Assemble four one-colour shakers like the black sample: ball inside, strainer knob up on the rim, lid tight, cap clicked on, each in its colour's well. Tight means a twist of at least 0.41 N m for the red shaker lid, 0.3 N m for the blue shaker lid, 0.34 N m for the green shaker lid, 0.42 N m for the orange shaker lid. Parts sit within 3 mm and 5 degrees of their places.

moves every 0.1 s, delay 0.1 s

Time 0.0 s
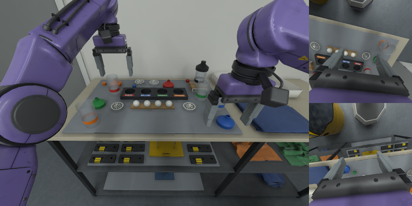C537 R546563310500600500400500497094e609535262 L462551360500600500400500498094e445534287 E498537

hold
R500498500 L500498500e500498500
R500492500e500493500 L500493500e500493500
R500485500e500485500 L500485500e500485500
R500476499e499477500 L500476500e502481502
R500469499e498471499 L500468500e505483506
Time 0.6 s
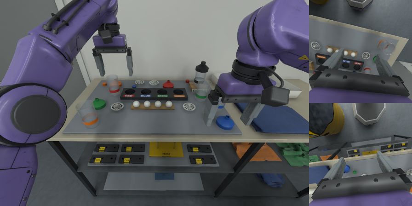C537 R546562310500600500400500497094e609533262 L462551360500600500400500497094e445533287 E498537

R500466499e498469499 L500466500e505482507
R500467500e498469499 L500467500e504479505
R500469500e499470500 L500469500e502474502
R500470500e499470500 L500470500e501472500
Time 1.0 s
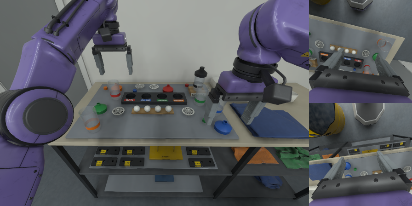C537 R546561310500600500400500497094e609533262 L462549360501600500400501497094e446536289 E498537

R500471500e500471500 L500470500e500470499
R500471500e500471500 L500471500e500470499
R500471500e500471500 L500471500e500470499
R500472500e500472500 L500472500e499469499
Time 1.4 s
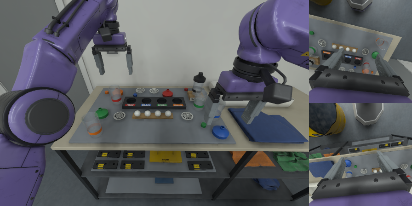C537 R546561310500600500400500497094e609534262 L462549360500600500400500497094e446537289 E498537

R500477500e501474501 L500476500e495463494
R500484500e502481501 L500483500e494467493
hold
hold
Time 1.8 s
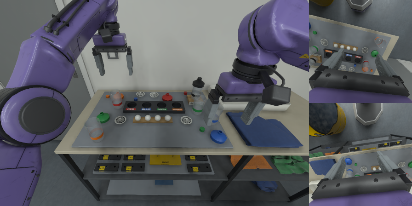C537 R546563310500600500400500497094e610534262 L462551360500600500400500497094e445534288 E498537

hold
hold
hold
R499499499
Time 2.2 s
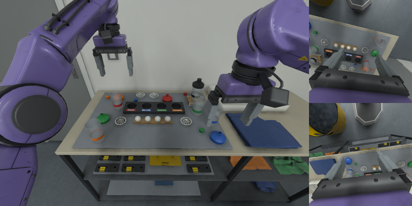C537 R546563310500600500400500497094e610535262 L462551360500600500400500498094e445534287 E498537

hold
L500500500
L501501501500500498500
L504503501499500496500
L507505501499499493500
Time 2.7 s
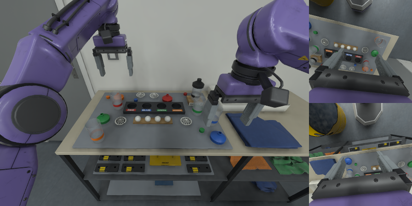C537 R546563310500600500400500497094e609535262 L463551361501600500400501497094e445534288 E498537

L510506502499499491500
L513507503499498488500
L517508504498498485500
L521508505498497482500
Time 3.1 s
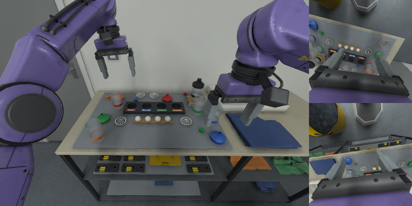C537 R546563310500600500400500497094e609535262 L466553361512599499401512496094e442533287 E498537

L524507506499497479500
L526505506499496477500
L528502507500495475500e478495498
L530498508500494473500e477498499
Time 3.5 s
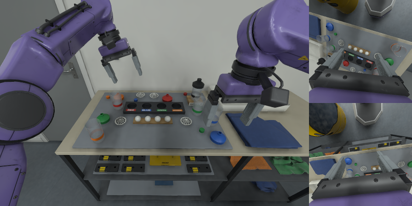C537 R546563310500600500400500497094e609535262 L474556363535594498407535492094e437532287 E498537

L532495511500493472500e477500499
L532490513501492471500e476499498
L532486514502491469500e474498496
L530481515503489468500e471498494
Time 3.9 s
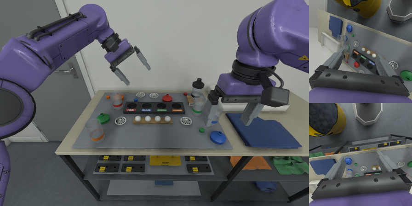C537 R546563310500600500400500497094e609535262 L485554367563578502423562485094e430532287 E498537

L527476515503487468500e470499493
L523471517504485468500e469500493
L518467517504483469500e468500492
L513464518504482470500e468502491
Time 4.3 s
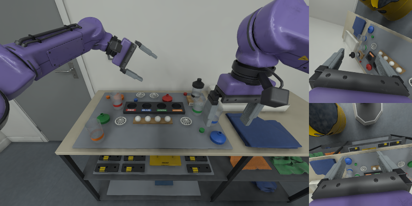C537 R546563310500600500400500497094e609535262 L494546372585550515453586478094e420532285 E498537

L507462517504480471500e467502490
L501461515504478472500e467503489
L494461513504477473500e466504487
L488462510504476475500e466506486
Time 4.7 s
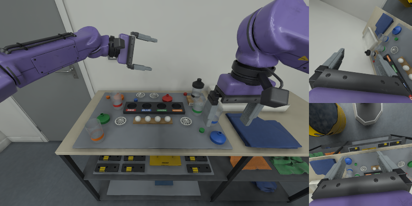C537 R546563310500600500400500497094e609535262 L496534378591520537489596475094e409533281 E498537

L481464507503475478500e467507486
L474467504502474480500
L467472502501472483500
L460480502501471486500
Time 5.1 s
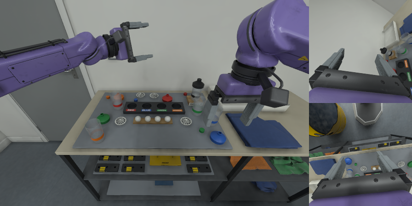C537 R546563310500600500400500497094e609535262 L490523380578496562521596480094e399536276 E498537

L454489502499469490500e473513487
L448500502497469495500e475514488
L445511499493469499500e477514488
L444521495490470502500e478514488
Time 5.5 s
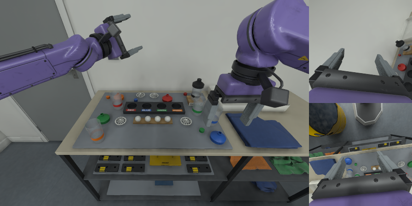C537 R546563310500600500400500497094e609535262 L474519381551490585536593489094e390540272 E498537

L446529491485471502500e481513489
L448538489480473500500e485511491
L449549487473474496500e488509493
L449561485466474488500e491507494
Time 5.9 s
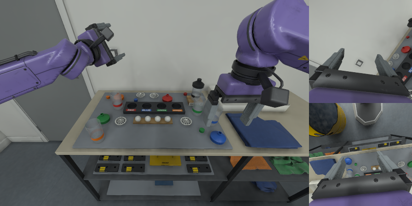C537 R546563310500600500400500497094e610535262 L456529378521506597539591486094e384544268 E498537

L448571481461472480500e492505493
L447578473459468472500
L448579464458464467500
L452576455459461465500
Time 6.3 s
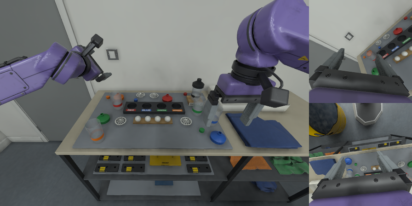C537 R546563310500600500400500497094e609535262 L439552370497545589566568468094e380547265 E498537

L459569448461459467500
L468562443463459470500e492503489
L477552441465461474500e493502489
L484543442467464478500e494502490
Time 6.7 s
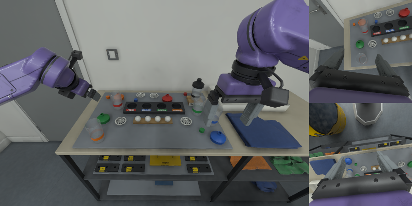C537 R546563310500600500400500497094e610535262 L426575353488582557596525485094e377549261 E498537

L490533445470468482500e495503492
L494525450473471485500e495503493
L497518456476475488500e496502494
L499513462479479490500e497502495
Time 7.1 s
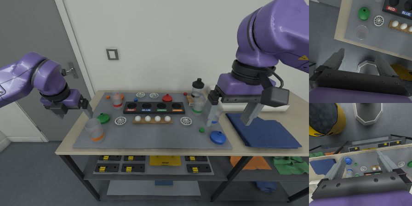C537 R546563310500600500400500497094e609534262 L422586335493597523599504516094e375550258 E498537

L500509469483483492500e498501496
L501506477487487494500
L501503485491491496500
L501502491
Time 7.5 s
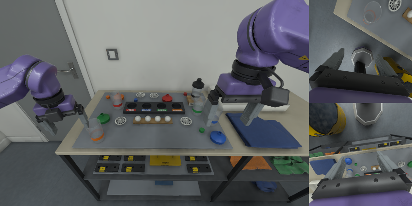C537 R546563310500600500400500497094e609534262 L422589325499600503594500534094e374551257 E498537

hold
hold
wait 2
R499500499
R497501498499500502500
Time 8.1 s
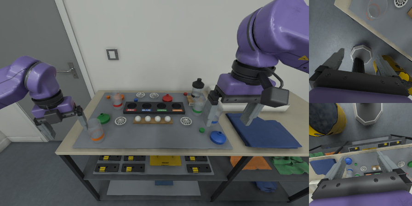C537 R546563310500600500400500497094e609535262 L422589323500600500593500537094e374551257 E498537

R492502495497500504500
R487503492495501507500
R482504489493501510500e501501500
R477504487491502513500e502501499
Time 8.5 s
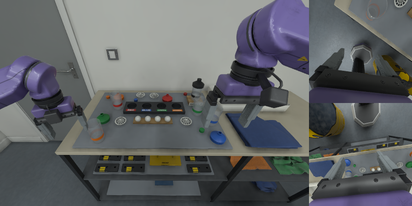C537 R543563308495600497400495498094e610535262 L422589323500600500593500537094e374551257 E498537

R472503484490502516500e502502499
R467500482488503519500e503503499
R463497482487503522500e503504499
R459493482486505525500e504504499
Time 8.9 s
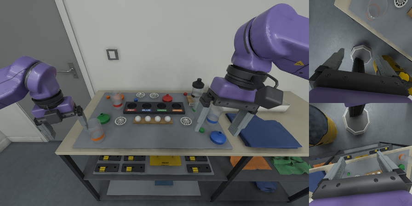C537 R533564303477596485403477502094e610535262 L422589323500600500593500537094e374551257 E498537

R456488483485506527500e504504499
R454483485484509529500e505505499
R452478489483511531500e504505500
R452472495482513532500e505506500
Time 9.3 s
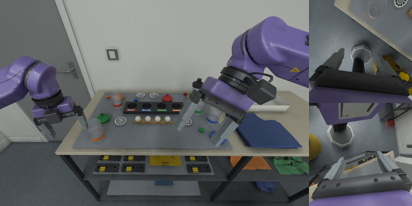C537 R518560297448581472415450515094e611537262 L422589323500600500593500537094e374551257 E498537

R454466503482516533500e505506500
R458462512482519534500e506507499
R463459522481523534500e507508498
R470460533481527533500e507508498 L500500500
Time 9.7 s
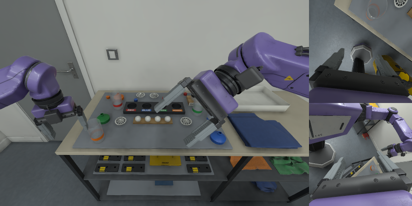C537 R503550298418549471443429541094e613538262 L422589323500600500593500537094e374551257 E498537

R478462545480530531500e507508498
R488468556480534529500e507508498
R498476565479537526500e507509498
R508486572477539523500e506508498
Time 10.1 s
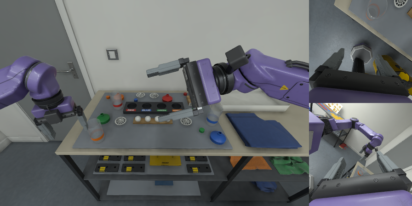C537 R496537313401513496488429570094e615541262 L422589323500600500593500537094e374551257 E498537

R518499575476541519500e505507498
R527511574474542514500
R534524570472543509500
R539534562470542505500e503502498
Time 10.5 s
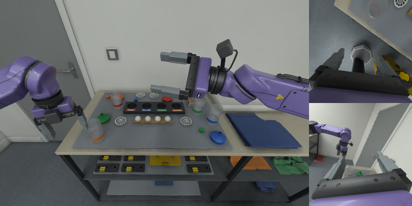C537 R501537337408498540536453581094e616542261 L422589323500600500593500537094e374551257 E498537

R543542552469541502500
R546549541468540499500e499498499
R548553529467538497500e498496499
R548554517466536495500e496495500
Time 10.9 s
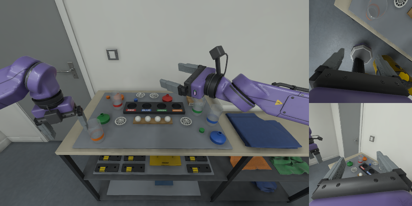C537 R513548353431513572569479570094e616542261 L422589323500600500593500537094e374551257 E498537

R549554506466534494500e495493501
R548554496465533493500e494493503
R547552487465531493500e494493504
R545549479465529492500e493494505
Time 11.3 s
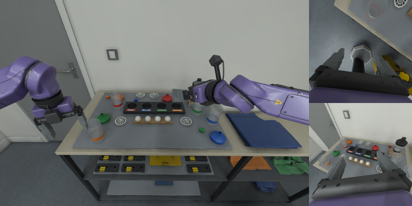C537 R531569357468550581592497538094e615541261 L422589323500600500593500537094e374551257 E498537

R541545471466527492500e493495506
R537540465466525493500e494496506
R533533461468523494500e495498506
R530527460469521495500e496499506
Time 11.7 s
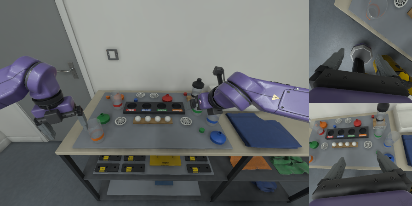C537 R543582349493576564599499512094e614540262 L422589323500600500593500537094e374551257 E498537

R526520461471519496500e498502506
R523514463473517497500e499504506
R521508467475515499500e502507505
R520504473478514502500e505510504
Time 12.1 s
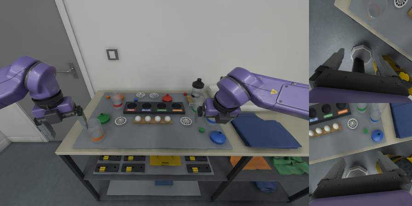C537 R553590335509594532599494489094e614541264 L422589323500600500593500537094e374551257 E498537

R521500480481512504500e507513503
R522498487484511506500e509516501
R523497492487509506500e510517500
R522496496490508507500e510517499
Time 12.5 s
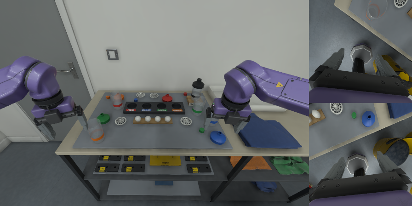C537 R560590328507599510597495476094e617546264 L422589323500600500593500537094e374551257 E498537

R519497498492507506500e509515498
R514498499495505505500e507512498
R509499499497503503500
hold
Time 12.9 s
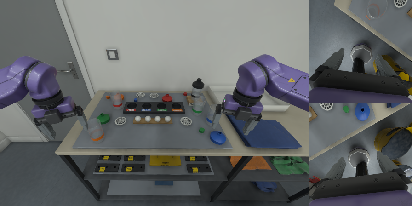C537 R566589327500600501595500469094e619551264 L422589323500600500593500537094e373551257 E498537

hold
hold
hold
B500500504
B500500512
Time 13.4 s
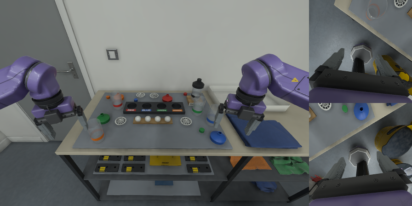C537 R567589327500600500595500469094e619551264 L422589323500600500593500537094e374551257 E498537

B500500518
R499500500 B500500515
B505500506
B516500500
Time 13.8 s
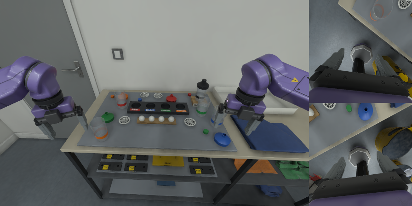C537 R567589327500600500595500469094e620551264 L422589323500600500593500537094e374551257 E498537

B530500499
B543500500
B554500500
B561500500
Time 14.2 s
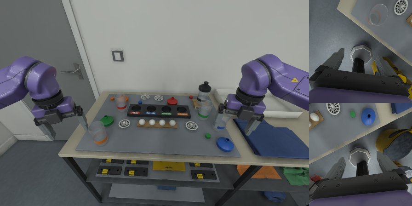C537 R567589327500600501595500469094e619551267 L422589324500600501593500537094e373551261 E498537

B563500501
B562500501
B558500500
B550500500
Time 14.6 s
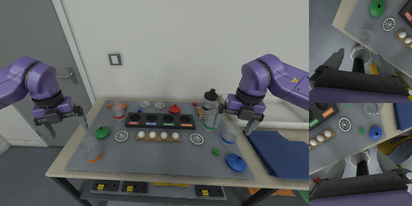C537 R567589327500600500595500469094e619551266 L422589323500600500593500537094e373551259 E498537

B538500500
B524500501
B510500502
B502500510
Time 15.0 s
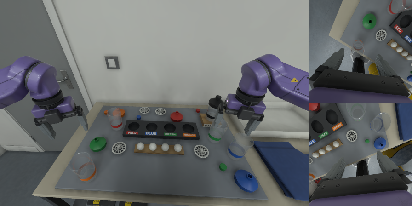C537 R567590327500600500595500469094e619551262 L422590323500600500593500537094e374551255 E498537

B499500525
R499499500 L499500499 B499500544
L497501501 B499500558
R497500502 B500500567
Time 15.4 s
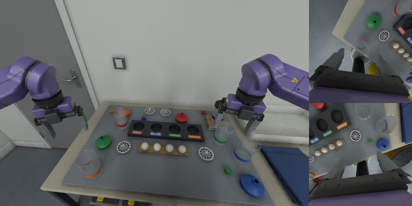C537 R567589327500600500595500469094e618551267 L422589323500600500593500537094e372551254 E498537

L498500499500499500500 B500500571
B500500570
R500500499 B500500564
B500500553
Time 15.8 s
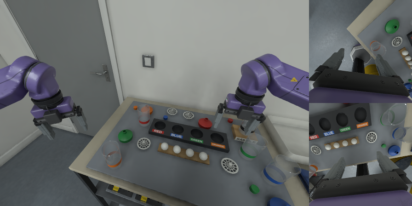C537 R567589327500600500595500469094e618551266 L422589323500600500593500537094e373551254 E498537

B500500538
R501500500 B500500520
R502500499 L502499500
R503500499 L503499500500501500500
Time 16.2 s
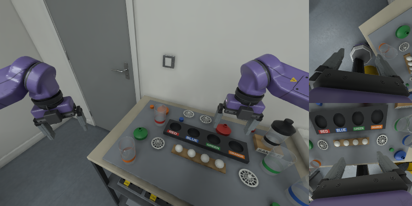C537 R567589327500600500595500469094e620551264 L422589323500600500593500537094e374551257 E498537

hold
hold
hold
hold
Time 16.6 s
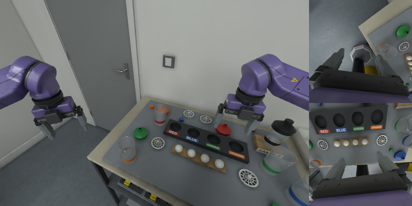C537 R567589327500600500595500469094e619551263 L422589323500600500593500537094e373551257 E498537

L500500500
hold
hold
hold
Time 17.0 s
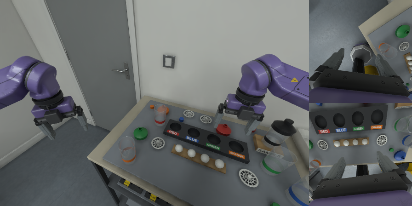C537 R567589327500600500595500469094e619551263 L422589323500600500593500537094e374551257 E498537

hold
E491509
E472528
E455546
E452548
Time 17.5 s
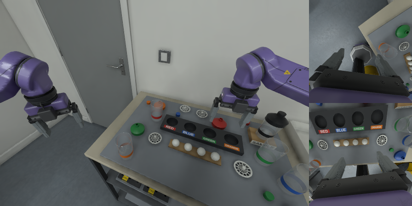C542 R558587334500600500597500477094e616549275 L415587317500600500590500544094e372549247 E494542

hold
hold
hold
hold
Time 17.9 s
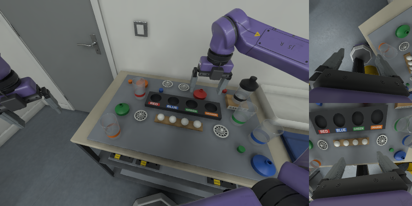C549 R546585341500600500599500488094e610547289 L405585308500600500584500555094e370547233 E487548

hold
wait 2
R497516501500514500464 L512504516503506502500
R493534501500529500500 L524508533507513504500
R490554502500545500500 L538513551510520505500
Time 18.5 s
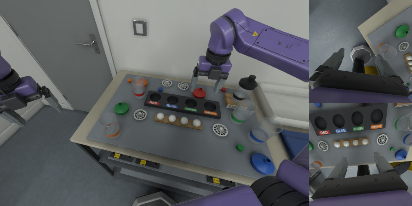C549 R545587342500600500598500481064e610547290 L406586311499600502585500552094e371546234 E487549

R488565504500554500500 L546516562513524506500
R487570504500559500500 L550517567514526505500
R486571503500560501500 L551517568516527504500
R486569501500557501500 L552517568516527502500
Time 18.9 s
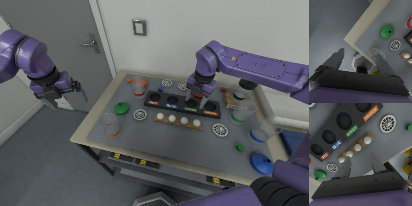C549 R540611343501600500563499423058e609555295 L422591333495598518597501524094e379543253 E487549

R488564501500550501500 L553516568517527501500
R491551501500537500500 L554516568517527500500
R495537501501522500500 L554516568517527499500
R497521501501511500500 L555516568517527497500
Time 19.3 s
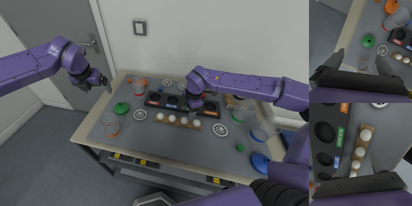C549 R537630343501600499520499402058e607561299 L440597356502593536600500493094e389546268 E487549

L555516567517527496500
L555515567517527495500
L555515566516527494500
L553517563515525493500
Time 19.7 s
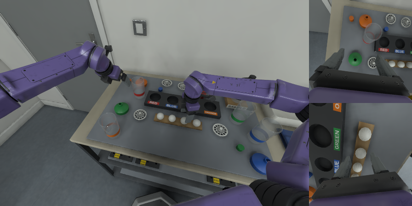C549 R537633343500600500516500401058e607562300 L458602378520586548593499463094e402556282 E487549

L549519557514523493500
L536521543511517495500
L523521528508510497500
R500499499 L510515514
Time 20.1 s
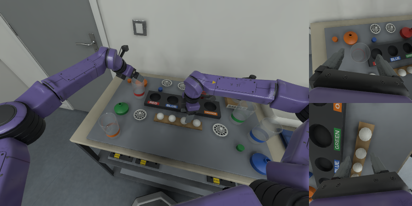C549 R537633343500600500517500401058e607562299 L471609394536578551582500443094e416567290 E487549

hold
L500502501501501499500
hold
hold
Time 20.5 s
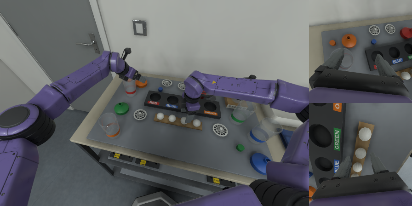C549 R537632343500600500517500401058e607562300 L473611396537577552581500442094e417569291 E487549

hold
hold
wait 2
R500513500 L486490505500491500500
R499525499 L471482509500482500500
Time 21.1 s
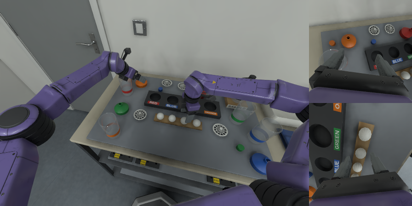C549 R537633343500600500517500401058e607562300 L472611396537577553582500443094e417569290 E487549

R500531499 L453484515500473500500
R500527499 L445496516500470500500
R500517500 L453508515500475500500
L469514511500483500500
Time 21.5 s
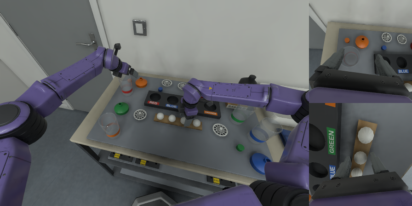C549 R537642343500600500517500401058e606565301 L456608401519577561596500471094e414565289 E487549

L486512506
L495507502
hold
hold
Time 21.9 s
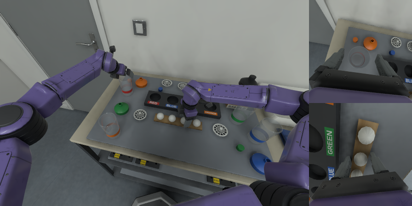C549 R537643343500600500517500401058e606565301 L452611402514577562598500478094e414566289 E487549

hold
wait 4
R500500500500500500468 L501516502
L502532505
L502541506
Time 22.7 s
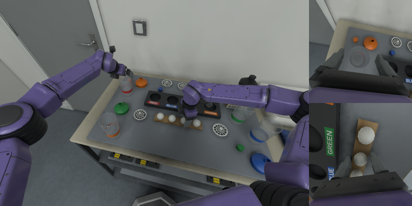C549 R537643343500600500517500401039e606565301 L452613403514577562598500478094e415568290 E487549

L502537506501500501500
L501524503
hold
L500503500
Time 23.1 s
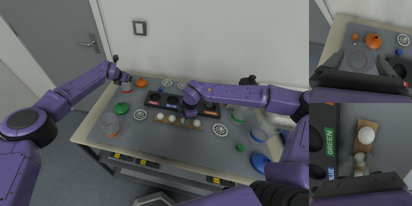C549 R537643343500600500517500401038e606565301 L453624404514577563598501478094e418573291 E487549

hold
hold
L500500500500500500461
hold
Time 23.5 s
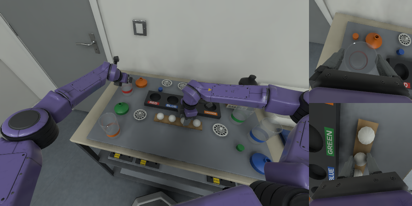C549 R537643343500600500517500401038e606565301 L453625404514576563598501478080e418574291 E487549

L500500500
hold
R500493500500498500500 L502493498500501500500
R501480500500496500500 L505481495500503500500
R505462499500489500500 L516468483500508500500
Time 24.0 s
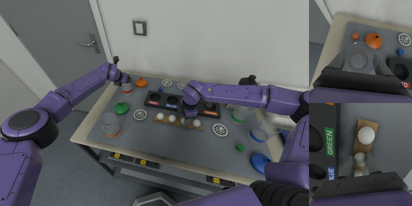C549 R537642343500600500518500402038e606565301 L453624404514576563597501478078e417572290 E487549

R509443497500479500500 L531460466500515500500
R513431496500471500500 L545460450500522499500
R515425495500467500500 L554464440500528499500
R515426496499466500500 L559472435499531499500
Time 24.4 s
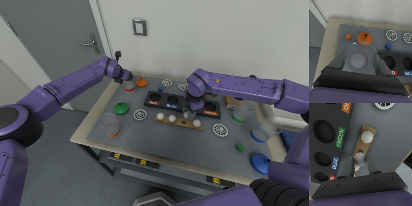C549 R539627343500600501536501407038e609560297 L461614395522576561594501465078e410566288 E487549

R515429497499467500500 L561480433499534500500
R513439497499471499500 L562487431499536500500
R510453498500478499500 L562493430500537500500
R506470498500486499500 L562498428500537500500
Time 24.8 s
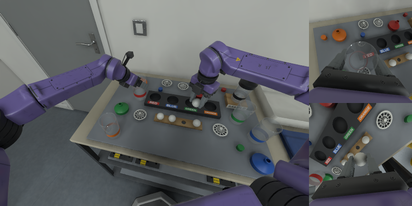C549 R545601342499600500570501429038e612553291 L484605371545576546571501429078e402563283 E487549

R503485499 L562501428499537499500
L561506429499536499500
L561510429499535499500
L559517430500533500500
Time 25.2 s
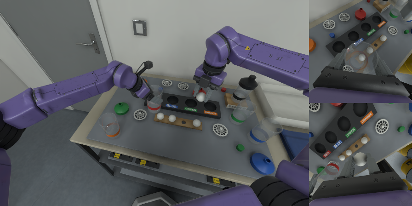C549 R546595341500600500576500435038e611551290 L504606348560576524536501407078e404565285 E487549

L557523432500531500500
L548530440500526500500
L537536454499519499500
L523535470499512499500
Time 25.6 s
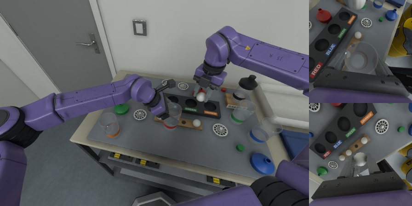C549 R546595341500600500576500435038e611551290 L522614326564577503503501400078e412571289 E487549

L512529484
L504520494500503500500
L501514498
L500508499
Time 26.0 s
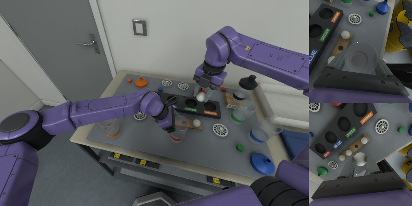C549 R546595341500600500576500435038e611551290 L527624321565576497495500400078e414575290 E487549

L500504500
hold
hold
L500500500
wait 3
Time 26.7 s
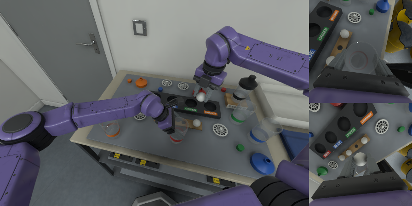C549 R546595341500600500576500435038e611551290 L527625321565576497495500400078e414576290 E487549

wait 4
L500500500500500500516
hold
hold
hold
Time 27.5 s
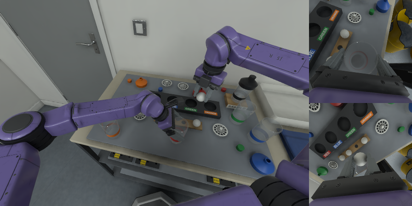C549 R546595341500600500576500435038e611551290 L527625321565576497495500400094e414576290 E487549

hold
L498489500
L495472500
L492451501500494497500
L491436500500486493500
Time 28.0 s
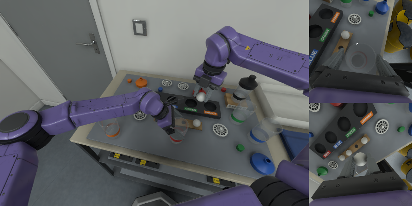C549 R546595341500600500576500435038e611551290 L525618321565576497496500400094e412572289 E487549

L491427501502476487500
L490426501503467483500
L489435502505462480500
L488449502507460479500
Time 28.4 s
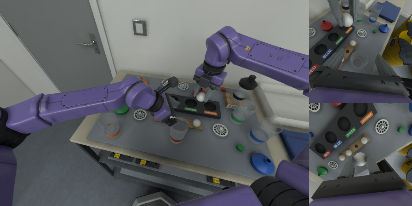C549 R546595341500600500576500435038e612551290 L522594322573564524530502405094e402562283 E487549

L487465501509461480500e482486486
L485478500511462481500e492497494
L483495500513467481500e494514500
L481516497515477481500e491536501
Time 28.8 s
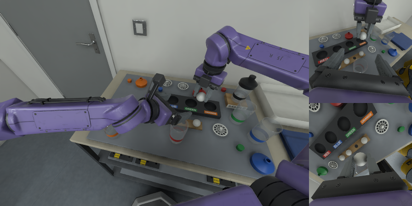C549 R546595341500600500576500435038e611551290 L517585322566544561568502426094e397559280 E487549

L483536494513495484500e480555493
L488552490508516489500e466559479
L493561488504531495500
L495567487501537498500
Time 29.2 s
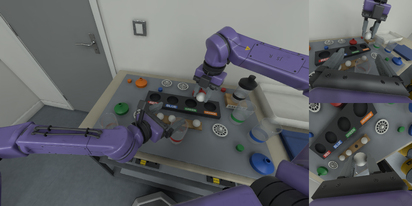C549 R546596341500600500576500435038e612551290 L513599320575526560562500422094e389577275 E487549

L495562488500533500500
L494551491499523500500
L495535494
L496520497499505500500
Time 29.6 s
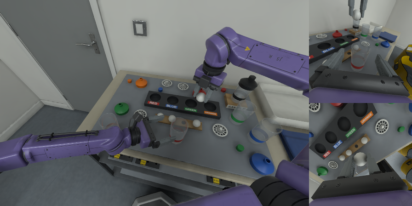C549 R546596341500600500576500435038e611551290 L511617316590525535536500407094e384584270 E487549

L498509499
hold
hold
hold
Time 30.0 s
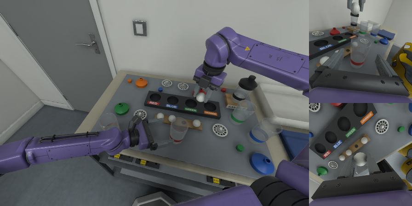C549 R546596341500600500576500435038e611551290 L511619316591526534535500406094e384585270 E487549

hold
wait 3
L513508505
L526517510
L537526515
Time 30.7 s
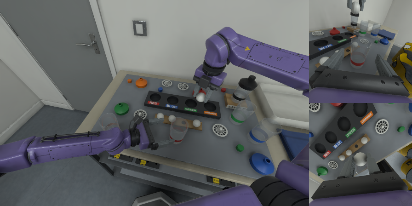C549 R546596341500600500576500435038e612551290 L514621317591526534535500406094e387587273 E487549

L541529516
L537526514
L529521510
L517512505501500500500
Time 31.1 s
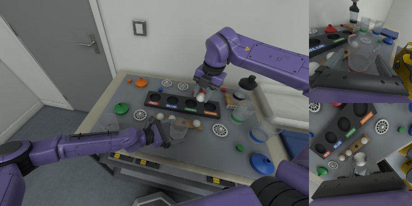C549 R546596341500600500576500435038e611551290 L526630322591526533534500406094e399596279 E487549

L508506503
hold
hold
hold
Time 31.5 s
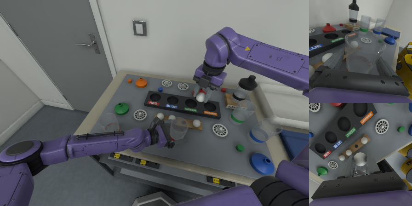C549 R546596341500600500576500435038e611551290 L529632323591526533534500406094e401598280 E487549

L500499499500500500461
hold
hold
L500500500
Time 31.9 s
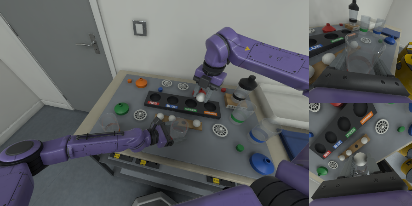C549 R546596341500600500576500435038e611551290 L529631323591526533534500406075e401598280 E487549

R498500498
R488504489 L500501500
R475509477 L500502500
R461514465
R454518458
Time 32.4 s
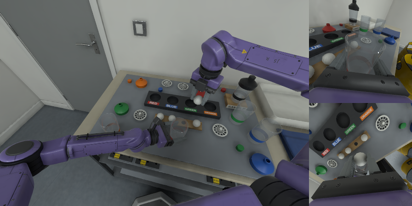C549 R539598335500600501576500435038e610551292 L529632323591525533534500406075e401598280 E487549

R454521458
R461524464499500501500
R473524475
R484522485
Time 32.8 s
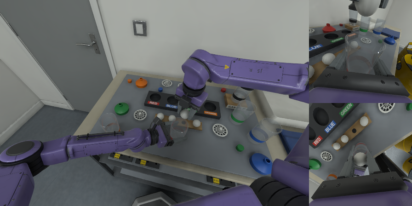C549 R526606323501600500576500435038e605550297 L529632323591525533534500406075e401598280 E487549

R493515493
hold
hold
hold
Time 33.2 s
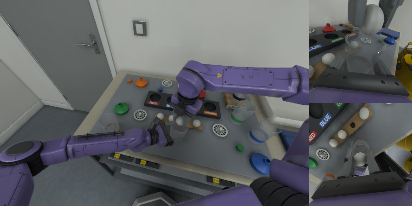C549 R524609321500600500576500435038e605551298 L529632323591525533534500406075e401598280 E487549

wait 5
R500515500
R499530499
R500538499
R500535499
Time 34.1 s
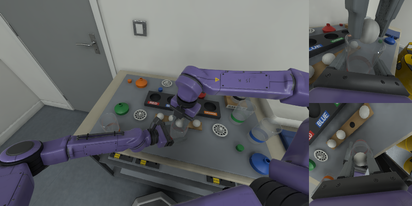C549 R524617321500600500576500435038e604553299 L529632323591525533534500406075e401598280 E487549

R500523499
hold
hold
hold
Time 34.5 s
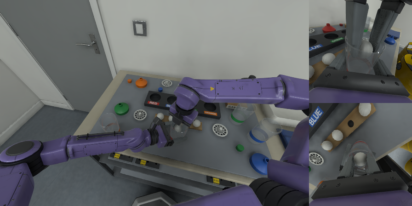C549 R524623321500600500576500435038e604555300 L529632323591525533534500406075e401598280 E487549

hold
R500500501500500500510
R500500501500500500503
hold
hold
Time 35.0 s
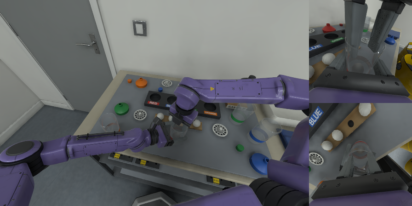C549 R524623321500600500576500435041e604555300 L529632323591525533534500406075e401598280 E487549

R500491500
R500475500
R503464511501498499500
R508464528503494498500
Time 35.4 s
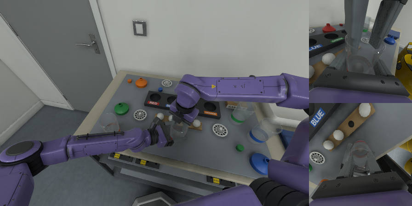C549 R524617321500600500577500436041e604553299 L529632323591525533534500406075e401598280 E487549

R513475550506490496500 L500502500
R518487566508486494500 L500502500
R521495575510483493500
R522498580512481493500
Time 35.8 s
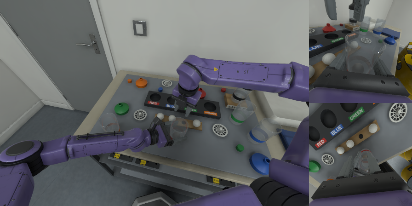C549 R528610337504600506583500445041e603550299 L529632323591525533534500406075e401598280 E487549

R522499582513480493500
R522500583515479493500
R521501583516478494500
R520504582516477495500e492513511
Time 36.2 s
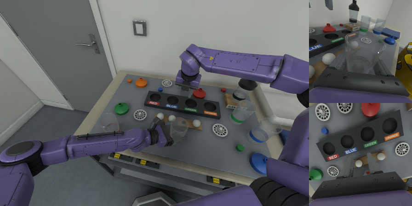C549 R536610368508597524595500469041e597549303 L529632323591525533535500406075e401598280 E487549

R520509581516477496500e493518512
R519516579516478497500e493522513
R518525576516479498500
R516536571516480499500
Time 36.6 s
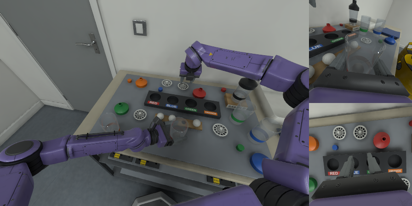C549 R542614394503591541600500493041e594554307 L529631323591525533535500406075e401598280 E487549

R514544564514482500500
R512549557513484501500
R509546545510487501500
R506538532508491501500
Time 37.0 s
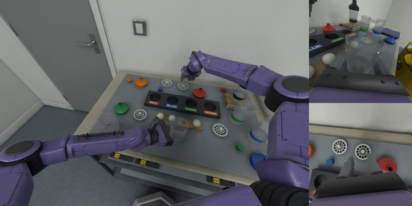C549 R546628414494585553599500513041e590565313 L529631323591525533534500406075e401598280 E487549

R503525518505495501500
R501514508
hold
hold
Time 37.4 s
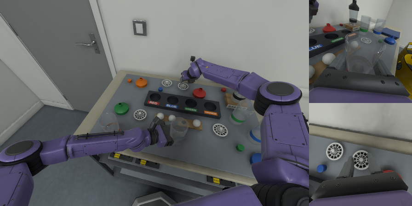C549 R547635418491582556599500517041e588570314 L529631323591525533534500406075e401598280 E487549

hold
hold
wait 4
R500510502
R499520503
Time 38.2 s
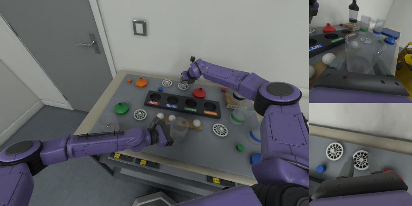C549 R547635419490582556599500517041e588570314 L529631323591525533534500406075e401598280 E487549

R498524503
R499521503
R499512501
hold
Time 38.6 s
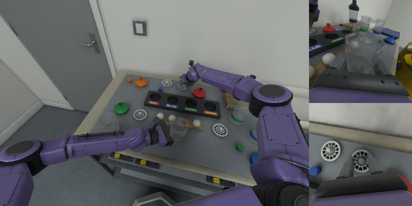C549 R546642419490582556599500517041e586573315 L529631323591525533534500406075e401598280 E487549

hold
R500501500
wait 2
R500500500500500500460
hold
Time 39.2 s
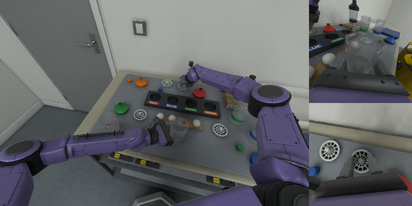C549 R546643419490582556599500517041e586574315 L529631323591525533534500406075e401598280 E487549

hold
hold
R499492498500497500500
R498478494500493500500
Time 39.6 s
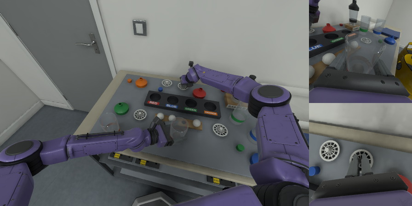C549 R546643419490582556599500517012e586574315 L529631323591525533534500406075e401598280 E487549

R494460484500485500500
R489445471500473500500
R485437459500463500500
R483433450499455500500
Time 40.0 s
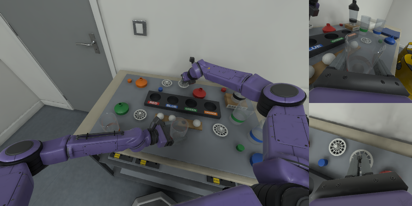C549 R544630413480582554593499536012e595567310 L529631323591525533534500406075e401598280 E487549

R481437444499451501500
R480446437499447501500
R479458431499445501500
R479469427499444500500
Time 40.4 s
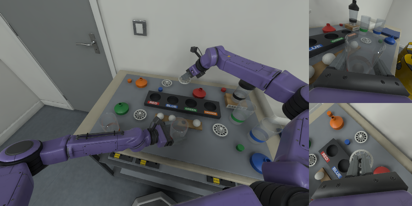C549 R538610395455582535560499580012e605564301 L529631323591525533534500406075e401598280 E487549

R480480424499444500500
R481489422499444500500
R482495419498444500500
R483498418498444500500
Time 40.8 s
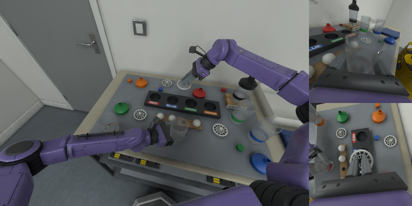C549 R532603370443582502501498600012e609563298 L529631323591525533534500406075e401598280 E487549

R483499416498444500500
R484500414498445500500
R485502415499448500500
R486504420499454500500
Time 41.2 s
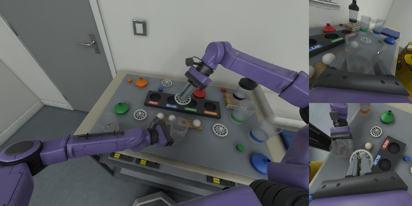C549 R527603342453582468442499582012e609561298 L529631323591525533534500406075e401598280 E487549

R489510435499464500500
R493516456499476500500
R497517476499487500500
R499512490499494500500
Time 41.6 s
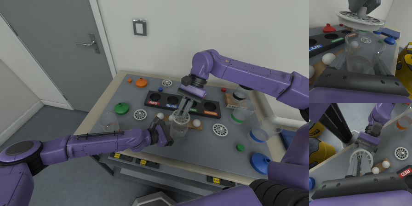C549 R523605323468583453416499555012e608561298 L529631323591525533534500406075e401598280 E487549

hold
hold
hold
hold
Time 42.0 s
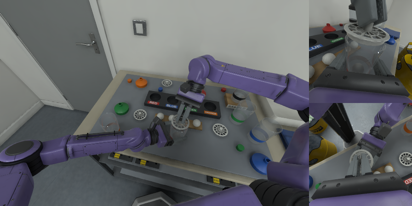C549 R523608320471582451414500550012e608561299 L529631323591525533534500406075e401598280 E487549

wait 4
R500503499
R500505498
R500507498
R500507499
hold
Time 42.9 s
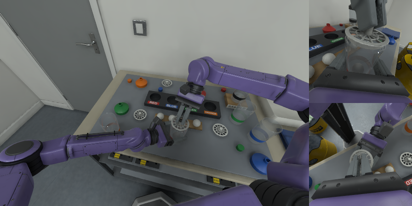C549 R523610319471582451414500550012e608562299 L529631323591525533534500406075e401598280 E487549

hold
hold
R500500500500500499500
hold
hold
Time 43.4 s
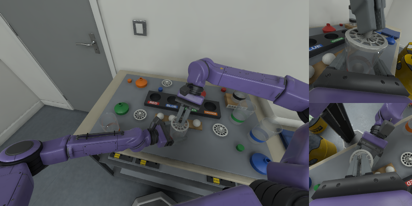C549 R523611319471582451414500550012e608562299 L529631323591525533534500406075e401598280 E487549

R500502501
R500504501
R500505500
R500504500
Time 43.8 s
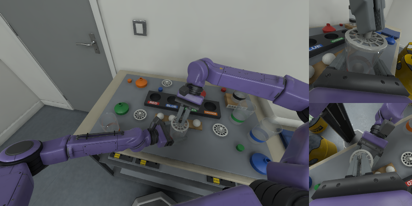C549 R523611319472582451414500550012e608562299 L529631323591525533534500406075e401598280 E487549

R500503500
hold
hold
hold
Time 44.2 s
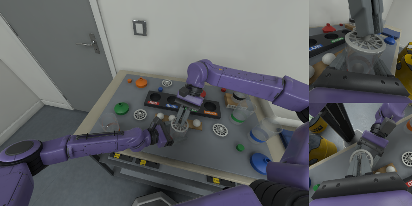C549 R523612319472582451413500550012e608562299 L529631323591525533534500406075e401598280 E487549

R500500500500500500540
R500500500500500500540
R500500500500500500540
R500500500500500500540
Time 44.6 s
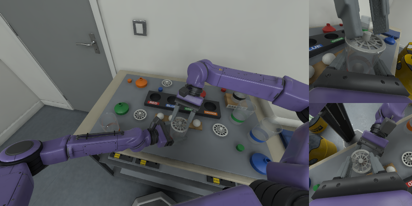C549 R523612319472582451413500550055e608562299 L529631323591525533534500406075e401598280 E487549

R500500500500500500524
hold
R503494504501500500500
R507483512502500499500
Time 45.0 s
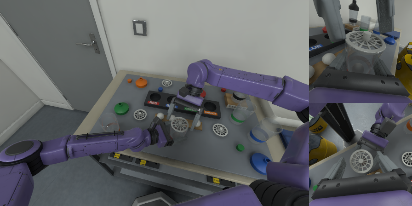C549 R523612320472582451413500550094e608562299 L529631323591525533534500406075e401598280 E487549

R517483528505501497500
R528494547509502495500
R538510563512502493500e495497504
R543518572513502491500e492498507
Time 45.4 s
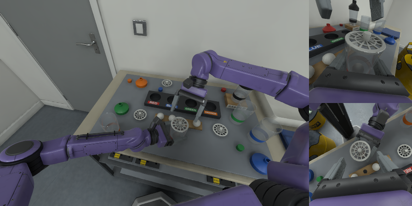C549 R531609333474587459414499552094e607560299 L529631323591525533534500406075e401598280 E487549

R545522574514502490500
R545522575514503490500
R546521575515503490500
R546521575515502490500
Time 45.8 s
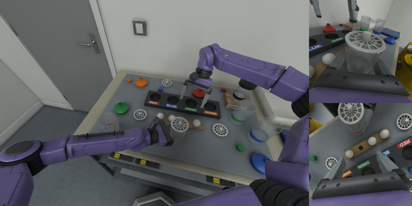C549 R545616357483595473416500554094e602559303 L529631323591525533534500406075e401598280 E487549

R547521575515502490500
R546521575515502490500
R546522574514502490500
R543523571514502491500
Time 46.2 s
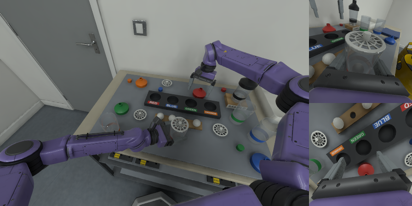C549 R560623382492599488417500556094e593561310 L529631323591525533534500406075e401598280 E487549

R536525559512502492500
R525526541509501494500
R514521522
R506513510503500498500
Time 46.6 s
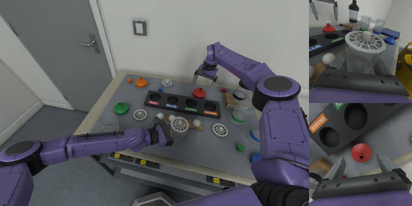C549 R570631398499600498418500558094e583567316 L529631323591525533534500406075e401598280 E487549

R502506504
hold
hold
hold
hold
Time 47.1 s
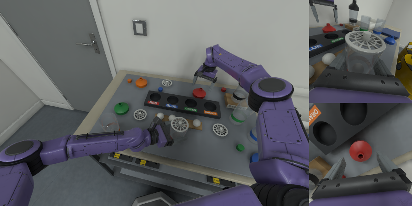C549 R570632399500600500418500558094e582567316 L529631323591525533534500406075e401598280 E487549

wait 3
R500517500
R499533500
R499543500
R500539500
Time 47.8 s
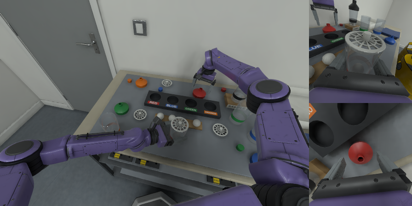C549 R570640399500600500418500558094e582571317 L529631323591525533534500406075e401598280 E487549

R500525500
hold
R500503500
hold
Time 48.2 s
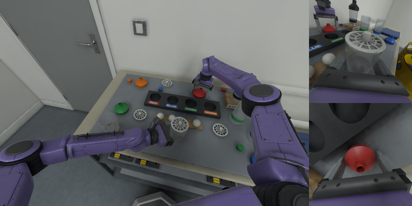C549 R570647399500600500418500558094e581574317 L529631323591525533534500406075e401598280 E487549

hold
hold
R500500500500500500466
hold
hold
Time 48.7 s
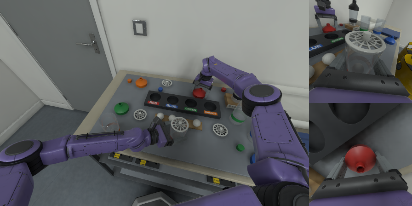C549 R570647399500600500418500558083e581574317 L529631323591525533534500406075e401598280 E487549

hold
R499492499
R498477496500499500500
R494458489500496500500
R488440480500492500500
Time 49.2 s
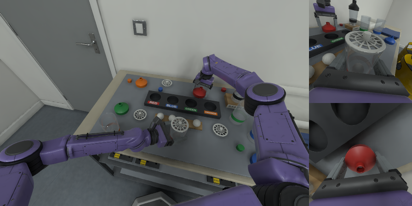C549 R569641397500600500418500557083e584570316 L529631323591525533534500406075e401598280 E487549

R484429473500489500500
R481424468499488500500
R478425464499487500500
R475429459499486500500
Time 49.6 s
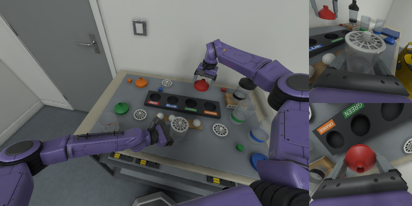C549 R564616388500600501411500545083e593557309 L529631323591525533534500406075e401598280 E487549

R471437451499485500500
R467447443498484500500e520479476
R462462436498483500500e520488478
R458477431498482500500
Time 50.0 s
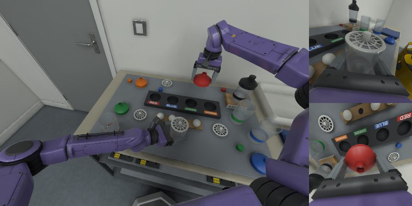C549 R553598370500600501404500529083e601549301 L529631323591525533534500406075e401598280 E487549

R456490427499482500500
R455500426499483500500
R455508425499484500500
R456516427498485500500
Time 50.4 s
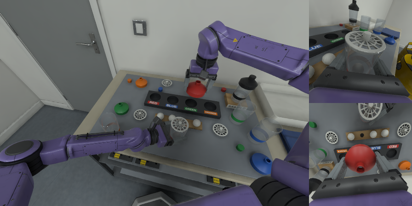C549 R539596346501600501400500509083e606549296 L529631323591525533534500406075e401598280 E487549

R459524431498486501500
R464531439498488501500
R472534452499490501500
R482533469
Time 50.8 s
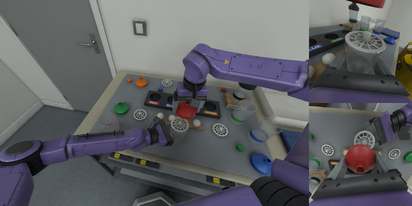C549 R527605325500600501400501495083e605550297 L529631323591525533534500406075e401598280 E487549

R490525483
R495515493
hold
hold
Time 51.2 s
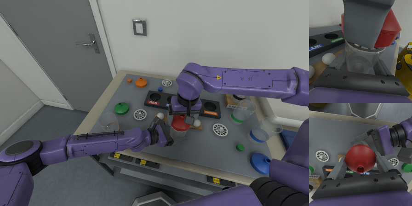C549 R524611321500600500400500492083e605552298 L529631323591525533534500406075e401598280 E487549

hold
R500500500
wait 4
R500504501
R500508501
R501510501
R501509500
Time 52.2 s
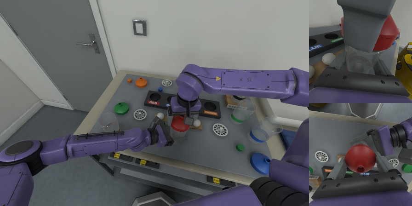C549 R524612321500600500400500492083e605552298 L529631323591525533534500406075e401598280 E487549

hold
hold
hold
hold
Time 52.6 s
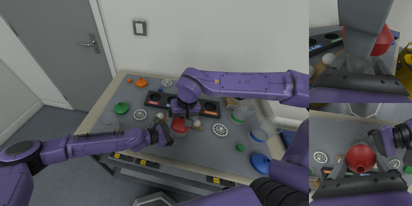C549 R524615321500600500400500492083e605553299 L529631323591525533534500406075e401598280 E487549

R500502500
R500504500
R500505500
R500504500
hold
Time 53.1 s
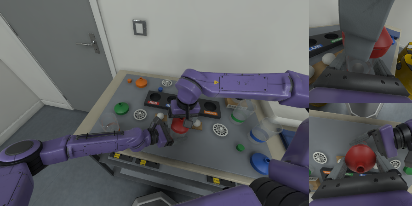C549 R524616321500600500400500492083e605553299 L529631323591525533534500406075e401598280 E487549

R500501501
R500501501
hold
hold
R500501501500522500500
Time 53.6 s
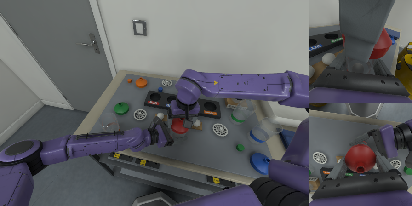C549 R524616321500600500400500492083e605553299 L529631323591525533534500406075e401598280 E487549

R500501501500544500500
R500501501500563500500e501507502
R500501501500568500500
R500501501500570500500
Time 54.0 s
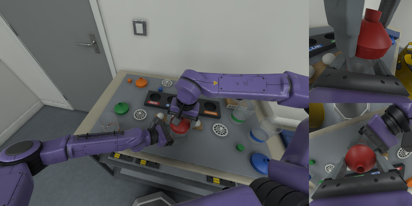C549 R524616321500600500413500549083e605555300 L529631323591525533534500406075e401598280 E487549

R500501501500570500500
R500502501500570500500
R500502501500570500500
R500502500500570500500
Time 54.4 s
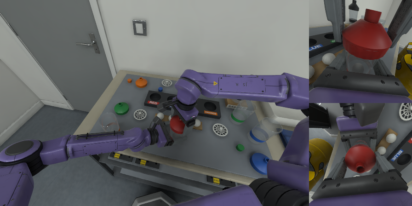C549 R524616321500600500475500597083e605556300 L529631323591525533534500406075e401598280 E487549

R500502500500570500500e501509502
R500502501500569500500
R500502501500569500500
R500502501500570500500
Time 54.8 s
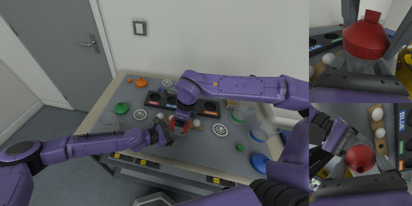C549 R524617321500600500553500585083e605559301 L529631323591525533534500406075e401598280 E487549

R500502500500570500500
R500502501500570500500
R500502501500570500500
R500502501500570500500
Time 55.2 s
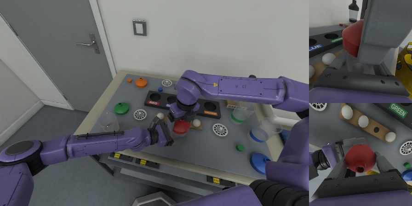C549 R524617321500600500595500530083e605560301 L529631323591525533534500406075e401598280 E487549

R500502500500570500500e500510502
R500502500500570500500
R500502501500570500500
R500502501500569500500
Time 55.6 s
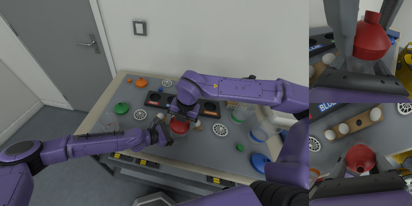C549 R524617321500600500582500443083e606563301 L529631323591525533534500406075e401598280 E487549

R500502501500569500500
R500502501500570500500
R500502501500570500500
R500502500500570500500
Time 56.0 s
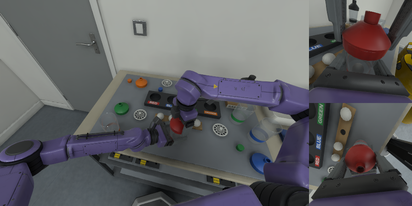C549 R524617321500600500516500401083e606565302 L529631323591525533534500406075e401598280 E487549

R500502501500566500500
R500502501500547500500
R500502501500526500500
hold
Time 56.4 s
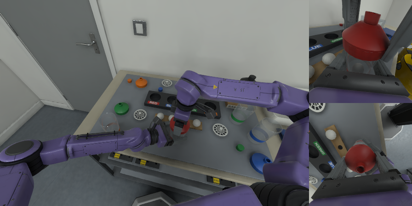C549 R524617321500600500457500410083e606566302 L529631323591525533534500406075e401598280 E487549

hold
hold
hold
R500500501
hold
hold
hold
R500500500500500500500
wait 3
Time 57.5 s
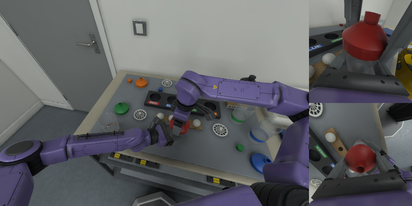C549 R524617321500600500455500411083e606566302 L529631323591525533534500406075e401598280 E487549

R500500500500500500512
hold
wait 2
R500500501500495500500
R500501501500475500500
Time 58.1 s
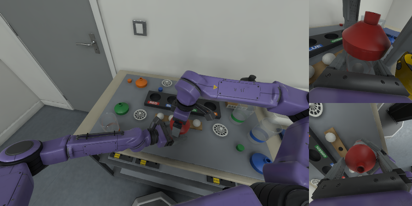C549 R524617321500600500455500411094e606566302 L529631323591525533534500406075e401598280 E487549

R500502500500453500500
R500502500500437500500
R500501500500432500500
R500500500500431500500
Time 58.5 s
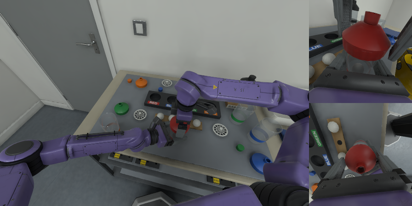C549 R524617321500600500505500400094e606564301 L529631323591525533534500406075e401598280 E487549

R500499500500430500500
R500500500500430500500
R500500500500430500500
R500500500500431500500e501497499
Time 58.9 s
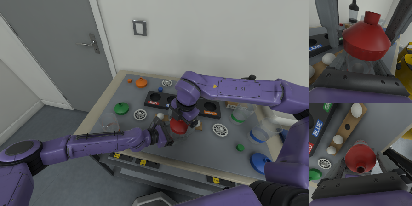C549 R524617321500600500576500435094e606562301 L529631323591525533534500406075e401598280 E487549

R500500500500430500500
R500499501500430500500
R500499501500430500500
R500500500500431500500
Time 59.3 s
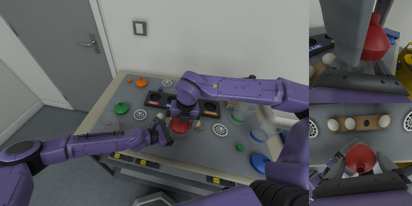C549 R524617321500600500599500511094e605560301 L529631323591525533534500406075e401598280 E487549

R500500500500431500500
R501500500500430500500
R501500500500430500500
R501500500500430500500
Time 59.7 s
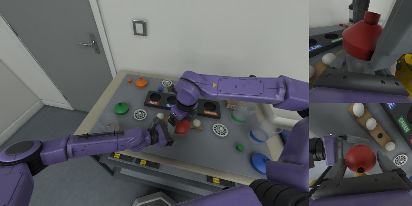C549 R524617321500600500561500579094e605558300 L529631323591525533534500406075e401598280 E487549

R500500500500430500500e500497499
R500500500500430500500
R500500500500430500500
R500499500500431500500
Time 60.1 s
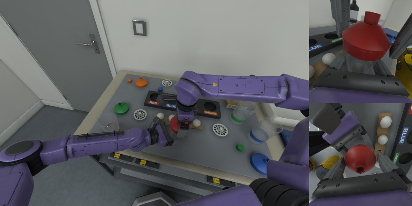C549 R524617321500600500484500599094e605556300 L529631323591525533534500406075e401598280 E487549

R500500500500431500500
R500500501500431500500
R500500501500435500500
R500500500500455500500
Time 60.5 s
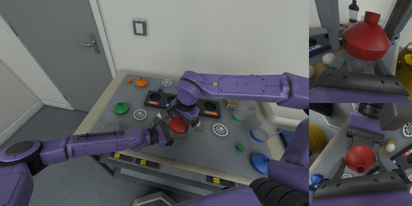C549 R524617321500600500418500557094e605554299 L529631323591525533534500406075e401598280 E487549

R500500500500476500500
R500500500
hold
hold
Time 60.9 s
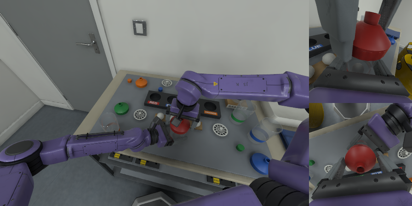C549 R524617321500600500405500530094e605554299 L529631323591525533534500406075e401598280 E487549

R500500500500500500466
hold
hold
hold
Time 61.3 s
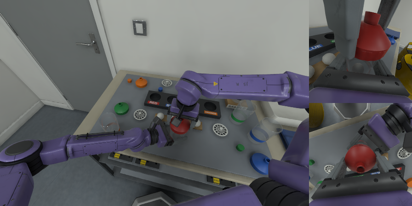C549 R524617321500600500405500530083e605554299 L529631323591525533534500406075e401598280 E487549

hold
R500500500500513500500
R500500500499534500500e500505502
R500500500499552500500
R500500500499562500500
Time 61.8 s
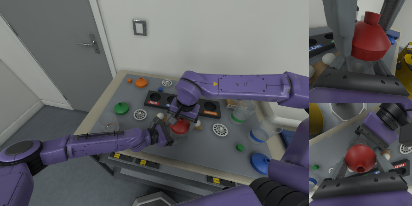C549 R524617321500600500418500557083e605555299 L529631323591525533534500406075e401598280 E487549

R500500500500564500500
R500500500500565500500
R500500500499565500500
R500500500499565500500e501508502
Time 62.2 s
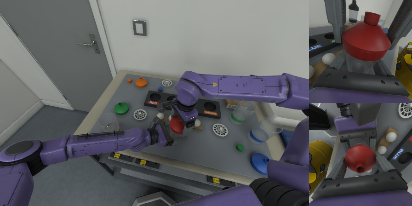C549 R524617321500600500478500598083e605556300 L529631323591525533534500406075e401598280 E487549

R500500500499565500500
R499500500500565500500
R499500500500565500500
R499500500500565500500
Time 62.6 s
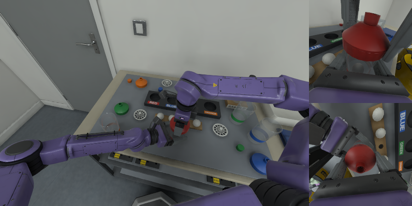C549 R524617321500600500551500586083e605558300 L529631323591525533534500406075e401598280 E487549

R500500500500565501500
R500500501500565501500
R500500501500565501500
R499500501500566500500
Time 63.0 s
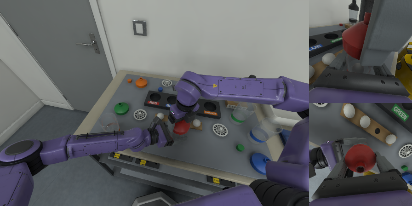C549 R524618321500600500596500528083e605560301 L529631323591526533534500406075e401598280 E487549

R499500501500566500500e501509502
R499500501500565500500
R500500501500565501500
R500500501500565501500
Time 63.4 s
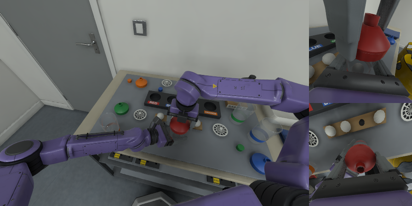C549 R524618321500600500593500463083e605562301 L529631323591525533534500406075e401598280 E487549

R500500501501560500500
R500500501501553500500
R500500501501542500500
R500500501500532500500
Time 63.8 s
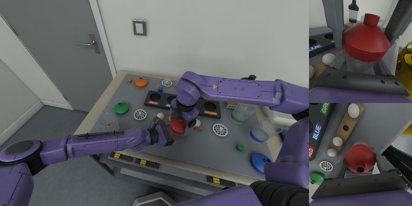C549 R524618321500600500545500411083e606564301 L529631323591525533534500406075e401597280 E487549

R500500501500523500500
R500500501501516500500
R500500501501511500500
hold
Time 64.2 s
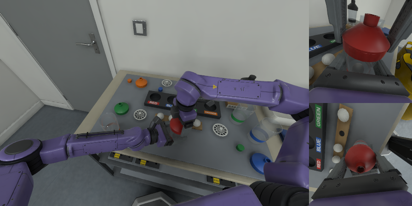C549 R524618321500600500527500404083e605564301 L529631323591525532533500405075e401597280 E487549

hold
hold
R500500501501502500511
hold
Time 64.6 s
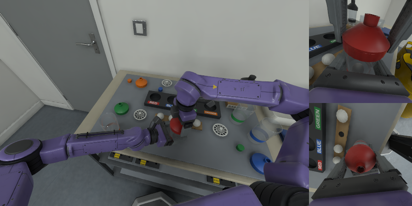C549 R524618321500600500525500403088e605564301 L529631323591525532532500405075e401597280 E487549

hold
hold
hold
R500489500
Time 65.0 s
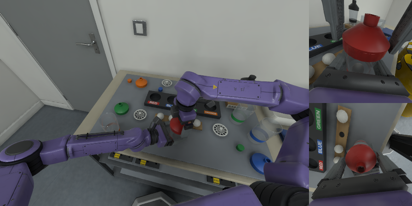C549 R524618321500600501524501403094e606564301 L529631323591525533534500406075e401598280 E487549

R500472500
R507458507500499499500
R517452519501498497500
R531455534501497494500
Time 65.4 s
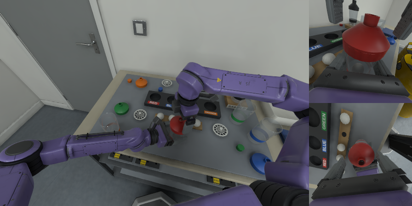C549 R526607323501600501525501403094e606560300 L529631323591525533534500406075e401598280 E487549

R542461547502495491500
R551470555503494488500
R555479560504493486500
R558487562505493485500
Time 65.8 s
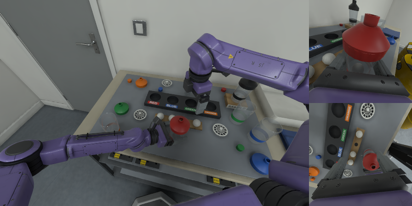C549 R541595340512599504531500405094e607554297 L529631323591525533534500406075e401598280 E487549

R559493564505492485500
R559500564506492484500
R558508564507492484500
R556520561507492484500
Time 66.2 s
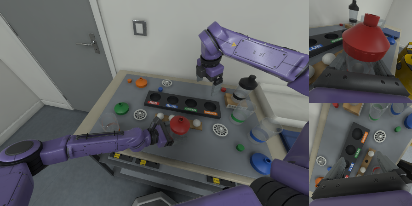C549 R560594361527595512539500408094e605550297 L529631323591525533534500406075e401598280 E487549

R553532558507491485500
R548545552507492486500
R542556546507492487500
R536562540507493488500
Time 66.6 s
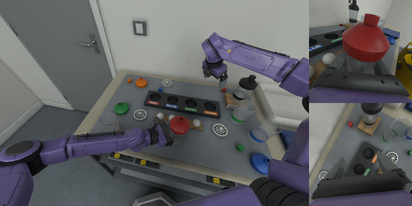C549 R576607379540589521547500412094e604555300 L529631323591525533534500406075e401598280 E487549

R533564536507494490500
R532557533506495492500
R533546529504496494500e498525507
R535532527503497496500
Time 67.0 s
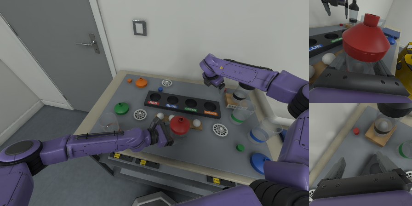C549 R587626390548583529552500415094e602563304 L529631323591526533534500406075e401598280 E487549

R537522526
R539515525
R540513525
R540512525
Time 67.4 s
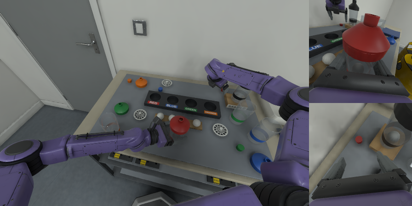C549 R599632399549582530553500415094e601568306 L529631323591526533534500406075e401598280 E487549

R540511525
R536510523
R532509519
R522507513
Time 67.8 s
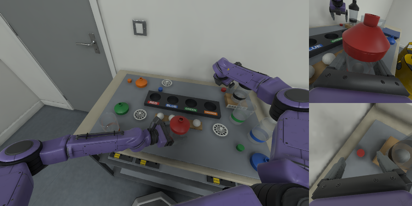C549 R610635406548582530553500415094e598571308 L529631323591526533534500406075e401598280 E487549

hold
hold
R501501501
hold
hold
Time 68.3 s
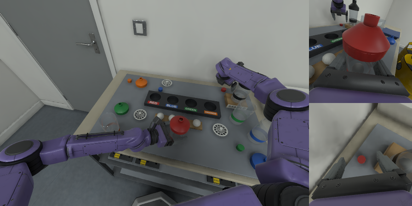C549 R615636409549582531553500415094e596573310 L529631323591525533534500406075e401598280 E487549

hold
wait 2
R502512501500500500460
R503522502500500500460
R503527502500500500469
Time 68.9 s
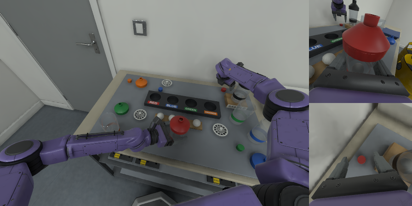C549 R615639409549582531553500415054e595574311 L529631323591525533534500406075e401598280 E487549

R502523502
R501514501
hold
hold
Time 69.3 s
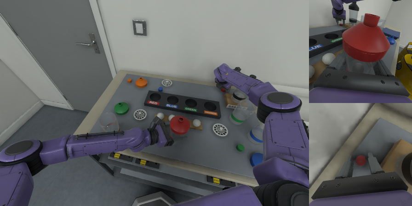C549 R616645409549582531553500415045e593577312 L529631323591525533534500406075e401598280 E487549

hold
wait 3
R500500500500500500465
hold
hold
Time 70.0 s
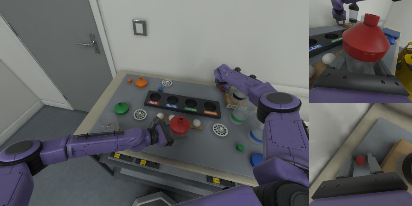C549 R616645409549582531553500415029e593577312 L529631323591525533534500406075e401598280 E487549

hold
R500493500
R499481499
R492472495
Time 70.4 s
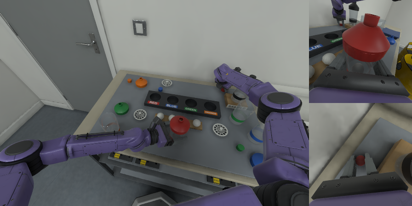C549 R615643409549582531553500415029e594576311 L529631323591525533534500406075e401598280 E487549

R480470488
R468476481
R461482475
R457487473499500500500
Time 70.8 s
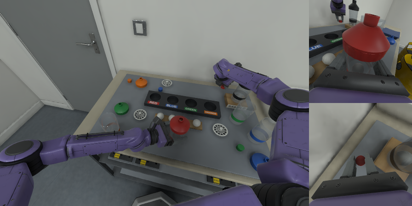C549 R607634404549582532554501416029e599570307 L529631323591525533534500406075e401598280 E487549

R455489472
R455489471
R456488470
R455485465
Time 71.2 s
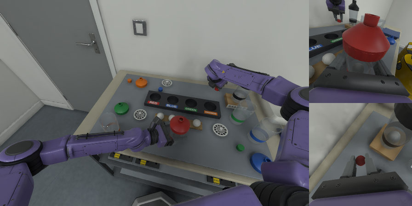C549 R592630394549582531554501416029e603565304 L529631323591525533534500406075e401598280 E487549

R451481458
R449477451
R448474445
R448473443e503487494
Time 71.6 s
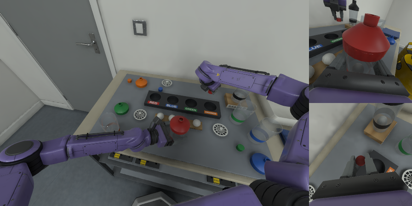C549 R576623379548582532554501416029e605560301 L529631323591525533534500406075e401598280 E487549

R448472442e498484497
R447472442
R448473441
R448473441
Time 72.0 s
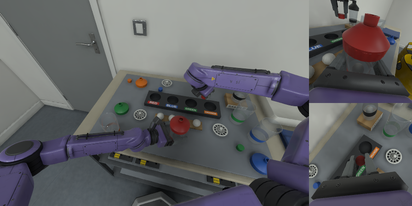C549 R558613360548582532554501416029e603555301 L529631323591525533534500406075e401598280 E487549

R448472441
R448472441
R448472441
R449474443
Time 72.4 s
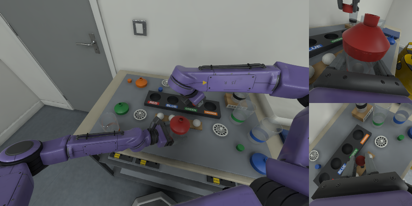C549 R541604340549582532554501416029e595546303 L529631323591525533534500406075e401598280 E487549

R451477445
R459487454
R471501467
R484510482
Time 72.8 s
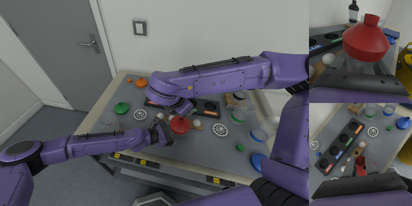C549 R527598324549581532554500416029e584540307 L529631323591525533534500406075e401598280 E487549

R493510492
hold
hold
hold
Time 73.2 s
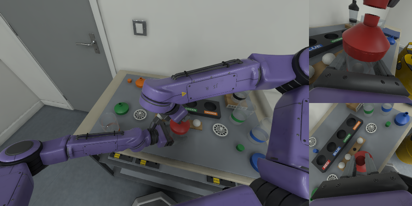C549 R525601322549582531554500416029e581542309 L529631323591525533534500406075e401598280 E487549

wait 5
R500502500
R500505500
R500507500
R500507500
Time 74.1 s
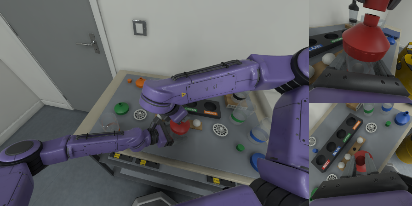C549 R525602322549582531554500416029e581542309 L529631323591525533534500406075e401598280 E487549

hold
hold
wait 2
R500503500
R500506500
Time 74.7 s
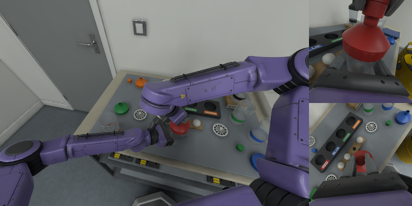C549 R525603322549582531554500416029e581543310 L529631323591525533534500406075e401598280 E487549

R500509500
R500509500
R500508500
R500506500
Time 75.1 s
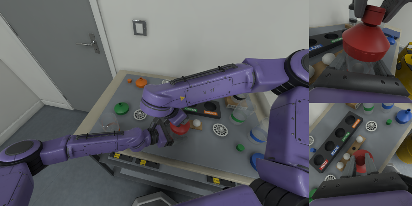C549 R525606322549582531553500416029e581545311 L529631323591525533534500406075e401598280 E487549

hold
hold
hold
R500500501500500500500
hold
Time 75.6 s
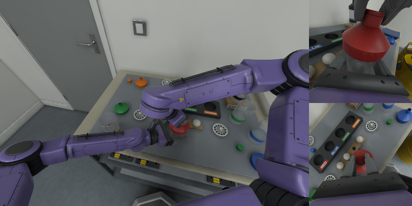C549 R525606322549581531553500416029e580544311 L529631323591525533534500406075e401598280 E487549

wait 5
R500500500
R500500500500500500529
hold
hold
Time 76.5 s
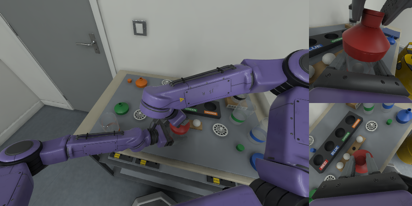C549 R525606322549581531554500416058e580544311 L529631323591526533534500406075e401598280 E487549

hold
R501497501500500501500
R504485504498500503500
R510474510495500508500
R524474522489500517500
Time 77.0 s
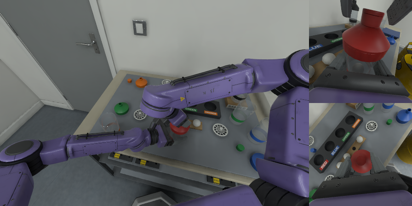C549 R526604322548583530554500416058e584544309 L529631323591525533534500406075e401598280 E487549

R537481534483500526500 L500499500
R545488542480500532500 L500486500500499501500
R545491542481500532500 L499472505500496501500
R536493533485500526500 L492459523500487500500
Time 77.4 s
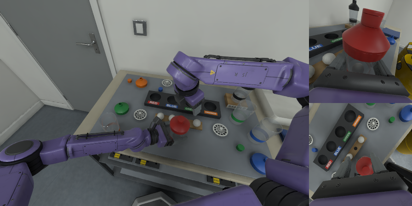C549 R537597333521597513554499416058e606555297 L528629323590526534535500406075e400595280 E487549

R525494522490500518500 L482458544500476500500
R513496512494500510500 L473468566500467499500
L466481580500461499500
L463492588500458499500
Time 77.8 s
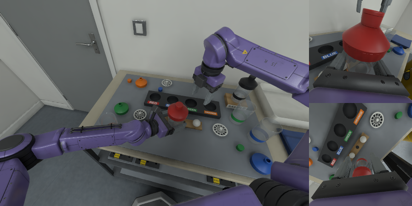C549 R545595341500600500554500416058e612559293 L523617338578526556559500419075e401592282 E487549

L461497590501457500500
L460499589501457500500
L460500586501458500500
L461503580500460500500
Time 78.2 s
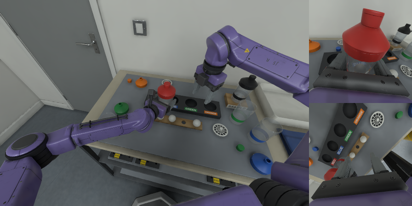C549 R546595341500600500554500416058e612559293 L510616368543526586589500455075e412595286 E487549

L465506569500465500500
L475513548500475500500
R500500500 L485518528500485500500
L493515511501493500500
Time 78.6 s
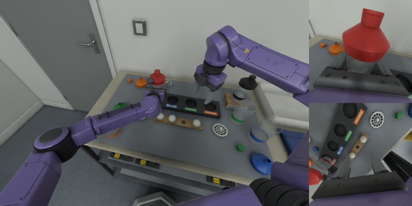C549 R546595341500600500554500416058e612559293 L499618389509526596600500491075e426595289 E487549

hold
hold
L500501500
hold
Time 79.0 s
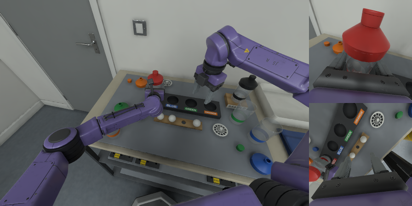C549 R546595341500600500554500416058e612559293 L498621391505526597600500495075e428596289 E487549

hold
hold
hold
hold
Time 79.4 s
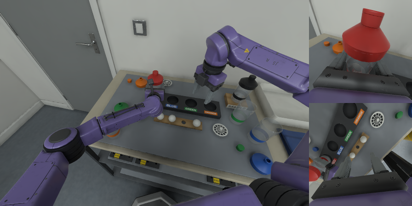C549 R546595341500600500554500416058e612559293 L498621391505526597600500495075e428596289 E487549

R502518500502512495500 L500507500
R504537500505525490500 L500515500499500500500
R507557499506538484500 L500520500
R508566498505544481500 L500519500
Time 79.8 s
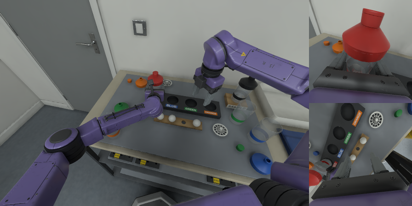C549 R546602341507600502539500408058e611561294 L498624391505526596600500495075e429598289 E487549

R509569497503545480500 L500515500
R508566496501542481500 L500511499
R507553496500531486500
R505538497500519491500
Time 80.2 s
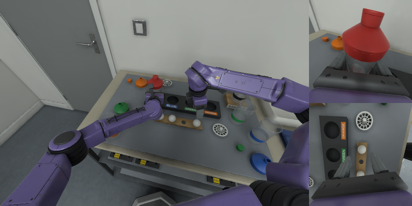C549 R549625341529596496489499401058e605565302 L498629391505526596600500495075e430600288 E487549

R503521498
hold
R501502499500501500500
hold
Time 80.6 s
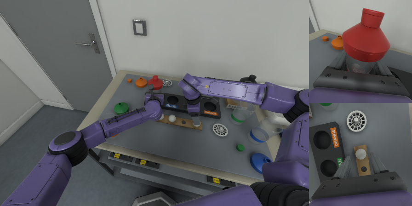C549 R550632340534594492478500402058e604567303 L498629391505526596600500495075e430600288 E487549

hold
hold
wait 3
L500501500500500500519
hold
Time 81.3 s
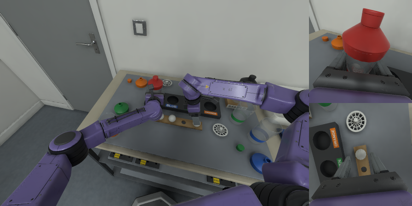C549 R551632340534594492478500403058e604567303 L498629391505526596600500495075e430600289 E487549

hold
hold
R499500500 L500497491
L498493475
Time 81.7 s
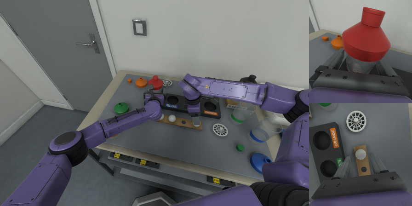C549 R551632340534594492478500403058e604567303 L498630391505526596600500495094e429600288 E487549

L496486458
L492481447500502500500
L484471446500506500500
L472460452500513500500
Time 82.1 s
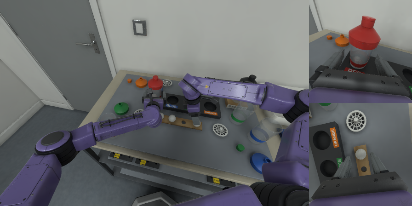C549 R550632340533594492478500403058e604567303 L497625378507526596600500493094e421598288 E487549

L461453459500519500500
L452451463500524500500
L446458461500528501500
L442467458500530501500
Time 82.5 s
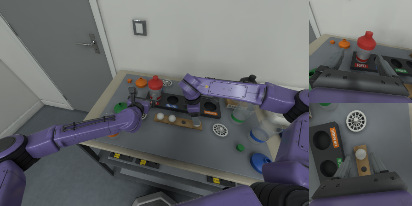C549 R550632340533594492478500403058e604567303 L482609362531527591595500468094e390588275 E487549

L444478458500530500500
L451486462500527499500
L458493466500524499500
L462496470500522499500
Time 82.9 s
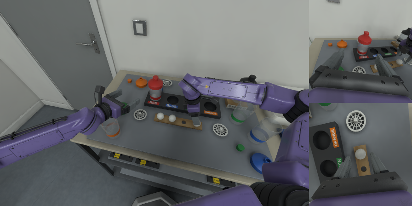C549 R550632340534594492478500403058e604567303 L465604349557527577580501440094e371578252 E487549

R501500501 L465498474500519499500
L465498477501517499500
L466500478501516499500
L466502477500516500500
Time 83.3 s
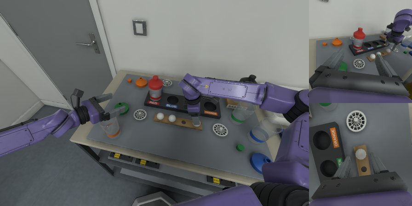C549 R550632340534594492478500403058e604567303 L454603341572525564566501425094e368561241 E487549

L458508471499519500500e499479478
L449515463499523501500
L444526458499526501500
L447535459499525501500
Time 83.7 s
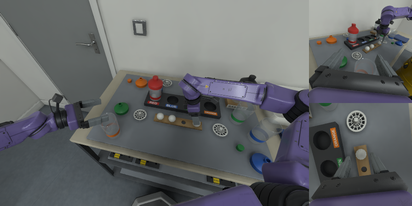C549 R550632340533594492478500403058e604567303 L439607330585525545547501412094e367557233 E487549

L467536470499520500500
L489531484
L504520495500507500500
L506510499
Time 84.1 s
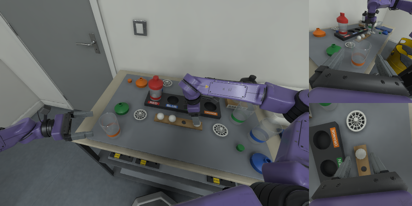C549 R551632340534594492478500403058e604567303 L432618322592525530531500405094e367560236 E487549

L502504500500501501500
L500501499
hold
hold
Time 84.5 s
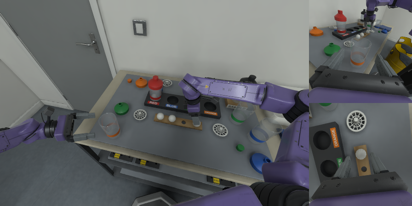C549 R551632340534594492478500403058e604567303 L432619322592526529530500405094e367560237 E487549

L500500500
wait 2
R503513499 L512509505
R506525498501499500500 L525518509
R508532498 L538526513
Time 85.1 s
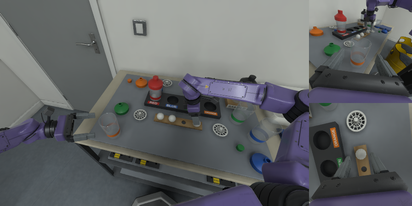C549 R551633340534594492478500403058e604567303 L433619323592526529530500405094e367560238 E487549

R507528499 L542528514500500499500
R504517499 L538525512
R502508499 L529521508
L518513505
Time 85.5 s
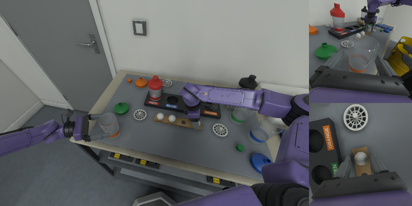C549 R553643339534594493478501402058e605571302 L446629327592526528529500404094e371564251 E487549

hold
hold
hold
hold
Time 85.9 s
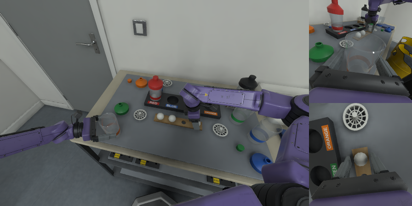C549 R553643339534594493478501402058e605571302 L450631328592525529530500405094e372565253 E487549

hold
R500500500500500500468 L500500500500500500461
hold
hold
hold
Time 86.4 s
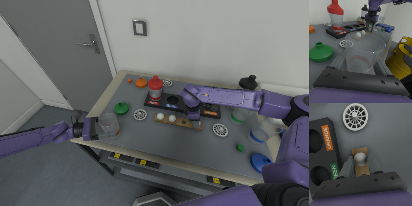C549 R553643340534594493478501402038e605571303 L450631328592525529530500405074e372565253 E487549

L503494499
L508484499
L525477498500502500500
L548478496500504500500
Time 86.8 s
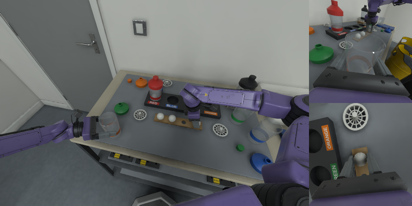C549 R553643339534594493478501402038e605571302 L451628328592525529530500405074e372564252 E487549

R499491499500499501500 L569484493500505500500
R498477499500498502500e505495495 L580490492500506500500
R495456498500494504500 L584494491500506500500
R491437496501489506500 L584496491500507500500
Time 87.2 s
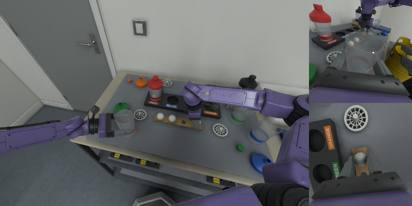C549 R552636339532595494481500402038e606570301 L477623326594526522523500403074e378562262 E487549

R488424494501485507500 L584498490500507500500
R485419492501482508500 L584499490500507500500
R482419489500480509500 L584500491500507499500
R476420485499477511500 L583500492500506499500
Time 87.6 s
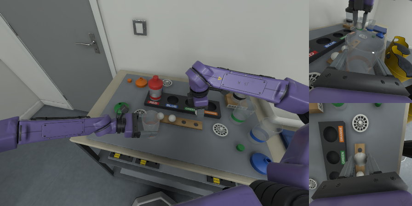C549 R548611337523597501500501400038e609561297 L505622324596526514514500401074e391566277 E487549

R464436477497474513500 L574505493500505499500
R449461468496470515500 L559514494
R444495463496471514500 L538521496501502500500
R448525466496476512500 L520521498
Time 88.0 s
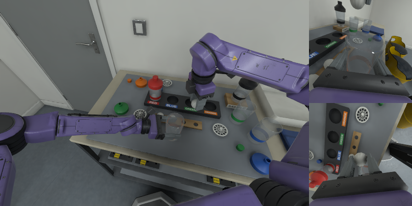C549 R533595328508600503531500405038e606556298 L526626322596525509509500400074e405573286 E487549

R462540474496483509500 L507517499
R477541484497490506500e497521509 L502513500
R489530491 L500509500
R496517496
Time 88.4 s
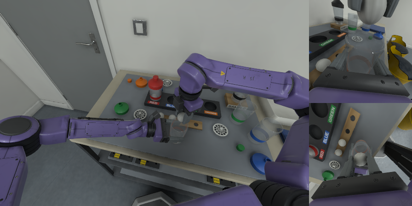C549 R524607321500600500545500411038e605562301 L529631321596525509509500400074e407578287 E487549

hold
hold
hold
hold
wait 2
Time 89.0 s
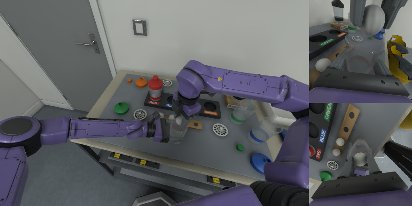C549 R524609321499600500546500411038e605563301 L528631322596525509509500400074e407578287 E487549

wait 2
R499515500
R499529500
R499538500
R500534500
R500523500
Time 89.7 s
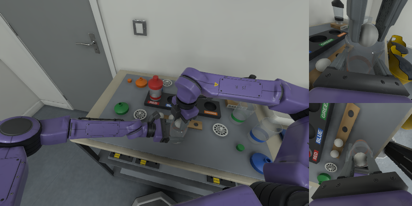C549 R523618321500600500546500411038e605566302 L528631322596525509509500400074e407578287 E487549

hold
hold
hold
hold
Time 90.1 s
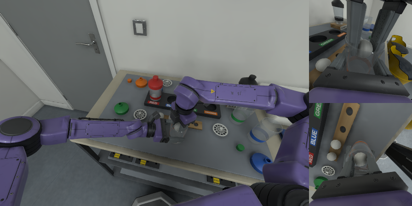C549 R523622321499600500546501411038e606567302 L528631322596525509509500400074e407578287 E487549

R500500500500500500510
R500500500500500500503
hold
hold
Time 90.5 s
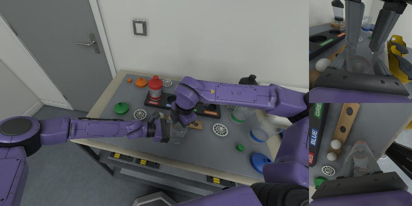C549 R523622321499600500546501411041e606567302 L528631321596525509509500400074e407578287 E487549

R500491500
R500474500
R500463512501497498500
R500465531502491495500
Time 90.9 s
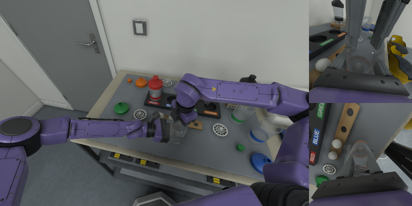C549 R523616321500600500546500411041e605565302 L528631322596525509509500400074e407578287 E487549

R500475555505485491500
R500487572507479489500
R500495581510476487500
R500498586512473487500
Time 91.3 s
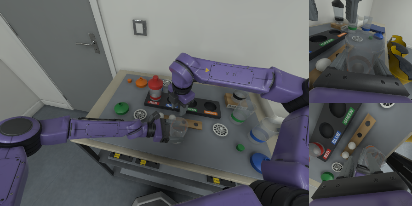C549 R523609342510599508564500423041e596557307 L528631322596525509509500400074e407578287 E487549

R500499588515471487500
R500499589516469488500
R499500589518468489500e476503513
R498502589520468490500
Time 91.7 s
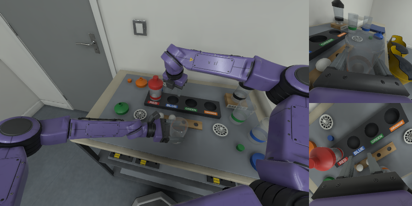C549 R523609371517594528586500449041e586554312 L528631322596525509509500400074e407578287 E487549

R497508588521468492500
R496515586521468493500
R495524582520469495500
R494535577519471497500
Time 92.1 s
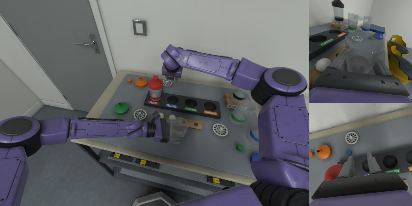C549 R521613400510584553598500483041e580561316 L528631322596525509509500400074e407578287 E487549

R494543570518474499500
R495548562516476501500
R496546550514481501500
R497538535510487502500
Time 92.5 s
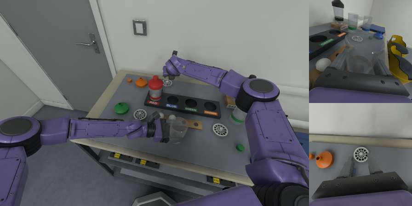C549 R519627422493574567599500510041e574574319 L528631321596525509509500400074e407578287 E487549

R497527520506492501500
hold
hold
R500502501
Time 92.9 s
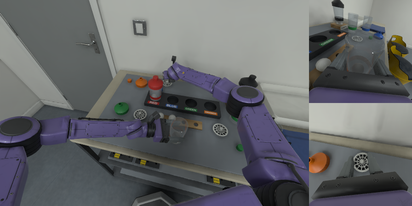C549 R519634427488570570599500517041e572579320 L528631322596525509509500400074e407578287 E487549

hold
hold
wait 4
R500511501
R499520503501500500500
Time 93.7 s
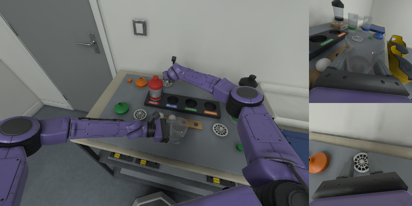C549 R519634427488570571599500517041e571579320 L528631322596525509509500400074e407578287 E487549

R499525504
R499521504
R500512502
hold
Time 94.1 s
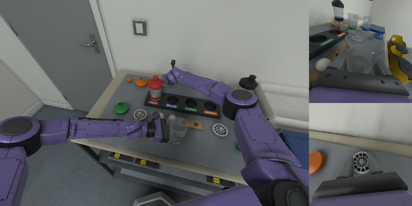C549 R518641428488569571599500517041e569583320 L528631321596525509509500400074e407578287 E487549

R500501500
hold
hold
R500500500500500500460
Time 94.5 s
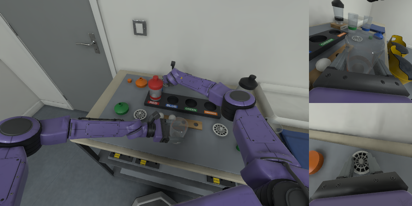C549 R518642428488569571599500517041e569583320 L528631322596525509509500400074e407578287 E487549

hold
hold
hold
R500492498500498500500
R499478495500494500500
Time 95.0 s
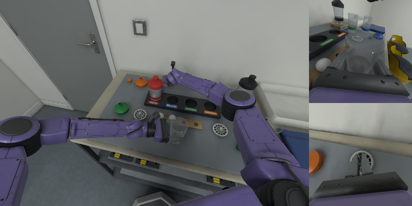C549 R518642428488569571599500517013e569583320 L528631322596525509509500400074e407578287 E487549

R498459487500486500500
R497443475499476501500
R497432464499467501500
R496426458499461501500e550478480
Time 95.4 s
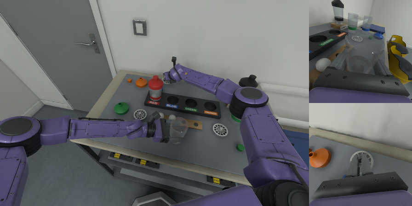C549 R518629423476569568594500534013e582576317 L528631321596525509509500400074e407578287 E487549

R496427452500458500500e543483480
R495430446500454500500e535487481
R496439438500452500500
R497448432499449501500
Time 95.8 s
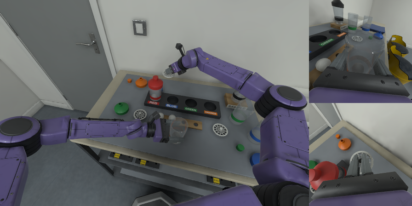C549 R517605407448570550568499573013e595570310 L528631322596525509509500400074e407578287 E487549

R498460426499448501500
R500472422499448501500
R501483418499448501500
R504492415499448501500
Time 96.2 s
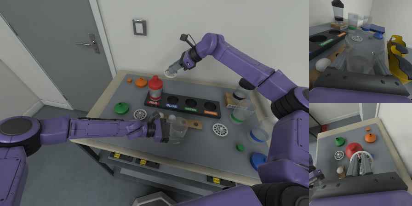C549 R517592383430570513517499598013e601569306 L528631322596525509509500400074e407578287 E487549

R505499413498448501500
R507505411498448500500
R508511410498449500500
R509516410499450500500
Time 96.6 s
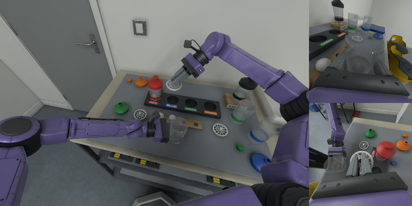C549 R518592354434570472460499592013e605568303 L528631322596525509509500400074e407578287 E487549

R510523416499455500500
R509529425499461500500
R508532442498470499500
R505531462498480499500
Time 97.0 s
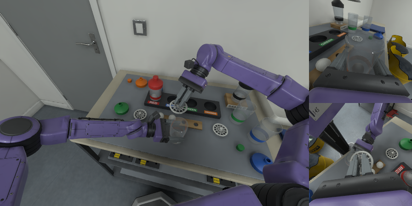C549 R521600327455570444421499562013e607569301 L528631322596525509509500400074e407578287 E487549

R503524480499489500500
R502515492
hold
hold
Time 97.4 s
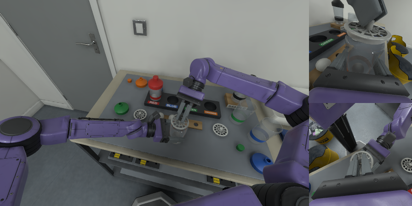C549 R523607319463569437414500550013e608571300 L528631321596525509509500400074e407578287 E487549

R500500500
hold
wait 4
R500502500
R500505500
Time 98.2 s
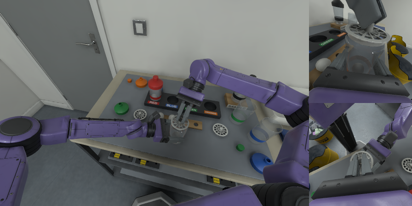C549 R523608319463569438414500550013e608571300 L528631322596525509509500400074e407578287 E487549

R500507500
R500507500e500507501
R500505500500500499500e499505501
hold
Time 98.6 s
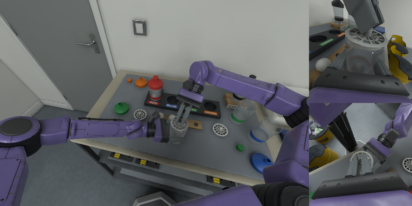C549 R523610319464569437414500550013e608573300 L528631322596525509509500400074e407578287 E487549

hold
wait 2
R500502501
R500504501
R500505500
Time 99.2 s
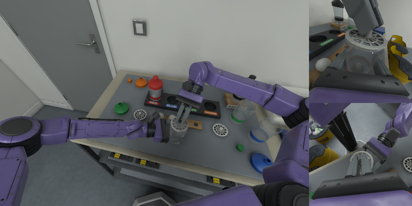C549 R523611319464569438414500550013e607573301 L528631322596525509509500400074e407578287 E487549

R500504500
hold
hold
L500500500500500500500
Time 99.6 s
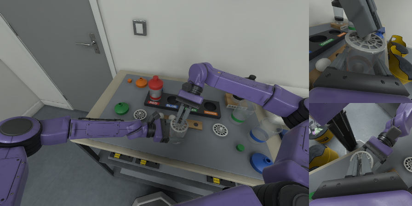C549 R522612319464569437414500550013e607573301 L528631322596525509509500400074e407578287 E487549

hold
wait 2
R500501500500500500540 L500500500500500500520
R500501500500500500540
R500501500500500500540
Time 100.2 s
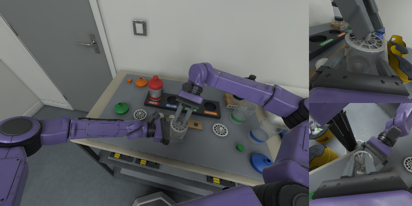C549 R522612319464569437414500550053e607573300 L528631321596525509509500400094e407578287 E487549

R500500500500500500540
R500500500500500500536
hold
R500499500 L499500500
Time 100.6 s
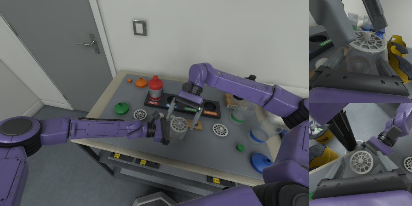C549 R522612319464569437414500550094e607573301 L528631321596525509509500400094e407578287 E487549

R502487501 L487498499
R505471504 L472495497
R514458512 L457488496500500501500
R524454520 L450481495500500502500
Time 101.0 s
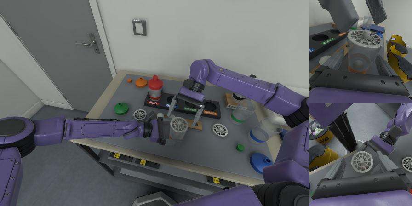C549 R524605321463569437414500550094e607571300 L521630321596525509509500400094e402575284 E487549

R527461523 L458465496499500507500
R524471519 L472449497498500512500
R515484512 L486438499498501516500
L494436499498501518500
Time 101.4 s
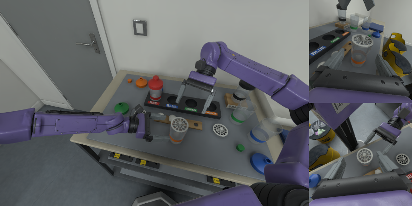C549 R532594327463569438414500551094e608567299 L510615320593535509510500400094e397552277 E487549

R503497501 L498446499499500516500
L499459499499500512500
R500500500 L499476499500500507500
hold
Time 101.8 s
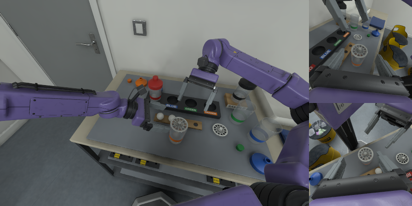C549 R533593328464569437414500550094e607566300 L509601320587548508509500400094e405532271 E487549

hold
hold
hold
hold
B500500496
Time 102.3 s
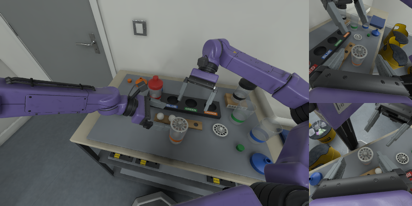C549 R533593328464569437414500550094e607566300 L509599320586550508509500400094e407528268 E487549

B500500488
B500500476
B500500465
L502500500 B500500455
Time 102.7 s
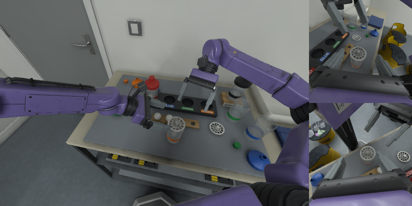C549 R533593328464569437414500550094e608566300 L509599320586550508509500400094e407528268 E487549

R502500499 B500500446
B500500438
L501500499 B500500431
B500500426
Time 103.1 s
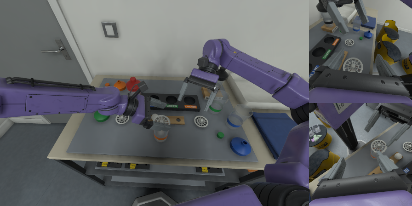C549 R533593328464569437414500550094e608566299 L509599320586550508509500400094e407528268 E487549

B500500421
L501500500 B500500418
B500500416
B500500416
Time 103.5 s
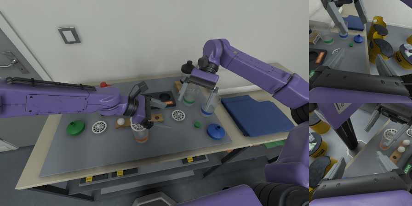C549 R533593328464569437414500550094e608566299 L509599320586550508509500400094e407528268 E487549

B500500417
B500500420
B500500424
B500500430
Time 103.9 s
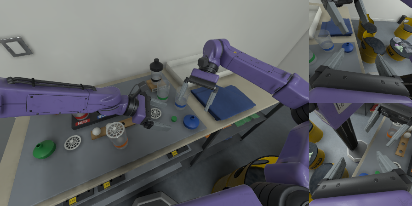C549 R533593328463569437414500550094e608566299 L509599320586550508509500400094e407528268 E487549

B500500437
B500500445
B500500453
B500500463
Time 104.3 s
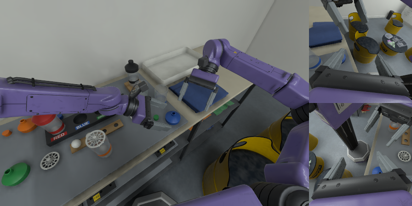C549 R533593328463569437414500550094e606566301 L509599320586550508509500400094e406528267 E487549

L498499500 B500500474
B500500485
R498500501
hold
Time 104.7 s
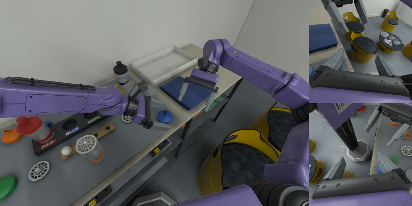C549 R533593328463569437414500550094e608566300 L509599320586550508509500400094e407528268 E487549

hold
hold
hold
R481491492498506501500 L482500511500490499500
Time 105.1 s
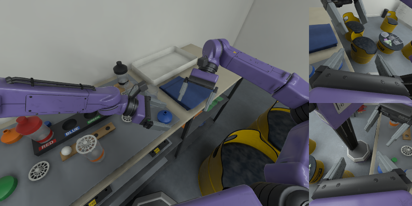C549 R533593328464569437414500550094e607566300 L509599320586550508509500400094e407528268 E487549

R460482484496512503500 L463499523500480498500
R438474475494518505500 L441498536501470496500
R425471470493522506500 L430498542502464496500
R418474468492526508500 L423499545502461496500
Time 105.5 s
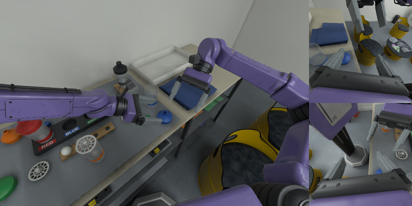C549 R516587322451564441423500564094e606567301 L493598330582546533537500407094e395532262 E487549

R415479468491529510500 L422500546502460496500
R415487468492531511500 L421500545502460497500
R415494469492532512500 L418500544502459498500
R416506470493532513500 L414500539502458499500
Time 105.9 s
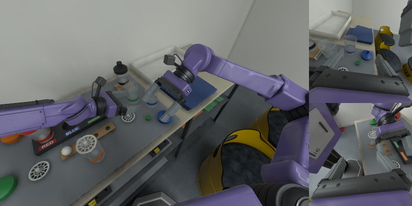C549 R488582311428554457448500586094e604568303 L467599344561543567574500433094e377547252 E487549

R422516473494531514500 L414499533501459500500
R441520478496525512500 L429499522500467500500
R462519484498517510500 L449499513499476500500
R477518490499512507500 L464499507498483501500
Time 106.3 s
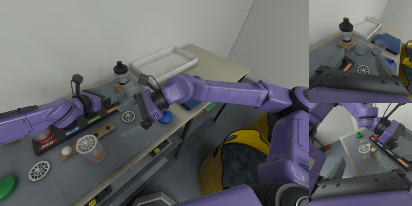C549 R467588304412542478476500597094e599568308 L443599353530542585594499467094e371555246 E487549

R482518493499510505500 L471499505498485501500
R482518494499509504500e486485507 L472499504498486501500
R482518494500509504500e484486508 L471500503498487501500
R483521493500508504500e484504510 L469501502498487501500
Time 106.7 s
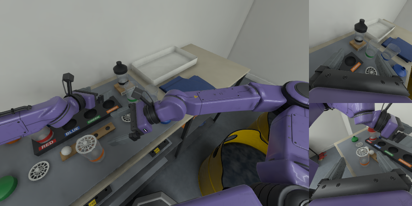C549 R460594302408537488487500599094e594564310 L433598354516545588598500483094e370555244 E487549

R484524492500507504500 L467501500497486501500
R485527493499508504500 L466501499496485500500
R485528495500509504500 L465501498495484500500
R484528497500510504500 L464501497495484500500
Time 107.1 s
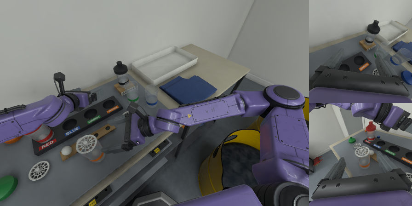C549 R455603299406534496495500600094e589578314 L421599354501548587600500499094e370554242 E487549

R482536496500511505500 L454501494493481500500
R478549494500514506500e478582486 L438502487490474499500
R480555493500514506500e480582477 L423503480486468497500
R487549495501511504500e487564475 L416503475484465495500
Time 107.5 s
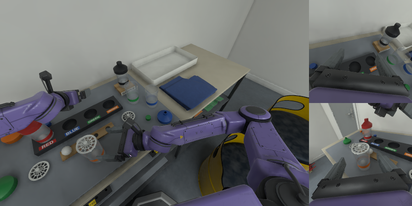C549 R448617297404528509509500600094e582603311 L403600351479557579597500526094e369553238 E487549

R495534497 L414503472483464493500
R499519499 L415503470484464491500
L416503469485464490500
R500503500 L417503469486464488500
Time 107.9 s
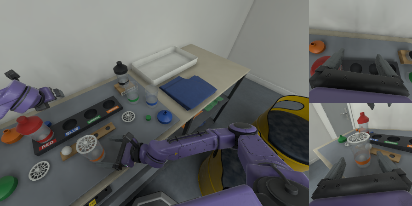C549 R446626297404526514514500599094e581612306 L374601341458573554578499562094e368553233 E487549

L418503469487464487500
L419503469488463486500
L420503470490464485500
L421506471492464484500
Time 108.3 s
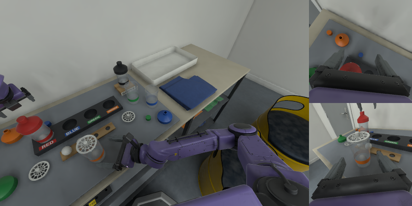C549 R447626296405526514514499599094e581613306 L347602331455586525546499589094e368552233 E487549

L428517473494467485500
L438534477496471487500
L455552484497479491500
L472564491499488495500
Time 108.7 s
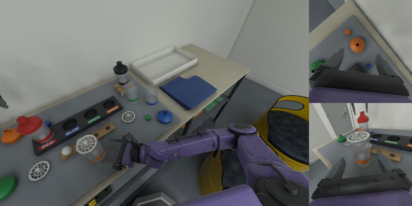C549 R447626296405526514514499599094e581613306 L326611323465593505514500599094e369555240 E487549

L487563496
L494551499
L497534500
hold
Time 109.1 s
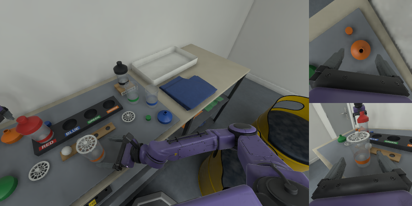C549 R447626296405526514514500599094e581613306 L322629322466594503509500600094e368561242 E487549

L499506501500500500500
hold
L500500500
hold
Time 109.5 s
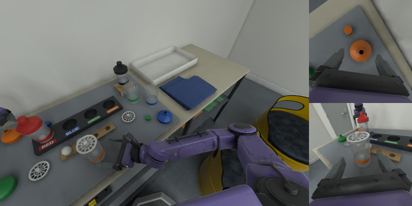C549 R447626296405526514514500599094e581613306 L322631322466594503509500600094e368562243 E487549

hold
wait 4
R487503503500500501500 L497517502
R473506506 L493533503
R460510508 L491543504
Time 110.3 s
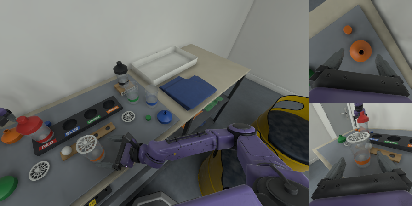C549 R444627297404526514514499599094e580613306 L321633322466594503509500600094e368562243 E487549

R456511508 L490539503
R461510506 L494525501
R471507503
R484504502
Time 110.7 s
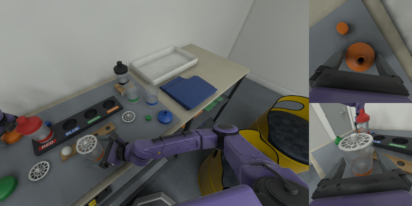C549 R430630299404525514514500599094e566617307 L319646323466594503509500600094e370568248 E487549

R493502501
L500500500
hold
hold
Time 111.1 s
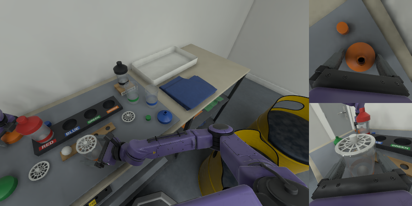C549 R428631300404525514514500599094e563617307 L319646323466594503509500600094e369568248 E487549

R500500499
hold
hold
L501499501
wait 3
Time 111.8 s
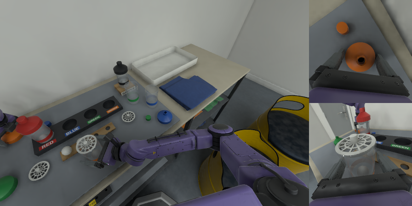C549 R428631300404525514514500599094e563617307 L319645323466594503509500600094e369568248 E487549

L500500500
hold
hold
R500500500499500500461 L500500500500500500466
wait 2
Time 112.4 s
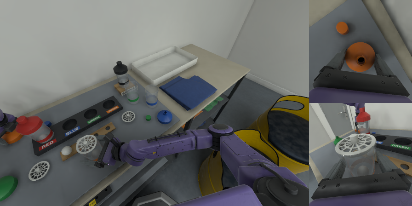C549 R428631300404526514514500599074e563617308 L319646323466594503509500600082e369568248 E487549

hold
L502492499
R500501500 L505478499500499500500
R500502500 L512458497500497500500
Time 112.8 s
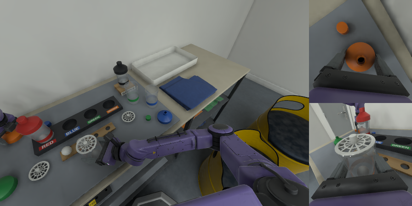C549 R428631300404526514514501599074e563617307 L319643323466594503509500600082e369567247 E487549

L522441495500494500500
L529430493500492500500
L534425492499491500500
L535424492499491500500
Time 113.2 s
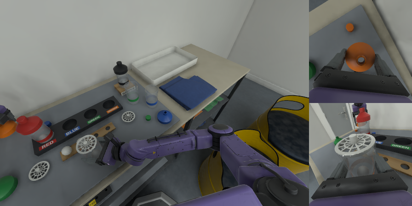C549 R428631300404525514514500599074e563617308 L327622321466594501502499600082e368558241 E487549

L536424492499490500500
L539426491499490499500
L545429489499489499500
L553437488499489499500
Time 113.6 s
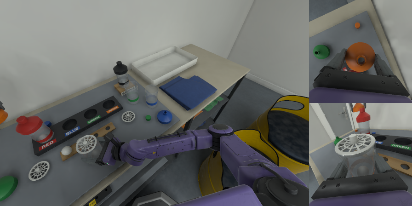C549 R428631300404525514514500599074e563617307 L340597318466594498491499600082e371548237 E487549

L562446486499488500500
L570458485499487500500
L576471483499486499500
L580483482499486499500
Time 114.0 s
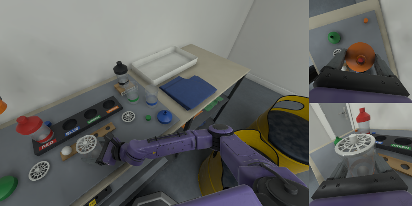C549 R428631300404525514514500599074e563617307 L359583314466594494479499598082e374541235 E487549

L583493482499487499500
L583501482499487499500
L583509482499487499500
L582517482499487499500
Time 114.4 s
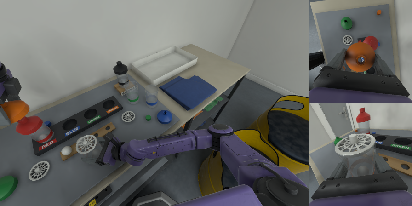C549 R428631300404525514514500599074e563617307 L386580309467594488464499593082e377535235 E487549

L580525482500488499500
L576534483500489499500
L572544484500490498500
L564549486500491498500
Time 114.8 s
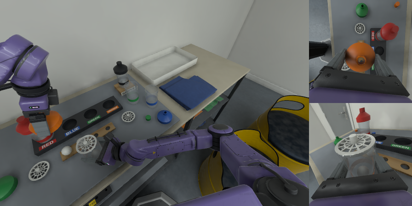C549 R428631300404525514514500599074e563617308 L415590302469594484451499587082e380536246 E487549

L556551488500492498500
L542547490500494498500
L528540493499496498500
L515529496
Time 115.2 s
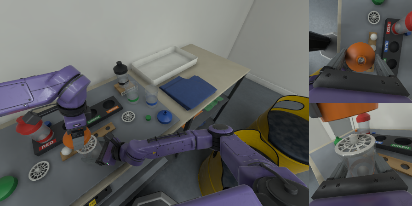C549 R428631300404525514514501599074e563617307 L429604299471594482444499583082e381542255 E487549

L507516499500499499500
hold
hold
hold
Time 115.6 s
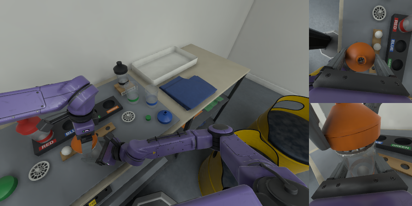C549 R428631300404525514514500599074e563617307 L432610299472594481443500582082e382545259 E487549

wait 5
L499505499
L498509499
L498511499
L499509500
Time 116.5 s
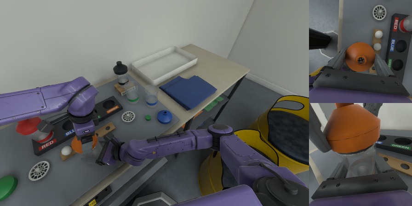C549 R428631300404525514514500599074e563617307 L432612299472594481443500582082e381546259 E487549

L499506500
hold
hold
hold
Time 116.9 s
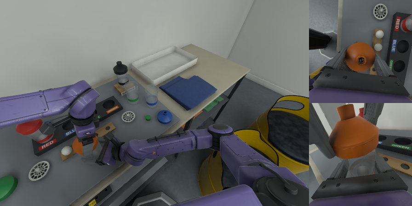C549 R428631300404525514514500599074e563617308 L432614298472594481443500582082e381547259 E487549

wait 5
L499503500
L498505500
L498506500
hold
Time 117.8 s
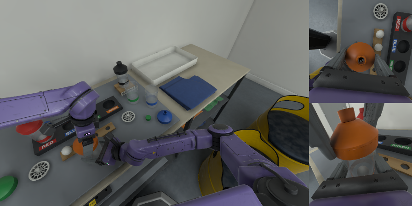C549 R428631300404525514514500599074e563617308 L431615298472594481443500582082e381548259 E487549

L499503500
hold
hold
L499500500500500500500
hold
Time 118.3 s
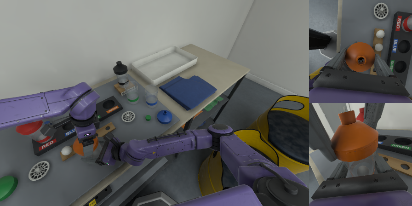C549 R428631300404525514514500599074e563617308 L431615298472594481443500582082e381548259 E487549

hold
hold
L500500500
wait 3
L500500500500500500512
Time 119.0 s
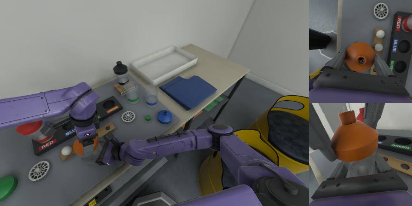C549 R428631300404525514514500599074e563617307 L432615298472594481443500582082e381548259 E487549

hold
hold
L499498501503500496500
L500495501507500490500
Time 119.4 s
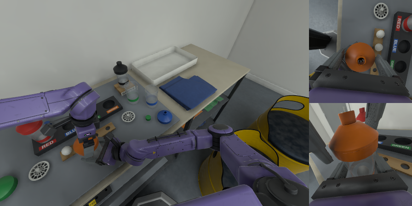C549 R428631300404525514514501599074e563617307 L432615298472594481443500582094e380548259 E487549

L500494502512500483500
L501496501514500479500
L501502501513499481500
L501509501509500486500
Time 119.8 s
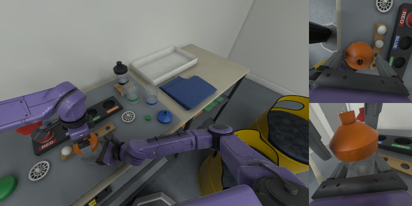C549 R428631300404525514514501599074e563617308 L432613299490599493443500582094e372555247 E487549

L501511501505500492500
L501508501
hold
hold
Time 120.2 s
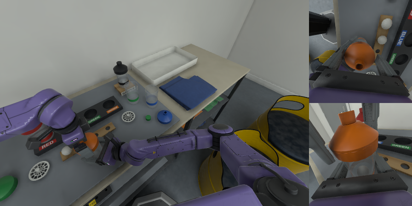C549 R428631300404525514514501599074e563617307 L432616299500600499443500582094e369558244 E487549

hold
hold
L500500500500500500466
hold
hold
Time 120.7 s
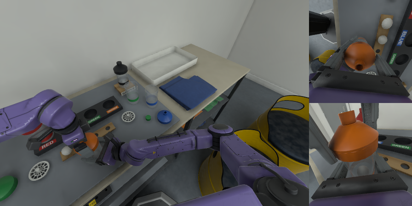C549 R428631300404525514514501599074e563617308 L432616299500600499443501582083e369558244 E487549

hold
hold
L499500501501514500500
L499500501501536500500
L499500502501557500500
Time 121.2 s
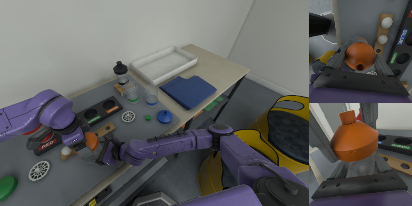C549 R428631300404525514515501599074e563617308 L432616299500600500455501589082e369558244 E487549

L500501502501568500500
L500501502501571500500
L500501502501571500500
L500501502501571500500
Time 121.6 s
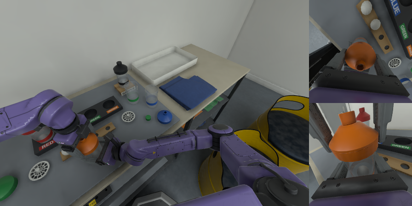C549 R428631300404525514515501599074e563617307 L432617299500600500533500594082e370556244 E487549

L500501502501572500500
L500501502501572500500
L501501502501572500500
L501501501501571500500
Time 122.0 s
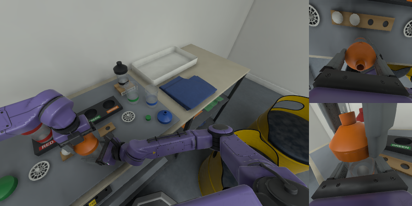C549 R428631300404525514515501599074e563617308 L432617299500600500592500540082e370554244 E487549

L501501501501572500500e501498500
L501501501500572500500
L501501501500572500500
L500501501500571500500
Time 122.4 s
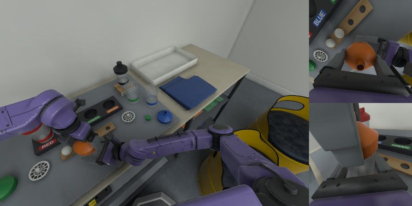C549 R428631300404525514515501599074e563617307 L433617299500600500591500459082e371553244 E487549

L500501500500571500500
L500501500500572500500
L500501500500572500500
L500501500500572500500
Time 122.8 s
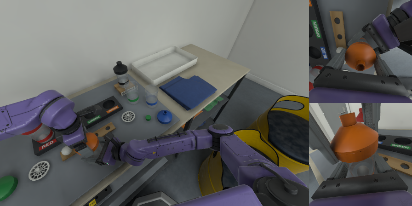C549 R428631300404525514515501599074e563617307 L433617299500600500531500405082e371551243 E487549

L500501500500572500500
L499501500500572500500
L499501500500572500500e500499499
L499501500500571500500
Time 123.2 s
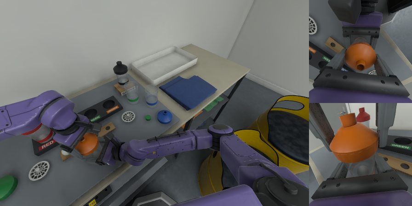C549 R428631300404525514515501599074e563617308 L433617299500600500451500413082e372549243 E487549

L499501500500571500500
L499501500500571501500
L499501501500572501500
L499501501500558501500
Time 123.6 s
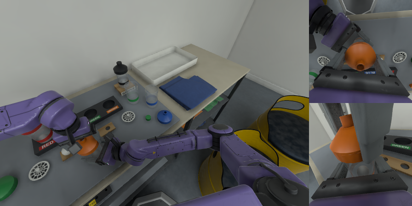C549 R428631300404525514515501599074e563617307 L433617299500600500403500477082e372548243 E487549

L499501501500535500500
hold
hold
hold
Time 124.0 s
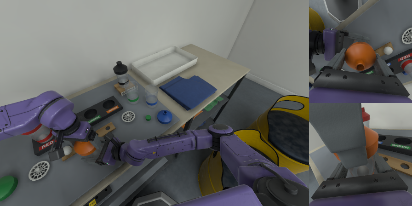C549 R428631300404525514515501599074e563617308 L433617299500600500400500508082e372548243 E487549

hold
L499500501500500500512
hold
hold
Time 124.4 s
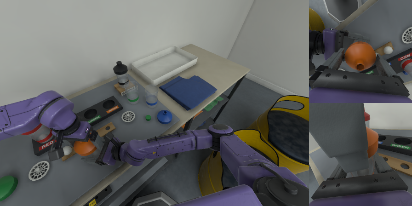C549 R428631300404525514515501599074e563617307 L432617299500600500400500508094e372548242 E487549

hold
L500500499500495500500
L500500500500476500500
L500500500500455500500
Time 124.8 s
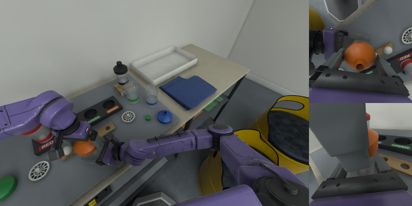C549 R428631300404525514514501599074e563617307 L432617299500600500400500501094e372548242 E487549

L500500500500440500500
L500500500500435500500
L500500500500433500500e498506501
L500500500500433500500
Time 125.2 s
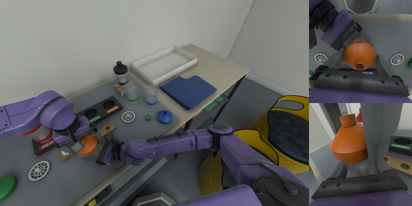C549 R428631300404525514514501599074e563617307 L432617299500600500424500435094e372549243 E487549

L500500500500433500500
L500500500500433500500
L501500500500433500500
L500500500500432500500
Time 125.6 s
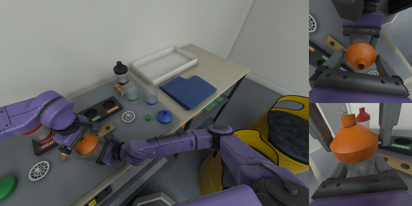C549 R428631300404525514514501599074e563617307 L432617299500600500482500402094e371550243 E487549

L500500500500432500500
L500500500500433500500
L500500500501433500500
L500500500501433500500e498508501
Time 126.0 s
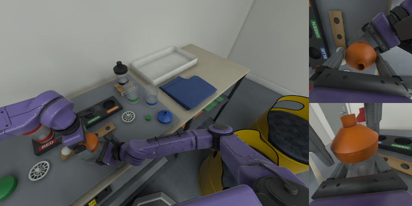C549 R428631300404525514514501599074e563617307 L433617299500600500565500424094e371552243 E487549

L500500500500433500500
L500500501500433499500
L500500501500433500500
L500500501500433500500
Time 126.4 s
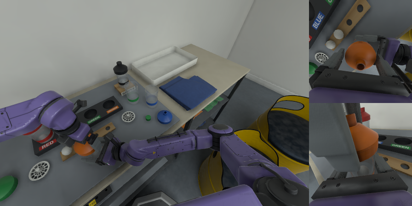C549 R428631300404525514514501599074e563617307 L433617299501600500598499482094e370554243 E487549

L500500500500433500500
L500500500500432500500
L500500500500432500500
L500500500500433500500
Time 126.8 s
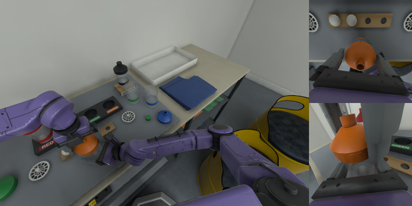C549 R428631300404525514514501599074e563617307 L433617299500600500582500557094e370555243 E487549

L500500500500433500500
L500500500500438500500
L500500500500456500500
hold
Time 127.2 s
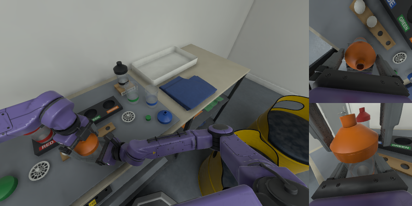C549 R428631300404525514514501599074e563617307 L433617299500600500516500599094e370556244 E487549

hold
hold
hold
L500500500500500500466
hold
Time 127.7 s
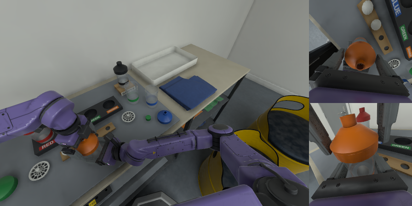C549 R428631300404525514514501599074e563617307 L433617299500600500509500600094e370556244 E487549

hold
hold
L500500501500505500500
L500500501500525500500
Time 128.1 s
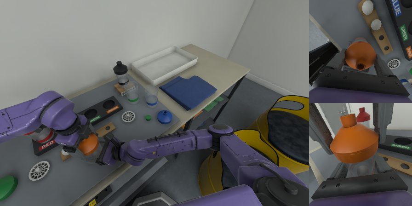C549 R428631300404525514514501599074e563617307 L433617299500600500510500599082e370556244 E487549

L500500500500546500500
L500500500500561500500
L500500500500567500500e500499499
L500500500500569500500
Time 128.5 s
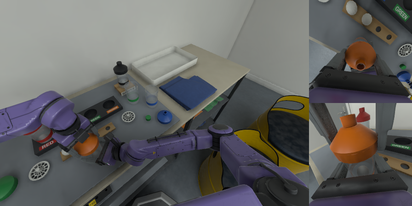C549 R428631300404525514515501599074e563617307 L433617299500600500556500583082e370555244 E487549

L500500500500569500500
L500500500500569500500
L500500501500569500500
L500500501500569500500
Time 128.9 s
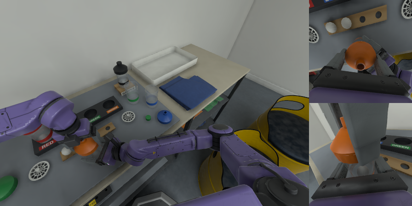C549 R428631300404525514515501599074e563617307 L433617299500600500600500507082e370554243 E487549

L500500501500569500500
L500500500500569500500
L500500500500569500500
L500500500500569500500
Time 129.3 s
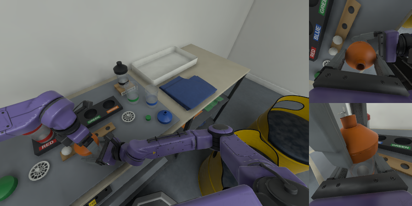C549 R428631300404525514515501599074e563617307 L433618299500600500575499433082e371552243 E487549

L500500500500569500500
L500500500500569500500
L500501500500569500500
L500501501500569500500
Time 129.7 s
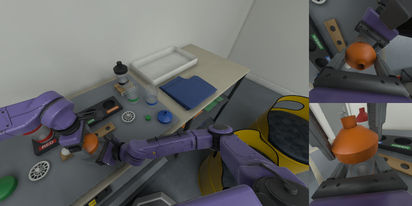C549 R428631300404525514515500599074e563617307 L433618299500600499504499400082e371550243 E487549

L500501501500567500500e500499500
L500500501500559500500
L500500500501549500500
L500500500501537500500
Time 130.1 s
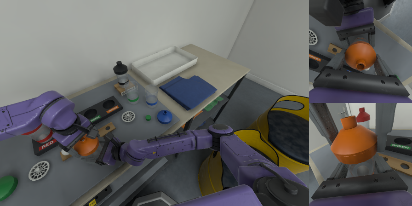C549 R428631300404525514515501599074e563617307 L433618299500600499439499421082e372550243 E487549

L500500500501528500500
L500500501500519500500
R500501500500499500500 L500500501500513500500
hold
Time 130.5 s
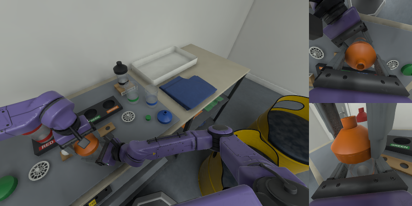C549 R428631300405525516516500599073e563618307 L432618299500600499422499438082e372549243 E487549

L500500500501505500500
hold
R499501499 L501500500
hold
L501500500500503500512
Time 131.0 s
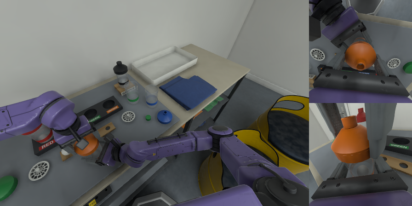C549 R428631300405525517517500599073e563619306 L432618299500600499420499440082e372549243 E487549

hold
hold
L500489500
L499472500
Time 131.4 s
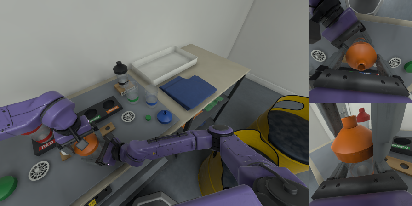C549 R428631300404525515515500599073e563618307 L433617299500600499419499442094e372549243 E487549

L490455501500493499500
L477446502499482499500
L460444503498469498500
L446446504498458497500
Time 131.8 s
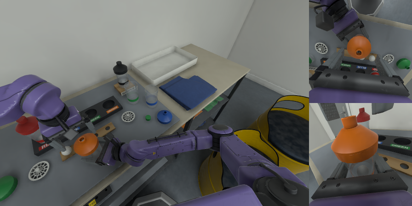C549 R428631300404525515515500599073e563618307 L427601300501600499429500429094e371546236 E487549

L436450505498450496500
L430456505498445496500
L426464506498441495500
L423472507498437495500
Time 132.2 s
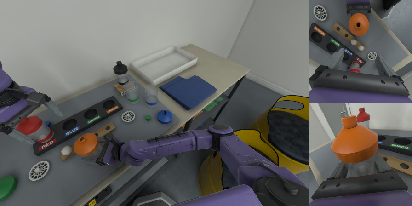C549 R428631300404525515515500599073e563618307 L405585301507600500481501402094e369549226 E487549

L420480508499435495500
L419487508501434495500
L418493508502434496500
L418498508503434496500
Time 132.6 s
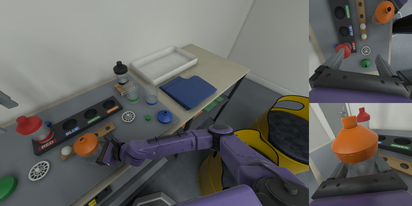C549 R428631300404525515515500599073e563617307 L379580304512599507553500415094e367553221 E487549

L418503509504434497500
L419508509505434498500
L421516508505434499500
L423524507505434500500
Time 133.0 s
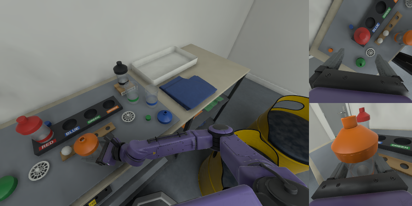C549 R428631300404525515515500599073e563617307 L352581307506598519597499475094e366557220 E487549

L426536506506435501500
L430547505506436502500
L436558504505439503500
L443565503504442504500
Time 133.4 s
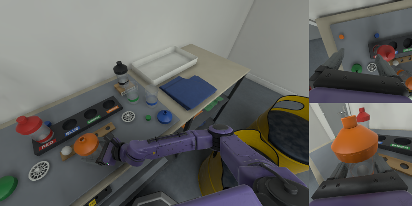C549 R428631300404525515515500599073e563617307 L329595309489597523589499546094e365562221 E487549

L448570502504445505500
L451572501504447505500
L454572501503450505500
L457570500502453505500
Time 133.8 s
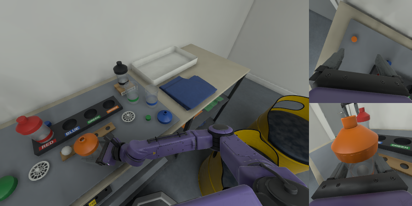C549 R428631300404525515515500599073e563617307 L312618309474595514545500589094e365564227 E487549

L465560500501462505500
L474547500501474504500
L485530500501486503500
hold
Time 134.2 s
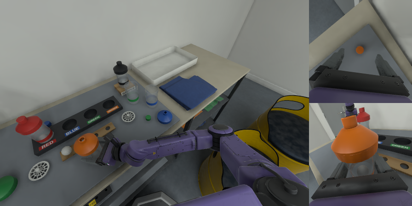C549 R428631300404525515515500599073e563618307 L303635309467594503511500599094e366567239 E487549

L497506500
hold
hold
hold
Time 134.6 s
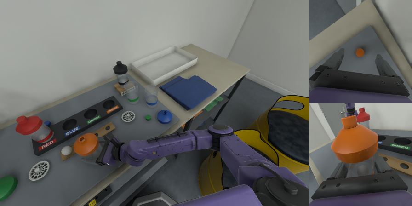C549 R428631300404525515515500599073e563618307 L302637309466594503510500600094e366567239 E487549

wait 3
L497511500500499500460
L495522500500499499460
L493527500500500499463
L494523501
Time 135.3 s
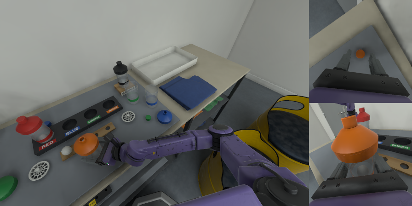C549 R428631300404525515515500599073e563617307 L301642309467594503509500600045e367570242 E487549

L496514501
hold
L500502500
hold
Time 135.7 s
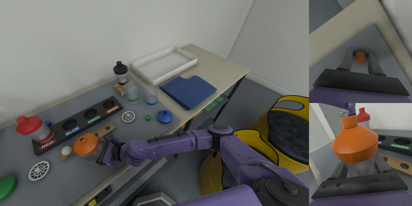C549 R428631300404525515515500599073e563618307 L300646310467594503510500600045e367572244 E487549

hold
hold
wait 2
L500500500500500500465
hold
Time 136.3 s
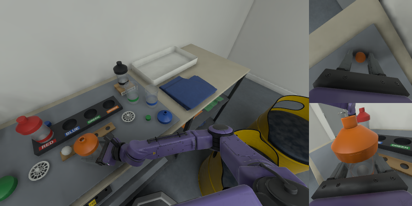C549 R428631300404525515515500599073e563618307 L300646309467594503510500600043e367572243 E487549

hold
hold
L503492500500499500500
L508478500500497500500
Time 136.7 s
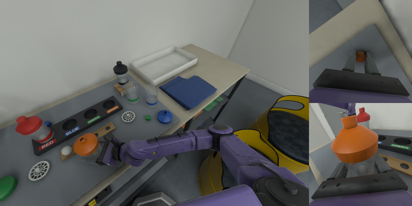C549 R428631300404525515515500599073e563618307 L300646309466594503510500600029e367571243 E487549

L519459499500494500500e496483478
L532444497500491500500e494480472
L543435495500487500500
L549431495500486500500
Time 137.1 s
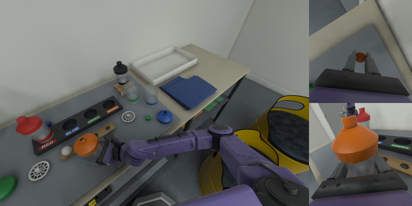C549 R428631300404525514515500599073e563618307 L307632309466594502503499600029e366567237 E487549

L554432494499484499500
L559435494499483499500
L565443493499482499500
L571451493499481499500
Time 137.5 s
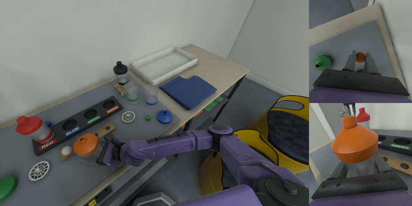C549 R428631300404525515515500599073e563618307 L328608307466594495482499598029e366559228 E487549

L577463493499480499500
L583473492499480499500
L586484492499479499500
L588492492499479499500
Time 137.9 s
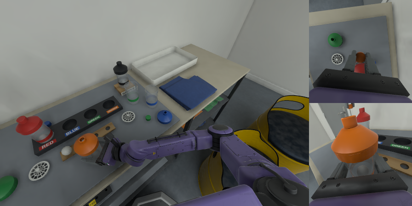C549 R428631300404525515515500599073e563618307 L354597305468594488461499592029e367554228 E487549

L588497492499479499500
L589500492499480499500
L589501492500481498500
L590501491500481498500
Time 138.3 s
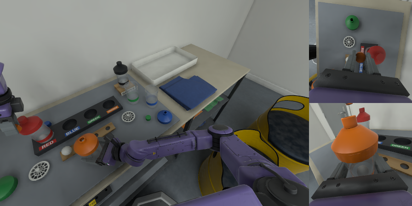C549 R428631300404525515515500599073e563618307 L383596302472594481441499581029e370549234 E487549

L590501491500482498500
L590501492500482499500
L587502493499484498500
L582504493499485498500
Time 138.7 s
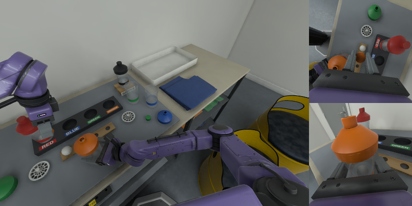C549 R428631300404525515515500599073e563618307 L413596300476594476426498567029e374547247 E487549

L568510494500488498500
L547517495500492498500
L526518497
hold
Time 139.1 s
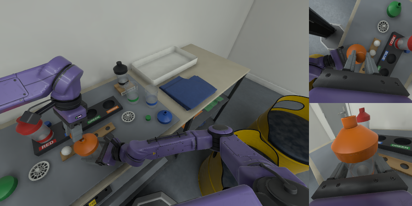C549 R428631300404525514515500599073e563618307 L430600298479594473419499559029e378549256 E487549

L504506499500499499500
hold
hold
hold
hold
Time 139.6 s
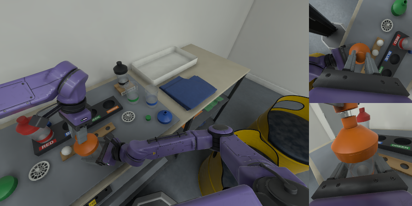C549 R428631300404525514515500599073e563618307 L432602298481594473418500558029e379552258 E487549

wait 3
L499502500
L498504500
L498506500
L499507500
hold
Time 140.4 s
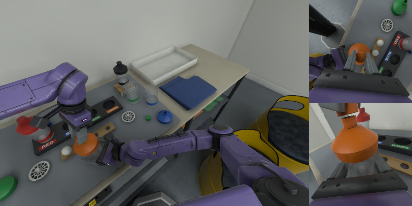C549 R428631300404525514515500599073e563618307 L432604298481594473418500558029e378552258 E487549

hold
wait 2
L500503500
L500506500
L500509500
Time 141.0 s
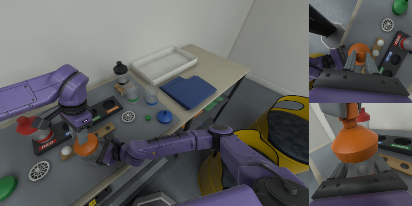C549 R428631300404525514515500599073e563618307 L432605298481594473418500558029e378553259 E487549

L500509500
L500508500
L500506500
hold
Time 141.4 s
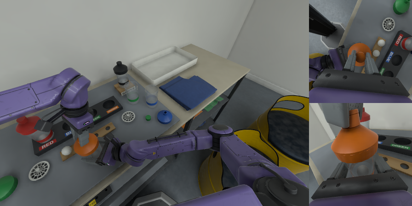C549 R428631300404525514515500599073e563618307 L432607298481594473418500558029e378554259 E487549

hold
L500500501
hold
hold
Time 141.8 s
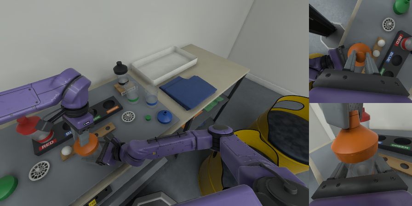C549 R428631300404525514515500599073e563618307 L432607298481594473418500558029e378554259 E487549

hold
L500500500500500500500
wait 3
L500500500500500500529
hold
hold
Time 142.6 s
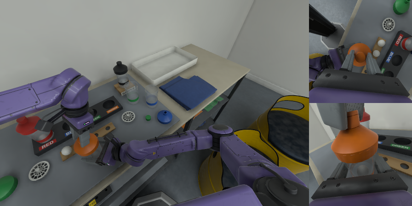C549 R428631300404525514515500599073e563618307 L432607298481594473418500558058e378554259 E487549

hold
hold
R500494500 L499490501
R500482500 L499475501
R500467510500503500500 L495454505
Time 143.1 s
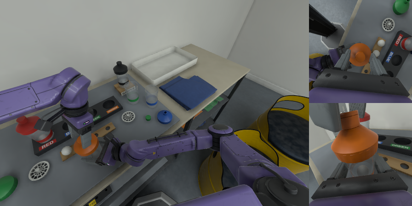C549 R428630300404526514515500599073e563617308 L432604298481594472418500558058e379553258 E487549

R500457523500506500500 L491436508500498500500
R499461544500511500500 L482429516500497501500
R498472562500514500500 L473432524500496501500e522449484
R497486576500517500500 L467462530500496501500e519461489
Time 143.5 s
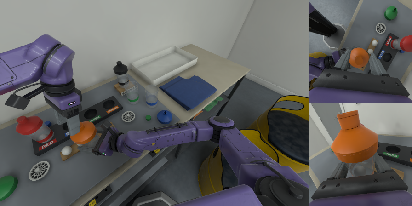C549 R427617312406526524525500597073e561609313 L427583303481594472417500556058e383539255 E487549

R498494582500518501500 L465505532500495500500e508488499
R498497583501518501500 L469546527500495500500
R498500584501518501500 L476572520500496500500
R498500584501518500500 L483582513500497501500
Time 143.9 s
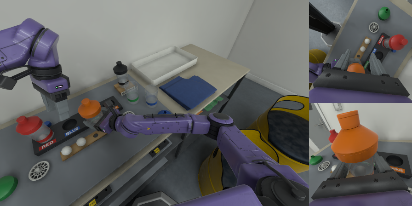C549 R426616335412525540541500591073e559607314 L417587311483594471414500551058e384536254 E487549

R499500583500518500500 L489586509500497501500
R500501578500517500500 L493585506500497501500e487547513
R500505570500515500500 L494582504501497500500
R500511553501511500500 L494571502
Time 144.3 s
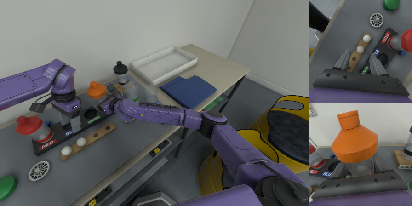C549 R425616365423525558560501580073e550605315 L413618315483594469412500548058e379554260 E487549

R500517534501507500500 L495555500
R501516516501504500500 L498535498
L500517498
R502505501 L501506499500500500500
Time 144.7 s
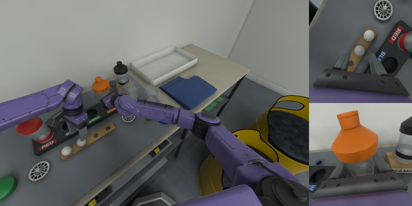C549 R426621374426525563565500576073e546606314 L412632315484594470412500547058e378561261 E487549

hold
hold
hold
R500499499 L500500499
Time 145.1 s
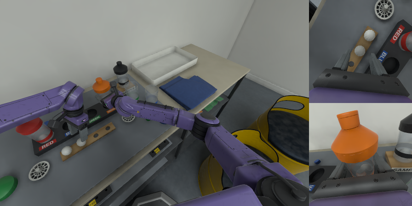C549 R426622374427525563565500576073e546607313 L412633315484594470412500547058e378562262 E487549

hold
hold
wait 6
R500511500 L499512496
R500521500e497515491 L498524493
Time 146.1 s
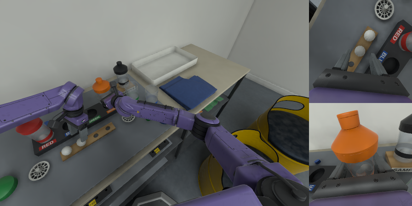C549 R426622374427525563565500576073e546607313 L412633315484594470412500547058e378562262 E487549

R500525500 L497531492500499500500
R500521499 L497527494
L499517496
R501505499
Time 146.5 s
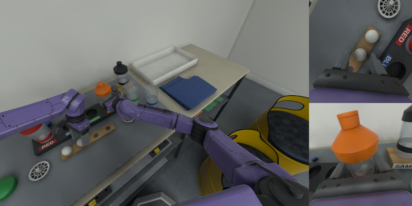C549 R426629374427525563565500576073e545612310 L411642312484594470411500546058e377566261 E487549

hold
hold
hold
R500501500499500500521 L500500500500500500468
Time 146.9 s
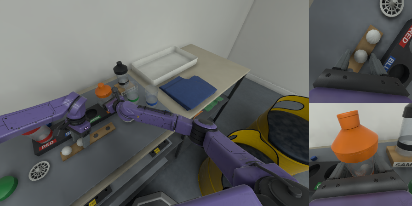C549 R426630374427525563565500576073e545612310 L411643312484594470411500546058e376567261 E487549

hold
hold
hold
R502499498
R513495489
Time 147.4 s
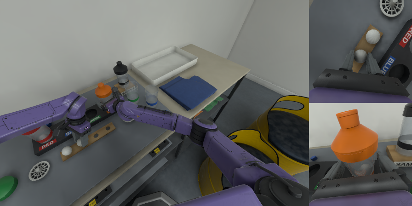C549 R426630374427525563565500576094e545612310 L411643312484594470411500546038e377567261 E487549

R527490478
R541483469500502500500
R550477466500504500500
R558468472500510500500
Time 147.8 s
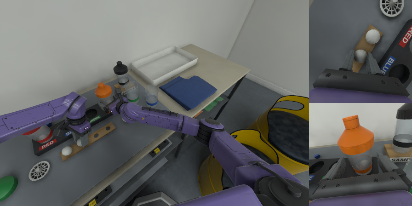C549 R435627367427525564566500575094e558613311 L411643312484594470411500546038e377567261 E487549

R566462481500517500500e549494497
R576465488500525500500e544495495
R584476491500530500500e540496492
R589491491500533500500e538498489
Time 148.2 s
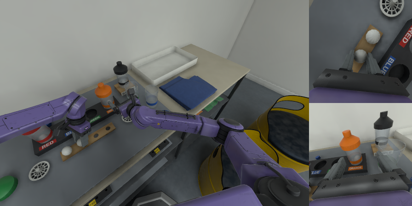C549 R457615360441525577579500561094e574611309 L411643312484594470411500546038e377567261 E487549

R589506492500534500500e535500486
R582523495500531500500e532504483
R570534501500526500500e527506483
R548533509500518500500e517506487
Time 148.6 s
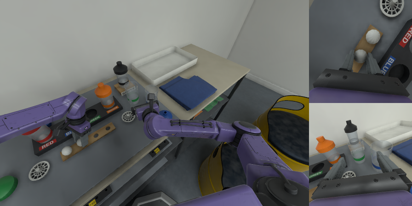C549 R486618358472526593596500529094e586612304 L411643312484594470411500546038e376567261 E487549

R527525516500511500500
R511514515
hold
hold
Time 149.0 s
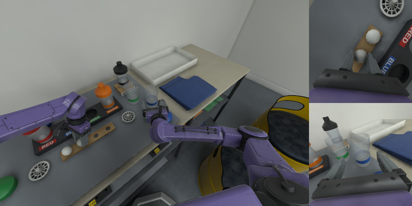C549 R495626362484526595599501517094e588613302 L411643312484594470411500546038e376567261 E487549

hold
hold
hold
hold
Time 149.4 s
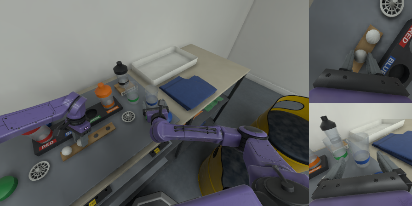C549 R495626363484526595599500517094e588613302 L411643312484594470411500546038e377567261 E487549

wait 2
R498503514
R495507527
R493510540
R492512543
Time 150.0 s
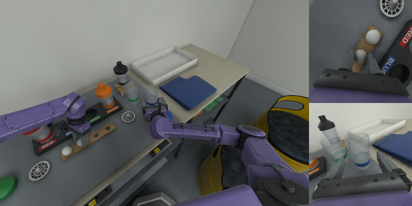C549 R494628370484525595599500516094e585612304 L411643312484594470411500546038e376567261 E487549

R494510538e487502505
R496508530e489503504
R498504518e494503501
hold
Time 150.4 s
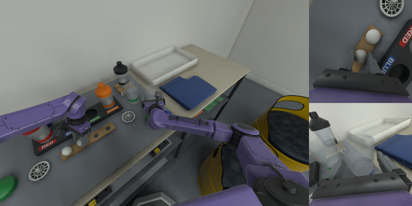C549 R492631381484526595599500516094e581613305 L411643312484594470411500546038e377567261 E487549

hold
hold
R500500500500500500461
hold
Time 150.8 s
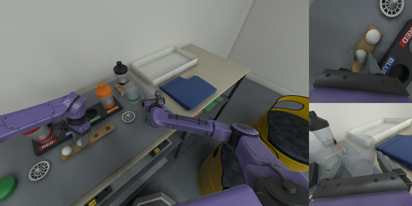C549 R492631382484526595599500517076e581613305 L411643312484594470411500546038e376567261 E487549

hold
hold
R499499499500499499500
R496489495500497499500
R490480487500492500500
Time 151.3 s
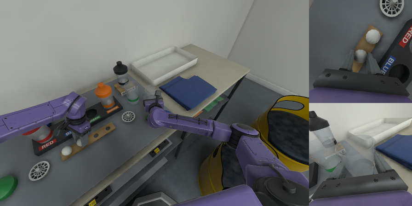C549 R492631381483526595598500518075e581613305 L411643312484594470411500546038e377567261 E487549

R476476470500481500500
R463480453500469500500 L500497499500501500500
R455486443500461500500 L501486500501504499500
R454491441500457500500e525490492 L503470500502508499500
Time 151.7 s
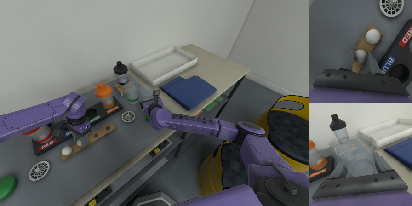C549 R482624369457526587590499544075e588609305 L411642312484594470412500548038e376566261 E487549

R457495442500456501500 L507450501503519498500
R459497442500456501500 L511435502504530497500
R461498443500455501500 L514426503505538495500
R462499442500455500500 L517423503505542494500
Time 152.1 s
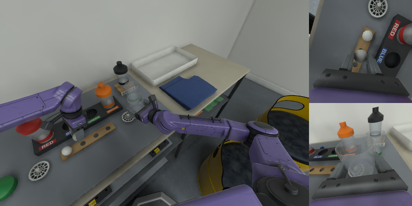C549 R467622350421526556557500582075e593605304 L414623313480596480429500571038e376556257 E487549

R463499442500455500500 L521424503505545492500
R464499440499456500500 L528428502504549491500
R464499438499457501500 L538441502502554490500
R465501438500458500500 L549458501501557489500
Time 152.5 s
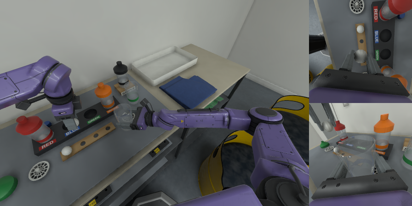C549 R456622332405525516516500599075e591594310 L421601314482598494469500595038e377548253 E487549

R470511445500465499500 L559483500499559489500
R477520457500473499500 L563505499498558488500
R486524473500484499500 L558527498497550490500
R494520486 L548540498497539492500
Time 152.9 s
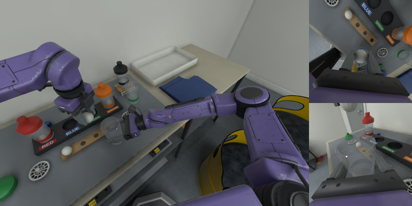C549 R446627313406525477476500597075e574579319 L442596314495600501542501591038e382544258 E487549

R498515495500497500500 L532541498498524494500
R500511498 L518534498499513496500
L508521499
L502511500500502499500
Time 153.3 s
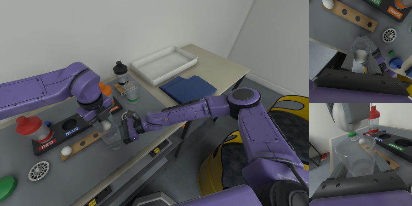C549 R445631312407525474473500596075e572581319 L450608313500600500561500579038e383549263 E487549

L501504500
hold
hold
hold
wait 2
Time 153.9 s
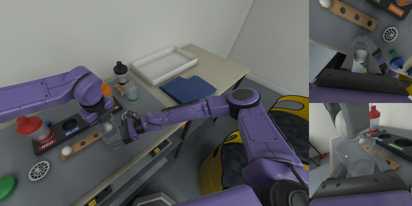C549 R445631312407525474473500596075e572581320 L450609313500600500561500579038e383550263 E487549

hold
L499515500
L499529500
L499538500
L499535501
L500523500
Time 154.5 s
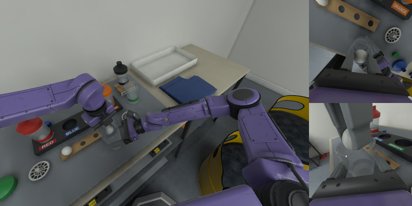C549 R445631312407525474473500596075e572581320 L450618313500600500561500579038e382554265 E487549

R500502500
hold
hold
hold
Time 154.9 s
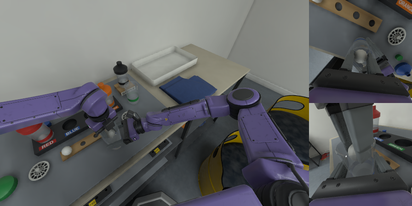C549 R445631312407525474473500596075e572581320 L450622313500600500561500579038e382555265 E487549

L500500501500500500510
L500500501500500500503
hold
hold
L500491500
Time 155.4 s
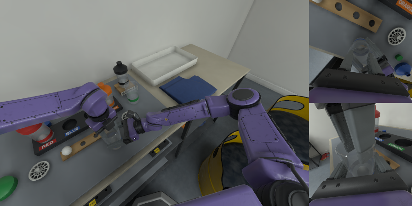C549 R445631312407525474473500596075e572581320 L450622313500600500561500579041e382555265 E487549

L500474500
L502463511500503500500
L507465531500509501500
L513477554500517501500
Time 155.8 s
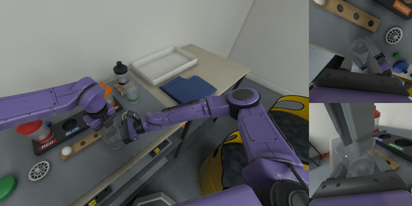C549 R445631312407525474473500596075e572581320 L450616314500600500562500579041e383553265 E487549

L518491570500526501500
L519509573500530500500
L517530568500532500500
L514550556501529500500
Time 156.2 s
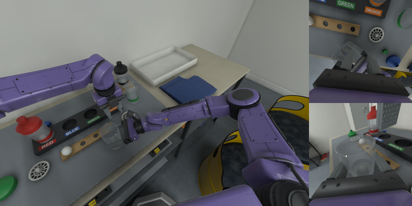C549 R445631312407525474473500596075e572581319 L456611337499600499582501557041e400551279 E487549

L510563543501525500500
L507562530501518499500
L504551518501512499500
L502534510
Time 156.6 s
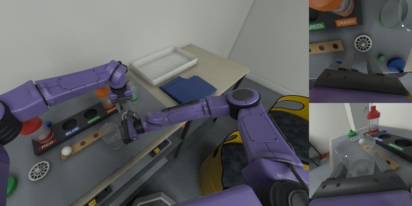C549 R445631312407525474473500596075e572581319 L459630351500600499594501533041e409562287 E487549

L501519504502503500500
hold
hold
hold
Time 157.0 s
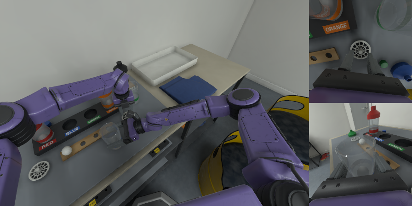C549 R445631312407525474473500596075e572581320 L460637352500600500596500529041e410564288 E487549

hold
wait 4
L500510500
L500519500
L500524500
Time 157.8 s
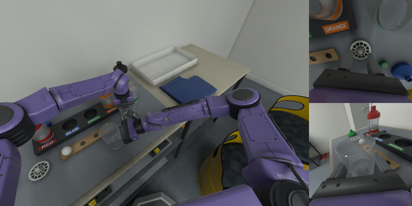C549 R445631312407525474473500596075e572581320 L460638352500600500596500530041e410566288 E487549

L500520500
L500512500
hold
hold
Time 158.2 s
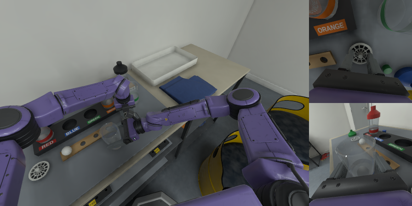C549 R445631312407525474473500596075e572581320 L460644352500600500596500530041e410568288 E487549

hold
L500500500499500500460
hold
hold
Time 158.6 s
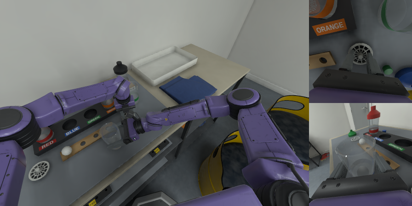C549 R445631312407525474473500596075e572581320 L460645352500600500596500530023e410568288 E487549

hold
L500498499
L499484498
L498466495
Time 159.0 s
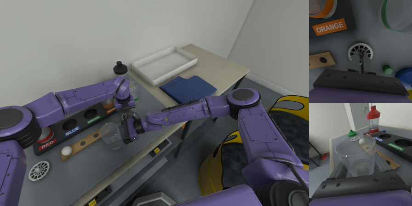C549 R445631312407525474473500596075e572581320 L460644352500600499596500530012e410568288 E487549

L497444489
L495428482500500500500
L493421474
L491422466
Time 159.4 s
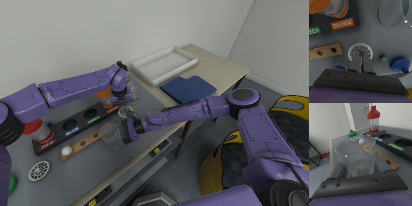C549 R445631312407525474473500596075e572581320 L459623347500600501596500530012e405556283 E487549

L487438450
L484457436e458478461
L481478426
L481494427499500500500
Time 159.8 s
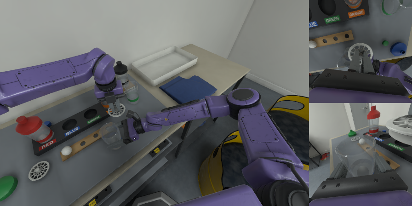C549 R445631312407525474473500596075e572581320 L454605329500600501596500529012e392547271 E487549

L485509444
L491518465
L496517484
hold
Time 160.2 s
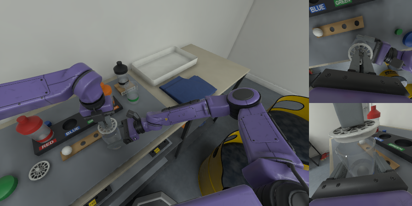C549 R445631312407525474473500596075e572581320 L450609314500600500596500530012e383549263 E487549

hold
hold
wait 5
L500503501
L500506501
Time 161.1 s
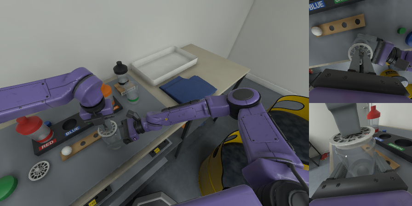C549 R445631312407525474473500596075e572581320 L450610314500600500596500530012e383549263 E487549

L500508501
L500507500
hold
L500502500
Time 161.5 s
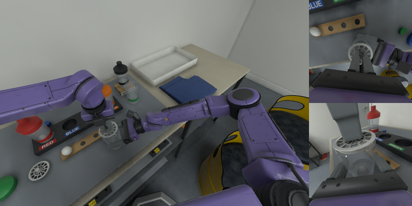C549 R445631312407525474473500596075e572581320 L450612314500600500596500529012e383550264 E487549

L500501500
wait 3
L500502500
L500503500
L500505500
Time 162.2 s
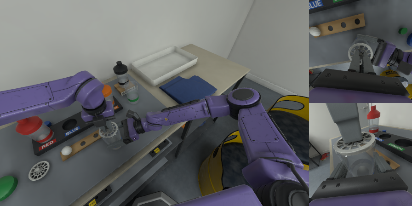C549 R445631312407525474473500596075e572581320 L450613314500600500596500530012e383550264 E487549

L500504500
hold
hold
hold
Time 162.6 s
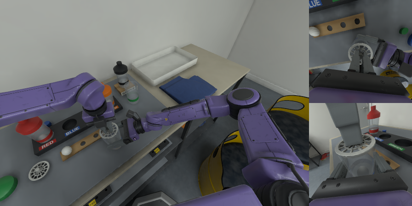C549 R445631312407525474473500596075e572581320 L450614314500600500596500530012e383551264 E487549

R500500500500500500500
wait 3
R500500500500500500519 L500501500500500500540
L500501500500500500540
L500501500500500500540
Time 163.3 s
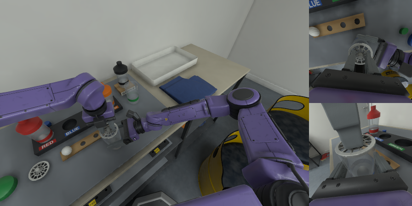C549 R445631312407525474473501596094e572581320 L450614314500600500596500529053e383551264 E487549

L500500500500500500540
L500500500500500500537
hold
R506499502 L499493502502502501500
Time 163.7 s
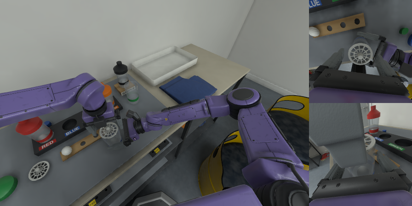C549 R445631312407525474473500596094e572581320 L450614314500600500596500529094e383551264 E487549

R521496506 L497478506504506502500
R538491511501502500500 L494464515510513502500
R552487516501505500500 L490459528519524502500
R552484519500512500500 L487460539527534502500
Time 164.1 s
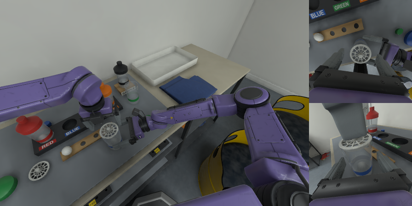C549 R455628315406525476476500597094e581577317 L448605318499599510599499517094e383547261 E487549

R540486520500523500500 L486463544531539500500
R526489520500531500500 L486465544531539497500
R518493519500535499500e543561461 L487468541529537494500
R518495521500535498500e531565460 L489470537527535492500
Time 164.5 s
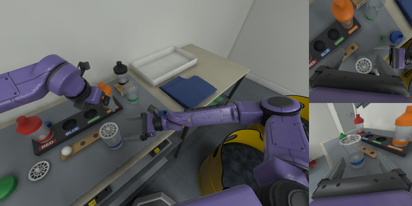C549 R466624322403525505505500600094e599586307 L444593332513590541596499472094e376550252 E487549

R525495526499536494500 L490471534526534489500
R533495532496536489500 L489471532525536485500
R539498535493528481500 L486473527523536482500
R542502534488516474500e507462505 L482476521521536480500
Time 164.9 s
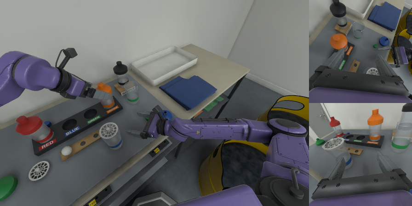C549 R474623330413534537539500592094e604596299 L441585342540575552579500439094e371557247 E487549

R542506530485503468500 L478488506519535478500
R542507526483493465500 L475505487517534476500
R541506522483487464500 L477525466513530477500
R539504520484484463500 L482542451510525480500
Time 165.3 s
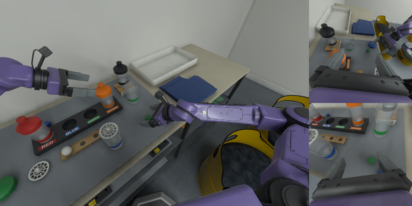C549 R490626341436571530542499591094e605579302 L433583341578548539545500411094e366571240 E487549

R538503518485483462500 L489554442507520484500
R538502518487482462500 L494561438504516488500
R538502518489483462500 L501563440502513490500
R536503518491484462500 L506563444501511491500
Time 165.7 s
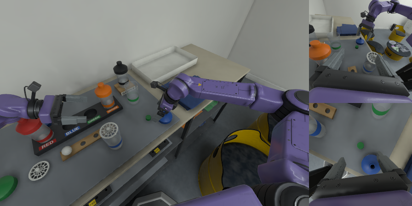C549 R503627347469595508522499597094e597569309 L430602322591532526527501404094e364578226 E487549

R529508515494487468500 L513554457500509493500
R521514511496491477500 L518541474500506495500
R512515507498495486500 L518525489
L513513496499502499500
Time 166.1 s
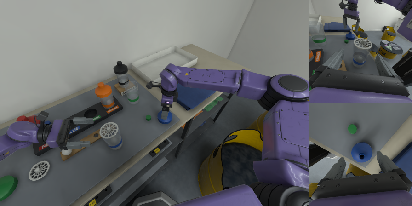C549 R511631351498600500510500599094e587563314 L435617311595526519519501402094e364580223 E487549

R503504502
L501501499
R500500500
hold
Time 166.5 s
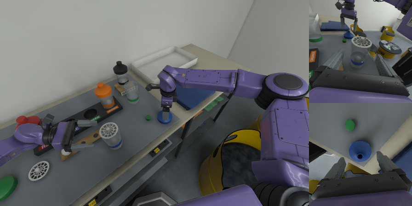C549 R511632352500600500509500600094e585562315 L436618311595526518518500402094e364581223 E487549

hold
hold
hold
R500502499 L502501500
R499517499 L513508503
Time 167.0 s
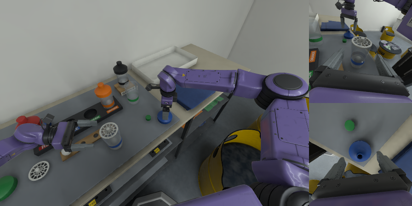C549 R511632352500600500509500600094e585562314 L436618311595526518518500402094e364581223 E487549

R500533499 L527517505
R500541500 L539525507
R500538500 L543528508
R500525500 L539526507
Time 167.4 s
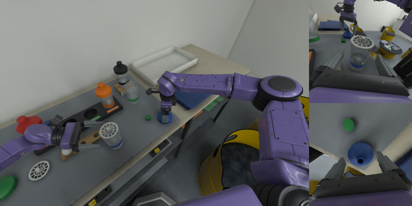C549 R511642352500600500509500600094e584567316 L445624313595526517518500402094e365584230 E487549

L531520504
L519513502
hold
hold
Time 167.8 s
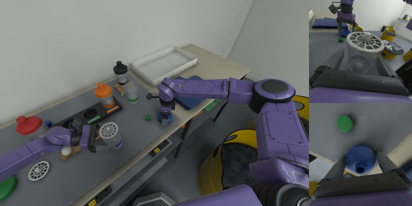C549 R511647351500600500509500600094e584569316 L455631314595526517518500402094e366587235 E487549

hold
hold
R500500500500500500466 L500500500500500500461
hold
hold
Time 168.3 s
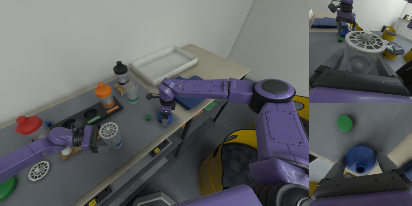C549 R511646351500600500509500600082e584569316 L455631314595526518518500402077e366587235 E487549

hold
R500491500500499500500
R500476500500497500500 L500501500
R500455500500492500500 L500502500
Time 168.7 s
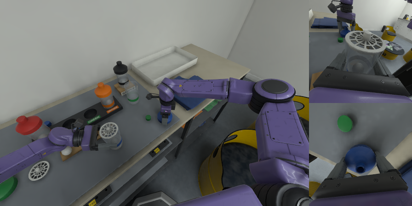C549 R511645351500600500509500600082e584567316 L455631314595526518518500402074e366587235 E487549

R500436500500486500500
R495424497500477500500
R486420492500467500500
R472430483499455499500e481466498
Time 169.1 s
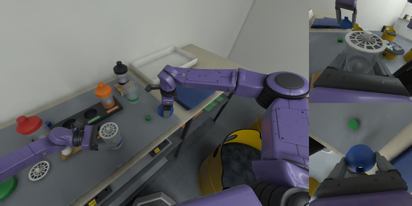C549 R510625351499600501491499600082e585556313 L455631315595526518518500402074e366587236 E487549

R456446473499444499500
R444465466500436499500
R437481461500432500500
R433491459500431500500
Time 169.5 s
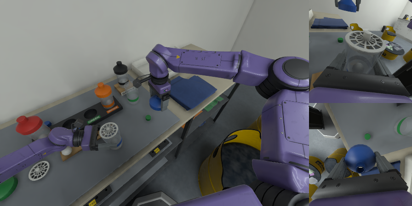C549 R496607342500600500433500574082e573548314 L455631315595525518518500402074e366587236 E487549

R432497458499431500500
R431500458499432500500
R431501458499432501500
R432502459500434501500
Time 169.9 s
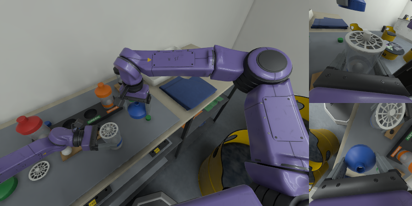C549 R474606328501600500400501503082e553545315 L455631315595525518518500402074e366587236 E487549

R436504461500437501500
R447509468500448501500
R464516478500464501500
R480518488500480501500
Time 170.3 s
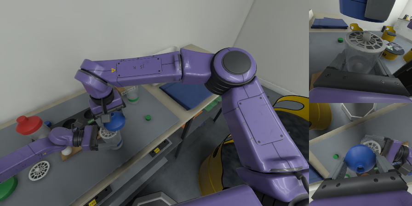C549 R454607316501600500421501439082e536546313 L455631315595525518518500402074e366587236 E487549

hold
hold
hold
hold
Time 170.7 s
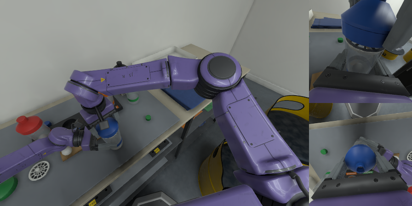C549 R450611314500600500429500430082e534548313 L455631315595525518518500402074e366587236 E487549

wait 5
R500505500
R500509500
R500511500
R500509501
hold
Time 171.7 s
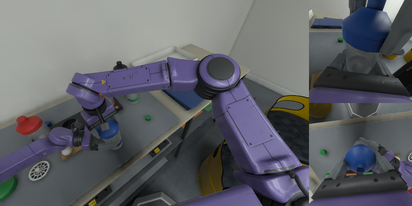C549 R450614314500600500428500430082e534549313 L455631315595525518518500402074e366587236 E487549

hold
hold
hold
R500502500
R500504500
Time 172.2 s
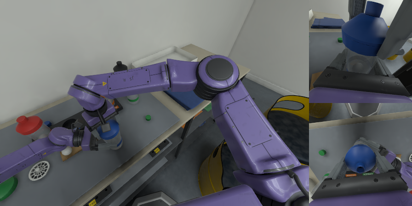C549 R450615314500600500428500430082e534549313 L455631315595525518518500402074e366587236 E487549

R500505500
R499504500
R499503500
hold
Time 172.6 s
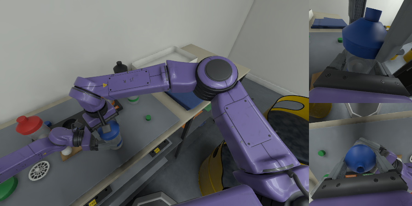C549 R450616314500600500428500430082e533550314 L455631315595525518518500402074e366587236 E487549

R500501500
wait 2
R500501500500522500500
R500501500500545500500
R500501500500564500500
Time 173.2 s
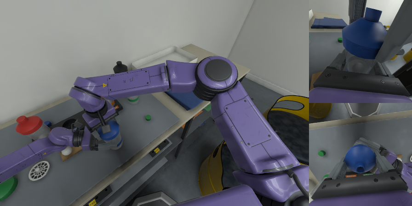C549 R450616314500600500421500438082e533550314 L455631315595525518518500402074e366587236 E487549

R500501501500570500500
R500501501500570500500
R500501501500570500500
R500501500500571500500
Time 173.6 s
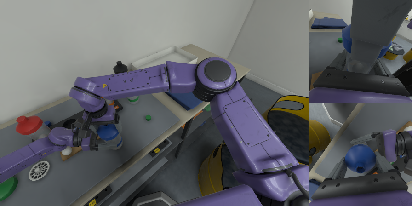C549 R450616314500600500401500513082e534552314 L455631315595525518518500402074e366587236 E487549

R500501500500571500500
R500501501500571500500
R500502501500571500500e501509503
R500502501500571500500
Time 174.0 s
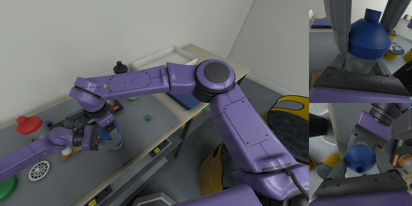C549 R450617314500600500442500581082e534553315 L455631315595525518518500402074e366587236 E487549

R500502501500571500500
R500502501500571500500
R500502501500571500500
R500502501500571500500
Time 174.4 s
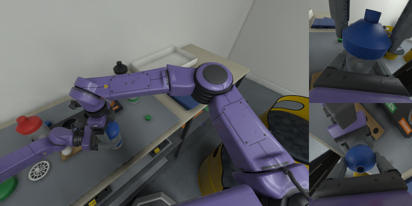C549 R450617314500600500520500598082e534556316 L455631315595525518518500402074e366587236 E487549

R500502501500570500500
R500502501500570500500
R500502501500571500500
R500502500500571500500
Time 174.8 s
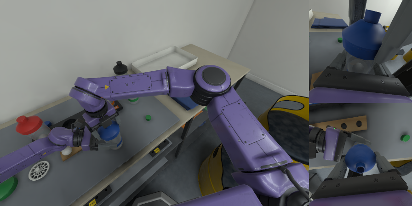C549 R450617314500600500585500552082e534559316 L455631315595525518518500402074e366587236 E487549

R500502500500571500500
R500502500500571500500e500514503
R500502500500571500500 Le500503498
R500502500500571500500
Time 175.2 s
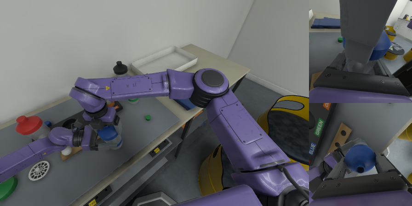C549 R450617314500600500596500473082e534563317 L455631315595525518518500402074e366587235 E487549

R500502500500570500500
R500502500500570500500
R500502500500571500500
R500502500500571500500
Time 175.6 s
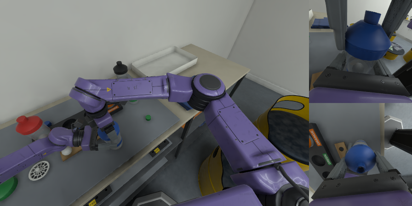C549 R450617314500600500546500411082e534567318 L455631315595525518518500402074e366588235 E487549

R500502500500567500500
R500502500500548500500
R500502500500526500500
hold
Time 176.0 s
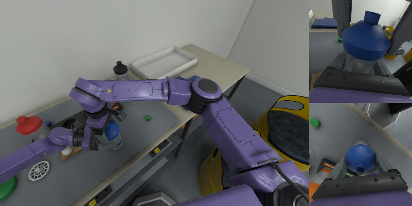C549 R450617314500600500478500402082e534570318 L455631315595525518518500402074e366588235 E487549

hold
hold
hold
R500500500500500500500
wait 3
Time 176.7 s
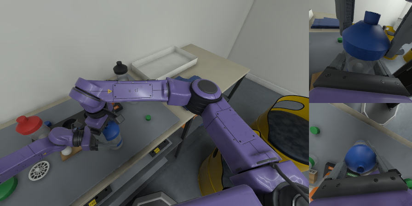C549 R450617314500600500474500403082e534570318 L455631315595525518518500402074e366588235 E487549

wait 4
R500500500500500500512
hold
hold
hold
R500500501500495500500
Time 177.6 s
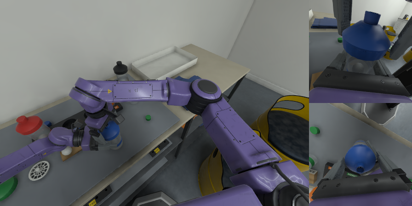C549 R450617313500600500474500403094e534570318 L455631315595525518518500402074e366588235 E487549

R500501501500476500500
R500502501500455500500
R500501501500440500500
R500501500500435500500
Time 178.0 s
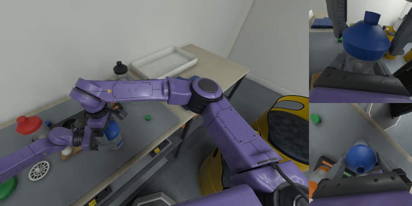C549 R450617314500600500514500401094e534568318 L455631315595525518518500402074e366588235 E487549

R500500500500434500500
R500500500500434500500
R500500501500433500500
R500500500500433499500
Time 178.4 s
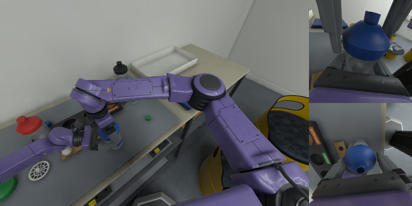C549 R450617314500600500573500431094e534565318 L455631315595525518518500402074e366588235 E487549

R500500501500433500500
R500499500500434500500
R500499501500434500500
R500499500500434500500
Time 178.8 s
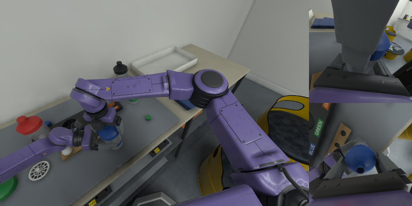C549 R450617314500600500599500512094e534560317 L455631315595525518518500402074e366588235 E487549

R500500500500433500500
R500500500500433500500
R500500500500433500500
R500500501500433500500
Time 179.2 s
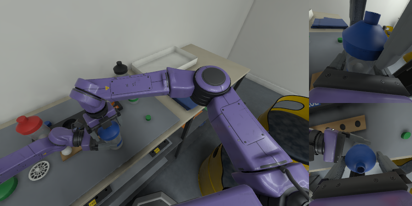C549 R450617314500600500563500578094e534557316 L455631315595525518518500402074e366588235 E487549

R500500501500433500500
R500500501500434500500
R500500500500434500500
R500500500500434500500
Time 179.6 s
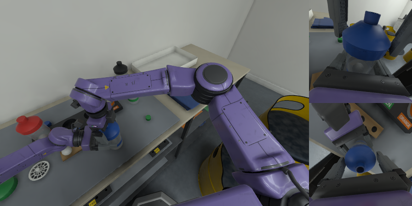C549 R450617314500600500500500600094e534556316 L455631315595525518518500402074e366588235 E487549

R500500500500433500500
R500500501500438500500
R500500500500457500500
R500500500500478500500
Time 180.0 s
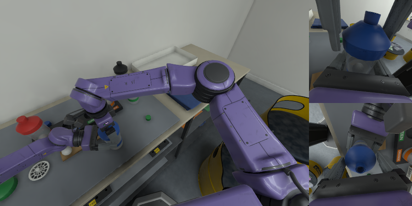C549 R450617314500600500428499569094e534553315 L455631315595525518518500402074e366588235 E487549

hold
hold
hold
R500500501500500500466
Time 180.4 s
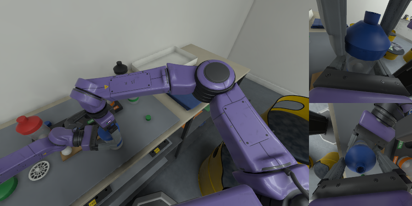C549 R450617314499600500424499565094e534553315 L455631315595525518518500402074e366588235 E487549

hold
hold
hold
R500500500500505500500
R500500500500524500500
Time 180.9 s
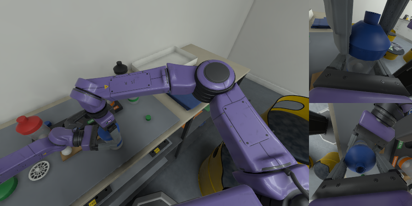C549 R450617314499600500424499565082e534553315 L455631315595525518518500402074e366588235 E487549

R500500500499545500500
R500500500499561500500
R500500500499566500500
R500500500499568500500
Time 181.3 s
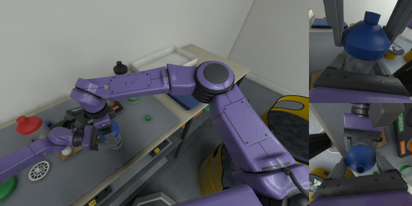C549 R450617314500600500474500596082e534554315 L455631315595525518518500402074e366588235 E487549

R500501500499568500500
R500501500499569500500
R500501500499568500500
R500501500500568500500e501511503
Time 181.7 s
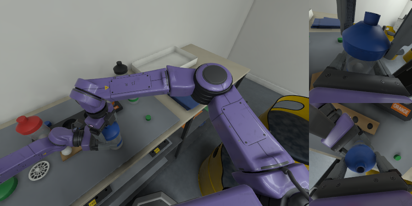C549 R450617314500600500550500586082e534556316 L455631315595525517518500402074e366588235 E487549

R500501500500568501500
R500501500500569501500
R500501501500569501500
R499501501500568501500
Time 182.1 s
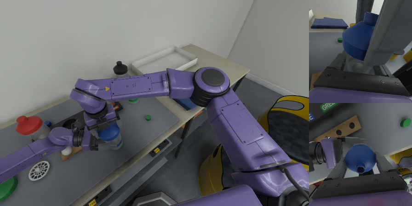C549 R450618314500600501597500525082e534560317 L455631315595526518518500402074e366588235 E487549

R499501501500568501500
R499501501500568501500
R500501501500566501500
R500501501500559501500
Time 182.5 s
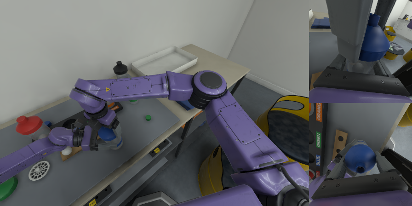C549 R450618314501600500586500449082e534563317 L455631315595525518518500402074e366588235 E487549

R500501501500549501500
R500501501500537500500
R500501501500526500500
R500501501501518500500
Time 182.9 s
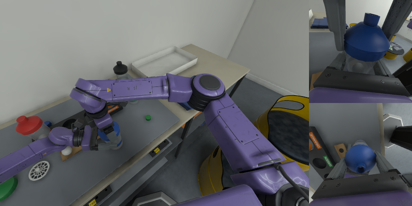C549 R450618314500600500553499415082e534566318 L455631315595525517518500402074e366588235 E487549

R500501501501512500500
hold
hold
R500501501501503500500
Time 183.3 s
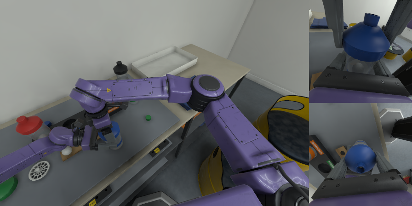C549 R450618314501600500544500410082e534566318 L455631315595525516517500401074e366588236 E487549

hold
hold
L500500500500500500500
hold
hold
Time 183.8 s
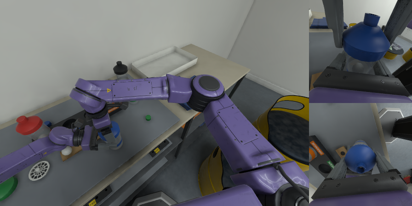C549 R450618314500600500543500410082e534566318 L455631315595525516517500401074e367588236 E487549

hold
hold
L500500500500500500500
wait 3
R499501500501500501512 L500500500500500500520
hold
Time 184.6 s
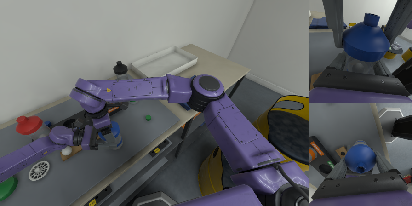C549 R450618314500600500543500410087e534566318 L455631314596525515516500401079e367588236 E487549

hold
R500499500500500500500
R501494500 L495497499500498500500
R501478500 L482489497500497501500
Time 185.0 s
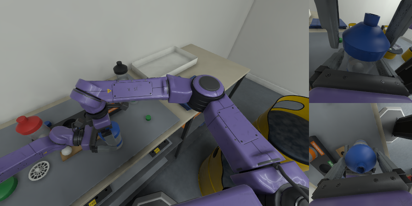C549 R450618314500600500542500409094e534566318 L455631314595525515516500401094e367588236 E487549

R502462501501496498500 L466478495
R505454503505485492500 L454468494
R510457506510473486500 L451460500500499500500
R513465509515462481500 L457452518500498501500
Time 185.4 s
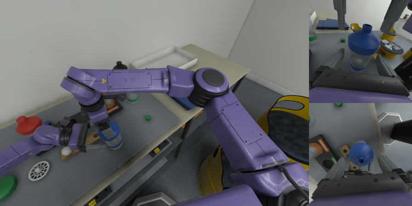C549 R452605315506600505555501416094e532555315 L442622313595526518519500402094e364583227 E487549

R514472513519457479500 L466444537500496502500
R514477515523455481500 L475440552499495503500
R514480516525455484500 L479439559499494504500
R513483516526456487500 L478440560498492505500
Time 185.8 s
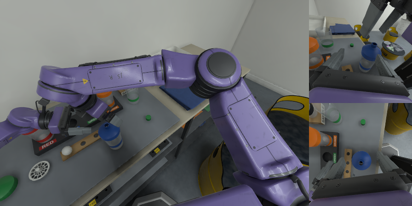C549 R456596319517592536589501454094e531540307 L432603327593529522524500403094e365579233 E487549

R511485515527457491500 L470442558498487507500
R509488514527458495500 L456449552496481511500
R507491513527459498500 L440458544494474515500
R506493512526460501500 L425470530491467518500
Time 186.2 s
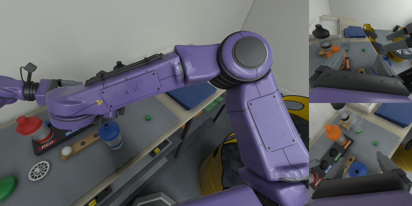C549 R459592324498574567600501502094e541533307 L419586345584541537540499409094e367572241 E487549

R505494510526460504500 L414482517488463519500
R505495508524460508500 L407493504485460519500
R504496506522461510500 L405501496482459518500
R504500504518461512500 L408509491480458517500
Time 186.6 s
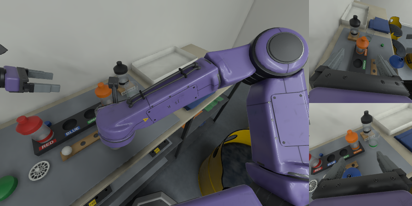C549 R461590328459551575588500547094e560535310 L389582349552563558575499434094e366566235 E487549

R504505502516460512500 L413517489477457515500
R504512500512459512500 L422528489475457512500
R505519499509458511500 L433539488473456509500e504493512
R505527498505458509500 L448553489471455506500e506497522
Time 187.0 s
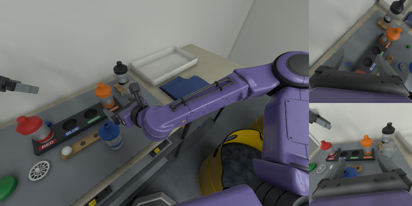C549 R462592328422533554557500582094e584552312 L363589345514584553597498478094e366563235 E487549

R506534497503457507500 L462566489470454503500
R507540496501456504500 L477578490471454499500
R508545496500456502500 L488585491472455495500
R510548496500456501500 L496587492474458492500
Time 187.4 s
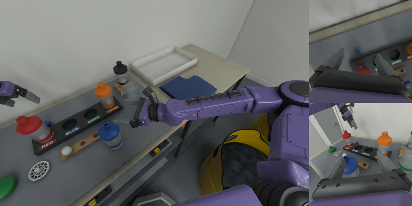C549 R463604326404526510510499599094e596568309 L353612341494597523595498530094e369563246 E487549

R510549495499456500500 L500580493478463491500
R507548494499457500500e468529518 L501563495485473493500
R502543492499462500500 L501543496491484496500
R492533489499473500500 L500523497496492498500
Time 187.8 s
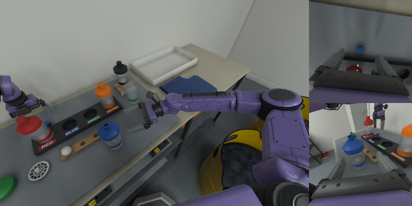C549 R466620324411526463462500593094e588577314 L353635339499600501579500562094e374569258 E487549

R487521488500484500500
R488511491500493500500
L501500500
hold
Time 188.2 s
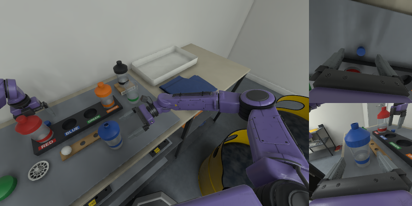C549 R463625321417526451449500586094e580580317 L353637339500600500577500564094e375570259 E487549

hold
hold
hold
hold
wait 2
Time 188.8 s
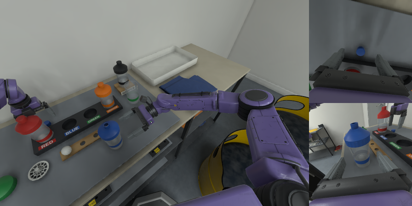C549 R462625321417526451449500586094e580580317 L353637339500600500577500564094e375571259 E487549

R489503493 L500511500500500500460
R476507485 L500521500500500500460
R465510478 L500527500500501500460
R461512478 L499523500500500500487
R466510481 L499515500
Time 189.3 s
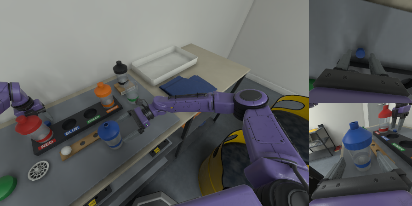C549 R455628316417526451449500586094e573582319 L353644339500600500577500564045e375574260 E487549

R474508485
R485505491 L501501500
R493502495
hold
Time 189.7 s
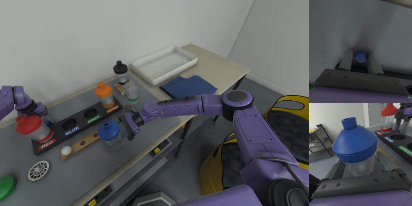C549 R446630311417526451449500586094e567584320 L353646339500600500577500564045e376574260 E487549

hold
hold
R500500500500500500461 L500500500500500500465
hold
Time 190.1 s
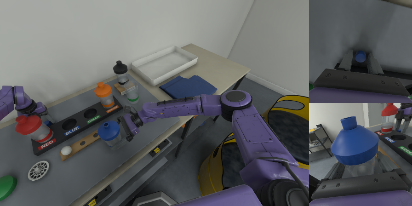C549 R446630311417526451449500586089e567584320 L353646339500600500577500564030e376574260 E487549

hold
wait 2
R501501500
R501502500e500505499
hold
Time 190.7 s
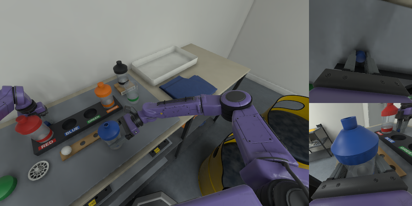C549 R446630311417526451449500586074e567584320 L353646339500600500577500564029e376575261 E487549

hold
hold
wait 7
L500497500500501500500
L500483500500502500500
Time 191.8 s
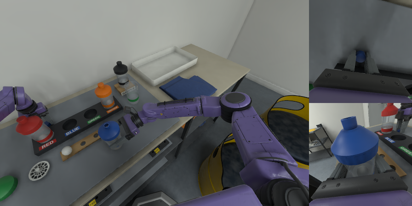C549 R446631311417526451449500586074e568586320 L353647340500600500577500564029e376575261 E487549

L500466500500505500500
L500443500500510500500
L501427500500515500500
L504416499500520500500
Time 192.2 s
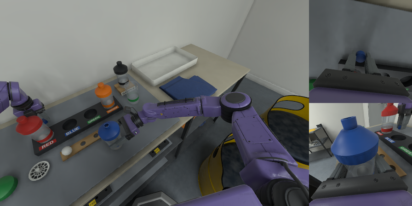C549 R446631311417526451449500586074e568586320 L353635339499600500581500558029e375568259 E487549

L510415497499525499500
L527422493499536500500
L544433489499546500500e499470484
L563452484499556500500e495478478
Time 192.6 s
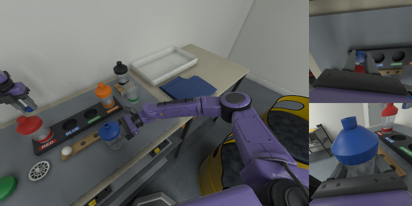C549 R446631311417526451449500586074e568586320 L358608338500600501596500529029e375556255 E487549

L575470480499560500500
L582485478499562500500
L585494477499562499500
L586498476498563499500
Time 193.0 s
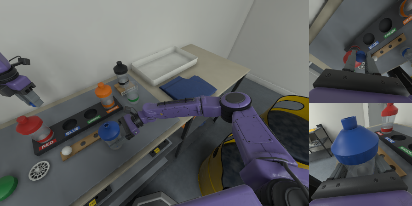C549 R446631311417526451449500586074e568586320 L382597332499600501593501463029e373552248 E487549

L586500476498563499500
L586500476499562500500
L587501476499562499500
L587501477499562499500
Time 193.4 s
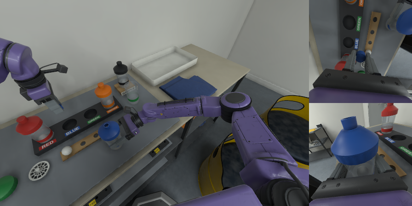C549 R446631311417526451449500586074e568586320 L410597324499600500545501411029e375548249 E487549

L586501477499562499500e517491524
L582503478499559499500
L575507479500553499500
L556513484500540499500
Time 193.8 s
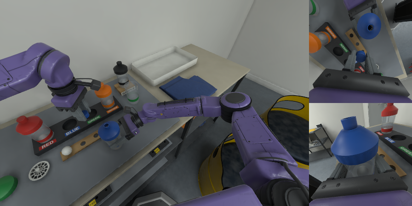C549 R446631311417526451449500586074e568586320 L438597317499600500477500403029e381545258 E487549

L536518490500526499500
L517516495
hold
R500502500
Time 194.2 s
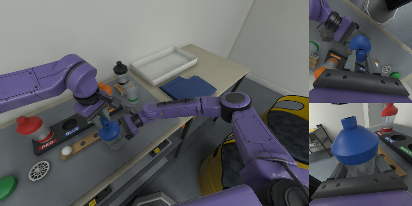C549 R446631311417526451449500586074e568586320 L450602313500600500450500413029e384546262 E487549

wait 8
L500500501
hold
hold
hold
L501504501
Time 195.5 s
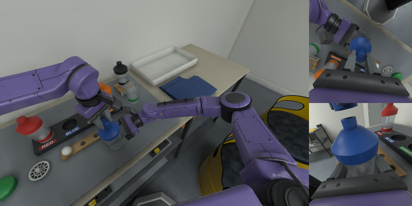C549 R446631311417526451449500586074e568586320 L450603314500600500450500414029e384546262 E487549

L501506501
L501508501
L501507500
hold
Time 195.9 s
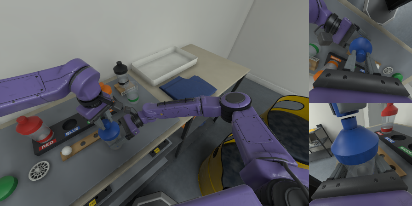C549 R446631311417526451449500586074e568586320 L450605314500600500450500414029e384547263 E487549

L500503500
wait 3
L499502501
hold
L499502500
L499502499
L500502499
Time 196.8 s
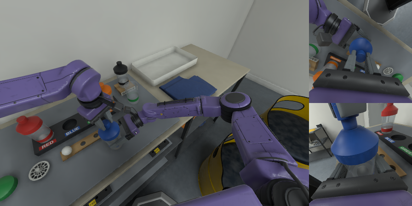C549 R446631311417526451449500586074e567586320 L450605314500600500450500414029e384547263 E487549

hold
L501502500
L501502501
hold
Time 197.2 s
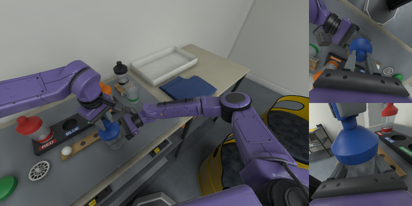C549 R446631311417526451449500586074e568586320 L451605314500600500450500414029e384547263 E487549

L500500502
L499500502
L498500501
hold
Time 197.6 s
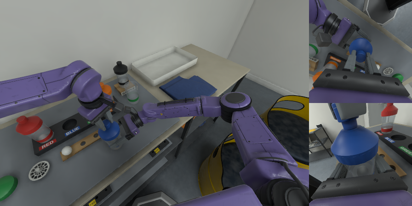C549 R446631311417526451449500586074e568586320 L450605314500600500450500414029e384547263 E487549

L499500500
L500500500
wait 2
L500503500
L499506501
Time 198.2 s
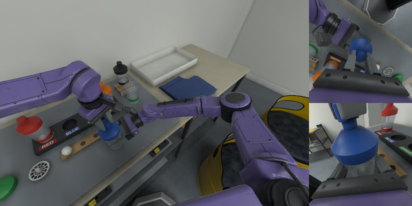C549 R446631311417526451449500586074e568586320 L450606314500600500450500414029e384547263 E487549

L499509501
L499509501
L499508501
L500506501
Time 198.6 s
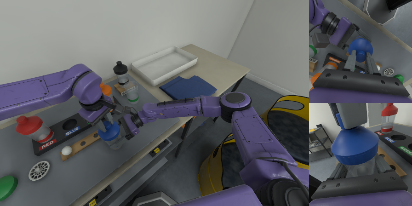C549 R446631311417526451449500586074e567586320 L450608314500600500450500414029e383548263 E487549

hold
hold
L499505501
hold
hold
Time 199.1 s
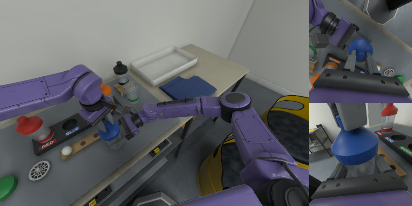C549 R446631311417526451449500586074e567586320 L450608314500600500450500414029e383548263 E487549

L500500501500500500500
hold
hold
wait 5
L500500500500500500529
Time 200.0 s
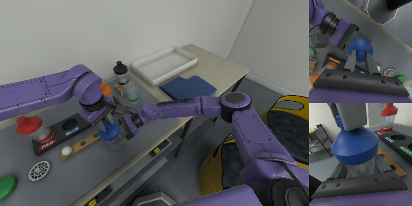C549 R446631311417526451449500586074e568586320 L450608314500600500450500414029e384548263 E487549

hold
hold
hold
L500497500
L500487498500502500500
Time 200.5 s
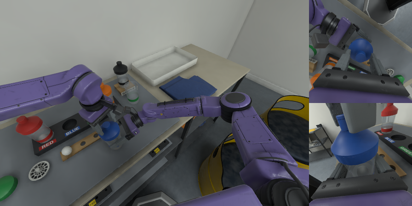C549 R446631311417526451449500586074e568586320 L450608314500600500450500414058e384548263 E487549

L503477493500507500500
L512478477500522500500
R500499500 L520486461500536500500
R500488500 L525495451500546501500
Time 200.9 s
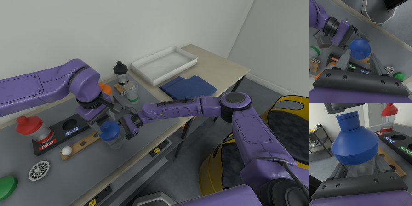C549 R446631311417526451449500586074e568586320 L453602310500600500438500421058e384545261 E487549

R500476500 L524499452500546501500
R500468500 L520500460499537500500
R501470500 L515500470499525500500
R500480500 L509500483499513500500
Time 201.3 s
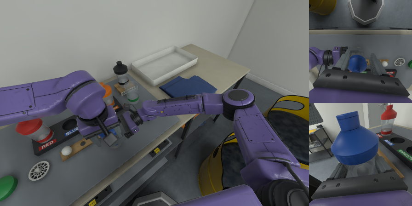C549 R446624311417526451450500586074e569580320 L460601295500600500409500459058e384543260 E487549

hold
hold
hold
hold
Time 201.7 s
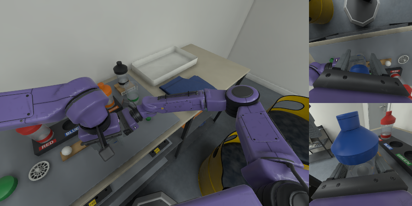C549 R446620311417526451449500586074e569579320 L462601292500600500406500466058e384542260 E487549

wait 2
B500500501
B500500509
B500500524
L499500499 B500500541
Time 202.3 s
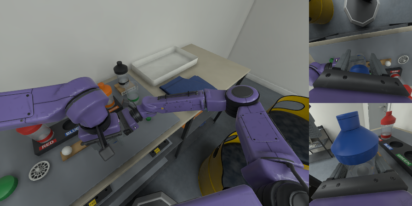C549 R446620311417526451449500586074e568579321 L462601292500600500406500466058e383542258 E487549

R498500498 B500500555
B500500565
L499500499 B500500572
B500500575
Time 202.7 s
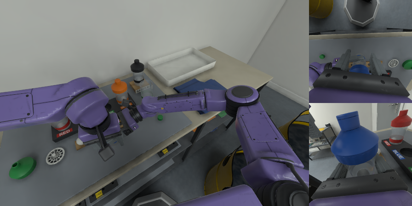C549 R446620311417526451449500586074e566579322 L462601292500600500406500466058e383543256 E487549

B500500574
B500500568
B500500559
B500500546
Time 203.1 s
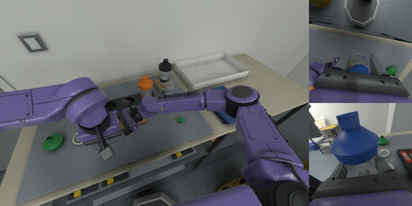C549 R446620311417526451449500586074e567579322 L462601292500600500406500466058e384543257 E487549

B500500532
B500500515
R502499501 L502500501
hold
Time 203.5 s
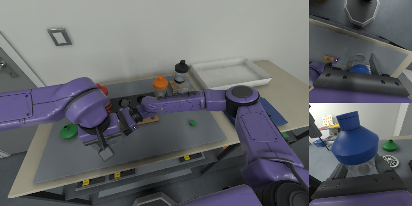C549 R446620311417526451449500586074e569579320 L462601292500600500406500466058e384543260 E487549

hold
hold
hold
R499493518500507500500 L495488514500501500500
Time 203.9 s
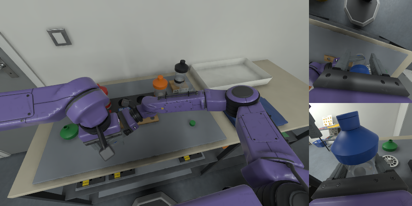C549 R446620311417526451449500586074e569579320 L462601292500600500406500466058e384542260 E487549

R499487537500515500500 L491477530
R500485561500523500500 L485469550500502500500
R500489575500528500500 L481472561500503500500
R500494584500531500500 L478484569500504500500
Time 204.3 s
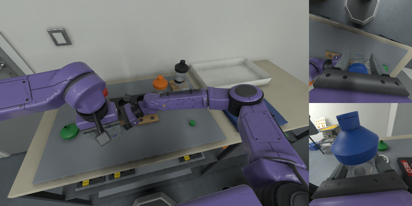C549 R446617324410526466465500594074e572576320 L458594302500600499405500468058e387540261 E487549

R501498587500532500500 L477502571501505500500
R502499589501532500500 L479526564501505500500
R503501587501532500500 L482547555501504500500
R503503580501530500500 L486564542501503501500
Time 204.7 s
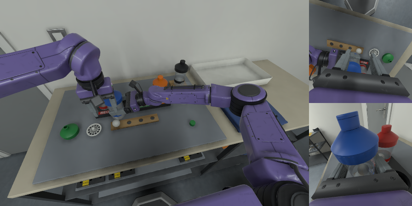C549 R446616353403526499500500600074e571577320 L451596325501600499404500473058e391542267 E487549

R503508568500526500500 L489572533501503501500
R502513548500518500500 L492574525501503500500
R502517529500511500500 L494570520501503500500
R501514512 L496557513
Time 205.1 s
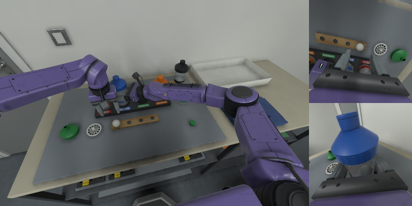C549 R446619374407526525526500596074e567581320 L448619336500600499403500476058e393553275 E487549

L498541507
L499523503
R500499499 L500511500
hold
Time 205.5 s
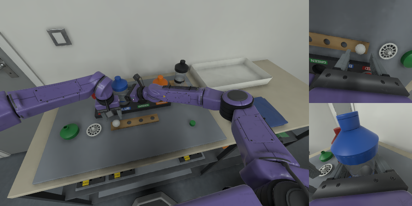C549 R447622376408526528529500596074e567583320 L446632339500600499403500477058e394558277 E487549

hold
hold
hold
hold
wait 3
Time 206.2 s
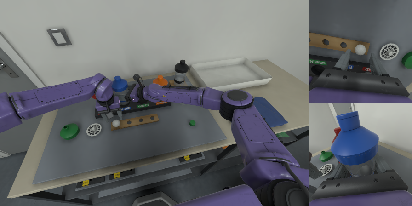C549 R446622376408526528529500596074e567583320 L446632339500600500403500477058e393558277 E487549

hold
hold
L500499499
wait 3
R500507500 L501513499
R499515501 L501525499
R499520500 L500532499
R500519500 L500527500
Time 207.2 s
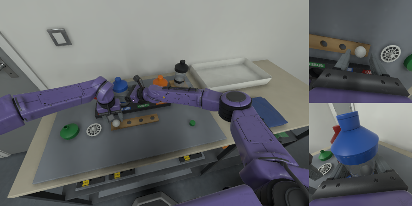C549 R446626376408526528529500596074e566586320 L447638338500600500403500477058e394561278 E487549

R500514500 L500517500
R501510499
R500506499 L500502499
hold
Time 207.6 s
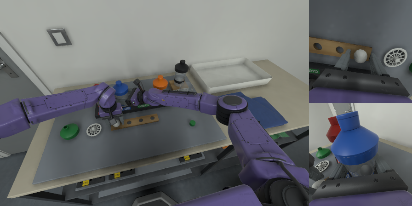C549 R446630376408526528529500596074e566590319 L447643339500600500403500477058e394563278 E487549

hold
hold
R500500500500500500500
hold
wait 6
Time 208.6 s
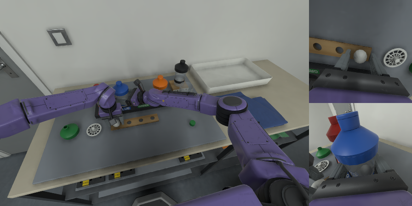C549 R446630376408526528529500596074e566590319 L447643338500600500403500477058e394563278 E487549

R500500500500500500520 L500500500500500500468
hold
hold
hold
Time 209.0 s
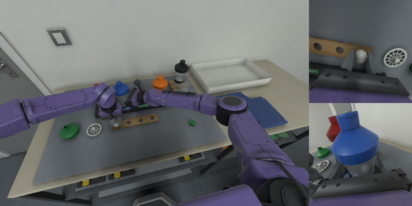C549 R446630376408526528529500596094e566590319 L447643338500600500403500477038e394563278 E487549

hold
R510497497
R526493492500500499500
R541485488500501499500
R550476485500502500500
R543460487500505500500
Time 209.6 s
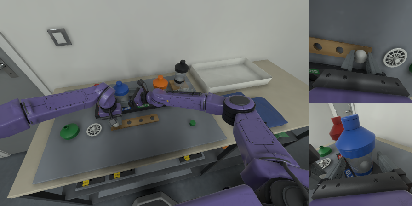C549 R455627374408526529530500595094e578586317 L447643338500600500403500477038e394563278 E487549

R529441493500508500500
R523430498500516500500
R531431502500525500500
R548445502500533500500e534465479
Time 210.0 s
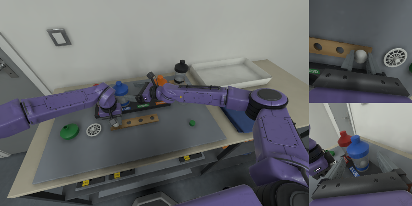C549 R466608372412526540541500591094e589571314 L447643338500600500403500477038e394563278 E487549

R565462502500539500500
R576478501500541500500
R582489500500543500500
R584496499500543500500
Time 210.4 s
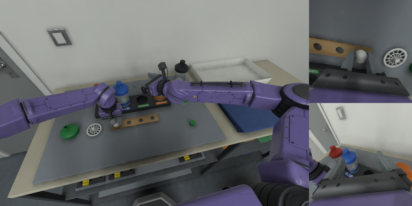C549 R487596372437526573576500565094e601566305 L446643338500600500403500477038e394563278 E487549

R586499498500544500500
R586504497500544500500
R585509496500544500500
R577523495500542500500
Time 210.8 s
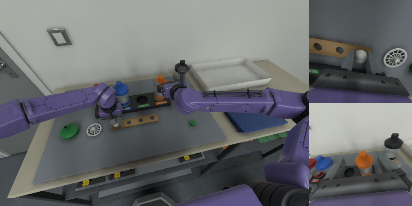C549 R512595372473526593596500528094e607565301 L447643338500600500403500477038e394563278 E487549

R566541495500539500500
R546557495500532500500
R527568495500523499500
R511563495500515499500
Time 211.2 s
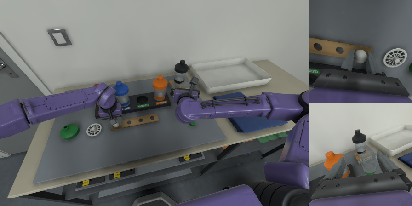C549 R536609371519526595598500480094e602567305 L447643338500600500403500477038e394563278 E487549

R503551495
R500532496500504500500
hold
R500506499
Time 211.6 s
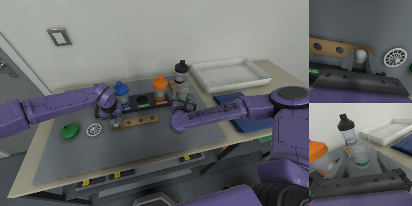C549 R538625369528526592596500471094e595571310 L447643338500600500403500477038e394563278 E487549

hold
hold
hold
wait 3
R504503513
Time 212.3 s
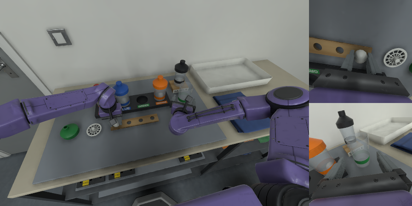C549 R537626369528526592596500471094e595571310 L447643338500600500403500477038e394563278 E487549

R507507526
R511511539
R513511542
R512510537
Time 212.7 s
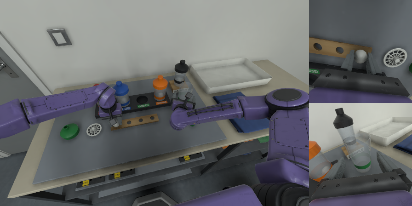C549 R540629378529526592596500470094e595572310 L447643338500600500403500477038e394563278 E487549

R509507529
R505505517
hold
hold
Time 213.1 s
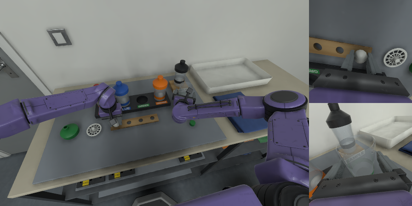C549 R543631387529526592596500470094e595575310 L447643338500600500403500477038e394563278 E487549

hold
hold
R500500500501499500461
hold
R500500500500500500500
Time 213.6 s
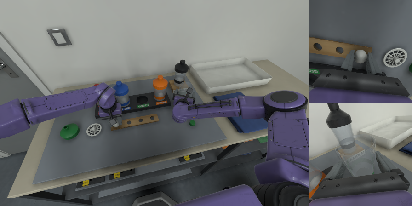C549 R543631387528526592596500471074e595575310 L447643338500600500403500477038e394563278 E487549

hold
R499494499500499500500
R496482496500497500500
R485469489500489500500
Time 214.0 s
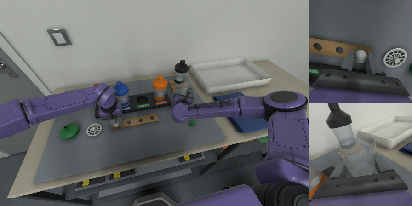C549 R543630387527526593596500472074e596574310 L447643338500600500403500477038e394563278 E487549

R468460476500478500500e528490479
R454460465500467500500
R447465458500461500500
R445472456501459500500
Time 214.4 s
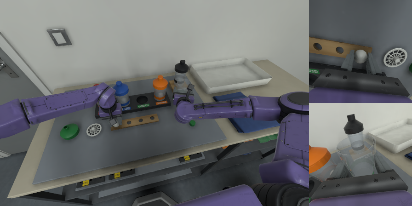C549 R532618379503527596600499497074e606571302 L447643338500600500403500477038e394563278 E487549

R445480456500458501500
R446488456500457501500 L500493500500499500500
R448493455500457501500 L501480499500496500500
R450497454500457500500 L504461498501487500500
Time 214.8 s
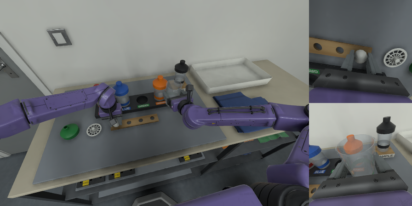C549 R514612365458526587590500543074e614572293 L447642338500600500403500477038e394562278 E487549

R451499453500457500500 L508443495500475500500
R452501452500457500500 L510431494500465500500
R452504451499457500500 L512425492500460500500
R452508449499457500500 L514425491500457500500
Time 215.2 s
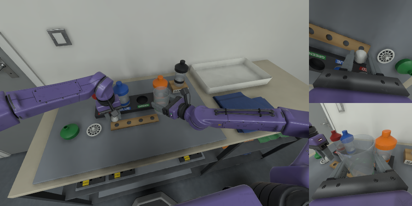C549 R498611349423526558560499580074e616572291 L449624337500600501413500450038e394553275 E487549

R452513448499458500500 L518425489500453500500
R453520446500458500500 L524433485499448499500
R453527446500460500500 L532446480499443499500
R460533452500465500500 L541468475499441499500
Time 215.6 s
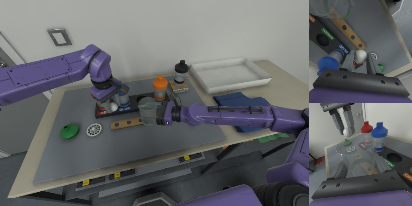C549 R482616332405527515515500599074e609580299 L455599333500600501453501412038e397542273 E487549

R469537464499475500500 L548493471500439500500
R482535478499485500500 L547516471500445500500
R491527489500493500500 L540534475500455500500
R497519496500497500500 L528540482500469499500e506522515
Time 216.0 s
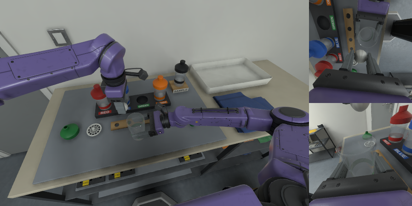C549 R472627320404526488487500599074e601589304 L470597324499600500518500402038e403542276 E487549

R499512499 L516537489500482499500e502522512
R499508500 L507526495500491499500
hold
L501505499
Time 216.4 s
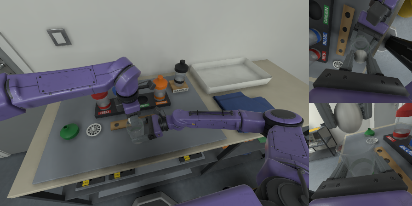C549 R471631320404526486486500599074e600590304 L476608320500600500539500408038e403548279 E487549

hold
hold
hold
hold
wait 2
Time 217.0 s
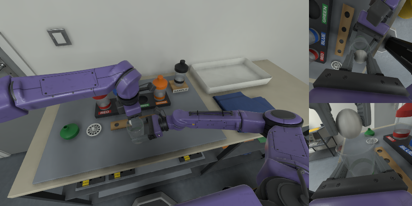C549 R471631320404526486486500599074e600590305 L476609320500600500539500408038e403548280 E487549

hold
hold
L499500501
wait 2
L499515502
L499530502
L499539502
L500535501
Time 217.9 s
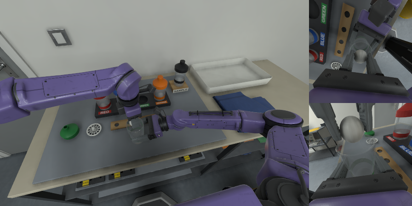C549 R471631320404526486486500599074e600590305 L476615321500600500539500408038e403551281 E487549

L500523500
hold
hold
hold
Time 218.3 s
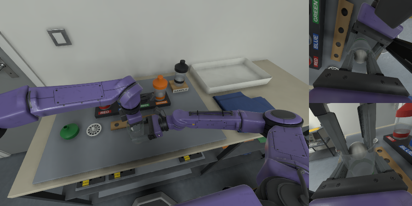C549 R471631320404526486486500599074e600590305 L476622321500600500539500408038e403554282 E487549

hold
L500500500500500500510
L500500500500500500503
hold
L499500501
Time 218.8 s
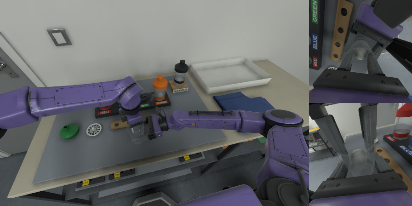C549 R471631320404526486486500599074e600590305 L476622321500600500539500408040e403554282 E487549

L499490501
L499473501
R500503499 L487462504501502500500
L466464507501506500500
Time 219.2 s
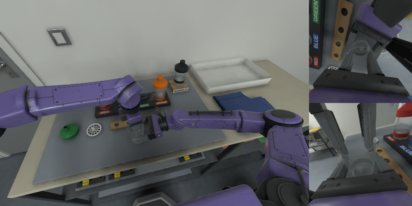C549 R471631320404526486486500599074e600590304 L476618321500600500539500408041e403551281 E487549

R500503499 L443475512500512500500
L426487513500517500500
L419498515500520500500
L416505515500522500500
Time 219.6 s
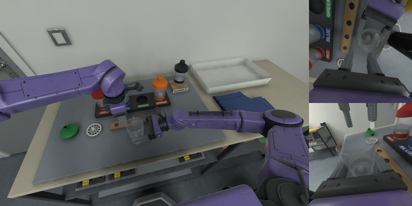C549 R472631320404526486486499599073e600590304 L458610324500600501526500403041e390549271 E487549

L420517515499523501500
L426533514499523501500
L436549512500521501500
L447560509500518501500
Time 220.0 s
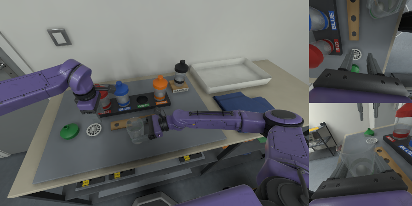C549 R472631320404526487486499599073e601590305 L432616329501600500500500400041e381553262 E487549

L460558507500513501500
L474548504500509501500
L486533503
L494517501
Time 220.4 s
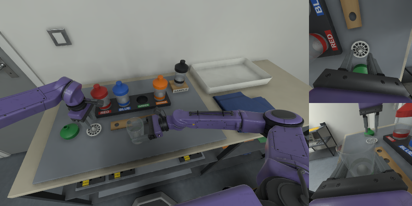C549 R472631320404526487486499599073e601590304 L419634331500600500485500401041e378560261 E487549

hold
L499502500
hold
hold
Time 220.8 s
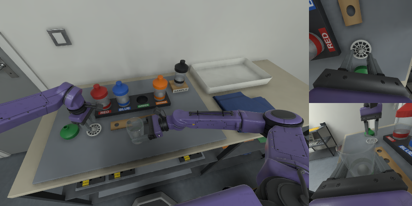C549 R472631320404526487486499599073e600590304 L418637332500600500484500401041e377561261 E487549

hold
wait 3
L501510500500501499500
L501519499
L501524499
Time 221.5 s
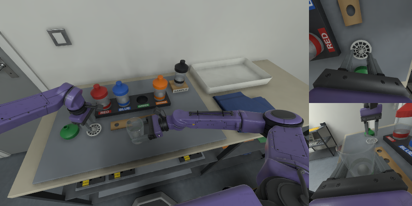C549 R472631320404526487486499599073e600590305 L418639331500600500484500401041e377562262 E487549

L500520500
L500512500
L500506500500500500500
hold
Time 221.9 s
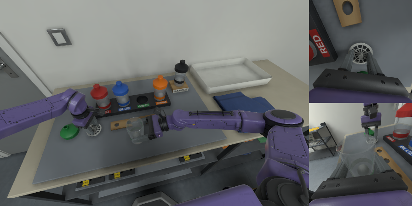C549 R472631320404526486486499599073e600590304 L418645331501600500484500401041e378564262 E487549

hold
hold
L500500500500500500460
hold
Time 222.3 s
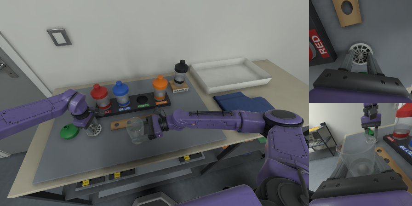C549 R472631320404526486486499599073e600590304 L418645331500600500483500401020e378564262 E487549

hold
hold
L500497500
L503484500500504500500
L507467499500508500500
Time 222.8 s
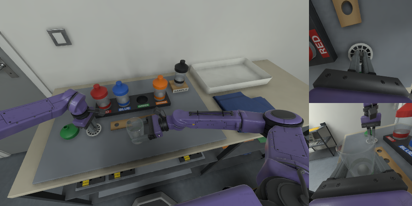C549 R472631320404526486486499599073e600590304 L419643331500600500483500402013e378563262 E487549

L516446498500518500500e503478497
L525431495499527500500e507470498
L535424494499535500500e511468501
L543426492499540500500e517465505
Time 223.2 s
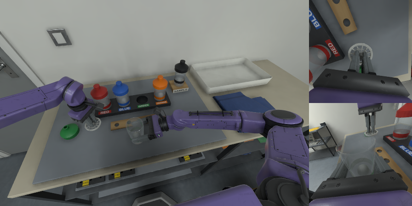C549 R472631320404526487486499599073e600591304 L426623330501600500458500409013e379555261 E487549

L556439489499546500500
L568454487499552500500
L578473485499554500500
L583488484500553500500
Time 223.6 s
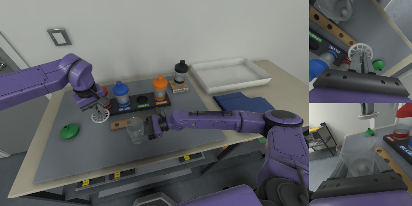C549 R472631320404526487486499599073e600591305 L446606326500600499416500446013e388545267 E487549

L582498484500548500500
L577505485500541499500
L558513489500528499500
L536519493500516499500
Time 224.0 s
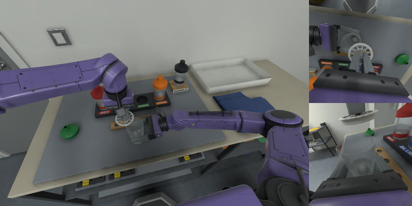C549 R471631320404526486486499599073e600591304 L472606321499600499400499493013e402543276 E487549

L516516497500507499500
L505509499
hold
hold
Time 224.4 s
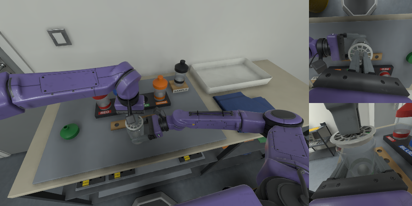C549 R472631320404526486486499599073e600590304 L476610320500600499400500499013e404544279 E487549

hold
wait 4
L499503500
L499506500
L499509500
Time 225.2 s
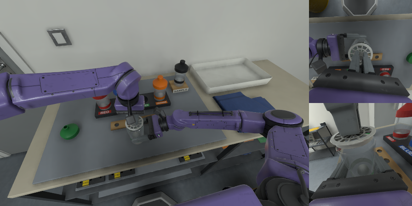C549 R472631320404526486486499599073e600590304 L476611320500600499400500499013e404545279 E487549

L499508501
hold
hold
L500501500
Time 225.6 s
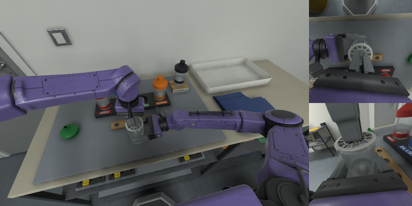C549 R472631320404526486486499599073e600590304 L476613320500600499400500499013e404546279 E487549

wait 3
L500502500
L500504500
L500505500
hold
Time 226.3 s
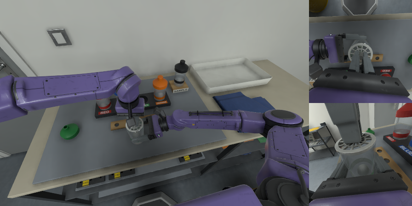C549 R472631320404526486486499599073e600590305 L476614320500600499400500499013e404546279 E487549

L500502500
hold
L499501501
hold
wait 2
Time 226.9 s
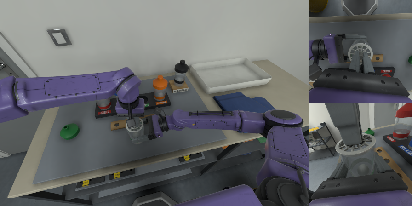C549 R472631320404526486486499599073e600591305 L476614320500600499400500499013e404546280 E487549

L500501500500500500540
L500501500500500500540
L500501500500500500540
L500500500500500500540
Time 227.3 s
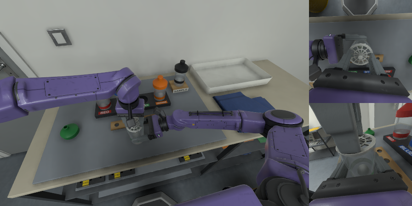C549 R472631320404526486486499599073e600590304 L476615320500600499400500499064e404546279 E487549

L500500500500500500530
hold
L495493501500499500500
L486480502500498500500
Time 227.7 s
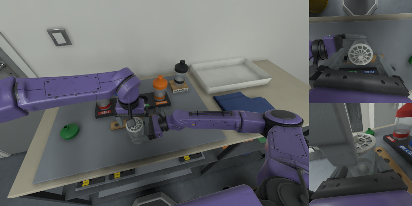C549 R471631320404526486486499599073e600590304 L476614320500600499400500499094e404546279 E487549

L467474504500495500500
L443481506500491500500
L424491507500487500500
L414498508500484500500
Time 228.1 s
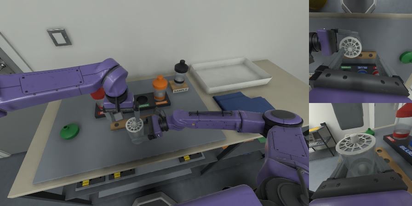C549 R471631320404526486486499599073e600590305 L460608322501600500400500490094e394544271 E487549

L411500508500483501500
L411501508500481501500
L411504508499481501500
L411509508500481501500
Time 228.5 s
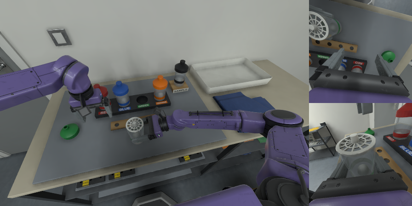C549 R472631320404526486486499599073e600590304 L431608325501600500405501470094e380547258 E487549

L413518508499481501500
L416528508500482501500
L423540507500483501500
L431550507500485501500e486527489
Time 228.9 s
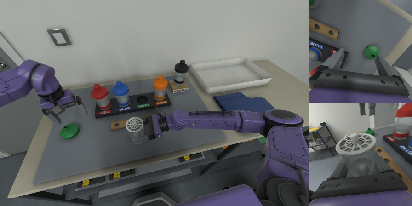C549 R472631320404526486486499599073e600590305 L403615327501600500413501451094e373552249 E487549

L446552505500489501500
L464545503500493501500
L481532501500496501500
L492518501
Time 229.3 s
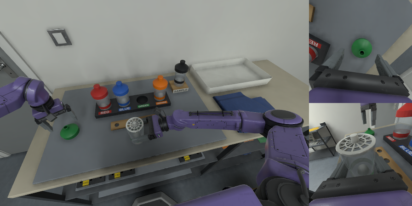C549 R472631320404526486486499599073e601590304 L389631328501600499418500442094e371560248 E487549

hold
L499502501
hold
hold
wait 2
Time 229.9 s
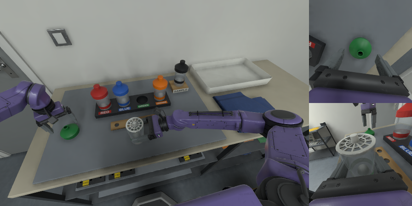C549 R472631320404526486486499599073e600591304 L388632328500600500419500442094e371560248 E487549

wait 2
L500517500
L500534501
L500543500
L500539501
L500525500
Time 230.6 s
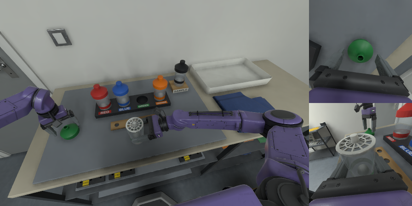C549 R472631320404526486486499599073e600590304 L388642328500600499419500442094e371564251 E487549

hold
hold
hold
hold
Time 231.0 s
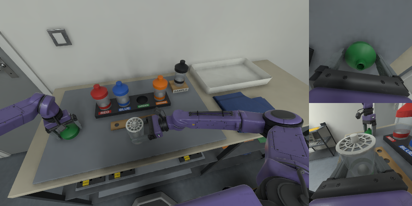C549 R472631320404526486486499599073e600591305 L388647328500600500419500442094e371565251 E487549

L500500500500500500466
hold
hold
hold
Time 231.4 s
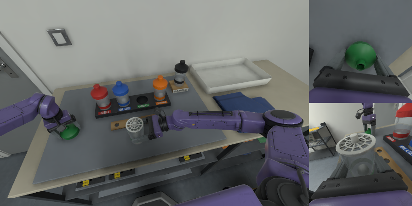C549 R472631320404526486486499599073e600591305 L388647328500600500419500442083e371565251 E487549

L502492500500496500500
L506478500500489500500
L514461500500474500500
L524448498500456500500
L532441497500441500500
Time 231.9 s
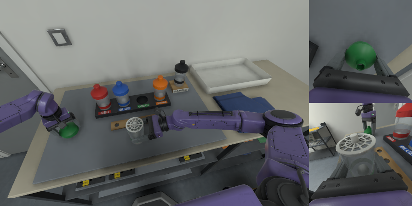C549 R472631320404526486486499599073e600591304 L391639328500600500430500428082e371561250 E487549

L537440497500434499500
L539443496500431499500e505485502
L541449496500431499500
L543458496500431499500
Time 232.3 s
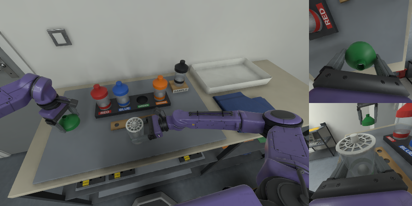C549 R471631320404526486486499599073e600591305 L403619327500600501498501400082e372556250 E487549

L544466496500430499500
L545475496500430499500
L547483496500430499500
L548491496500431499500
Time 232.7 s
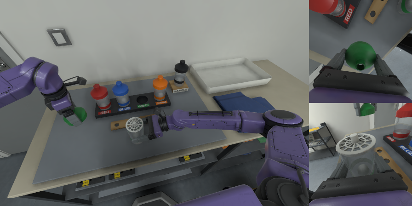C549 R471631320404526486486499599073e600591305 L418608326500600501571501430082e376552254 E487549

L550496496500431499500
L550499496500431499500
L551500495500430499500
L551500495500430500500e519505527
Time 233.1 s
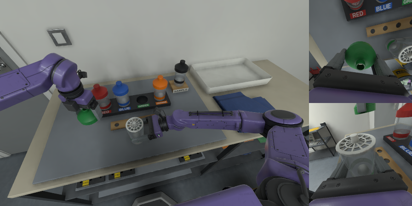C549 R471631320404526486486499599073e600591305 L435606324500600501600500502082e381551262 E487549

L553500495500430500500
L555500495500431499500
L558500495500431499500
L561502494500432499500
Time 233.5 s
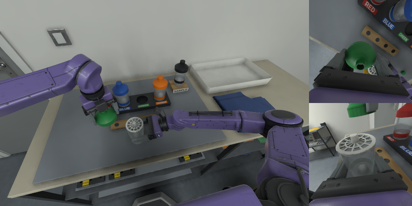C549 R471631320404526486486499599073e600591304 L453606323499600500567500574082e389553271 E487549

L562504494500435500500
L554509495500446500500
L539516496500462499500
L521517498501479499500
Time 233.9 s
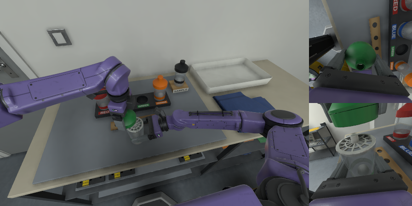C549 R471631320404526486486499599073e600591305 L472608321498600499503501600082e400556281 E487549

L508513499
hold
L500502500500499500500
hold
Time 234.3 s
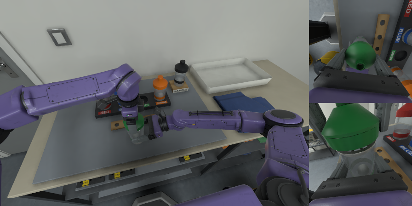C549 R472631320404526486486499599073e600590305 L476612320499600500491500600082e402558282 E487549

hold
hold
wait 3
L500503501
L500507501
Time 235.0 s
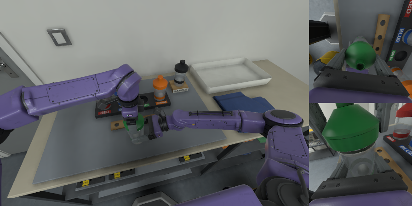C549 R471631320404526486486499599073e600590305 L476612320499600500490500600082e401558282 E487549

L500509501
L500509500
hold
hold
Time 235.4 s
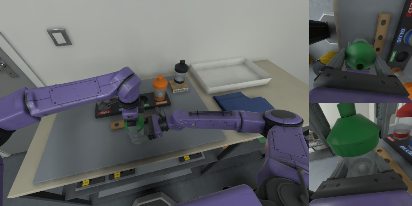C549 R471631320404526486486499599073e600590305 L476614321499600500490500600082e402559283 E487549

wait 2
L500502501
L500504501
L500505501
L499505500
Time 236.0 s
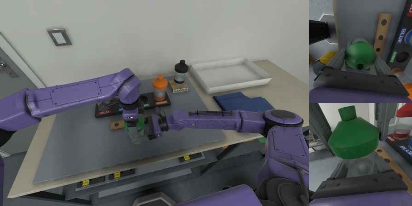C549 R471631320404526486486499599073e600590305 L476615321499600500490500600082e401560283 E487549

hold
hold
hold
hold
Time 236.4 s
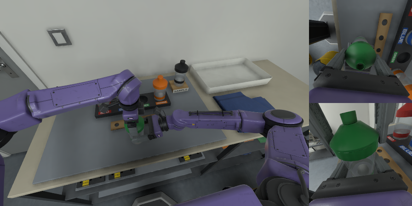C549 R472631320405526486486499599073e600590305 L476616321500600500490500600082e401561283 E487549

L500501501500522500500
L500501501500544500500
L500501501501562501500
L500501500501567501500
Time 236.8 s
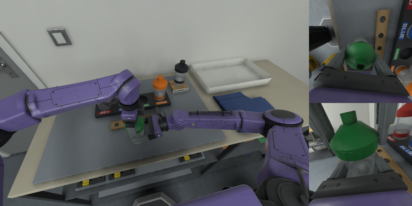C549 R472631320404526486486499599073e600590305 L476616321500600499519501598082e401559283 E487549

L500501500501568501500
L500501501501568500500
L500501501501569500500
L500501501501569500500
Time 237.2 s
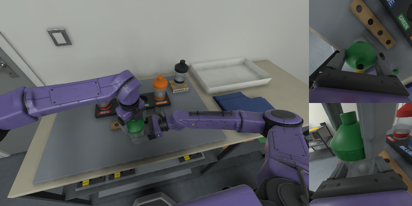C549 R472631320404526486486499599073e600590305 L476616320500600500583500556082e402555282 E487549

L501501501501569500500
L501501501501568500500
L500501501501568500500
L500501501501568500500
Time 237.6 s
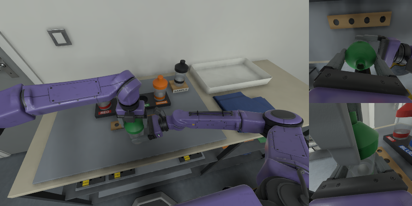C549 R472631320404526486486499599073e601591305 L476617321500600500598500480082e402553281 E487549

L500501501501569500500
L500501501501569500500
L500501501501569500500
L500501501501568500500
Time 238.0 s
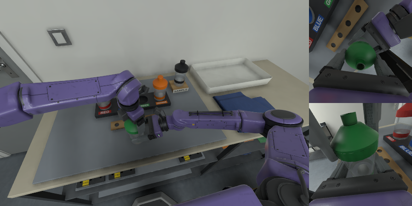C549 R472631320404526486486499599073e600590305 L476617321500600500554500416082e403551281 E487549

L500502501501568500500
L501502501501568500500
L501502501501569500500
L500502501501569500500
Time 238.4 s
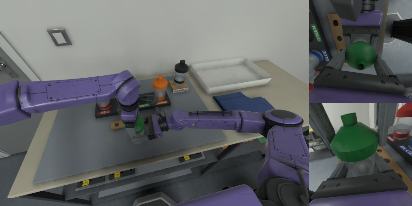C549 R472631320404526487486499599073e600590305 L476617321501600500478500402082e403549280 E487549

L500502501501569500500
L500502501501569500500
L500502501501568500500
L500502501501568500500
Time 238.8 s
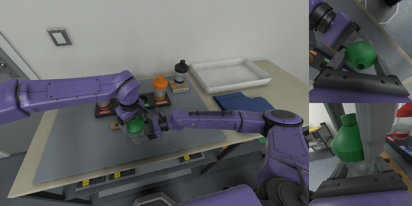C549 R471631320404526487486499599073e600590305 L476617321500600499415500448082e404547280 E487549

L501502501501568500500
L501502501501565500500
L501502501501547500500
hold
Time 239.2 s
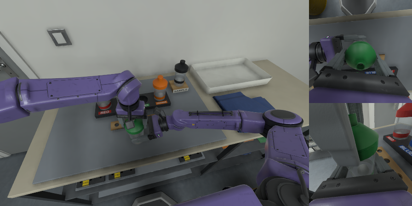C549 R471631320404526487486499599073e600591305 L476617321500600499402500522082e405546280 E487549

L500501501500509500500
hold
hold
hold
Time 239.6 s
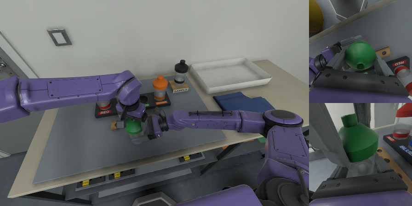C549 R471631320404526487486499599073e600590305 L476617321500600499406500535082e405546280 E487549

hold
L500501500501500500512
hold
L500501500
hold
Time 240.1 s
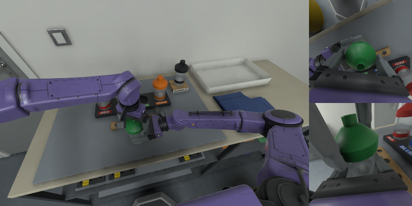C549 R471631320404526486486499599073e600590305 L476617320500600500406500535094e405546280 E487549

L500500500500487500500
L500500500500466500500
L500500500500446499500e497507502
L500500501500435499500
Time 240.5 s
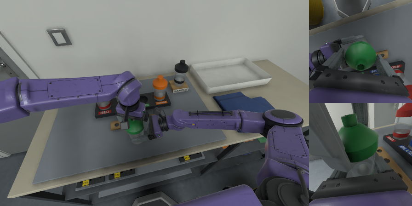C549 R471631320404526486486499599073e600590305 L476617320500600500400500506094e404547280 E487549

L500500501500431499500
L500500500500430500500
L500500500500430500500
L500500500500430500500
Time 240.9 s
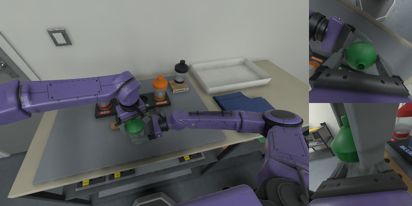C549 R471631320404526486486499599073e600591305 L476618321500600500427500432094e404549280 E487549

L500500500500430499500
L500500500500430499500
L500500500500430500500
L499500500500430500500
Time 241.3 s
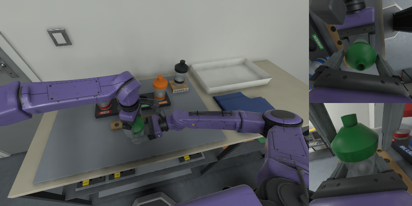C549 R471631320404526486486499599073e600591305 L476618321501600500499500400094e403550281 E487549

L499500500500430500500
L499500500500430500500
L500500501500431500500
L500500501500431500500
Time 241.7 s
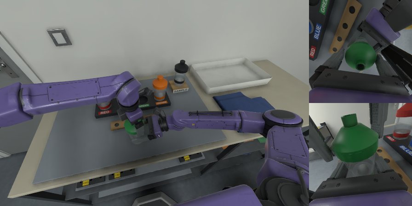C549 R471631320404526486486499599073e600591305 L476617321500600500572500430094e402552281 E487549

L500500500500430500500
L500500500501430500500
L500500500501430500500e498510502
L500500500500430500500
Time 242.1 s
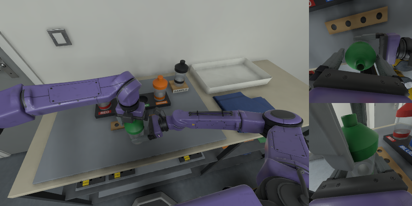C549 R471631320404526486486499599073e600591305 L476617321500600501600500504094e402554281 E487549

L500500500500430499500
L499500500500430500500
L499500500500430500500
L499500500500430500500
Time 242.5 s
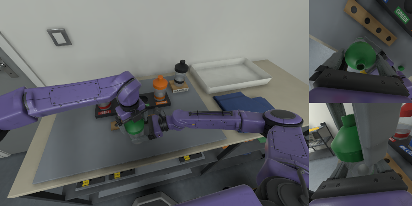C549 R471631320404526486486499599073e600590305 L475617321499600501566500575094e401557282 E487549

L500500500500443500500
L500500500500464500500
hold
hold
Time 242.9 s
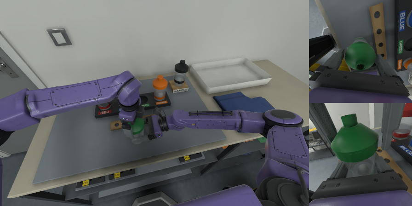C549 R471631320404526486486499599073e600590305 L475617321499600500520500598094e401559282 E487549

hold
hold
L500500500500500500466
hold
hold
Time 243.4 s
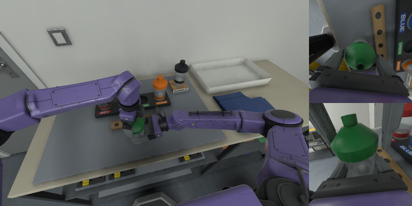C549 R471631320404526486486499599073e600590305 L475617321499600500519500598083e401559283 E487549

hold
L500500500500504500500
L500500501500521500500
L500500501500542500500
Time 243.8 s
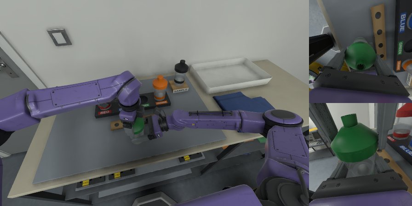C549 R471631320404526486486499599073e600590305 L475617321499600500525500597083e401559282 E487549

L500501501500557500500
L500501501500563500500
L500501500500564500500
L500501500500565500500
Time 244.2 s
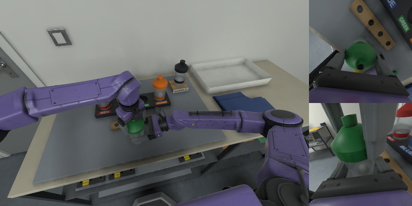C549 R471631320404526486486499599073e600590305 L476617321500600500581500559083e401556282 E487549

L500501500500565500500
L501500501500565501500
L501500500500565501500
L500500500500565501500
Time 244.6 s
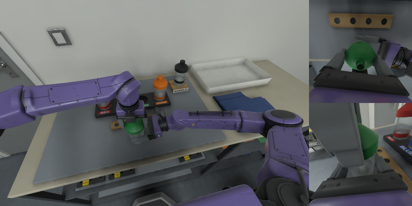C549 R472631320404526486486499599073e600591304 L476617321500600500599500488083e402554281 E487549

L500501500500565500500
L500501500501565500500
L500500500501565500500
L500500500501565500500
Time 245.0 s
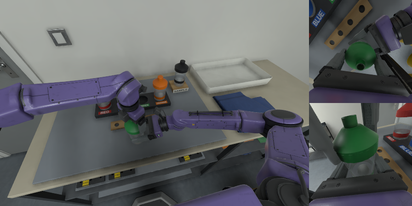C549 R472631320404526486486499599073e600590305 L476617321501600500571499430083e402552281 E487549

L500500500501565501500
L500500500501565501500
L500500500501566500500
L500500500501566500500
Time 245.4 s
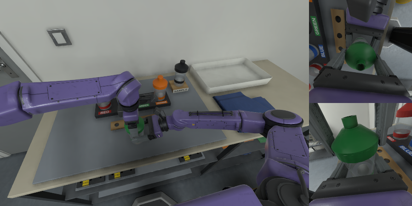C549 R471631320404526486486499599073e600590304 L476618320501600499494499400083e403550280 E487549

L500500500501565500500
L500500500501564500500
L500500501501557500500
L500500501501549500500
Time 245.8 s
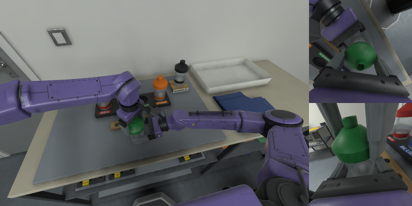C549 R471631320404526486486499599073e600590304 L476618320500600499428499430083e404548280 E487549

L500500501501537500500
L500500501501528500500
L500500501501519500500
L500500500501513499500
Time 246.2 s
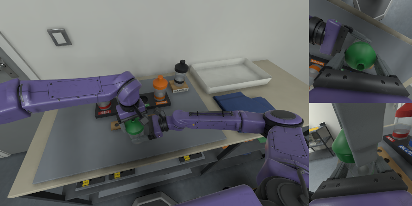C549 R472631320404526487487499599073e601591304 L476618320500600499408499460083e404547280 E487549

L500500500501508499500
hold
hold
hold
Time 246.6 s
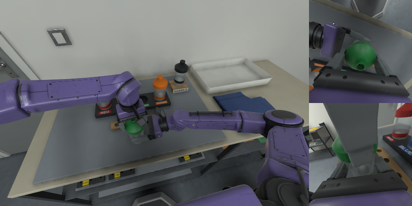C549 R472631320404526488487499599072e601590304 L476618320500600499406500465083e404547280 E487549

hold
hold
R500500500500500500500
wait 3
R500500500500500500500
hold
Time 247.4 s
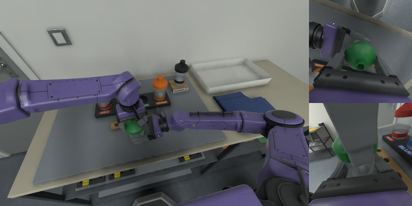C549 R472631320404526489488499599072e601590304 L476618320500600499406500466083e404547280 E487549

hold
hold
R500500500500499500522 L501500501500501500511
hold
hold
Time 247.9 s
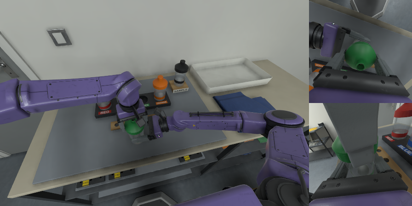C549 R472631320404526489488499599090e601590304 L476618320500600499406500466094e404547280 E487549

R500500500500500500500
R504499500499499500500 L499496499
R519496501499498500500 L499480499
R537492504499497499500 L500462499499497499500
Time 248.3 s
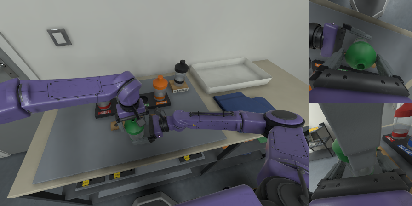C549 R473631320404526487487500599094e602590303 L476616320500600499406500467094e404547279 E487549

R554489507500495496500 L502449498494484497500
R562490508501491492500 L504446496488470493500
R560495509504483484500e519474484 L504450496484457489500
R555503509507476477500 L504454498482450485500
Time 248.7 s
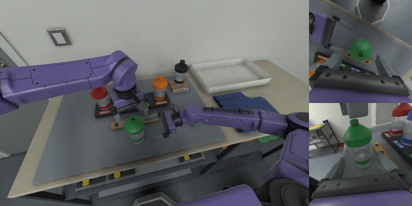C549 R492628323408533479478499598094e611582296 L476599319508599490418501442094e403542277 E487549

R552508510510471471500 L503459501483447482500
R552510512513469469500 L502462504486447479500
R554510514517468469500 L500466507490448477500
R556509515520467471500 L497470511493449477500
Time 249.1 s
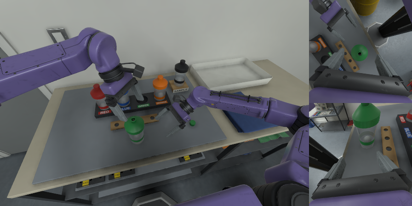C549 R509630326435564459447499585094e610574298 L478586320538592488467501406094e394546272 E487549

R556508517523467472500e491483509 L493476516496450476500
R557508519525466474500e493487506 L489481521500451477500
R557508522528466476500e499490500 L483487525503453477500
R557507523530465479500e506493493 L479490528506454478500
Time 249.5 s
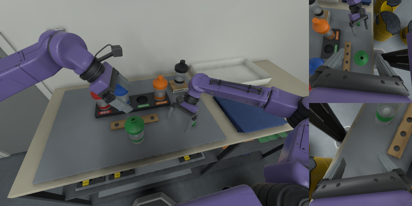C549 R528633332472589463419499558094e608569300 L475579327560579516524501403094e381553263 E487549

R555506524532466483500 L475493530509455480500
R550506523531468486500 L474494531511455482500
R539509519525475490500 L473495530513456484500
R527511513518482494500 L472495530515457486500
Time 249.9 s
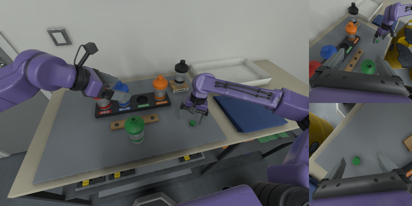C549 R545636340497600491403499525094e613569294 L466577337556561555570501428094e373556252 E487549

R514510508510490497500 L470497529516458488500
L468500526518460490500
L468513517521467491500
L471528504522479492500
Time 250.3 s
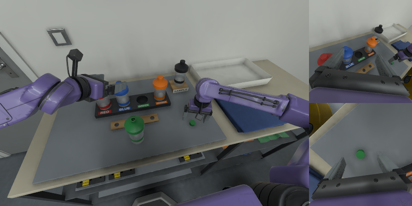C549 R548638342500600500401500516094e615571292 L455577346530542586594501467094e371557249 E487549

L482545486517502493500
L495557469510522496500
L504563458504537499500
L510562454501542500500
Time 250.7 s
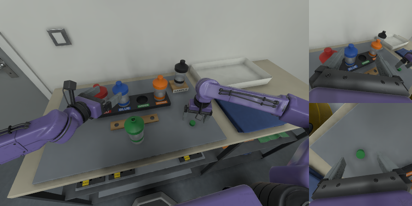C549 R548638342500600500401500516094e615571292 L452594339544527586589500455094e366570236 E487549

L510553458501539499500
L508544464501534499500
L506541468501531499500
L508546466500533501500
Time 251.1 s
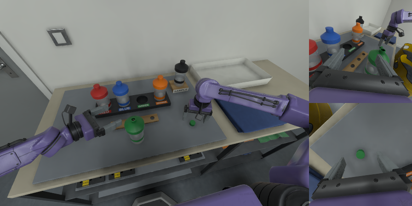C549 R548638342500600500401500516094e615571292 L455610325575525561563500422094e365568230 E487549

L512550465499535501500
L518543474499528501500
L521531487499518501500
R501500500 L517516496500509501500
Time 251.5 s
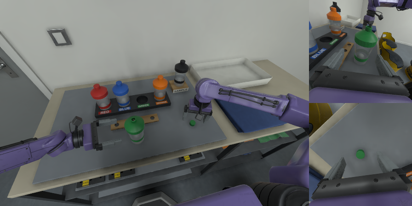C549 R548638341500600500401500516094e615571292 L461624316591525533534500406094e368565242 E487549

hold
L503502500
hold
hold
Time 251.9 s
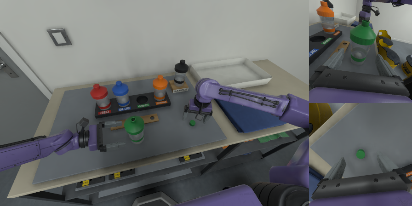C549 R548638342500600500401500516094e615571292 L463626316592526530531500405094e369565245 E487549

hold
L500500500
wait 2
R500511500500500500460 L512504504
R500522500500500499460 L525507509
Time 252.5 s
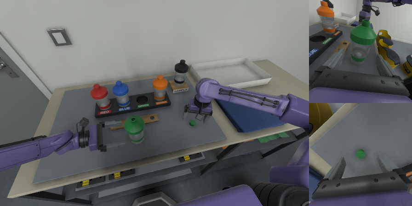C549 R548638342500600500401500516094e615571292 L463626316592526530531500405094e369565246 E487549

R500527500500500499460 L537511513
R500524501 L541512515
R500515500 L537511512
L529508509
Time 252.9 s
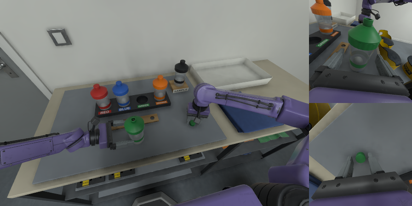C549 R548646341501600500401501516046e614572293 L474629320592526530531500405094e373570256 E487549

L517504505
L508502502
hold
hold
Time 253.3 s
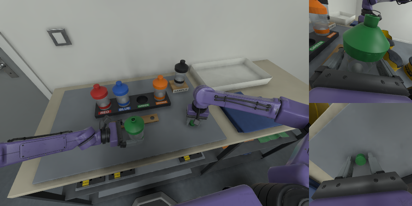C549 R548647342501600500401501516046e614572293 L480631322592526530531500405094e375573260 E487549

hold
R500499500500500500464 L500500500500500500461
hold
hold
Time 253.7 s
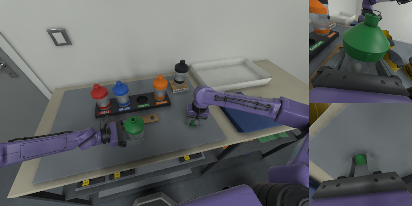C549 R548647342501600500401501516029e614572293 L480631322592526530531500405075e375573260 E487549

hold
hold
L500501500
L500502500
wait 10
R499498500
R497486499
R493470498500501500500
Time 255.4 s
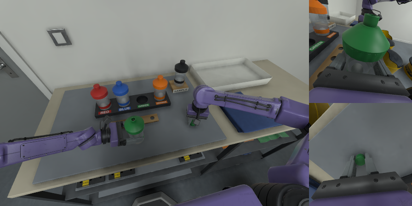C549 R548646341501600500401501516029e614572293 L480631322592526530531500405075e375573260 E487549

R485450497500503500500e498489502
R477436494500505500500
R471427492500507500500
R467425491500507500500
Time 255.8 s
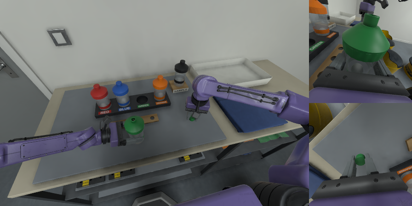C549 R542627340500600501402500521029e612567295 L480631322592526530531500405075e375573260 E487549

R461427489499508500500
R454433487499508500500e470463520
R444444484499509500500e461462523
R435458482499509500500e453463525
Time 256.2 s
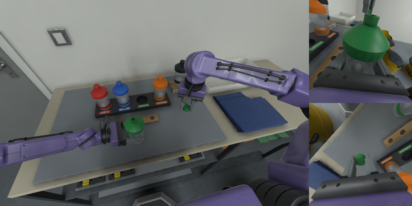C549 R530606336500600501404500529029e607558299 L480631322592526530531500405075e375573260 E487549

R426474480500510500500e445465526
R422487478500510500500e439471525
R419496477500510501500e434476522
R420500477500509501500e431480517
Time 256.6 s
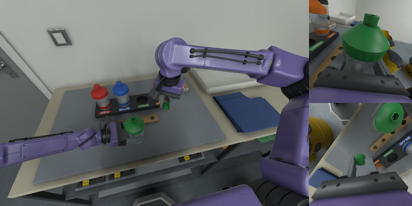C549 R503597328501600500409501541029e584544309 L480631322592526530531500405075e375573260 E487549

R424504479500508501500e433485513
R432508481500506501500e438491509
R450514486500504502500e455499507
R468518492e472505506
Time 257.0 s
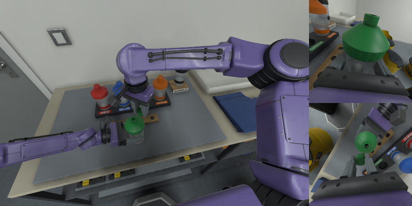C549 R480599322502600500412501548029e562540312 L481631322592526530531500405075e375573260 E487549

R485515497e488506504
R495509499500501501500e495504502
Re499502501
R500501500
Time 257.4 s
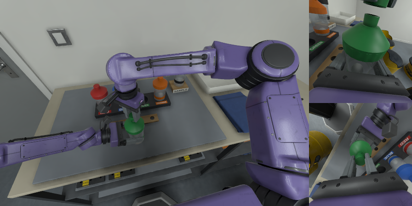C549 R476603321500600500413500549029e559541313 L480631322592526530531500405075e375573260 E487549

hold
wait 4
R499503500
R499506500
R499508500
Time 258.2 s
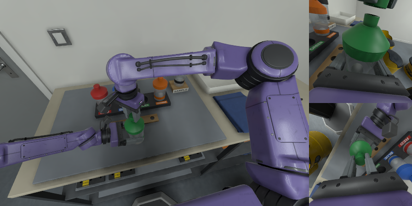C549 R476603321500600500413500549029e559541314 L480631322592526530531500405075e375573260 E487549

R500507500
R500505500
hold
hold
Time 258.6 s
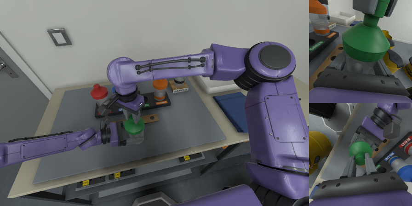C549 R476606320500600500413500549029e559542314 L480631322592526530531500405075e375573260 E487549

hold
R500503501
R500506501
R500508501
R500509500
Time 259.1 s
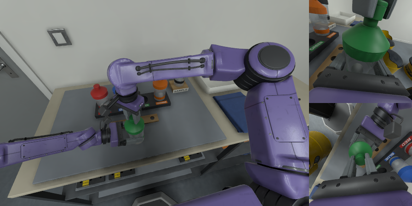C549 R476607321500600500413500549029e559543314 L480631322592526530531500405075e375573260 E487549

R500508500
R500506500
hold
R500505501
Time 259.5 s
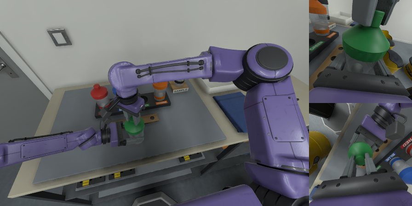C549 R476608321500600500413500549029e559543315 L480631323592526530531501405075e375573260 E487549

hold
hold
hold
R500500501
hold
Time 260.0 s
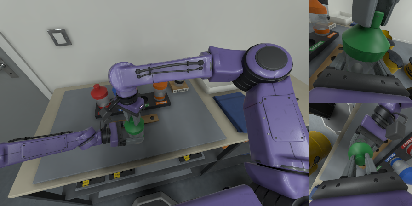C549 R476609321500600500413500549029e558543315 L480631323592526530531501405075e375573260 E487549

hold
hold
R500500501500500500516
hold
hold
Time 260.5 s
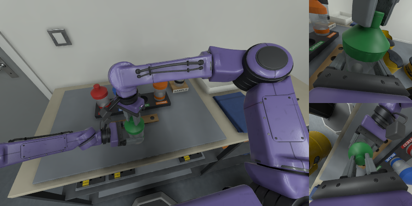C549 R476608321500600500413500549045e559543314 L480631322592526530531500405075e375573260 E487549

hold
R501495500
R503480501
R513465503e514486492
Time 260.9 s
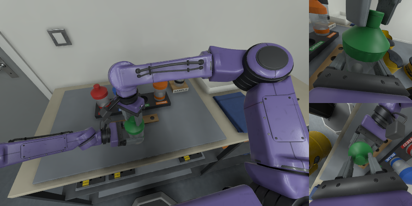C549 R476607321500600500413500549045e559542314 L480631322592526530531500405075e375573260 E487549

R532456508e532484488
R552457512e549489486 L500497501500499500500
R568467516e562496483 L500485504500497500500
R574480516e565505482 L500469512500492500500
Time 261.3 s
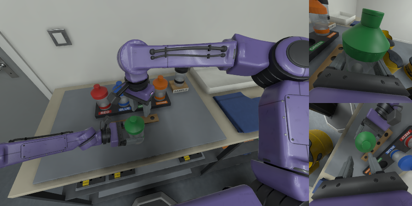C549 R490593324500600500413500549045e573538309 L480630323591526531532500405075e375573259 E487549

R572494515e561513482 L501455524500484500500
R567504514e555518482 L502449534500476500500
R560513513e548522483 L501453539500472500500
R553519512e541523484 L498461542500470500500e501559493
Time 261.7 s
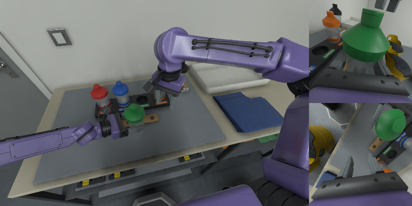C549 R512592329499600500413499549045e592543304 L481615332582527551552500415075e372576256 E487549

R547523511e536524485 L494469545500469500500
R539523508e529522487 L493475552501465500500
R531521507 L493481559501460499500
R521514504 L494488564501456499500
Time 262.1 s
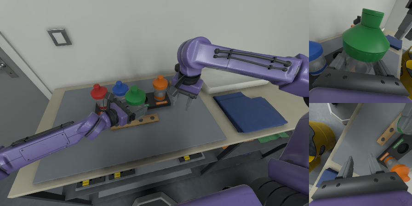C549 R527599333500600500413500549045e603551299 L480607348558528577580501440075e378593260 E487549

R511508502 L494495566501454498500
L494504565501454499500
L495514564501455499500
L496525558501459500500
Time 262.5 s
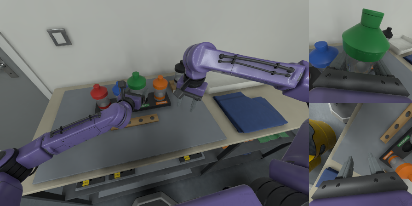C549 R529601333500600500413500549045e605552298 L478606368518527594598500481075e392599273 E487549

L498534551501465500500
L499536536501475501500e558511518
L499534521501485501500
L500523508
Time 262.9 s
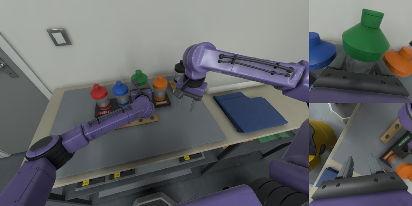C549 R529602333500600500413500549045e605552298 L476618385480527594598500520075e418602285 E487549

L500513502
hold
L500501500
R500500500
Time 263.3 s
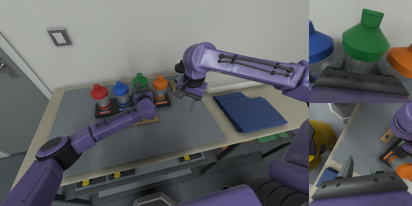C549 R529601333500600500413500549045e605552298 L477622386478526594597500522075e420603285 E487549

hold
hold
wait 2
L500507500
L500515499
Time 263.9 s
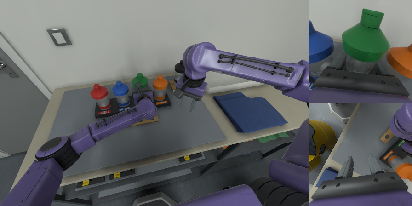C549 R529602333500600500413500549045e605552298 L477622386478526594598500522075e420603285 E487549

L500520499
L500519499
L500515500
L500510500
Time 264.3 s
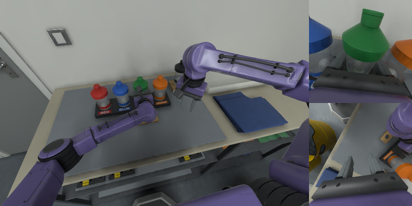C549 R529602333500600500413500549045e605552298 L477628386478526594597500522075e421606284 E487549

hold
L500502499
hold
hold
hold
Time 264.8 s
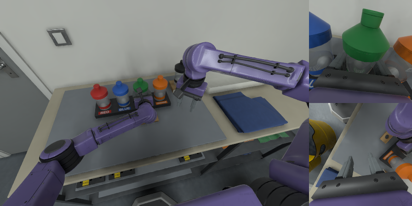C549 R529602333500600500413500549045e605552298 L477630386478526594597500522075e421606284 E487549

L500501500500500500519
hold
hold
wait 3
L501499497
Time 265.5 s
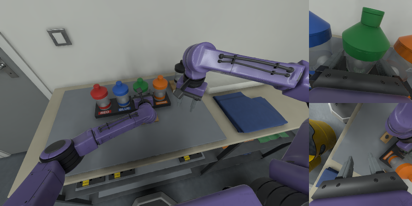C549 R529602333500600500413500549045e605552298 L477630386478526594597500522094e421606284 E487549

L503495484
L507491469
L510485455e484499496
L511479448
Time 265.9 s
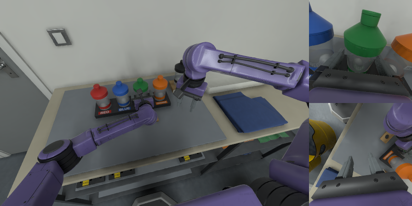C549 R529602333500600500413500549045e605552298 L478628380479526594598500522094e418606283 E487549

L511468447
L511457449
L510449453
L509449458
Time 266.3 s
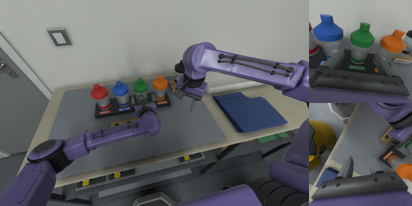C549 R529602333500600500413500549045e605552298 L482617362479526594598500522094e414601284 E487549

L507457467
L505469477
L503482487
hold
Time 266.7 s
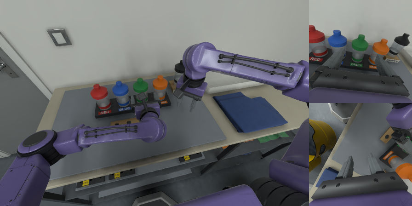C549 R529602333500600500413500549045e605552298 L484604352479526594598500522094e413593287 E487549

hold
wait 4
L500499499
hold
hold
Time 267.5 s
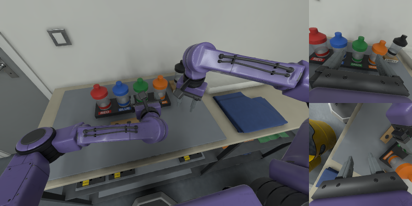C549 R529602333500600500413500549045e605552298 L485603351479526594598500522094e413592287 E487549

L500500500
hold
hold
hold
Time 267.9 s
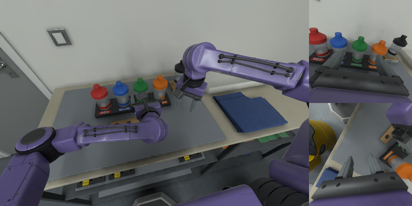C549 R529602333500600500413500549045e605552298 L485603351479526594598500522094e413592287 E487549

hold
hold
hold
hold
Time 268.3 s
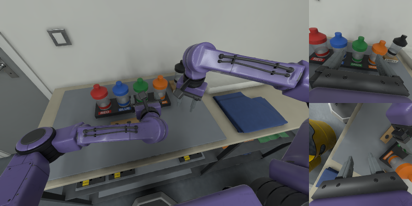C549 R529602333500600500413500549045e605552298 L485603351479526594598500522094e413592287 E487549

done
